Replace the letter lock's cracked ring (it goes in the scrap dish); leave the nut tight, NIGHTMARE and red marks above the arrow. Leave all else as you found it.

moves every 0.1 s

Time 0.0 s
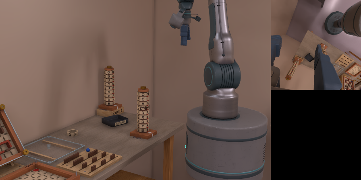C513 R565563778500600500471500404090e586482687

R501499498
R495499497500505500500
R486498494500513500500
R472498489500525500500
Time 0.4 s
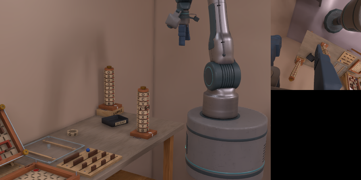C513 R561563776500600499459500409090e586482687

R460498484501536500500
R452500481501544501500
R449502481500548501500
R451506482499551502500
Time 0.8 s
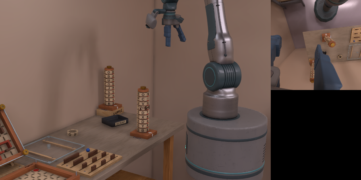C513 R542564769500600500413500451090e581482685

R452511483499553503500
R456516483500555503500
R460520484501555503460
R465525486501555503460
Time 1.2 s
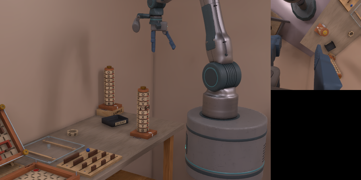C513 R524571763498600501403498526090e576483685

R470530488501555503460
R475536490501555502500
R479540492501554502473
R484544494502554501500
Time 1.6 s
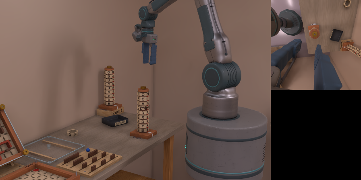C513 R514587759498600504449495586045e570485688

R490548495502554501500
R494547496502548501500
R498542497501539501500
R500531498500526500500
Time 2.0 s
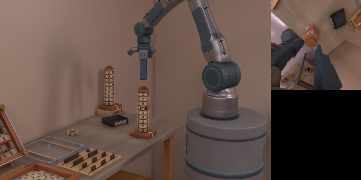C513 R511606758501600506510493599045e563489693

R501520498500512500500
R501510499
R501503498501500500500
hold
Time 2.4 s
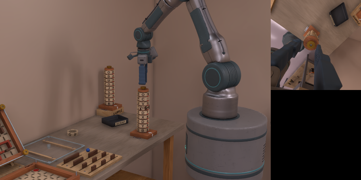C513 R511610758502600507516493598045e561490696

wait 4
R501498499
R502497498
hold
hold
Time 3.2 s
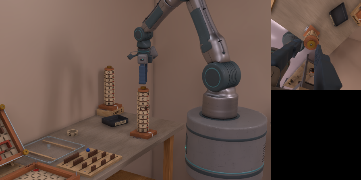C513 R512610758502600507516493598045e561490695

R500499499
R500499499500500500497
R500500499
R501503499
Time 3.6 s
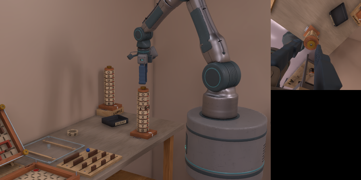C513 R511610758502600507516493598042e561490696

R501505499
R500505499
R500504499
R501504499
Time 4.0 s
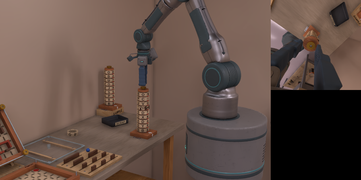C513 R511612758502600507516493598042e560491697

R501505498
R501505498
R500505499
R500504499
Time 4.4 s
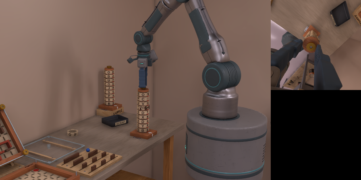C513 R511615758502600507516493598042e559492698

R501504499
R501504498
R501505499
R501505499
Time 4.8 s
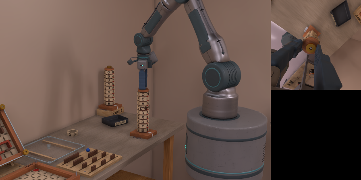C513 R511617758502600507516493598042e558492699

R501505499
R501503498
R501498499
hold
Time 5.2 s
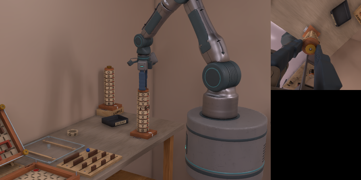C513 R511618758502600507516493598042e558493699

hold
R501499498
hold
hold
R500498497500500500497
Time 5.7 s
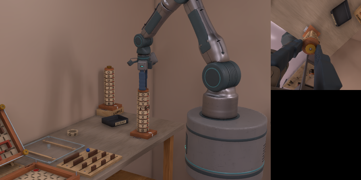C513 R511618758502600507516493598042e558493699

R500498497500500500460
R500498497500500500461
hold
hold
R500498499500498501500
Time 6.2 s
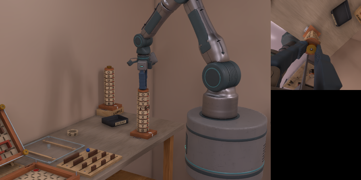C513 R511618758502600507516493598027e558493699

R499498499500489501500
R498498499500476500500
R495498498500459500500
R494498497500446500506
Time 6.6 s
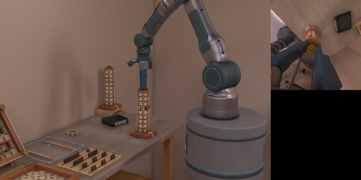C513 R510618758499600507485493599027e558492699

R494498496500439500500
R494498495500438500500
R495498493500438500500
R496498492500437500500
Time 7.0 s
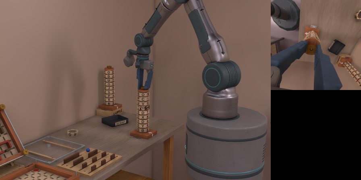C513 R508618756495600504415494552027e558492699

R498498491500437500500
R500498491500437500500
R501498491500438500500
R503498492499438500500
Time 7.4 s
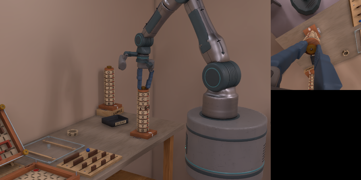C513 R507618753494600498406494466027e559492699

R504498492499438500500
R506498493500437500500
R507498495500437500500
R507498496500437500500
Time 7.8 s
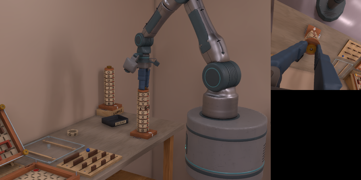C513 R510618751497600494467493406027e559493699

R508498498500437500500
R508498500500437499500
R507498501500438499500
R506498503500438499500
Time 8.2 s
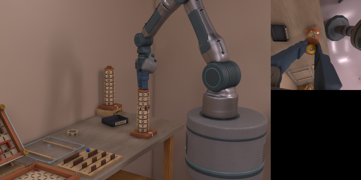C513 R513618751503600494553493415027e558493699

R505498504500437500500
R504498505500437500500
R503498506501437500500
R501498506501438500500
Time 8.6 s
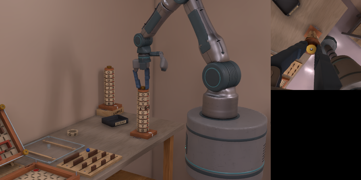C513 R514618754506600498599493488027e558493699

R500498505501443500500
R499498504501451500512
R499498502501470500500
R500498500501488500500
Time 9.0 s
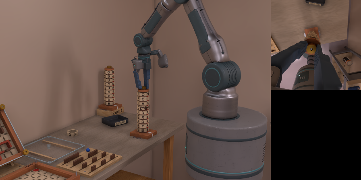C513 R514618756506600503585494552028e558493699

hold
R501498498500504500500
R505499496500525500500
R508499493500548500500
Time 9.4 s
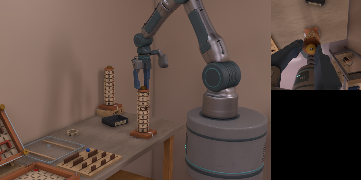C513 R514618756506600503590493542039e558493699

R506499490500561500500
R501498489500563500500
R497499489500562500500
R495499489500562500500
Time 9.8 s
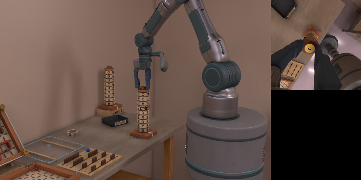C513 R515618752506600497590493458039e559492699

R494499490499562500500
R492498492499562500500
R491499495500563500500
R490499497500563500500
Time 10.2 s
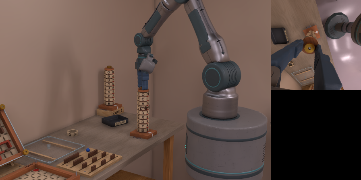C513 R512618749502600493524493403039e558492699

R490499499500562501500
R490498502500562501500
R492498504500562500500
R493499506500562500500
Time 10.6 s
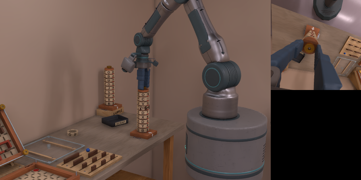C513 R508618750496600494440493420039e558493699

R494499508501562500500
R496499508501563500500
R499498509501563501500
R501499509501562501500
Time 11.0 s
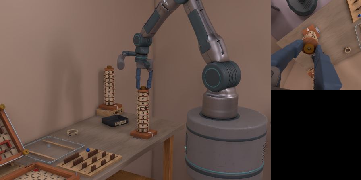C513 R506618754493600500400493497039e558493699

R504498509501562500500
R505499508500562500500
R508498507500562500500
R509499505501562500500
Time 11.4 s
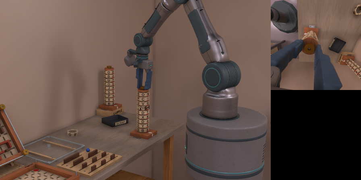C513 R507618758495600505435494575039e558493699

R510498503501562500500
R510499500500560500500
R509499498500547500500
R506499495500531499485
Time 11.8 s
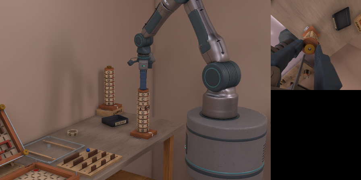C513 R511618759500600507509494599039e558493699

R502498495500515499500
R500498496
hold
hold
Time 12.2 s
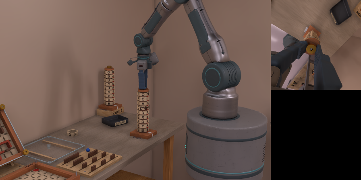C513 R511618758502600506522493597027e558493699

hold
R501498499500500500495
hold
hold
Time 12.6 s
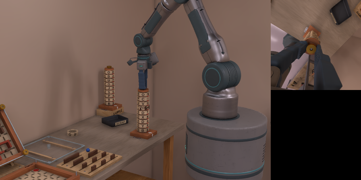C513 R511618758502600506522493597027e558493699

R497498499500475500500
R494498499500450500500
R493498497500438501500
R493498496500438501500
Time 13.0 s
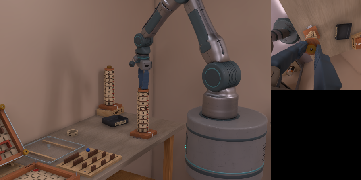C513 R509618757498600506457494590027e558492699

R494498494500438501500
R495498493500438500500
R496498492500438500500
R498498491500437500500
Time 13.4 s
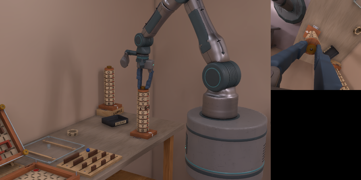C513 R507618755494600502403494524027e559492699

R500498491500437501500
R501498491500438500500
R503498492500438500500
R504498492499437500500
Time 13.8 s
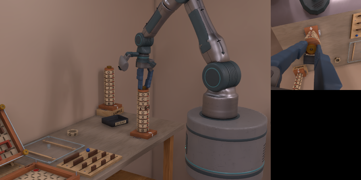C513 R508618752494600497420493440027e559492699

R506498493499437500500
R507498495500438500500
R507498496500438500500
R508498498500437500500
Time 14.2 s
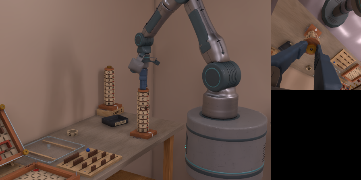C513 R511618751499600493496493400027e559493699

R508498499500437499500
R507498501500437499500
R507498503500437499500
R506498504500438500500
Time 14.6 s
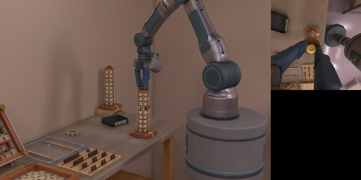C513 R513618752505600495576493435027e558493699

R504498505500438500500
R503498506501437500500
R501498506501437500500
R500498506501440500500
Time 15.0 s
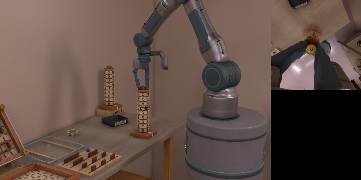C513 R514618755507600500598493517027e558493699

R499498504501454500500
R499498502501469500512
R500499500501485500500
hold
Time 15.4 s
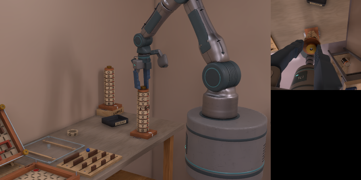C513 R514618756506600503584493553039e558493699

R500499499500500500500
R501499498500504500500
R505499496500525500500
R508498493500548500500
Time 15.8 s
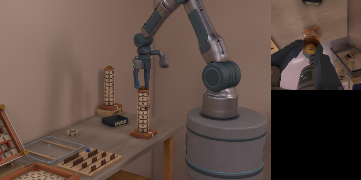C513 R515618755507600502594493533039e558493699

R506498491500561500500
R501499489500562500500
R497499488500562500500
R495499489500562500500
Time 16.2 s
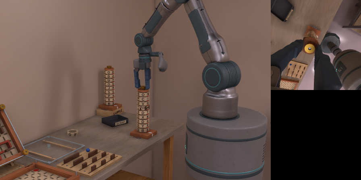C513 R515618752506600496585493448039e559492699

R493499491500563500500
R492499492500563500500
R491498494500562501500
R491498497500562501500
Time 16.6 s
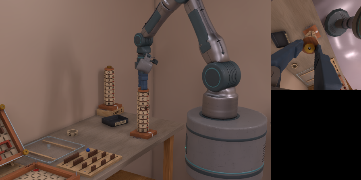C513 R511618749501600493513493401039e558492698

R490499500500562501500
R490499502500562500500
R491499504500562500500
R493498505500562501500
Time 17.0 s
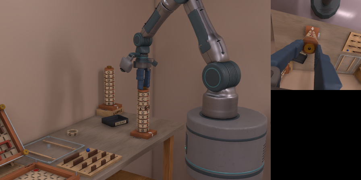C513 R507618751496600495432494427039e558493699

R495499507500563501500
R497499508500563501500
R499499510501562500500
R501498509501562500500
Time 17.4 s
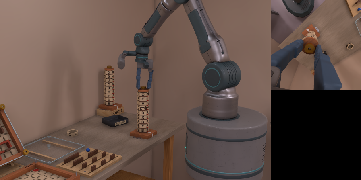C513 R506618755493600500401493508039e558493699

R503498509501562500500
R505498508500562500500
R508499507500562500500
R509499505501563500500
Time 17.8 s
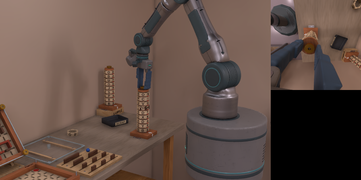C513 R508618758496600505443494582039e558493699

R510499503501563500500
R510498500501560500500
R509499497500546500500
R505499495500530499485
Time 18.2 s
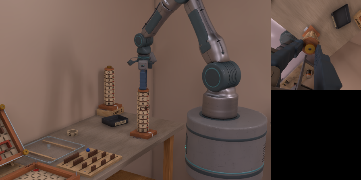C513 R511618759501600507514493599039e558493699

R502499495500515499500
hold
R501498497
R501498498
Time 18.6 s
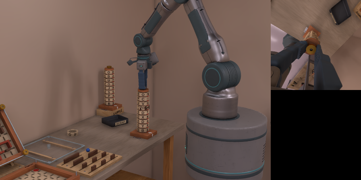C513 R511618758502600507522493597027e558493699

hold
R501498498500500500495
hold
hold
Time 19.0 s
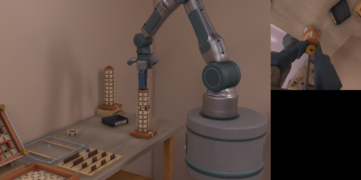C513 R511618758502600507522493597027e558492698

R498498499500475500500
R495498498500450500500
R494498497500438500500
R494498496500438500500
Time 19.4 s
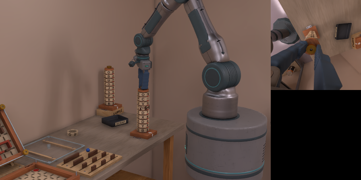C513 R509618757498600507458493590027e558492698

R495498494499437500500
R496498493499437500500
R497498493500437500500
R498498492500437500500
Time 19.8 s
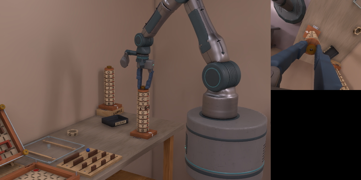C513 R507618755494600502403493524027e559492698

R500498492500438500500
R501498492500438500500
R503498492500437500500
R504498493499437500500
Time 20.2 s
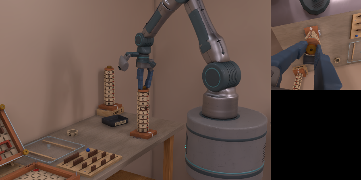C513 R508618752494600496421493440027e559492699

R505498494499438500500
R506498495500438500500
R507498497500437500500
R507498498500437500500
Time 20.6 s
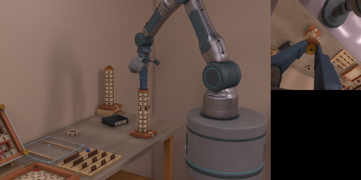C513 R511618751499600493497493400027e559493699

R507498500500437500500
R507498501500437500500
R506498502500437500500
R505498504500438499500
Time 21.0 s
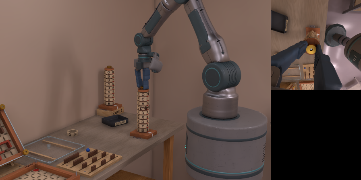C513 R514618752505600495576493435027e558493699

R504498505501438499500
R502498505501437500500
R501498505500437500500
R500498505500440500500
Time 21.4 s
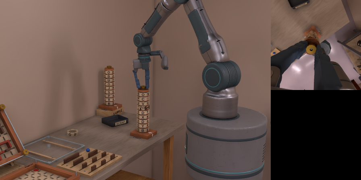C513 R514618755507600500598493517027e558493699

R499498503501453500500
R499498501501469500512
R500498500500485500500
R501498498500495500500
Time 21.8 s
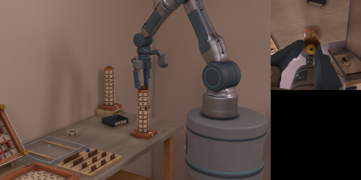C513 R514617756506600503584493553039e558493699

hold
R501499498501504500500
R504499496500525500500
R508499494500548500500
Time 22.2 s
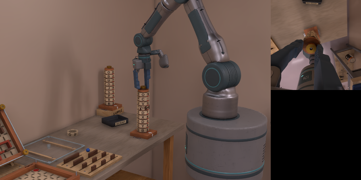C513 R515617755507600502594493533039e558493699

R506499491500560500500
R501499489500562500500
R496498488500562500500
R494498489500563500500
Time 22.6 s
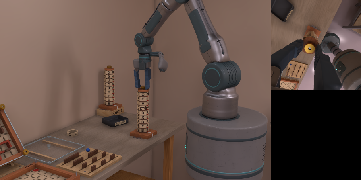C513 R515617752506600496585493448039e559492699

R493499491500563500500
R492499493500562500500
R491499495500562501500
R491499497500562501500
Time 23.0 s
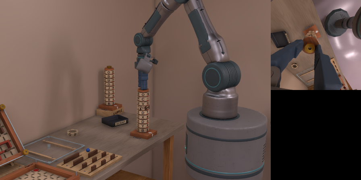C513 R511618749501600493513493401039e558492698

R491499499500562501500
R490498501500562500500
R491498503500562500500
R493499506500563501500
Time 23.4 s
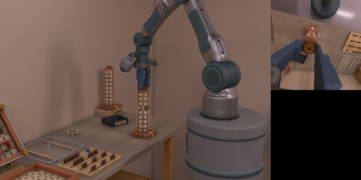C513 R507617750496600495432493427039e558493699

R495499508501563501500
R497499509500562500500
R498499509500562500500
R501499509501562500500
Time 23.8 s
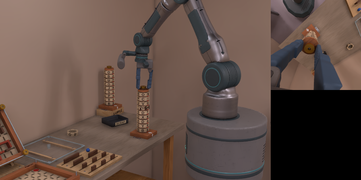C513 R506618755494600500401494508039e558493699

R504498509501562500500
R505498508501562500500
R507499507501563500500
R509499505501563500500
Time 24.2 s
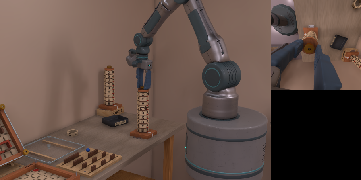C513 R508618758496600505444494582039e558493699

R511498502501562500500
R511498500500559500500
R508499497500546500500
R505499496500531500485
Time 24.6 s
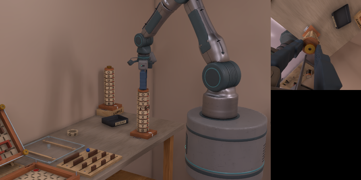C513 R511618759501600506514494599039e558493699

R502499495500515499500
R501498496500505499500
hold
hold
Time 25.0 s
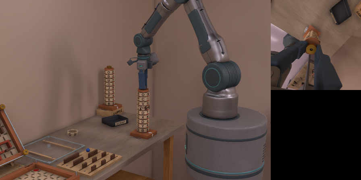C513 R512618758502600506522493597027e558493699

R500498499501500500495
hold
hold
R497498499500475501500
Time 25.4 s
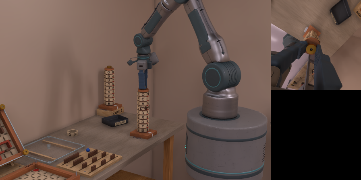C513 R511618758502600507520493598027e558493699

R494498499500450501500
R493498497500438500500
R493498496500438500500
R494498494500438500500
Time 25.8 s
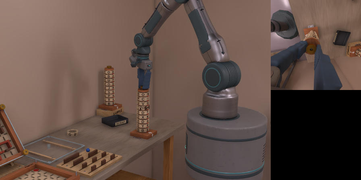C513 R508618757497600505438494579027e558492698

R495498493500438501500
R496498492500438501500
R498498491500437500500
R500498491500437500500
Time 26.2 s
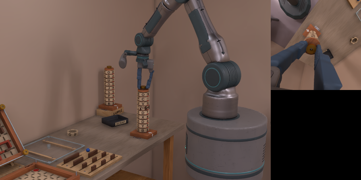C513 R507618754494600501400494501027e559492698

R501498491499438500500
R503498491499438500500
R504498492500437500500
R506498493500437500500
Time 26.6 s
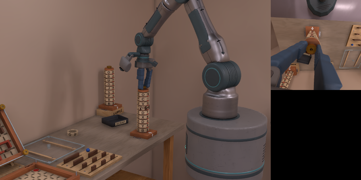C513 R508618751495600495436494423027e559492699

R507498494499438500500
R508498496499438500500
R508498498500437500500
R508498500500437499500
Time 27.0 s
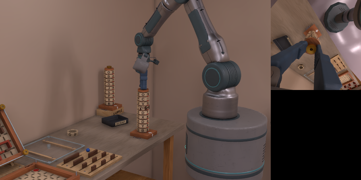C513 R511618751501600493519493402027e559493699

R508498501500438499500
R507498503500438500500
R506498504500437500500
R504498505501437500500
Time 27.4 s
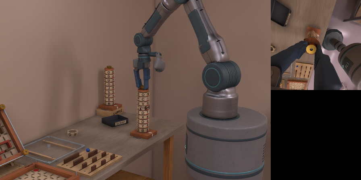C513 R514618752506600496588493453027e558493699

R503498506501437500500
R501498506501438500500
R500498506501440500500
R499498504501454500500
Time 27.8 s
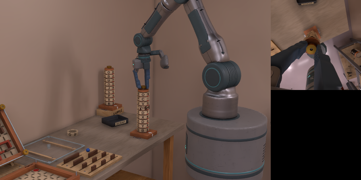C513 R514617755506600502593493536027e558493699

R499498502501469500512
R499498500500485500500
hold
hold
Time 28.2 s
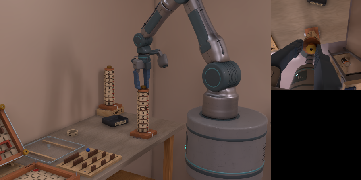C513 R514617756506600503584493554039e558493699

R500499498501505500500
R504499496501525500500
R508499493500548500500
R506498490500561500500
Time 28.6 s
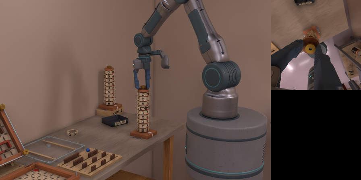C513 R515617755507600500599493512039e558493699

R501498489500563500500
R497498489500562500500
R495499489500562500500
R494499491499562499500
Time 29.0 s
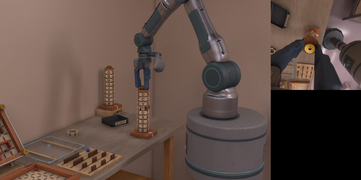C513 R514617751505600495572493431039e559492699

R492498492499563500500
R491498495499563500500
R491498497499562500500
R490499499499562501500
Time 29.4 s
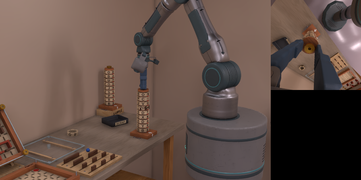C513 R510617749500600491491491401039e558493699

R490499502499562501500
R491498504499562501500
R493498506500562501500
R495498507500562501500
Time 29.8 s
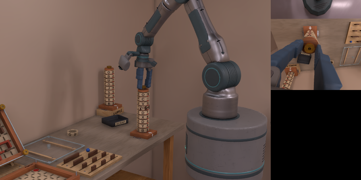C513 R506617751492600494417490445039e559493699

R496498508500562501500
R498498509500562500500
R501499509501563500500
R504499509501563500500
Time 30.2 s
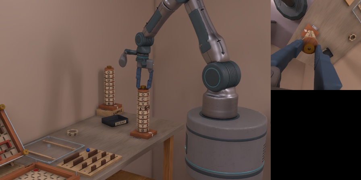C513 R506617756490600503405490530039e559492699

R506498508501561500500
R507498505501552500500
R507498501501540500485
R505498498500523500500
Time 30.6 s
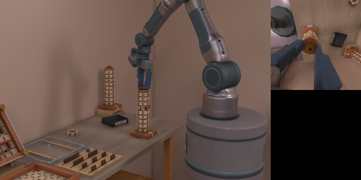C513 R508617758494599509445490583032e559492697

R503498497
hold
hold
R501499499501500500495
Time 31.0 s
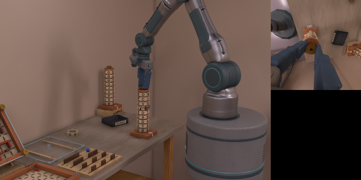C513 R509617757495600508447490584028e560491697

hold
hold
R498499497500477500500
R496499495500455500500
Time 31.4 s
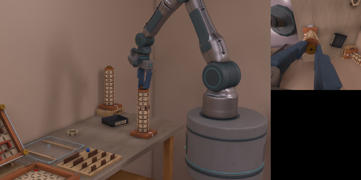C513 R508617757493599508431490572028e560491697

R496499493500444500500
R497498492500443500500
R498498492500443500500
R500499492500443500500
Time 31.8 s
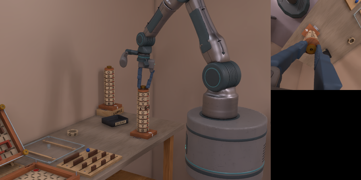C513 R507617754490599501401490500027e560491698

R501499492499443500500
R502499492499443500500
R504499493500443500500
R505498494500443501500
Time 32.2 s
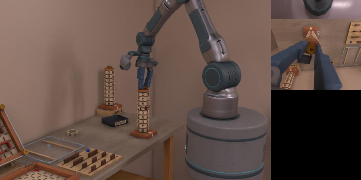C513 R508617751493599493431490428027e559492699

R506498495500443500500
R507499496500443500500
R507499497500442500500
R507499498500442500500
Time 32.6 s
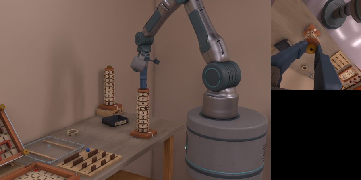C513 R511617751500599490506490401027e559493700

R507499500500443499500
R507499501500443499500
R506499502500443500500
R505498503500444500490
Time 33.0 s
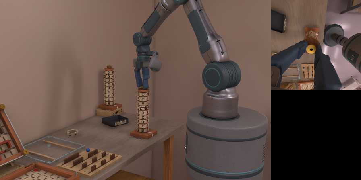C513 R514617752507599493576490435027e557494700

R504497504500449500500
R503496503501457500500
R502496502501473500500
hold
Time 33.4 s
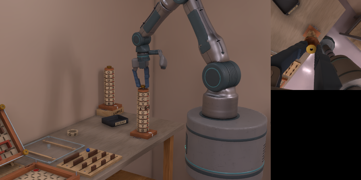C513 R514616753510599498598490480027e557493699

hold
hold
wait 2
R500491498
R499485496
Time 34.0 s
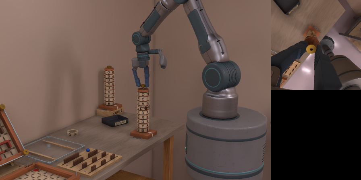C513 R514614753510599498598490480027e558493699

R494486485
R489494471
R483502458
R480509451
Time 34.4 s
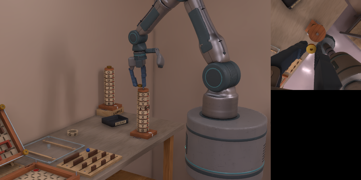C513 R509613741510599498597490480027e558490693

R480517450
R482525452499500500500
R484534458
R486542465
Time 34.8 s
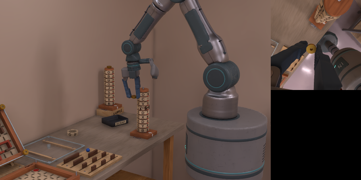C513 R502625723511599498597489480027e551491688

R489548473
R493552480
R496554487
R498556492
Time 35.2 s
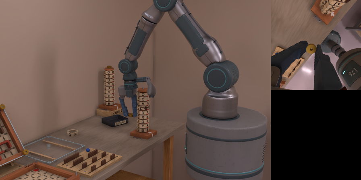C513 R499647715511599498597489480027e537501691

R500556496
R500556498
R501553499
R501549499
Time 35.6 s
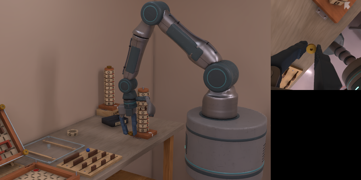C513 R499670715511599497597489480027e524516698

R501539499
R501529499
R501517499
R501510499
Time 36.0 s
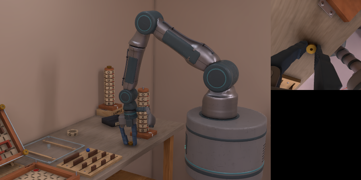C513 R499682715510599498597489480027e517527702

R501504499
hold
hold
R500500500500500500510
R500499500500500500508
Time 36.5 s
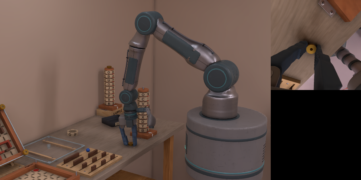C513 R499682715510599498597490480028e517527702

hold
hold
hold
R501498499
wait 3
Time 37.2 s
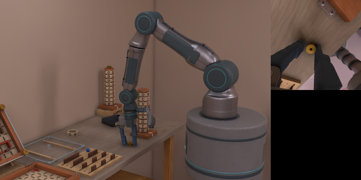C513 R499682715510599498597490480035e517527702

R502488499
R503475499500500500540
R503458499500499500540
R501447499500498500540
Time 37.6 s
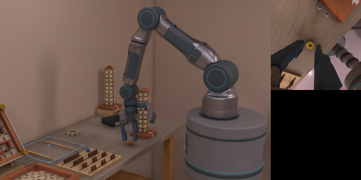C513 R500673715510599498598490481045e522520700

R500440499500497500534
R501439500500497500500
R503440503500497500500
R504441507500497500500
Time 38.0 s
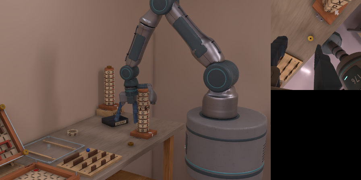C513 R500649715509600498598491485079e535503692

R507443512500497499500
R511445518500497499500
R516450527500497500500
R520455534500496500500
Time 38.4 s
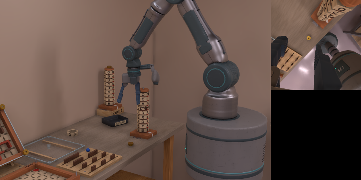C513 R504627723509600499599491489079e550492688

R524464541500496500500
R526472545500497500500
R527482547500497499500
R526488546501497499500
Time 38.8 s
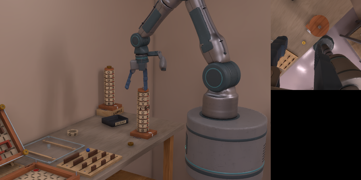C513 R513615741509600498599491494079e559489691

R523495539
R518500529501499500500
R510506515
R504510505
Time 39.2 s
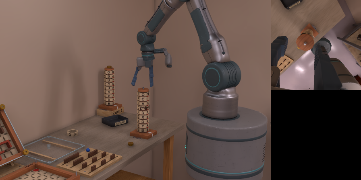C513 R520615753509600499600491496079e561491697

R501507500
hold
R501499499
hold
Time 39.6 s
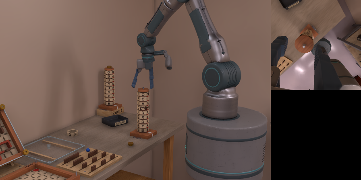C513 R520617754509600499600491496079e560492698

hold
hold
R501512499
R501524499
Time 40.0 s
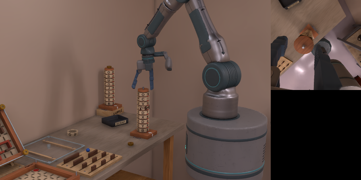C513 R520621754509600499600491496079e560492699

R499525499
R498514499500499500500
R498505498
R500500498
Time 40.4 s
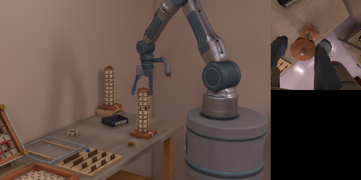C513 R519626754509600499600491497079e557495703

hold
R501498499500500500480
hold
R500499499
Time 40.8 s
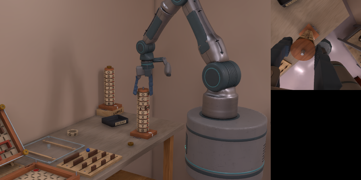C513 R519626754509600499600491497067e557495703

hold
hold
hold
R501491499
R501482499
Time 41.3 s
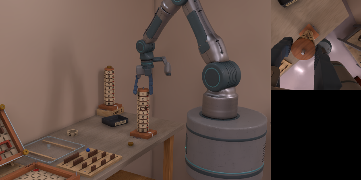C513 R519624754509600499600491497067e557495702

R501471499
R501465498
R498465497500501500500
R494470494500503500500
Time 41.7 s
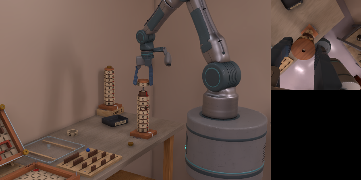C513 R519612753509600499600491496067e561490697

R485481486500504500500
R475491479500504500500
R469497474500504500500
R468499473500504500500
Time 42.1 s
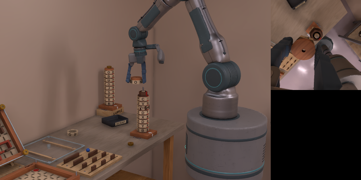C513 R508608745510600499599490490067e559490692

R469499473500504501500
R470499473500504501500
R469500473499504501500
R469501473499505501500
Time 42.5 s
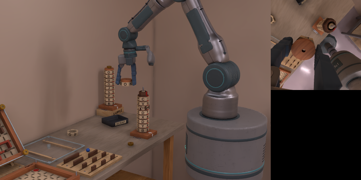C513 R496609734509600498598490484067e554491689

R469504474500505501500
R470506474500505500500
R470510474500505500500
R471513475500505501500
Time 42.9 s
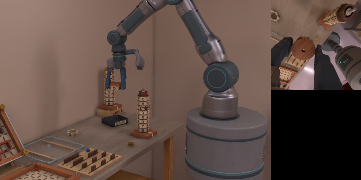C513 R483612724510599498597490477067e546494686

R473518477500506501500
R475522478499506501500
R478526481499506501500
R481529483500506501500
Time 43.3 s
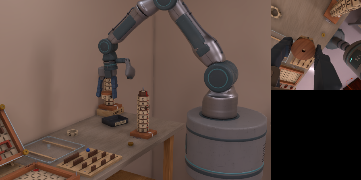C513 R473622715509600497594490469067e537499686

R485533486500506501500
R487535488500506501500
R490537491500505501500
R493538493500505500500
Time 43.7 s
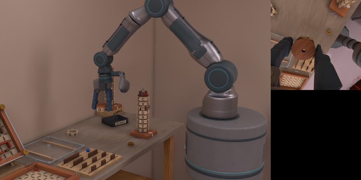C513 R468638711509600496592491461067e527507686

R497539495500505500500
R498539497500505501500
R500539498500504501500
R501539499500504501500
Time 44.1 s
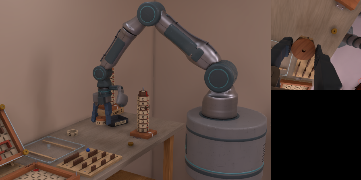C513 R467654710509600495589490455067e519516689

R501539500500504501500
R501539500500504500500
R501539500500505500500
R500538499501505501500
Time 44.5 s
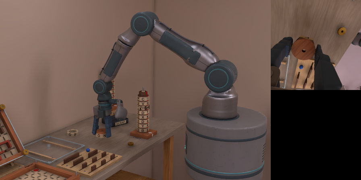C513 R467671710509599495586490449067e512527692

R501533499501503501500
R501527499
R501518500
R501511500
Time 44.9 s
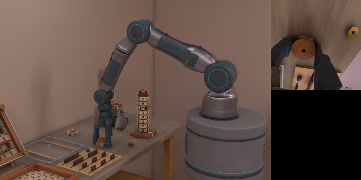C513 R467682710508600495585491448067e508536694

R501504499
hold
hold
R501499499500500500511
hold
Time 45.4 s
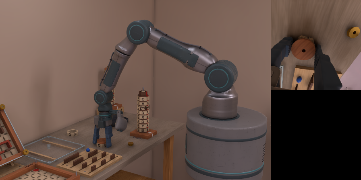C513 R467682710508600495585491448067e508537694

hold
hold
hold
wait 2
R501488498
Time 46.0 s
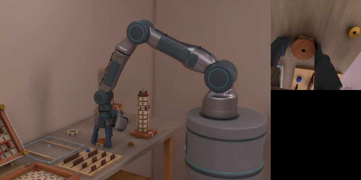C513 R467682710508600495585491448078e508537694

R502475498
R502458499500499500500
R502447500500497500500
R501441500500495500500
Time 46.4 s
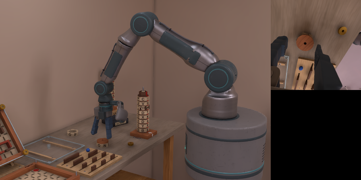C513 R467668710507600495586491449078e513525692

R501440500500494500500
R502441501500494499500
R504441503500493499500
R509442506499492499500
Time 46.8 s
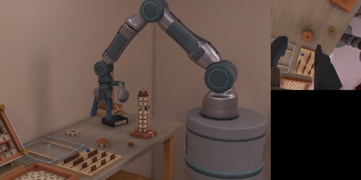C513 R468644710508600496590491457078e524510687

R514444510499492500500
R521448516500492500500
R527453521500492499500
R534460526500492499500
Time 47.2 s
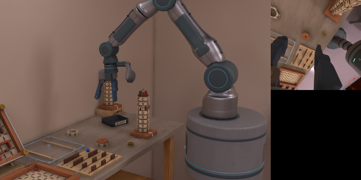C513 R476622716508600497594491468078e537499686

R538468530500491499500
R543477533500491499500
R544484535501492500500
R546491535501493500500
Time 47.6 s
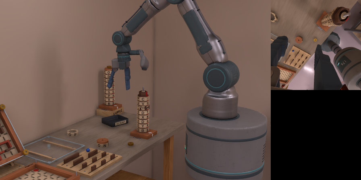C513 R492612730508600497598491480078e550492688

R546495535501494499500
R546498536500494499500
R546500536500494499500
R542503533501494499500
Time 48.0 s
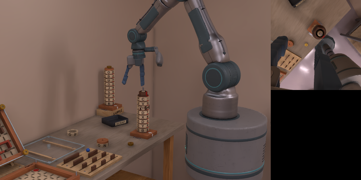C513 R510611745508600498599491489078e559490693

R536509527501494499500
R522521516501495499500
R511531507501496499500
R503529501
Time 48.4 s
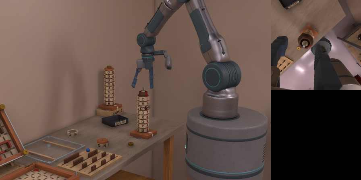C513 R520619754509600499600491496078e559492699

R501519499
R501508498
hold
R500499499
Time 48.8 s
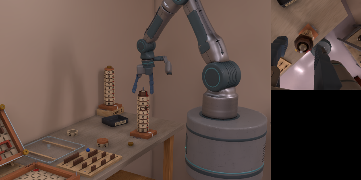C513 R520625754510600499599490497078e558494702

hold
hold
hold
R501510499
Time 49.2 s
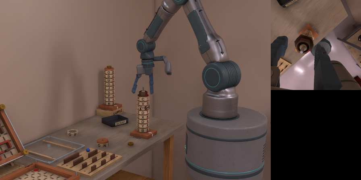C513 R520625754510600499599490497078e557494702

R501520499
R499521499
R497512500
R499505499
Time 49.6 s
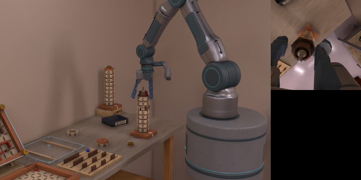C513 R519632754510600499599490497078e554498705

R500500499
hold
R500498499500500501480
hold
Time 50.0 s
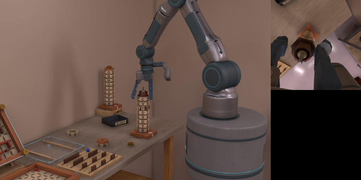C513 R519632754509600499600491497078e554498705

hold
hold
hold
hold
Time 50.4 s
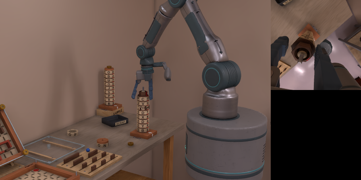C513 R519632754509600499600491497069e554498705

hold
hold
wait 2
R501491499
R501483499
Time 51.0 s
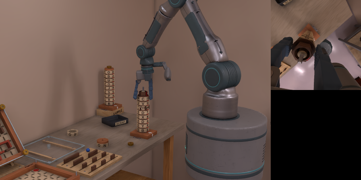C513 R519632754509600499600491497067e555497705

R500476499
R501474498
R500471499
R501469499
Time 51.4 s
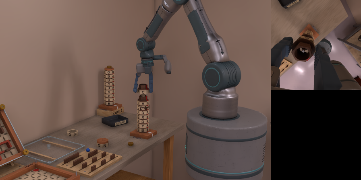C513 R519622754509600500600491497067e558493700

R500466499
R498466499
R487475500
R475487501
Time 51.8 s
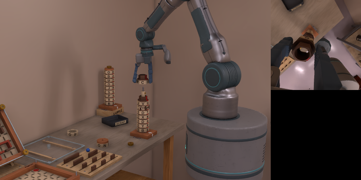C513 R517609754509600500600491497067e562490696

R466496503
R462498504
R462499503
R463499503
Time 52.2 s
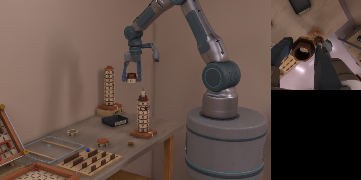C513 R502608756510600499599490497067e553495699

R462501503
R462503503
R462506503
R463509503
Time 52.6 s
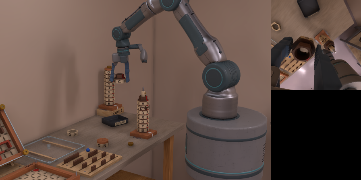C513 R486610757510600499599490497067e543502702

R465513503
R467516503
R469519503
R471523502
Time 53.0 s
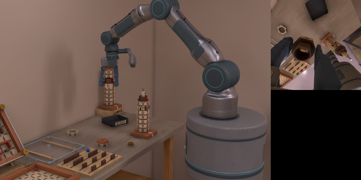C513 R472617759510600499599490497067e533512706

R475528501
R479531501
R483533501
R486534501
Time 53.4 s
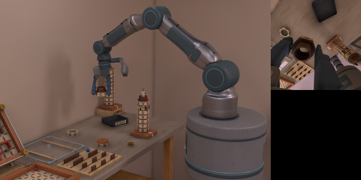C513 R462630760509600499599490497067e525523709

R490535500
R494536500
R497537499
R498538499
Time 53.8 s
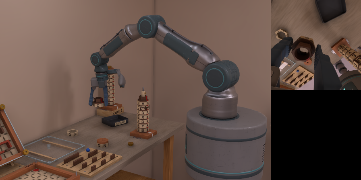C513 R459645760509600499600491497067e520533712

R499538499
R501537499
R501537499
R501537499
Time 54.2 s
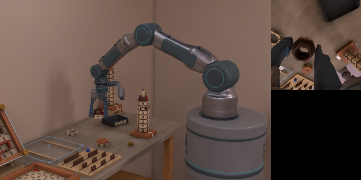C513 R459661760509600499600491497067e516543715

R501538498
R501537498
R501531499
R501524499
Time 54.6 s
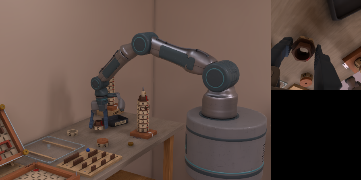C513 R459677760509600499600491497067e513553717

R501516499
R500510499
R500504499
hold
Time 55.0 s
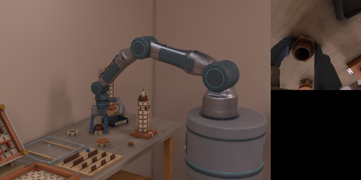C513 R459682760508600499600491497067e513557717

hold
R501499498500500500511
hold
R501498499
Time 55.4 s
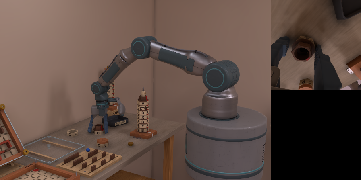C513 R459682760509600499600491497078e513557717

R501498499
hold
hold
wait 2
R502488499
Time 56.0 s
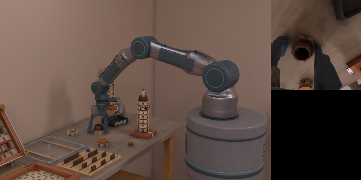C513 R459682760509600499600491497078e513557717

R503475499
R502457499
R502447498
R500440499
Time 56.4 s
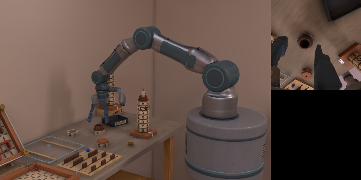C513 R459665760508600499600492497078e515546715

R501440499500500499500
R502440499
R503441498
R507441498
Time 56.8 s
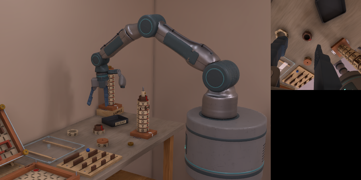C513 R460641760509600500600491497078e521531712

R513442498
R521444497
R528448495
R536455494
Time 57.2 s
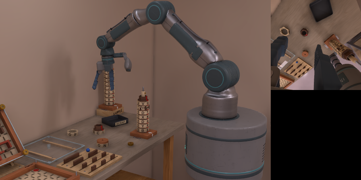C513 R469619759509600500600491497078e530516707

R543462494
R550470493
R554478492
R557486492
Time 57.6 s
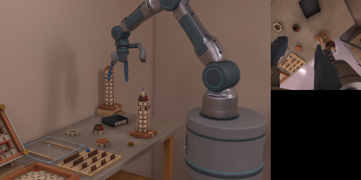C513 R490608757508600500600492497078e545501702

R558492492
R558500492
R556508492
R547524493
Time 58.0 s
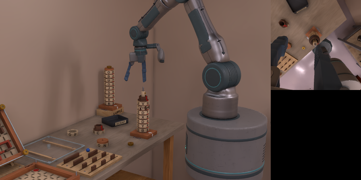C513 R513609755508600499600492497078e558492697

R536537495
R521544497
R509541498
R502531498
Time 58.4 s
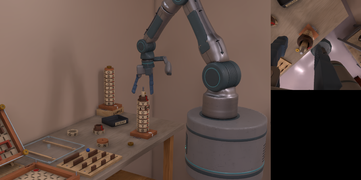C513 R520627754509600499600491497078e557495702

R501520498
R501508498
hold
hold
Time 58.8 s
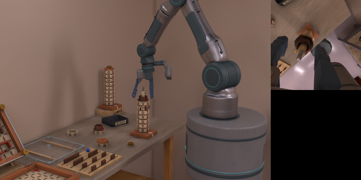C513 R520631754509600499600491497078e555497704

hold
R500499500
hold
hold
hold
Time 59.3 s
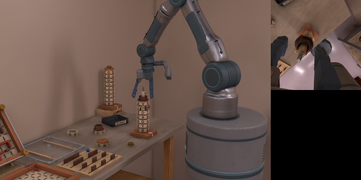C513 R520631754509600499600491497078e555497705

R501510498
R501520498
R499521499
R498513499
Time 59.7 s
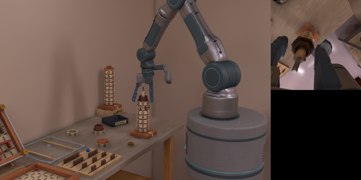C513 R520637754509600499599490497078e553500708

R498505499
hold
hold
R501498499500500500480
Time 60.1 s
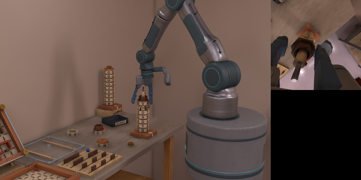C513 R519639754509600499600491497078e552501708

hold
R500499499
hold
hold
hold
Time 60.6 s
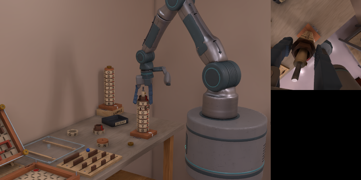C513 R519639754509600499599491497067e552501708

R501491499
R502483499
R502475498
R501473498
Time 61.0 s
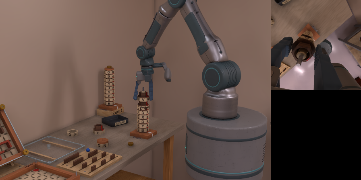C513 R520632754509600499600491497067e554498706

R501472499
R500472499
R501472499
R501470499
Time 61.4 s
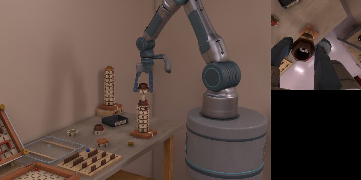C513 R520621754509600499600491497067e558494701

R501465499
R501464501
R504473510
R508486522
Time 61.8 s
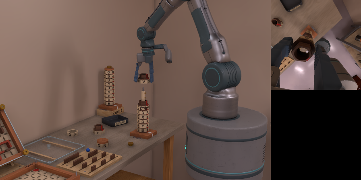C513 R521609757509600499600491497067e563490696

R511498531
R513504535
R513510535
R512513534
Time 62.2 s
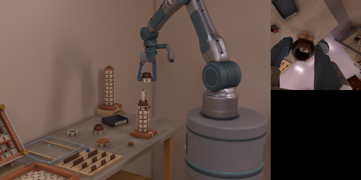C513 R525612772509600498599491497067e562494705

R511519531
R510523528
R509529523
R508532519
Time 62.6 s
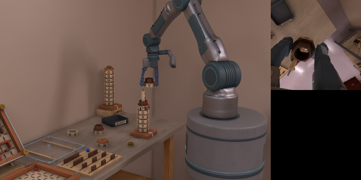C513 R528623783510600498599490497067e560502716

R506534515
R505535512
R504537509
R503538506
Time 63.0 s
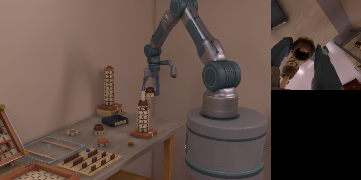C513 R530638789510600499599490497067e558510725

R502538503
R501538501
R501538499
R501539499
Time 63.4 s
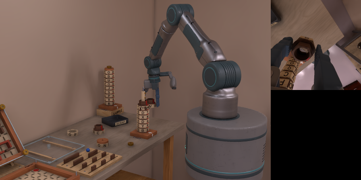C513 R530654789510600499599490497067e555520732

R501539499
R500538499
R500538498
R501537498
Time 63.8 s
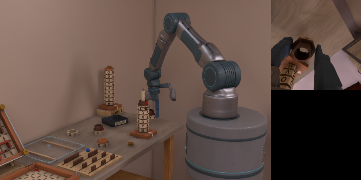C513 R530671789510600499599490497067e551530738

R501533498
R501526499
R500518499
R500511499
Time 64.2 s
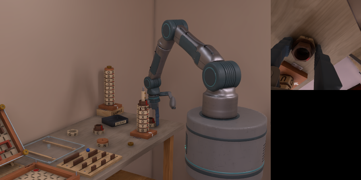C513 R530682789510600499599490497067e549539741

hold
R501500499
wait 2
R501499499500500500511
R501498499
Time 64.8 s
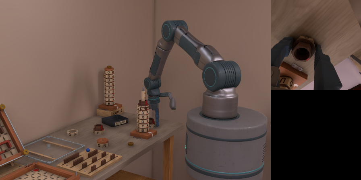C513 R530682789509600499600491497067e549540742

hold
hold
hold
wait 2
R501488499
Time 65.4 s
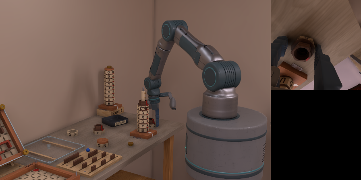C513 R530682789509600499600491497078e549540742

R502476499
R502460499501502500500
R502450498500505500500
R501442499500511500500
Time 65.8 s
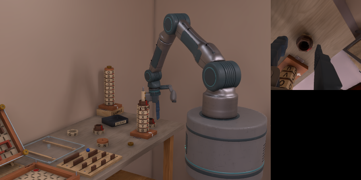C513 R531668789509600500599491494078e552529737

R501442499500517500500
R500442499500521501500
R500442499500522502500
R500442499500521502500
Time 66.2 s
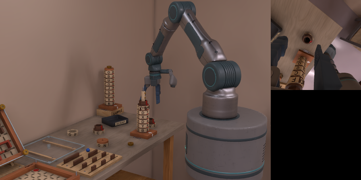C513 R531645789507600498594492467078e557515729

R501443499500521501500
R500443499500521501500
R499443497501522502500
R494450488501522502500
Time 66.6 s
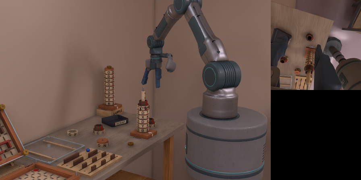C513 R530622789504600497580495440078e563504720

R489461477501523501500
R482478463501523501500
R477490454501522501500
R475497449501522501500
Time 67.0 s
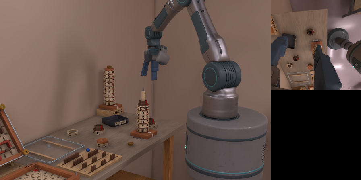C513 R524611776502600498556498417078e564495708

R474498449501521501500
R475501449501522501500
R476505452501522501474
R481518461500523501500
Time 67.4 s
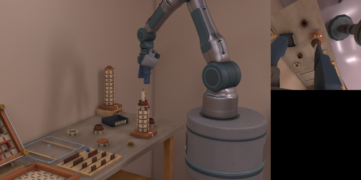C513 R514612756501600500528500404078e562490697

R487531473500523501500
R494540486499520501500
R499539495499515501500
R501529499500509501500
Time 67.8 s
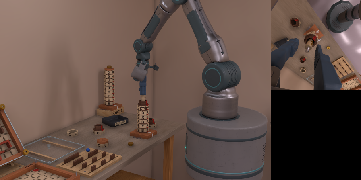C513 R510627749500600500500500400052e555494700

R502518499
R501508498
hold
hold
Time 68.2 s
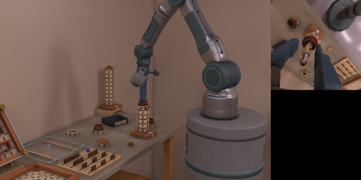C513 R511632749500600500497500400052e553496702

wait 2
R501507499
R501514499500499500500
R501516500
R501510502
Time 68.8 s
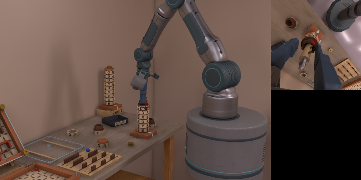C513 R511637749500600500498500400052e551499704

R501505501
hold
hold
R500499499500500500477
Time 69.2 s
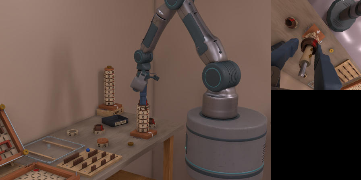C513 R511638749500600500498500400052e551500705

hold
hold
hold
hold
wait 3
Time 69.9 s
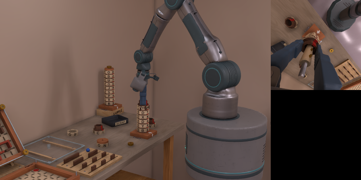C513 R510639749500600500498500400039e550500706

R501490499
R501482499
R501475499
R501474499
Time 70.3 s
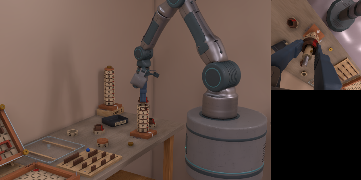C513 R511633749500600500498500400039e553497703

R500472499
R501473499
R501472499
R501472499
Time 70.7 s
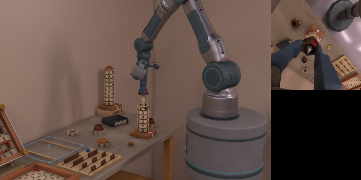C513 R511622749500600500498500400039e557493698

R501469499
R499469497
R491478491
R481490483
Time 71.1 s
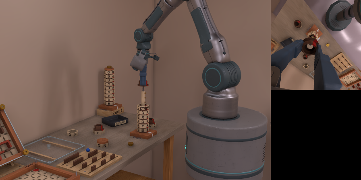C513 R509611748500600500498500400039e561489693

R468501474
R460508467
R458516465
R461524466
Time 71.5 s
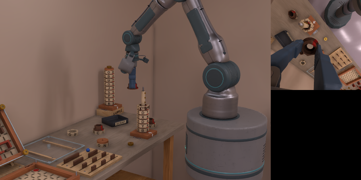C513 R495614736501600500498500400039e553491690

R466534471
R471541475
R478548481
R484552485
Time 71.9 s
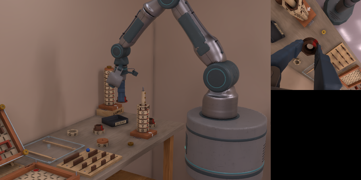C513 R482630726501600500498500400039e540499691

R491556491
R495557494
R498557497
R500556498
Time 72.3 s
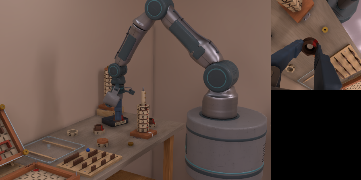C513 R479654723501600500498500400039e527512696

R501554499
R501550499
R501540499
R502529499
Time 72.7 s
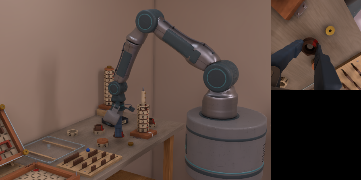C513 R479675723500600500498500400039e517526701

R501518500
R501511500
hold
R501500499
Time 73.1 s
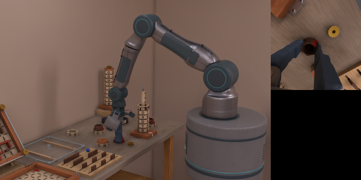C513 R479681723500600500498500400039e515531703

hold
hold
R500499499500500500513
R500498499
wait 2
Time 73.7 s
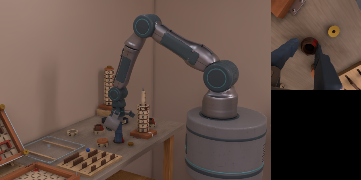C513 R479681723500600500498500400052e515531703

hold
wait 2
R501489498
R501477497500501500518
R501461497500508499500
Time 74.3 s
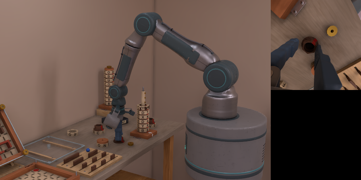C513 R479677723500600500497500400053e517527702

R501451498500516497500
R501444499499523496500
R501443499498527495500
R501443499497529495500
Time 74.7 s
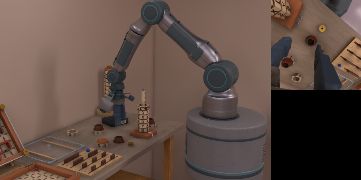C513 R479656722504600498468500405070e525514697

R502444499497529495500
R503444501496530496500
R505445504495531496500
R508450509494532496500
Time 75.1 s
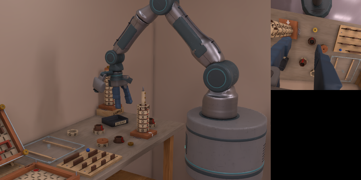C513 R480633723508599490431498427070e535504694

R512456515494533497500
R517464522494533498500
R522471528494533498500
R527480535493532499500
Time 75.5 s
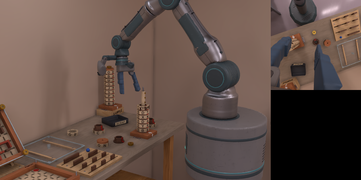C513 R487618732504598479406497467070e544499697

R529488539494532500500
R530498541494532500500
R528507539494532501500
R523520532495532502500
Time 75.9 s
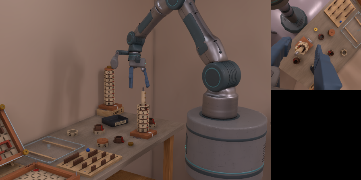C513 R498616749492595470401495513070e553500708

R517530524495532502500
R510536513496527501500
R504536506497522501500
R501528500499513501500
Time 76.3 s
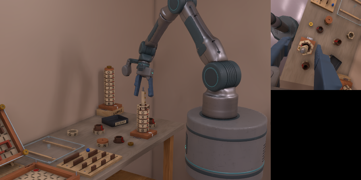C513 R502630756478593470414496551070e555505717

R501518499
R501508499
hold
hold
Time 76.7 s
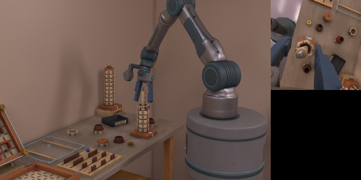C513 R502636756476593471416495555070e554508719

hold
hold
R500509498
R500519497
R501520496
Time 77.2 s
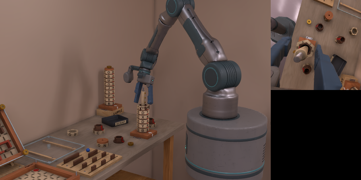C513 R502639756476593471416495555070e553510721

R502513496
R503505497
hold
hold
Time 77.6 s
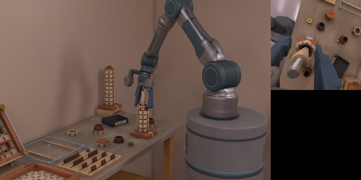C513 R503643755476593471416495554070e552511722

R501499499500499500478
hold
R501499498500500500500
hold
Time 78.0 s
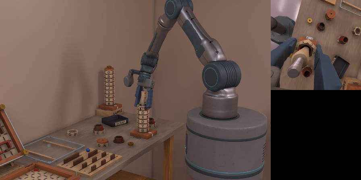C513 R503643755476593471416495554057e552511722

hold
R500499499
hold
hold
hold
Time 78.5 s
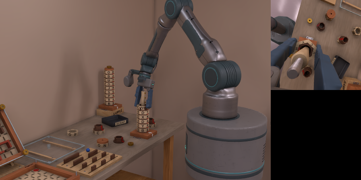C513 R503643755476593471416496554057e552511722

R501489499
R501478498
R502468498
R501465498
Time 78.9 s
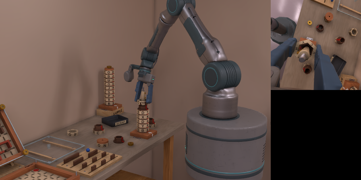C513 R503634755476593471416495554057e554507719

R500463499
R500463499
R501462499
R501461499500500500500
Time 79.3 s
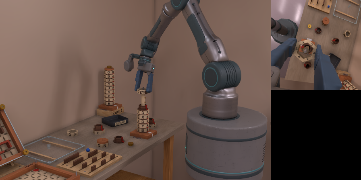C513 R503619755476593471416495554057e558501713

R501464499501500499500
R501469500503500498500
R500477502510500493500
R499484506516499489500
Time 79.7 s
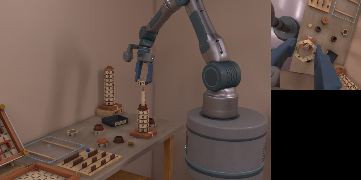C513 R503608756482596480416495554057e561495706

R491491517520496488500
R485496528520492489500
R484498528514482493500
R488499519507472497500
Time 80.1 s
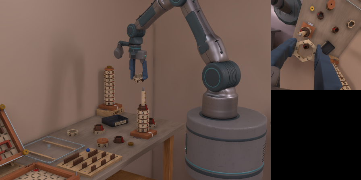C513 R497607766495600500407496536057e555496703

R493498512503466500500
R494498509501465501500
R494498509500465501500
R493499509500465500500
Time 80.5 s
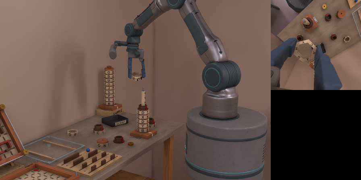C513 R494607771495600499401495486057e553499706

R493500509500465500500
R494499509500465500500
R494499509500465500500
R494498509500465500500
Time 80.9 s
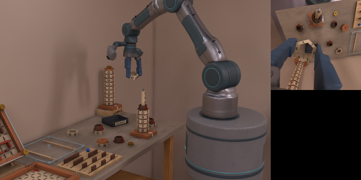C513 R491607775496600497420495440057e550503710

R494498508500465500500
R494498509500465500500
R494499509500464500500
R494499509500464500500
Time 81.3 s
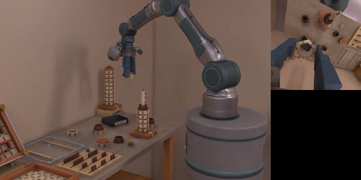C513 R488607779498600495460495409057e547508714

R494499509501465501500
R494498509501465500500
R494498509500464500500
R494499509500464500500
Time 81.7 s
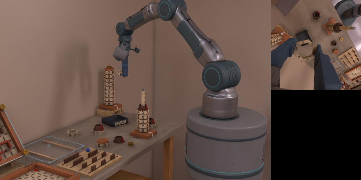C513 R485607783500600494510494401057e544512717

R494499509500465500500
R494498509501466500500
R494498509501468500500
R494499509501472499500
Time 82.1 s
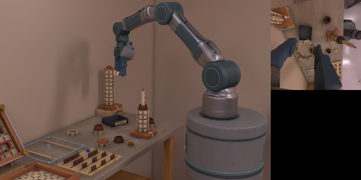C513 R482607788503600496554495416057e541517720

R493503512503482495500
R491509516506490492500
R491526517509496489500
R493542515510499489500
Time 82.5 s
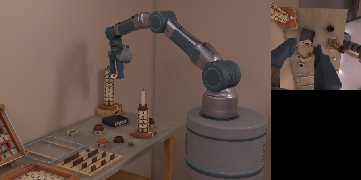C513 R478614794515599505564494424057e534527723

R495553510509500491500
R498555506507500493500
R500557503506500494500
R501557502505500495500
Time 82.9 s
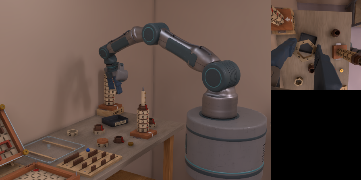C513 R477638797525596514563495423057e526542725

R501557500505500495500
R501555499504499496500
R501550499503499496500
R502543499503500497500
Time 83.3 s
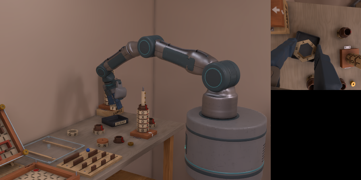C513 R477660798531593519564494423057e520557727

R502531499
R501519499
R501507499
hold
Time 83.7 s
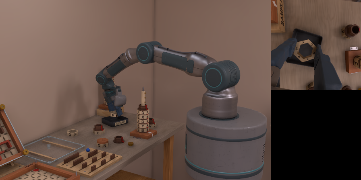C513 R477668798532593520563495423057e519565727

R501498498
hold
hold
hold
R501507499
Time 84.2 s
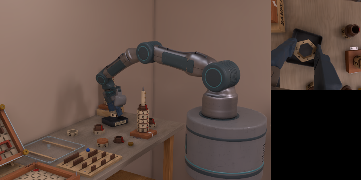C513 R477668798532593520563495423057e519565727

R501517500
R501524499
R501522499
R501516498
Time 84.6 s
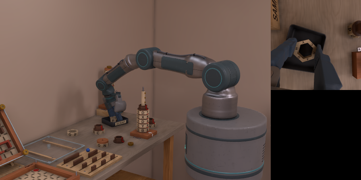C513 R477678798532593520563495423057e518572728

R501510498
R501503499
R501500499
hold
hold
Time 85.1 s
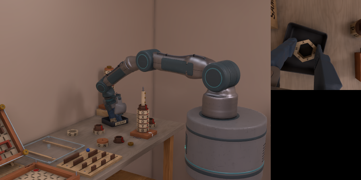C513 R477680798532593520563495423057e518575728

R501499499500500500510
R501498499500500500505
hold
hold
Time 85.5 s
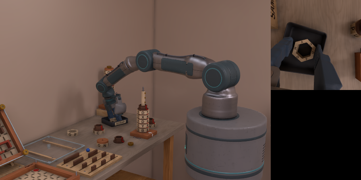C513 R477680798532593520563495423067e518575728

hold
hold
R501498498
hold
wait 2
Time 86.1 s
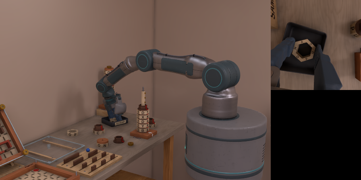C513 R477680798532593520563495423062e518575728

R502488498
R503477497500500500508
R501466497500497500500
R498465495500494500500
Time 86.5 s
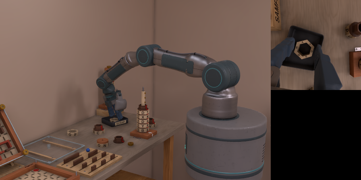C513 R478672798531593520564495424068e519567727

R486473488500489500500
R474485480500484500500
R463494472500480500500
R458497468500479500500
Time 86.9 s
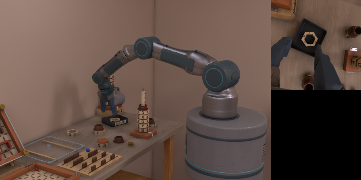C513 R468665791526593527579495439070e515558721

R455498465500478500500
R454498466500478500500
R455498466500478500500
R455499466500478501500
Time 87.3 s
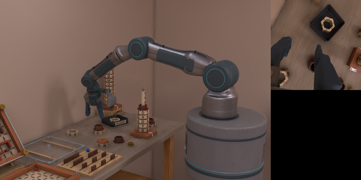C513 R449665777517593533594494466070e508558711

R455498465500478501500
R455498465500479501500
R458498467500480500500
R463500471500481500500
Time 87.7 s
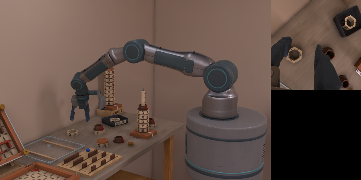C513 R431665763506593537600495496070e503560702

R473506479500484501500
R484513487500488501500
R494516494500493501500
R499514498
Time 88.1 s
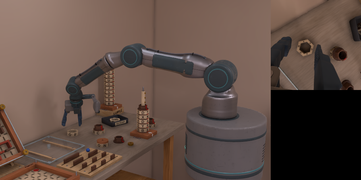C513 R423670756500593537599495514070e500565699

R501507500
R502502500500500500500
hold
hold
hold
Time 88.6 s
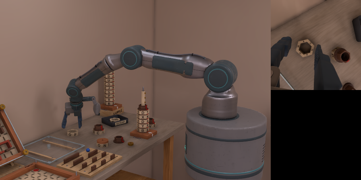C513 R423672757499593537599495515070e500566699

R501499501
R501502502
R502512502
R502520500
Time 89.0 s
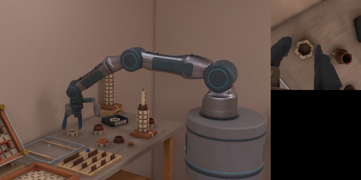C513 R423676758499593537599495515070e500569699

R500519499
R498512498
R499505498
hold
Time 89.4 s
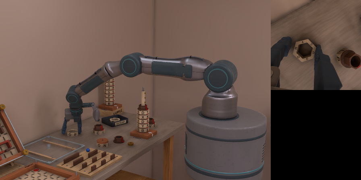C513 R422681757499593537599495515070e500575699

hold
R501498499500500500478
hold
hold
hold
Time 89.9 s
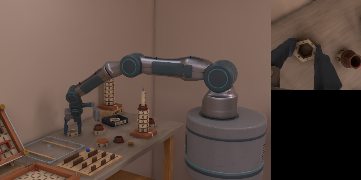C513 R422681757499593537599495515057e500575699

hold
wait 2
R501488500
R501475499499500500500
R501457499498500500500
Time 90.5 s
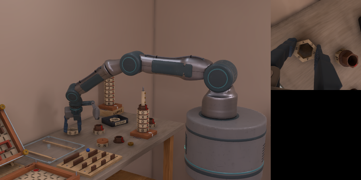C513 R422677757499593537599495515057e500572699

R502447498496500500500
R502441498495500499500
R502440498495500499500
R502441498495500499500
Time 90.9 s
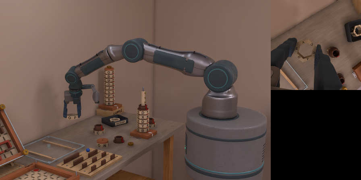C513 R422654757500595531599495515057e503556700

R503441498494500499500
R505441498494501499500
R508441499493501499500
R513442498492500498500
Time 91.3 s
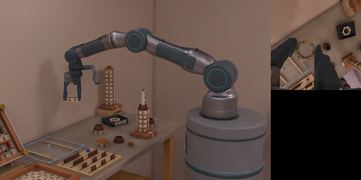C513 R424631757501597523599495515057e507546701

R518445497490500498500
R527455496488500498500
R535466497486501498500
R534482497488507499500
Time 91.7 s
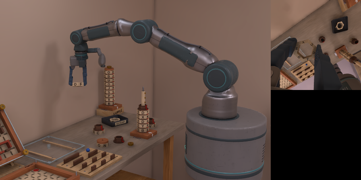C513 R433612756504600508599495516057e513535704

R528493497492516499500
R522500497496525499500
R518499498499531499500
R517498498500534500500
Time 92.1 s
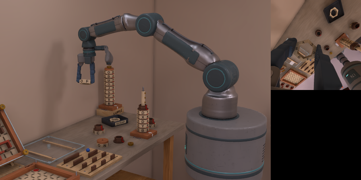C513 R443611756505600499599495484057e519529706

R517498498500535500500
R517498499500535500500
R516499499500535500500
R516499498500535500500
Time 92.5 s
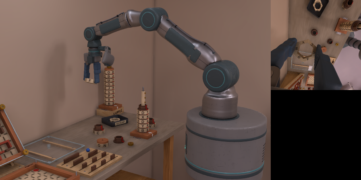C513 R449611756504600497579495439057e523523706

R516498498500535500500
R517498498500535500500
R516498498500535500500
R516498498500535500500
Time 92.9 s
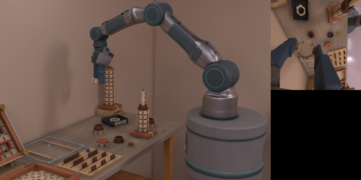C513 R456611756502600495539495408057e528517706

R516498499500535500500
R517499499500535500500
R516498499500535500500
R516498498500535500500
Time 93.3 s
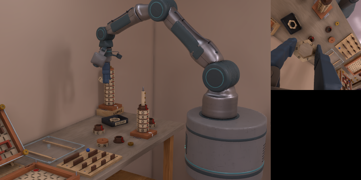C513 R462611756499600495490495401057e533512705

R516498499500535500500
R516499499500535500500
R516498499500535500500
R516498498501535500500
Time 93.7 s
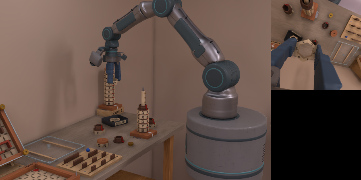C513 R468611756497600495443494418057e538507704

R516498499501535500500
R516499499500535500500
R516498499500535500500
R516498499500535500500
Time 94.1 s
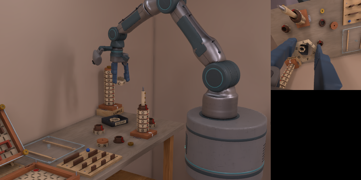C513 R475611756495600498410495456057e542503703

R516498499501535500500
R517499499500536500500
R517498499500536500500
R517498499500535499500
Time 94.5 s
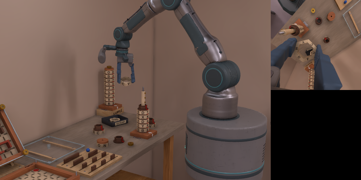C513 R481611757494600500400494506057e546499701

R517498498499534499500
R524499497494531502500
R532499497488526506500
R538498497482515510500
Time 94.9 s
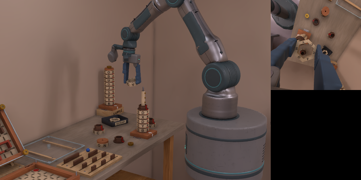C513 R491611756491599495413495548057e553496701

R537498496480505512500
R528498496483500510500
R517498496489500507500
R507498496494500503500
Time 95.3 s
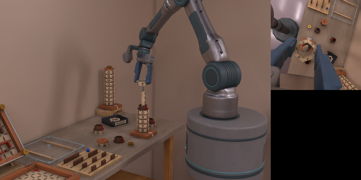C513 R502610756477593473416495554057e560496708

R503498497
hold
hold
R501508500
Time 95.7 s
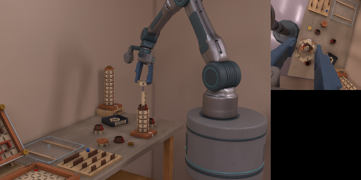C513 R503610755477593471416496554057e561497708

R501518500500501500500
R500526499
R500527499
R501529498
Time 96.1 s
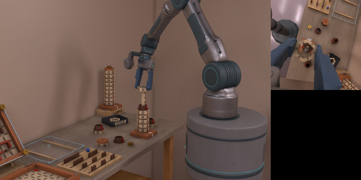C513 R503620756476593471416496555057e558500713

R501530498
R501530499
R501528499
R501523499
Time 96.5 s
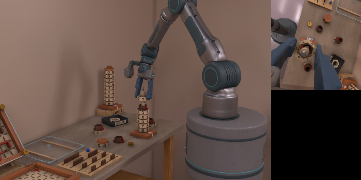C513 R503633756476593470416496555057e555506718

R501517499
R501508499
hold
R501498498
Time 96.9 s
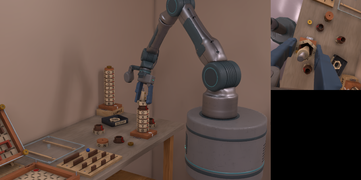C513 R503637756476593471416496555057e554508720

hold
hold
hold
R500499499
R500500499
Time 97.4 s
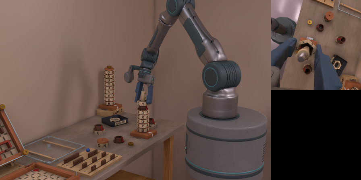C513 R503637756476593471416496555057e554508720

R500501499
R500503499
R500504498
R500504498
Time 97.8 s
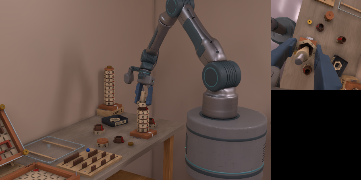C513 R503639755476593471416496555057e553509721

R501504499
R501504499
R501504499
R501504499
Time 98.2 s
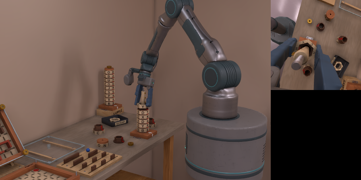C513 R503642756476593471416496555057e552510721

R501504499
R501504499
R501503498
hold
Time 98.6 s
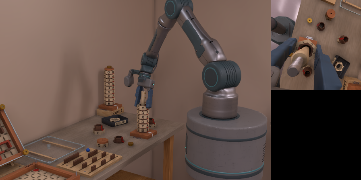C513 R503643756476593471416496555057e552511722

hold
R500499499500500500513
hold
hold
R501498498
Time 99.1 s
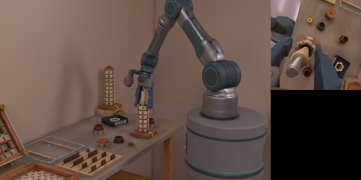C513 R503643756476593471416496555070e552512722

hold
hold
hold
hold
R500488500
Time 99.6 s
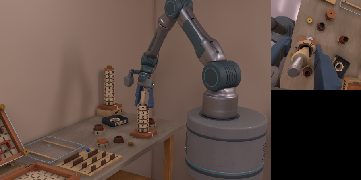C513 R503643755476593471416496555070e552511722

R499475500501499500500
R498458498502489500500
R497450493504479499500
R492452486505470498500
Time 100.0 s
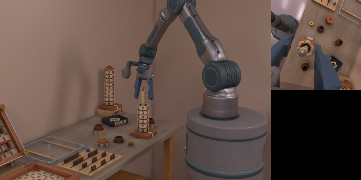C513 R502629755481594471409495542070e554505716

R487462477506466497500
R478476467506465498500
R473488459506465498500
R471499456506465499500
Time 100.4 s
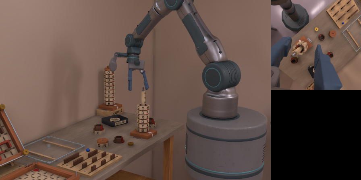C513 R494618743498597474400496494070e549500704

R471508457506464500500
R475517463506464501500
R479525469506465502482
R484534476505465503500
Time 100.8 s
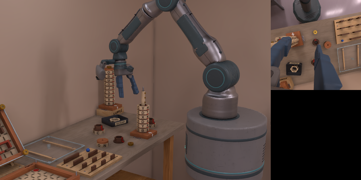C513 R484625728508598485416498445070e539501696

R488541482505465504500
R493549489505466505500
R495553494505466505500
R498557498504467505500
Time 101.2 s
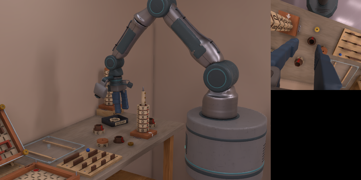C513 R480645722508600496453500412052e529509695

R499557499503468506500
R501552500501472506500
R501544500501477505500
R501532500501486503500
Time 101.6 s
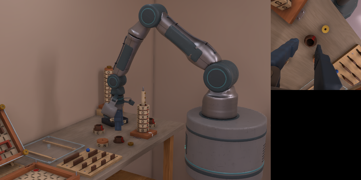C513 R479667722501600500493500400052e521520699

R501520499501494502500
R501508499500499501500
R501502499
hold
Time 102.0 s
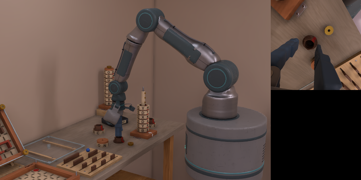C513 R479672722500600500498500400052e519524700

hold
hold
R501511500
R501521500
R501522501
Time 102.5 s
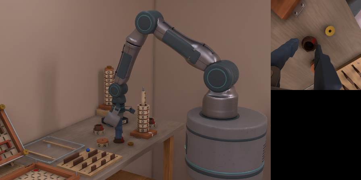C513 R479677722500600500498500400052e517528702

R500513502
R501505501
hold
hold
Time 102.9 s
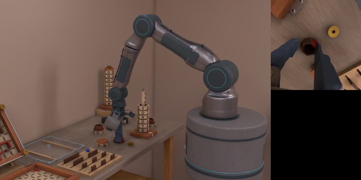C513 R479681723500600500498500400052e515531703

R500499500500500500478
hold
hold
hold
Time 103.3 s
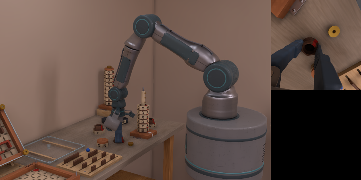C513 R479681723500600500498500400039e515531703

hold
hold
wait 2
R501488499
R501475499
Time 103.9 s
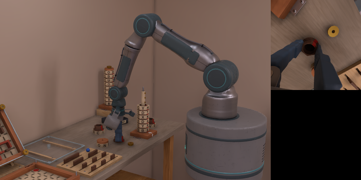C513 R479678723500600500498500400039e516530703

R501458499
R500448499
R500441499
R501441499
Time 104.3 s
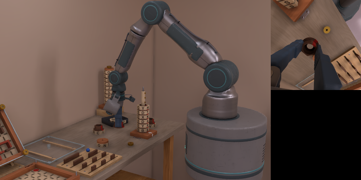C513 R479657723499600500498500400039e524516698

R501441500
R501442500
R502441501
R505442503
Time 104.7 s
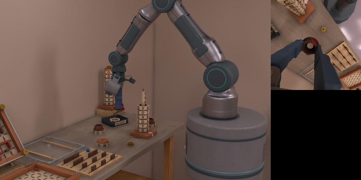C513 R480633724499600500498500400039e536502692

R511444508
R519449514
R529458522
R536468528
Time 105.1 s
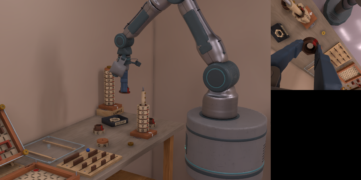C513 R488614731499600500498500400039e549493688

R542480532
R544489533
R541495531
R536498527
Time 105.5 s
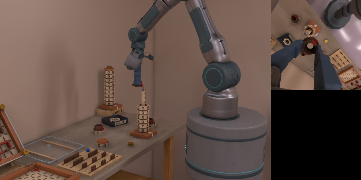C513 R505610744499600499498499400039e559489691

R526499520
R517499512
R508499505
hold
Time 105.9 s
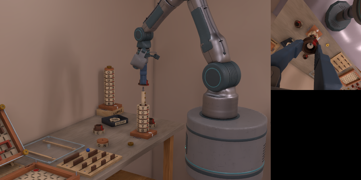C513 R511610749500600500498500400039e562489693

hold
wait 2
R500498499500500497500
R500496499500500495500
R499497499500500495500
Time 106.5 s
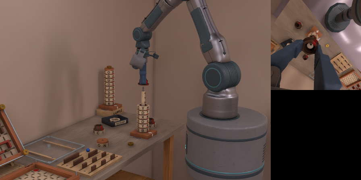C513 R510610750504600500498500400039e561490694

R500498499
hold
hold
R502504498
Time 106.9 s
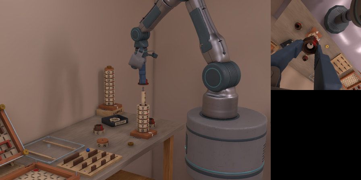C513 R510610750506600500498500400039e560490694

R502509497
R502513498
R501513498
R501512499
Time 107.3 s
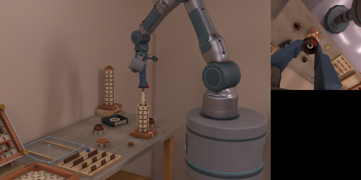C513 R511615749506600500498500400039e558491696

R501510498
R501506499
hold
hold
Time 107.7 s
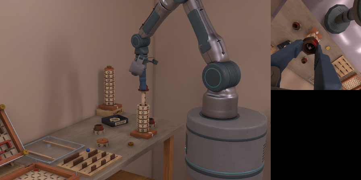C513 R511618749506600500498500400039e557492697

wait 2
R500499498
R499501498
R500503498
R500504499
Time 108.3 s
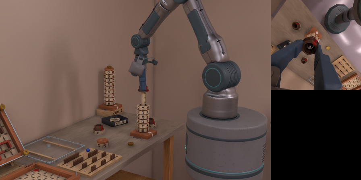C513 R510619749506600500498500400039e556493697

R501504499
R501505499
R501505498
R501504498
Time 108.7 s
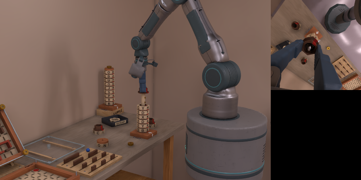C513 R510621749506600500498500400039e556493698

R501504498
R501504499
R501505499
R501504499
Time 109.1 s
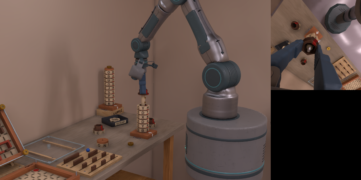C513 R510623749506600500498500400039e555494699

R501504498
R501504498
R501505498
R501505499
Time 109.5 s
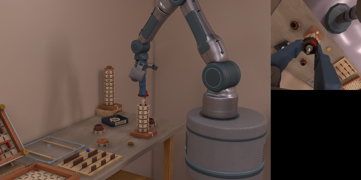C513 R510626749505600500498500400039e554495700

R501505499
R501504499
R501504498
R500504498
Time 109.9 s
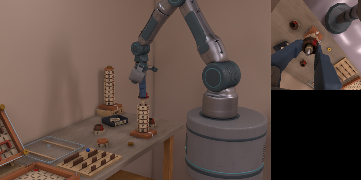C513 R510628749506600500498500400039e553496701

R501504498
R501505499
R501505499
R501505499
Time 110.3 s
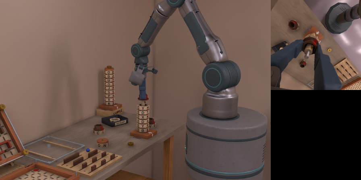C513 R510631749506600500498500400039e552497702

R501504498
R501504498
R501504498
R501504499
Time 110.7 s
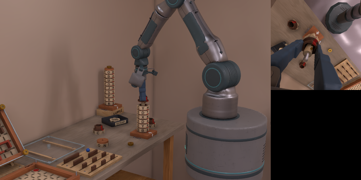C513 R510633749505600500498500400039e551498703

R501505499
R501505499
R501505499
R501504498
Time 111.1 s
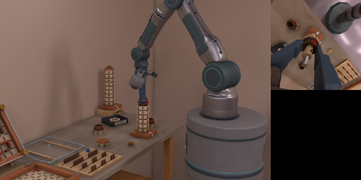C513 R510635749506600500498500400039e550499704

R501504498
R501504498
R501504499
R501503499
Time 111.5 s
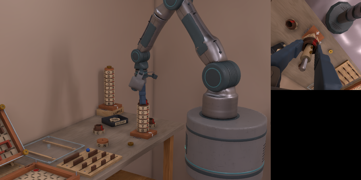C513 R510637749505600500498500400039e549500705

hold
hold
hold
R501498498500500500513
hold
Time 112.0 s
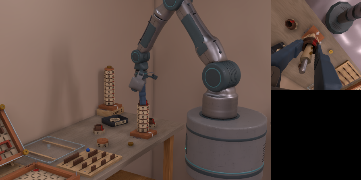C513 R510638749506600500498500400041e549500705

hold
R500498499
hold
hold
hold
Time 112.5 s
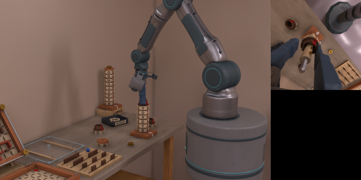C513 R510638749506600500498500400052e549500705

hold
R500487498500500503500
R500474497501500506500
R500457497501499505500
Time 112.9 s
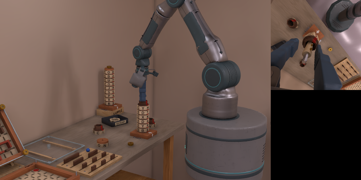C513 R510631749501600500498500400052e552497703

R501448498500497502526
R503445506499489500500
R508452514499481500500
R516469529498475500500
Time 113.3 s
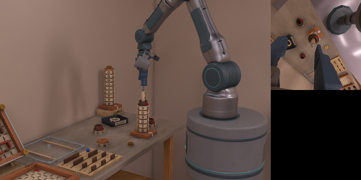C513 R512611753499600499517500401078e561490695

R524486541498474499500
R528502549498473498500
R528511549498472499500
R526523545499469499500
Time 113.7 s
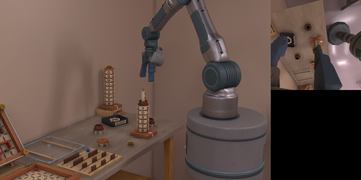C513 R522613773501600495553496416078e563494706

R524532540499468498500
R520541533500467498500
R516548527500468498500
R512553519500469498500
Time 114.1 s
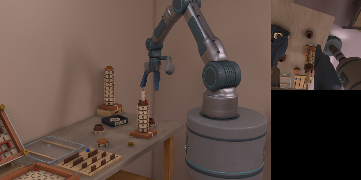C513 R529630786506600495585493448078e561506721

R508556512500471498500
R505558506501473498500
R503558502501475499500
R501553500501478500500
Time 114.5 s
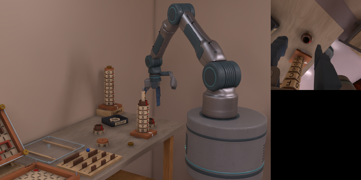C513 R531654789509600497598491484078e556519732

R500546499501482500500
R500533498501489500500
R500520498
R501508499
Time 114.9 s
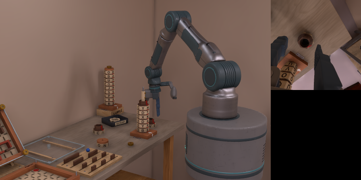C513 R531667789509600499600491497078e553528737

hold
hold
hold
hold
R500511499
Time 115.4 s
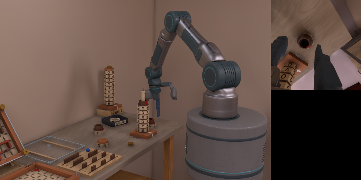C513 R531667789509600499600491497078e552528737

R500523500
R500531500
R500528500
R499521498
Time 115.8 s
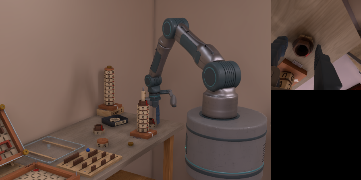C513 R531680790509600499600491497078e550537741

R498513498
R498505498
hold
hold
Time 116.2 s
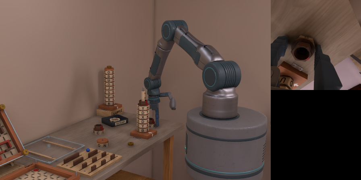C513 R530682789509600499600491497078e549540742

R501498499500500500480
hold
R500499500
hold
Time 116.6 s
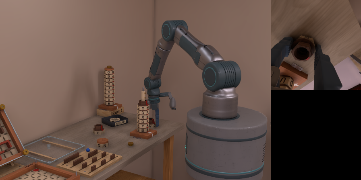C513 R530682789509600499600491497067e549540742

R500499499
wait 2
R501489499
R501477499
R500460499
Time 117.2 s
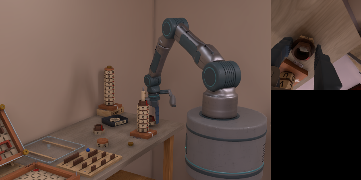C513 R530676789509600499600491497067e550537741

R501450498
R500443499
R501442499500500500500
R500443500
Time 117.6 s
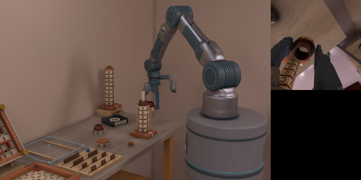C513 R530654789509600500600491497067e554522733

R500443499
R500443498
R499443495
R497445489
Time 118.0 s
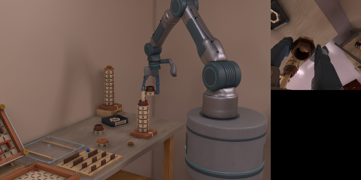C513 R530631788509600500600491497067e558509724

R495448481
R491455470
R488464461
R485475453
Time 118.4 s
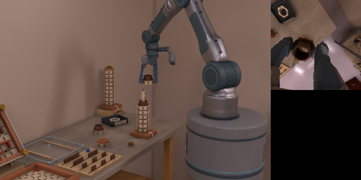C513 R526614776509600500600491497067e561498711

R485484450
R486492453
R488497460
R491500470
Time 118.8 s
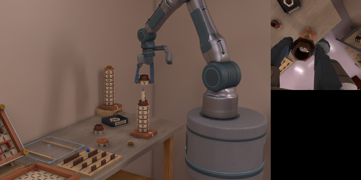C513 R520612758509600500600491497067e562491699

R494500480
R498499490
hold
hold
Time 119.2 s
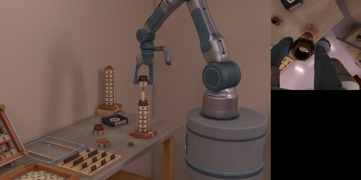C513 R519612754509600499600491497067e562490696

hold
R501504498
R501510498
R501515498
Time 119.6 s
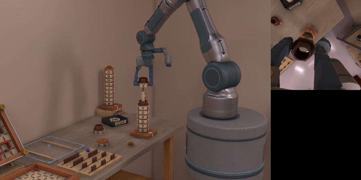C513 R520615754509600499600491497067e561491697

R501517498
R501518498
R500517499
R500517499
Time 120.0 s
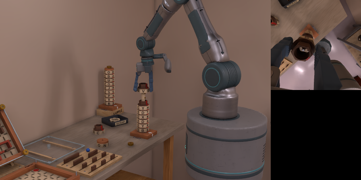C513 R519623754509600499600491497067e558493701

R501517499
R501517498
R500517499
R500515499
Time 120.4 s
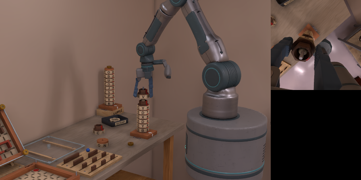C513 R519630754509600499600491497067e555496704

R500511499
R501505498
hold
R501499499
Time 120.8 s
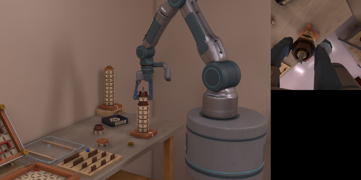C513 R519633754509600499600491497067e554498706

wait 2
R500499499
R500500499
R501502500
R501503499
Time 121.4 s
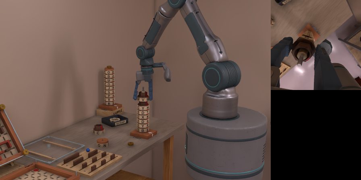C513 R519633754509600499600491497067e554498706

R501504499
R501505499
R501506499
R500506499
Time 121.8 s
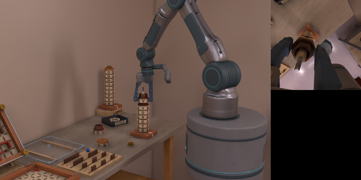C513 R519636754509600499600491497067e553500707

R500504499
R501504499
R501504499
R501504499
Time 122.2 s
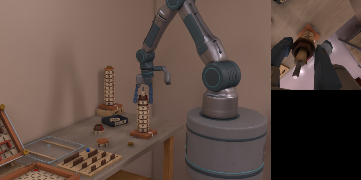C513 R519638754509600499600491497067e552500708

hold
R501502499
hold
hold
R501500499500500499511
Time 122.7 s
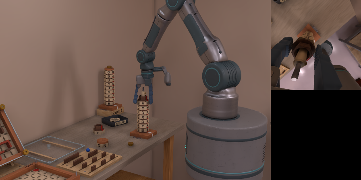C513 R519638754509600500600491497067e552501708

R501499499
hold
hold
hold
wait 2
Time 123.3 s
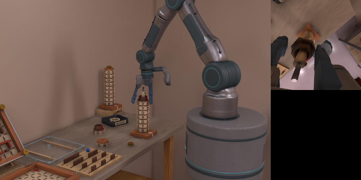C513 R519639754510600499599490497078e552501708

R502488499
R503476499
R503461498
R500451498
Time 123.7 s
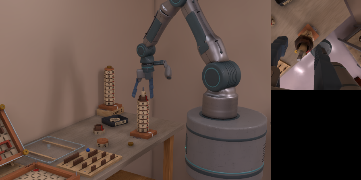C513 R520628754509600500600491497078e555497704

R493446500
R484448501
R470460503
R457472504
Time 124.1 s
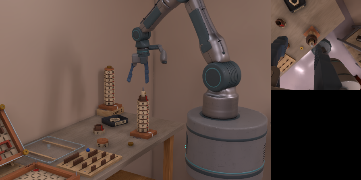C513 R511609755509600500600491497078e559492697

R449487505
R446496505
R446504505
R446509505
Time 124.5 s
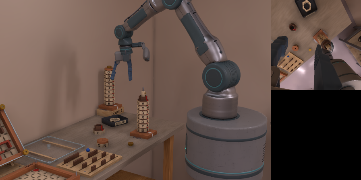C513 R489608758510599499599490497078e547499701

R448516504
R451523504
R457531504
R463537504
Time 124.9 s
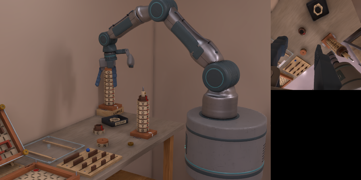C513 R469619760511599499599489497078e533513706

R470544502
R477549501
R484552500
R490554500
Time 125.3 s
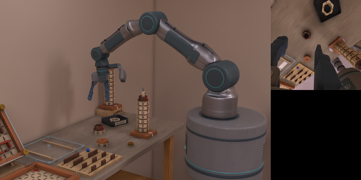C513 R460639760510599499599490497078e522528711

R496555500
R500554499
R501548499
R501540499
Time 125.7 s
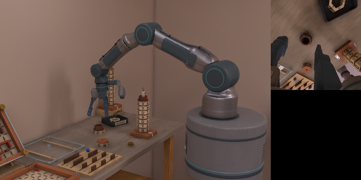C513 R459660760510599499599490497078e517541714

R501528499
R501517499
R501507499
hold
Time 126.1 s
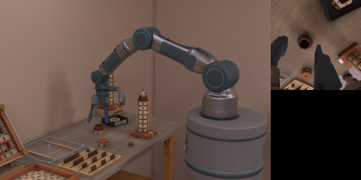C513 R459667761510600499599490497078e515546716

hold
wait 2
R500511498
R500523498
R501531498
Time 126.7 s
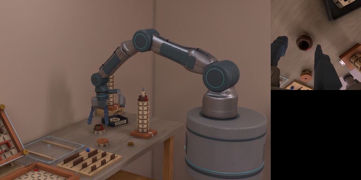C513 R459672760510600499599490497078e514550716

R500527499
R500520498
R498513498
R498505499
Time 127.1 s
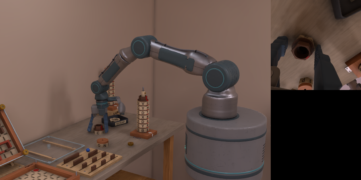C513 R459681760510600499599490497078e512557717

hold
hold
R501498499500500501480
hold
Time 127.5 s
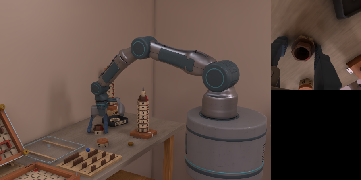C513 R459682760509600499600491497078e512557717

hold
R500499499
hold
hold
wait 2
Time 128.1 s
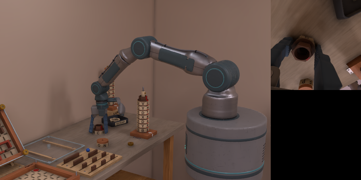C513 R458682760509600499600491497067e512557717

R501488499
R501474499
R500456499
R501446499
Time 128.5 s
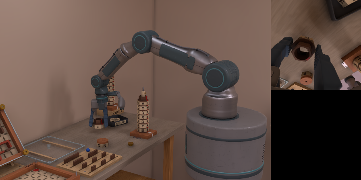C513 R458670760509600500600491497067e514550716

R501440499
R501439499
R503440499
R507440498
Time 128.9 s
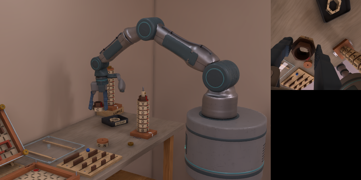C513 R459646760509600500600491497067e519535713

R513442497
R519443497
R528448496
R536453495
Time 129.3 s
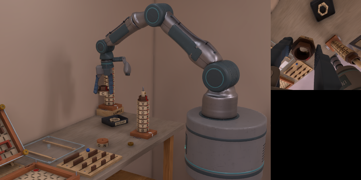C513 R468624759508600500600492497067e528518708

R544462493
R550469492
R554478492
R557485492
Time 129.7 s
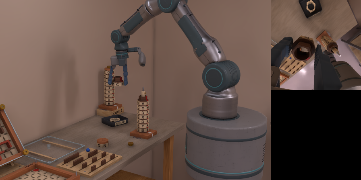C513 R489613757508600499600492497067e543503703

R558492492
R558496492
R554498492
R547498493
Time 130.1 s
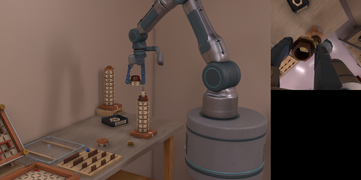C513 R511612755508600499600492497067e557493698

R534498495
R521499497
R510500498
hold
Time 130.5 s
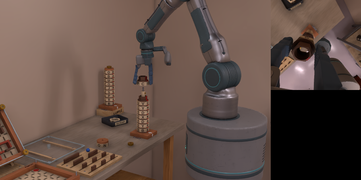C513 R519612754509600499600491497067e562490696

hold
hold
R501504498
R501511498
R501517498
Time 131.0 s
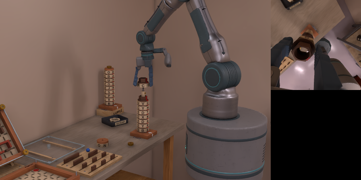C513 R519615754509600499600491497067e561491697

R501519499
R501519499
R501518499
R501516498
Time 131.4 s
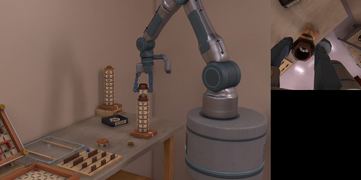C513 R519624754509600499600491497067e558494701

R500513498
hold
R501501499
hold
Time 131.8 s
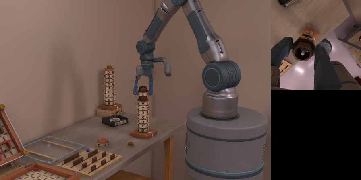C513 R519626754509600499600491497067e557495702

hold
hold
R500500499
hold
R500502499
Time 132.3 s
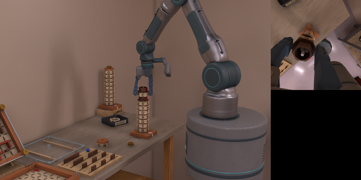C513 R519627754509600499600491497067e556495703

R500503499
R501504498
R501503498
R501503499
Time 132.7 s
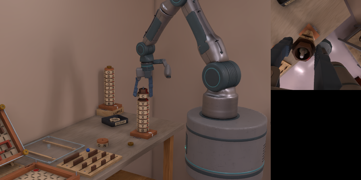C513 R519629754509600499600491497067e556496704

R500503499
R500504499
R501504499
R501503499
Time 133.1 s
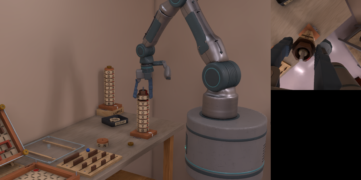C513 R519631754509600499600491497067e555497705

R501503499
R500503499
R500503499
hold
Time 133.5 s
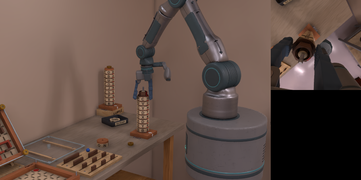C513 R519632754509600499600491497067e554498705

R501500498
hold
hold
R501500498500500499511
R501499499
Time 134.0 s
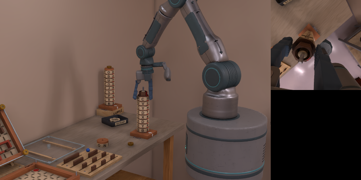C513 R519633754509600499600491497075e554498705

hold
hold
hold
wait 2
R502488498
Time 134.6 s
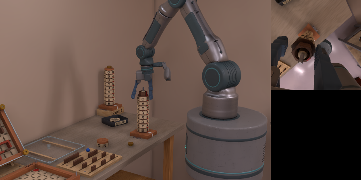C513 R519633754509600499600490497078e554498705

R503476498
R503460498500501500500
R500453497500502500500
R491457492500503500500
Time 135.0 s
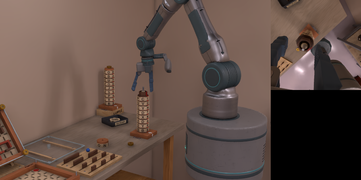C513 R520619754509600500599491496078e559492699

R482470483500505500500
R469484474500506500500
R460494466500506500500
R456499462499506500500
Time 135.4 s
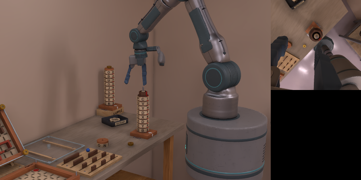C513 R508611744509600499599491488078e558490692

R456500462499507500500
R457502463500507501500
R457506463500507501500
R458513463499508501500
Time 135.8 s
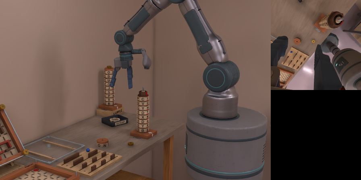C513 R491612729510600499597490478078e549493688

R459519465499508501500
R463528468499509501500
R467535471500509501500
R473544476500509501500
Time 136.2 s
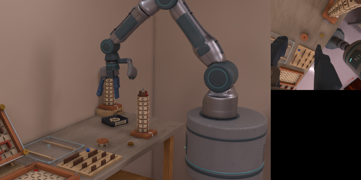C513 R475623716509600497594490466078e536500686

R479549481500508501500
R486553487499508501500
R491554492499508501500
R496556496500507501500
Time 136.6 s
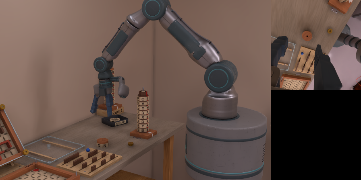C513 R468644710509599495589490456078e523511688

R499555498500507501500
R501551499500506501500
R501543500500505501500
R501531500
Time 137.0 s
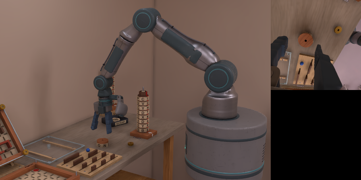C513 R468666709508600495585490448078e514524691

R501519499
R501508499
hold
hold
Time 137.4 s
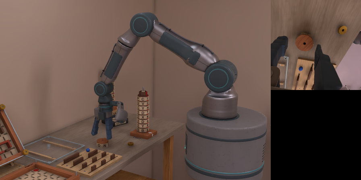C513 R468671709508600495585490448078e512528692

hold
hold
R500507500
R501515501
R501521500
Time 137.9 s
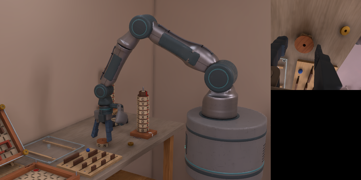C513 R468676710508600495585490448078e510531693

R501519500
R500515500
R498511501
hold
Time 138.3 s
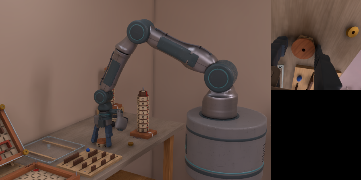C513 R467682710508600495585490448078e508536694

R500501500
hold
R501499500500500500480
hold
hold
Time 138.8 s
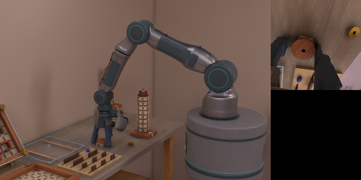C513 R467682710508600495585490448076e508537694

hold
hold
hold
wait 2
R500488499
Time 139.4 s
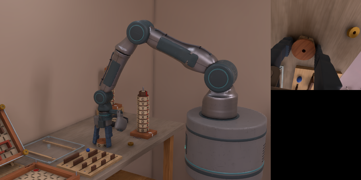C513 R467682710508600495585490448067e508537694

R500476499500499500500
R500460500501497500500
R502450500500495500500
R501443500500494500500
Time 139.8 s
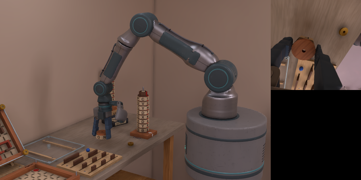C513 R467668710508600495587491451067e513526692

R501443499500494500500
R501443500500494500500
R503443501500494499500
R506444504500494499500
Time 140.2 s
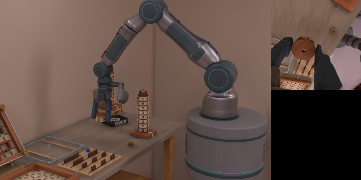C513 R467645710508600496591491459067e523512688

R509445507500493499500
R514447511500493500500
R520449515500492500500
R527455520500492500500
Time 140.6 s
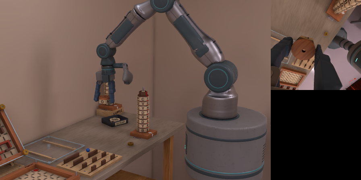C513 R472623715508600497594492468067e535500686

R532461524500492499500
R537470529500492499500
R539476532500492499500
R542484533500493499500
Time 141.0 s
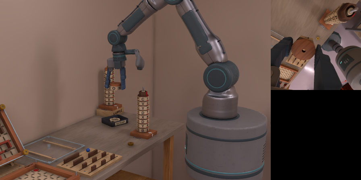C513 R486610727508600497598491480067e548493687

R543489534501494499500
R545495534501494500500
R545498535501494500500
R544499534501494499500
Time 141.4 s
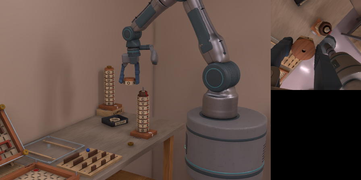C513 R504608741508600498599492489067e557490691

R541500532501495499500
R534503526501495499500
R526507520501496499500
R514515511501497499500
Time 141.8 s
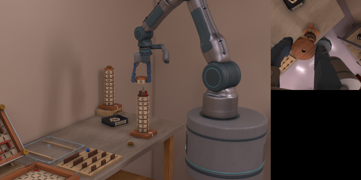C513 R518609753509600499599491496067e562490695

R506521503
R501520499
R500514498
R501507498500500501500
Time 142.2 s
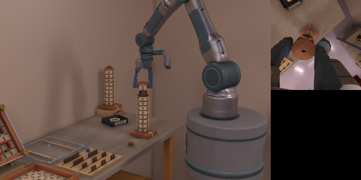C513 R519617754510600500599490497067e559492699

R501502499
hold
hold
R500501498
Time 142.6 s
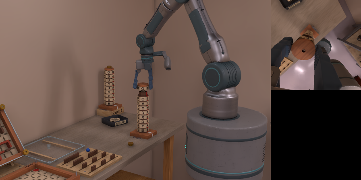C513 R519618754509600499600491497067e559492699

R501502497
R501503498
R501502499
R501502499
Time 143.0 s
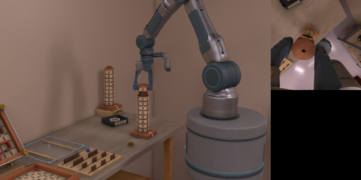C513 R519620754509600499600491497067e559493700

R501502498
hold
hold
hold
R501499499
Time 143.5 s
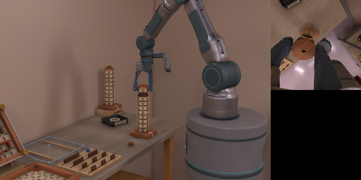C513 R519621754509600499600491497067e558493700

R502500499
R502501499
R501502499
R501503498
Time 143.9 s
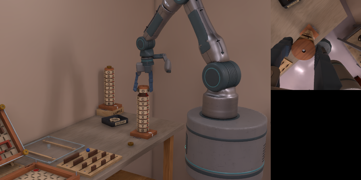C513 R519622754509600499600491497067e558493701

R501504498
R501504499
R501504499
R501504499
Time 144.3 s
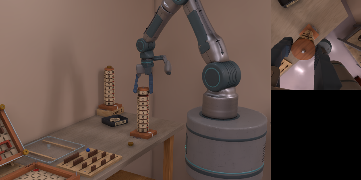C513 R519624754509600499600491497067e557494701

R501504498
R500504499
R500504499
hold
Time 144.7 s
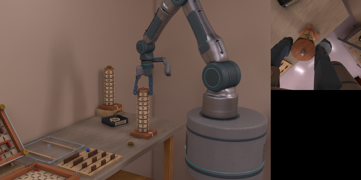C513 R519626754509600499600491497067e557495703

R501500498
hold
hold
hold
R501499499500500500511
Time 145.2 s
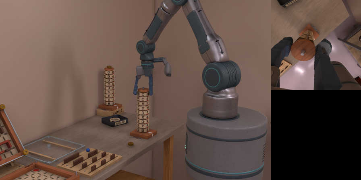C513 R519626754509600500600491497067e557495702

hold
hold
hold
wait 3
R502487498
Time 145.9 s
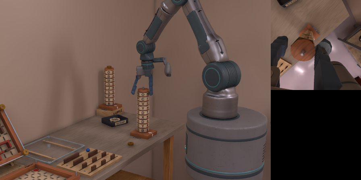C513 R519626754509600499600491497078e557495703

R503476498
R502466498
R500465496
R493473486500501500500
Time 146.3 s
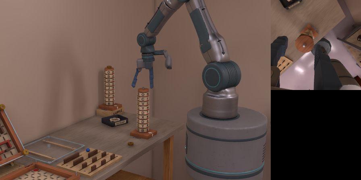C513 R520615754509600500600491497078e561491697

R486486472500502499500
R478499459500502499500
R475507452500503500500
R474515451499503500500
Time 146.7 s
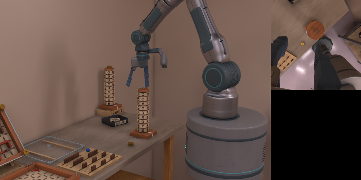C513 R512613739510600500599490493078e560488690

R476522453499503500460
R478532457499504500460
R481539463500504501460
R486547470499503500467
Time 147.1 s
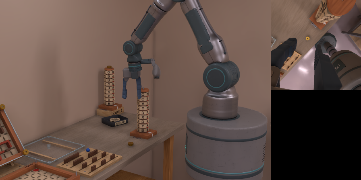C513 R503625722510599499599490488044e550491687

R490552478499503500500
R493555485499503500500
R496556490500503501500
R499557495500503501500
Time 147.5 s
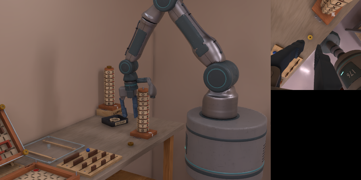C513 R500648715511599498598489484036e535502692

R501556498500503501500
R501551499
R501543499500502501500
R501531499
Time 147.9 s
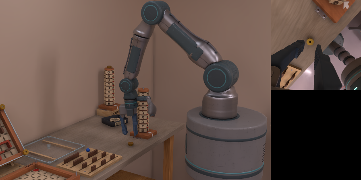C513 R500670714511599497598489481036e523517699

R501519500
R501508499
R500502499
hold
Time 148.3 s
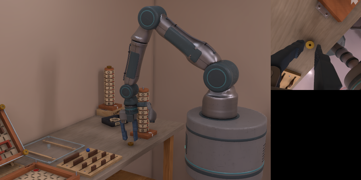C513 R500675714510599497597490480036e521521700

hold
hold
R502508499
R502516499
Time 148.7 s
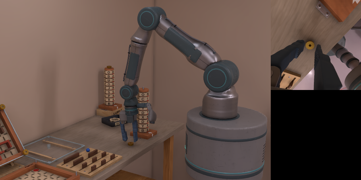C513 R500677714510599497597490480036e520522701

R500517500
R497511500
R498505500
hold
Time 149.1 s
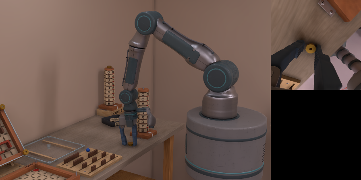C513 R499682715510599497597490480036e517527702

hold
R501499499500500500483
R500499499
hold
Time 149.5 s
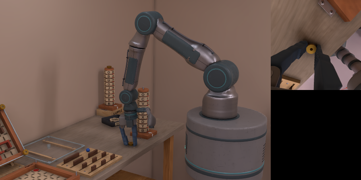C513 R499682715510599497597489480027e517527702

hold
hold
hold
R501489499
R501477499
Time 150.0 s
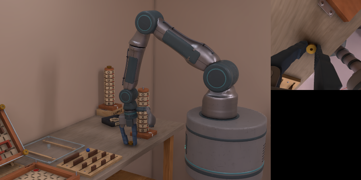C513 R499680715510599497597490480027e518526702

R501461499
R500451500
R500445500
R501444500
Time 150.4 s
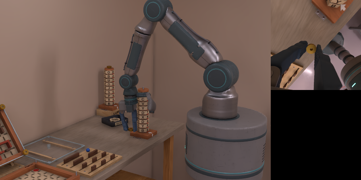C513 R499660715510599498598490480027e527512697

R501444500
R501444501
R502445504
R504445508
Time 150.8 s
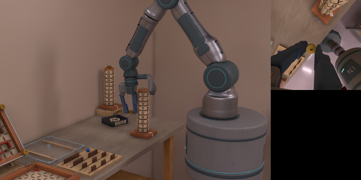C513 R500638716510599497598490480027e540498690

R507447513
R509449519
R512455526
R514460533
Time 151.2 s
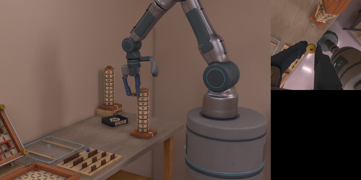C513 R503618725510599497598490480027e553490686

R517468540
R520475544
R521483546
R520490544
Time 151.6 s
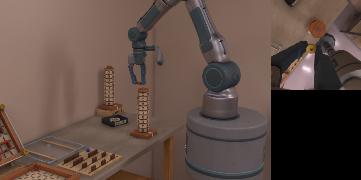C513 R510609743510599496598490480027e559489691

R517498537
R513504528
R507509515
R503511504
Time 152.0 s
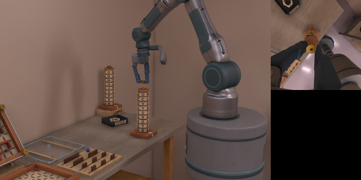C513 R514611754510599497598490480027e559492697

R501508498
R501502498501500500500
hold
hold
R500498499
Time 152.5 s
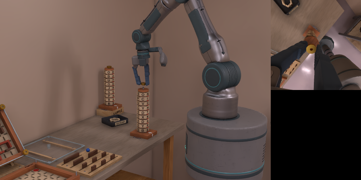C513 R515613754510599498597490480027e558492698

R500499499
R499500499
R500502499
R500503498
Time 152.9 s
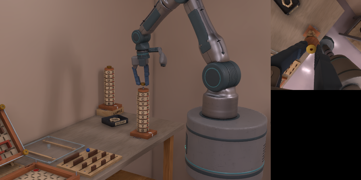C513 R514613754510599498597490480027e558492698

R501504498
R501503498
R501503499
R501503499
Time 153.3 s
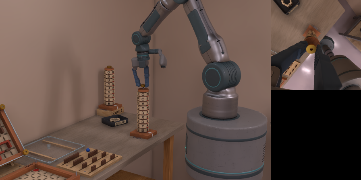C513 R514615754510599498597490480027e557493699

R501503499
R500503499
hold
R500499499
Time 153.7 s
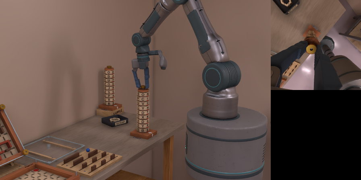C513 R514617754510599498597489480027e557494700

hold
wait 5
R499499496500525500506
R498499493500549500500
R496499493500562500500
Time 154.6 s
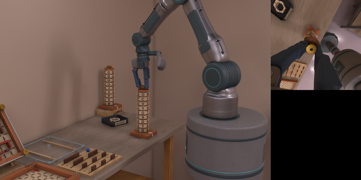C513 R514617752509599494586489450027e557494700

R495499494500563500500
R494499495500563500500
R493499497500562500500
R492499499500562500500
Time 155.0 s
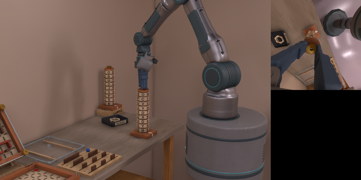C513 R511617751502599490515489402027e558494701

R492499500500563501500
R493499502500563501500
R494499504500562500500
R495499505501562500500
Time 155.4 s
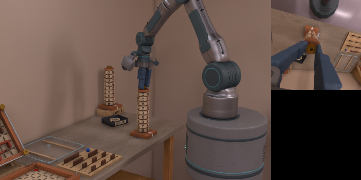C513 R508617751493599492433490426027e559493700

R496499506501562500500
R498499507501562501500
R500499508501563501500
R502499508501563500500
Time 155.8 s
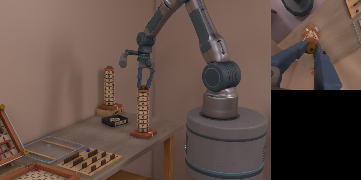C513 R507617754490599501401490506027e560492698

R503499507500562500500
R505499506501562500500
R506499505501562500500
R507499504501562500500
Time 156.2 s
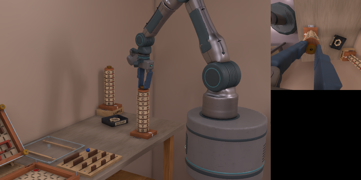C513 R509617757494600508442490581027e560491697

R508499502501562500500
R508499500501560500500
R508499499500553500512
R505499499500533500500
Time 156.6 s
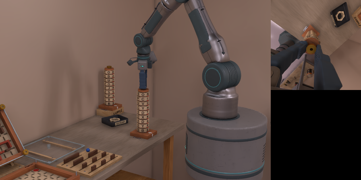C513 R511617758502600510521490597028e558492697

R503499499501513500500
hold
R500498499500496500500
R497498503500475500500
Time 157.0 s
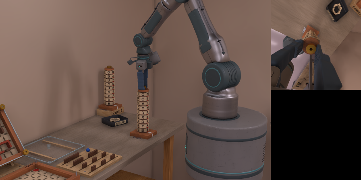C513 R512617758503599510530490595039e558492697

R494499506500452500500
R492499502500440500500
R490499497500438500500
R491498492500438500500
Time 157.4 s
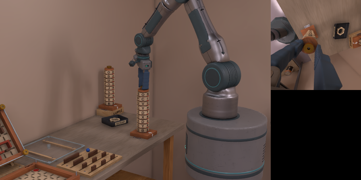C513 R508617759496600509457490590039e559492698

R492498490500437500500
R494498490500437500500
R496499489500437500500
R499499488499438500500
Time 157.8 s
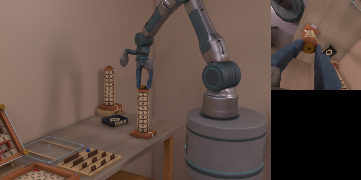C513 R506617756491600503403491523039e559492698

R501499487499438499500
R503499488500437499500
R506499489500437500500
R508499491500438500500
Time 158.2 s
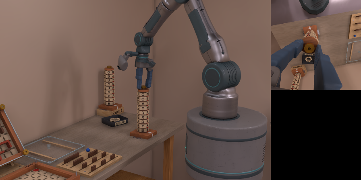C513 R507617751493600495421492439039e559492699

R510499493500438500500
R510499494501437499500
R511499496501437499500
R511498498500438499500
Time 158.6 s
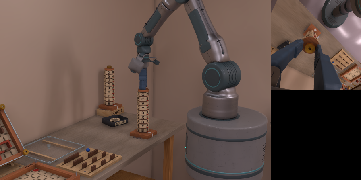C513 R510617749499600493498493400039e559492699

R511498501500438500500
R510499504500438500500
R509499505500438500500
R508499507500438500500
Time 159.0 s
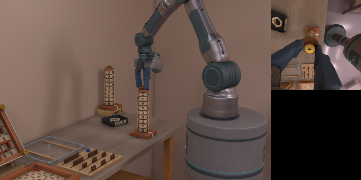C513 R514617751505600495576493436039e559492699

R506499508501438500500
R503499509501438500500
R500498509501440500500
R498498506500453500500
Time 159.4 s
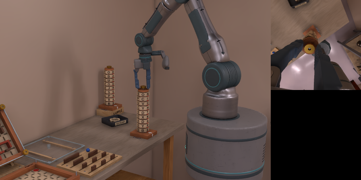C513 R515617755506600501598494518039e559493699

R497499503501470499485
R497499500501485500500
R497499498
R499498498500500500500
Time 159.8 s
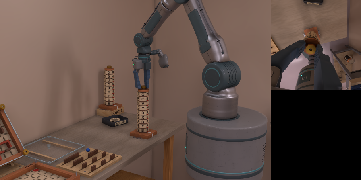C513 R514617756506600503589493545028e558493699

hold
hold
R501498499500500500494
hold
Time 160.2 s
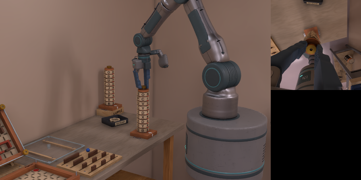C513 R514617756507600503589493544028e558493699

hold
R501498496500525500500
R502498492500550500500
R501499491500562500500
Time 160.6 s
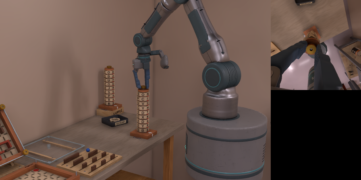C513 R514617755507600500599493513028e558493699

R499499491500562500500
R497499492500562500500
R496499492500562500500
R494499494500563501500
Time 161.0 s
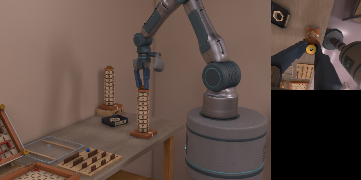C513 R514617752505600495572493431028e558493699

R493499495500563501500
R492499497500562501500
R492498499500562500500
R493498501500562500500
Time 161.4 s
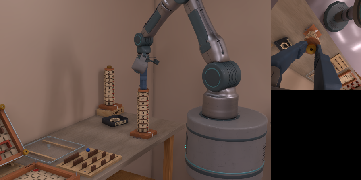C513 R510618751500600493492493401027e558493699

R493499502500563501500
R494499504501562501500
R495499505501562500500
R497498506501562500500
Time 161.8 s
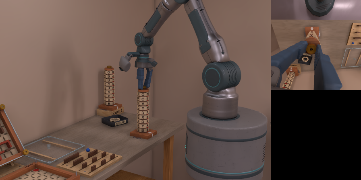C513 R508618752495600496418493443027e558493699

R498498507501563501500
R500498507501563501500
R502498507501562500500
R503498506501562500500
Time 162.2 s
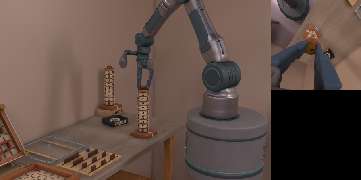C513 R507618755494600502404494529027e559492699

R505498506501562500500
R506498505501562500500
R507498503501562500500
R508499502501563500500
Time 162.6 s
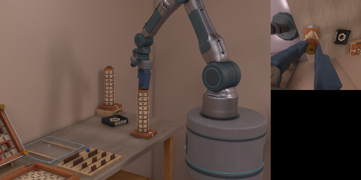C513 R509618758498600506462494592027e559492699

R508499500501560500500
R506498499501546500500
R504498499500530500512
R502498499500515499500
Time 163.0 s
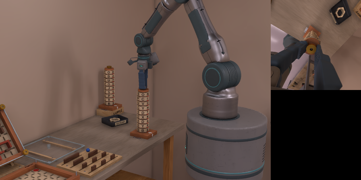C513 R512618758501600506527494596029e558492699

R502499499500506499500
hold
R501499499500496500500
R497498502500475500500
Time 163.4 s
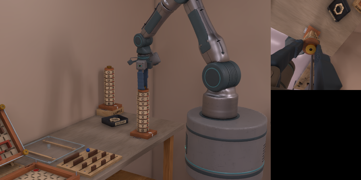C513 R512618758503600506531493595039e558493699

R494498505500452500500
R492499502500440500500
R491499497500438501500
R491498492500437501500
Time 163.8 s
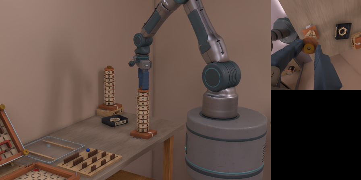C513 R509618759498600506457494590039e558493700

R492498491500437501500
R494499490500437500500
R497499489500438500500
R499498488500438501500
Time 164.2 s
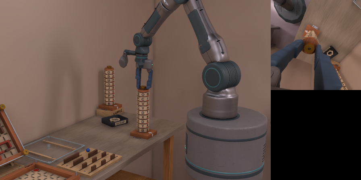C513 R506618755494600502403494523039e558493699

R501498488500438501500
R503499489500437500500
R505499490500437500500
R508499491499438500500
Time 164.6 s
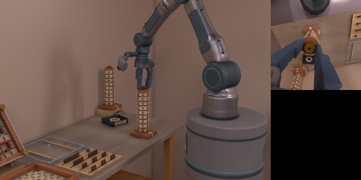C513 R507618751495600496421494439039e558493699

R510498492499438500500
R511498494500438500500
R511498496500438500500
R511499499500437499500
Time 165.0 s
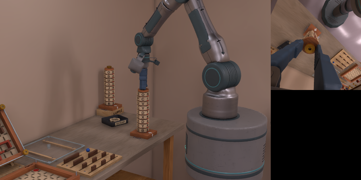C513 R511617749499600493498493400039e559492698

R510499501500437499500
R510499503500438500500
R509498505500438500500
R508498507500438500500
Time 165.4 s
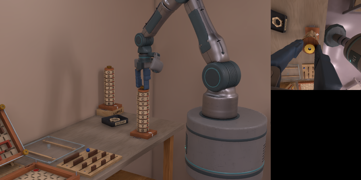C513 R514617751505600495576493436039e559492699

R505499508500438499500
R503499509501438499500
R501498509501440500500
R498498506500453500500
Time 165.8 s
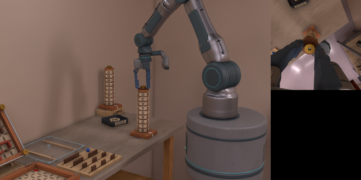C513 R515617755507600501598493518039e559493699

R497499503500470500485
R496499500500485500500
R498498498
hold
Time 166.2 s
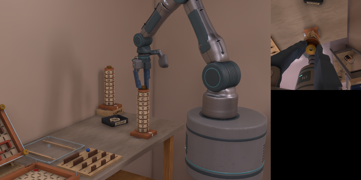C513 R514617756507600502589493545028e558493699

hold
hold
R501498499501501500495
hold
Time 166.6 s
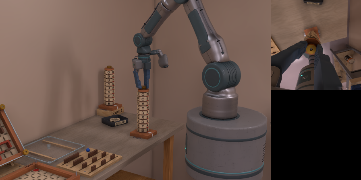C513 R514617756506600503589493544028e558493699

R501498499500500500500
hold
hold
R502498496500525500500
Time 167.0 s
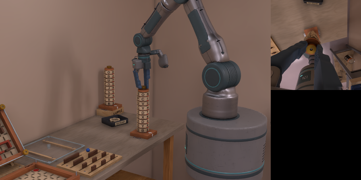C513 R514617756506600502589493544027e558493699

R502499493500549500500
R501499491500562500500
R499499491500562500500
R497499491500562500500
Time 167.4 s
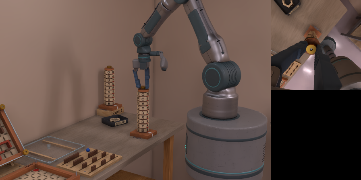C513 R514617753507600497595493469027e558493699

R496499492500562500500
R494499494500563500500
R493499495500563501500
R492499497500562501500
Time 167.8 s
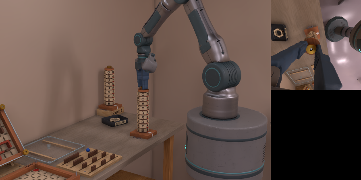C513 R512618751503600493535493407027e558493700

R492499499500562501500
R492499501501562500500
R493499502501562500500
R493499504501562501500
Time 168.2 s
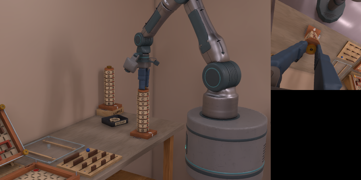C513 R509618751497600494450493414027e558493699

R494499505501562501500
R496499507501562501500
R498499507501562501500
R500499508501562501500
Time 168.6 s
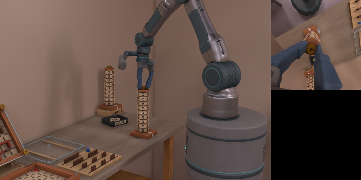C513 R507618753494600499401493485027e559493699

R501499508501562500500
R503499507501563500500
R505498507501563500500
R507498505501562500500
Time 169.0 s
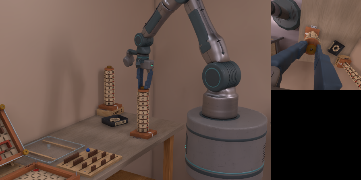C513 R508618757495600504426494567027e559492699

R508498504501562500500
R508498502501562500500
R509498501501559500500
R507498499501546499500
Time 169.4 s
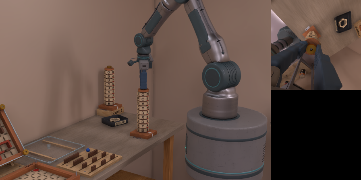C513 R511618758500600506504494600027e558492699

R505498499500531499512
R503498499500515500500
hold
R501499498
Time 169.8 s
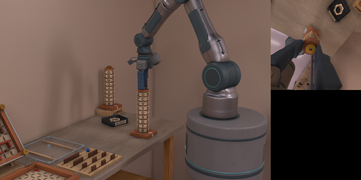C513 R512618758502600506532494595039e558492699

R500499499501496499500
R497499502500475499500
R494499505500453500500
R492499503500440500500
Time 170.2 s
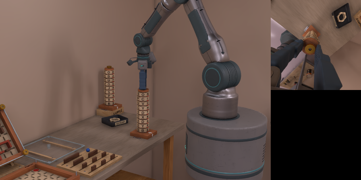C513 R510618759501600506499494600039e558493699

R491498497500438501500
R491498492500437501500
R493498491500437500500
R495499490500437500500
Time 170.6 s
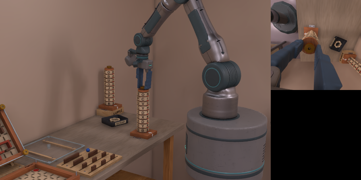C513 R507618757495600504422494562039e558493699

R496499489500438501500
R499499488500438501500
R501498488500438500500
R503498489500438500500
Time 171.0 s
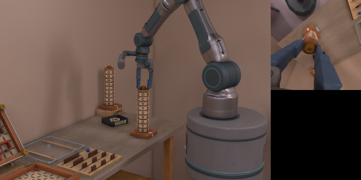C513 R506618753493600499402493479039e558493699

R505499490500437500500
R508499491499437500500
R509499492499438500500
R510498494500438500500
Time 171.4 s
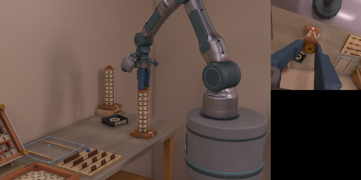C513 R508618750497600494455493411039e558493699

R511499496500438500500
R512498498500437499500
R511499501500437499500
R510498504500438500500
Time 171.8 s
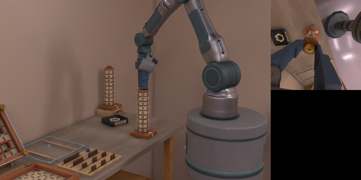C513 R513618750503600494542493409039e559492699

R509499505500438500500
R508499507500438500500
R505499508500438499500
R503498509501438499500
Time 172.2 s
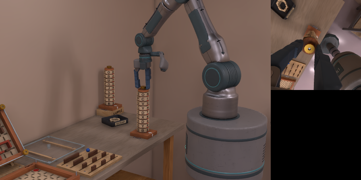C513 R516618753506600497596493475039e559493699

R500498509501440500500
R498498506500453500500
R497499503500470500485
R497499499501486500500
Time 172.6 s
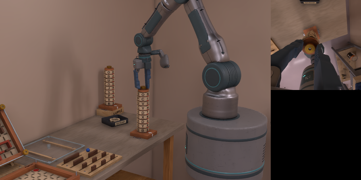C513 R515618756507600502591493541039e558493699

R498499498501495500500
hold
hold
hold
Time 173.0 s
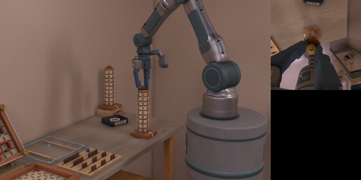C513 R514618756507600503589493545028e558493699

R501498499500501500495
hold
hold
R501498496500525501500
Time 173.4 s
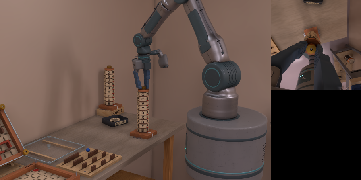C513 R514618756507600503590493542028e558493699

R502498493500549501500
R501498491500561500500
R499498491500562500500
R497498492500563500500
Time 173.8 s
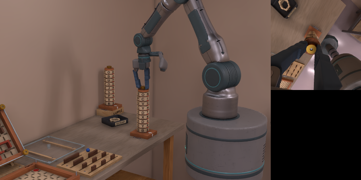C513 R514618753506600497591493459027e558493699

R496498492500562500500
R495498494500562501500
R493498495500562501500
R493498497500563501500
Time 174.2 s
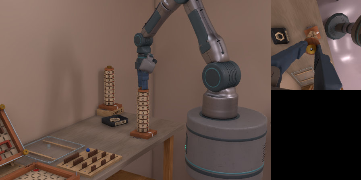C513 R512618751502600493525493403027e558493699

R492498499500563501500
R492498501500562501500
R493498502500562501500
R494498504500562501500
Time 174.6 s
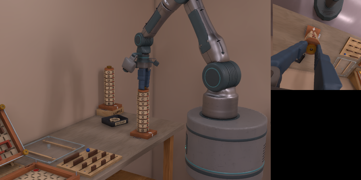C513 R509618751496600494441493420027e558493699

R495498505501562501500
R496498506501562500500
R498498507501562500500
R500498508501563500500
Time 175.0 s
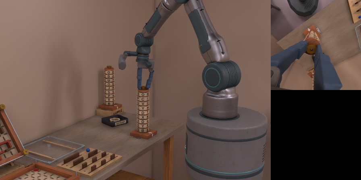C513 R507618754494600499400494496027e559493699

R501498508501563501500
R503498507501562500500
R505498506501562500500
R506498505501562500500
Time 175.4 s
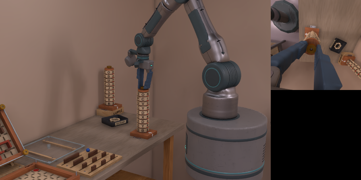C513 R508618757496600505434494575027e559492699

R508498504501562500500
R508498502501562500500
R508498501501560499500
R507498499501546499500
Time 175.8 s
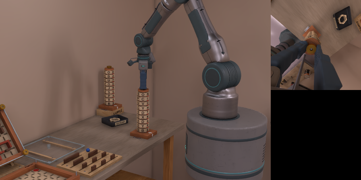C513 R511618758501600506513494599027e558493699

R505498499500530500512
R503498499500515500500
hold
hold
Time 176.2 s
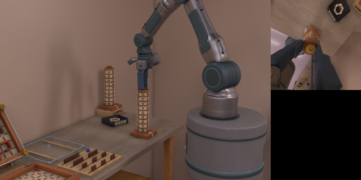C513 R512618758502600506532494594039e558493699

R500499499500495500500
R497499502500475500500
R494499505500453500500
R492499502501440500500
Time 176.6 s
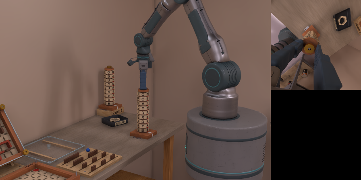C513 R510618760500600506489494599039e558493700

R491499497501438500500
R492498492500437500500
R493498491500437500500
R494498490500437501500
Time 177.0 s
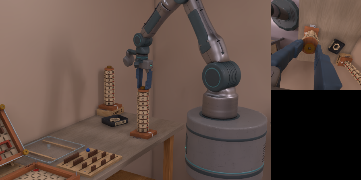C513 R507618757495600504416493553039e558493699

R496499489500438501500
R499499488500438500500
R501499488500438500500
R503498488499438500500
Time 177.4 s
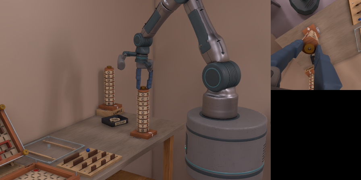C513 R506618753493600499405493468039e558493699

R506498490499437500500
R508499491500437500500
R509499492500438500500
R510499494500438500500
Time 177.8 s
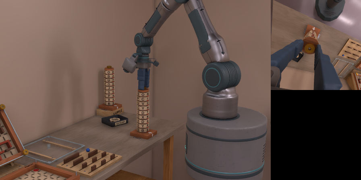C513 R509618750497600494465493407039e558492699

R511498497500438500500
R512499499500437499500
R511499501500437499500
R510499503500438499500
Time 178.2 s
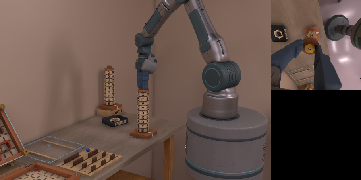C513 R513618750503600494551493414039e559492699

R509498505500438500500
R507498507500438500500
R505499508500438500500
R503499509501438499500
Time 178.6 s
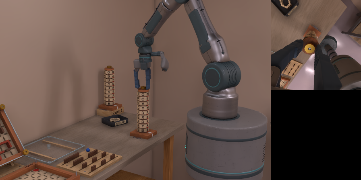C513 R516618754506600498599493485039e559493699

R501499509501440499500
R498498506500453500500
R497499502500470500485
R497499500501486500500
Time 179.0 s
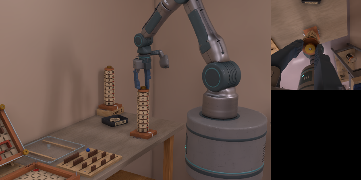C513 R515618756506600502590493543039e558493699

R498499498501495500500
R499498498
hold
hold
R501498499500500500495
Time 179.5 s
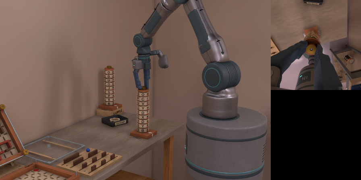C513 R514618756507600503589493545027e558493699

hold
hold
R502498496500525500500
R502498493500549501500
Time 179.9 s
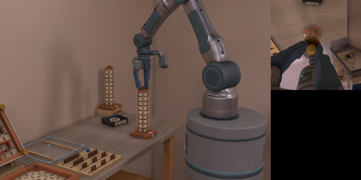C513 R514618756507600502594493534027e558493699

R501498491500560501500
R499498491500560500500
R498498492500561500500
R496498492500561500500
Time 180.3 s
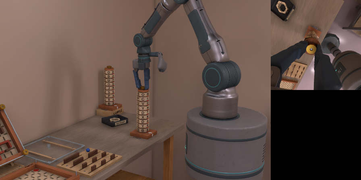C513 R514618753506600497587493451027e558493699

R495498494500561501500
R494498495500561501500
R493498497500561501500
R492498498500561501500
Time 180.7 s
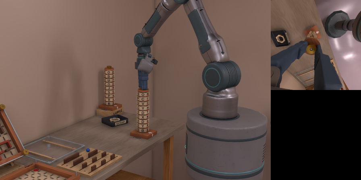C513 R512618751501600493518493402027e558493700

R492498500500561501500
R493498502500561501490
R494498504500561501500
R494498505500560501500
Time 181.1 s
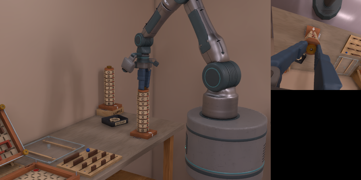C513 R509618751496600494437493423027e558493700

R496498505501554500500
R497498505501546500500
R499498504501538500500
R499498504501533500500
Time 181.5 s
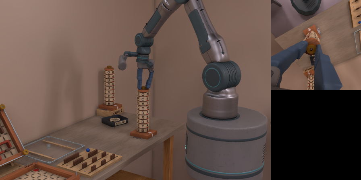C513 R507618753494600498402493481027e558493699

R500498503501524500500
R500498502501515500500
R500498501501510500500
R500498501501510500500
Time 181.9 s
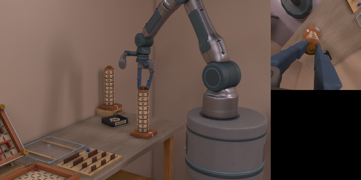C513 R507618754494600500400494507027e558493699

R500498501501510500500
R500498501501510500500
R500498501501511500500
R501498501500511501500
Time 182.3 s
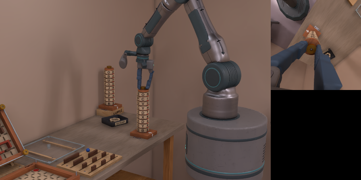C513 R507618755494600502402494521027e558493699

R501498501500508501500
R501498501500506500500
R500498501501505500500
R500498500501505500500
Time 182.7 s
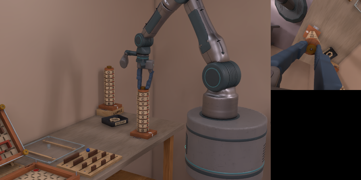C513 R507618755494600502404494529027e558493699

R500498500501504501500
R501499499500499500500
hold
hold
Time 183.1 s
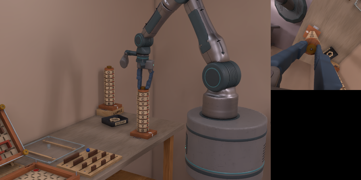C513 R507618755494600502405494530027e558493699

hold
hold
R501499499500498500523
R500498499500497500500
R499495499
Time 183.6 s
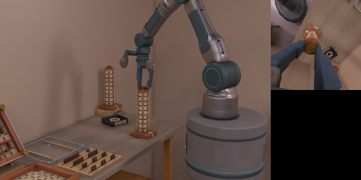C513 R507618756494600501404494528043e558493699

R499490499500498500537
R499478499
R500467499
R500458498501500501500
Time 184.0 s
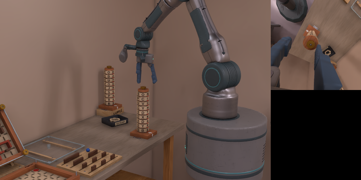C513 R507608756494600502404494527070e561490696

R501456498
R501459499
R501466499
R500476499
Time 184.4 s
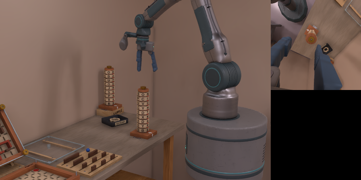C513 R507593756493600502404493527070e566486690

R500485499
R500492499
hold
hold
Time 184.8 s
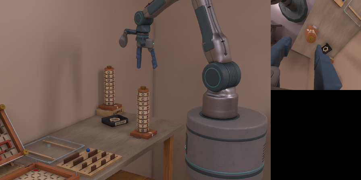C513 R506591756493600502404493527070e567486689

hold
hold
hold
hold
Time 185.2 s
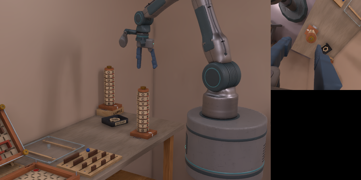C513 R506591756493600502404493527070e567486689

hold
hold
hold
hold
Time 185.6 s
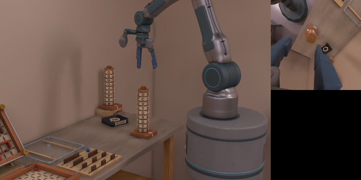C513 R506591756493600502404493527070e567486689

done
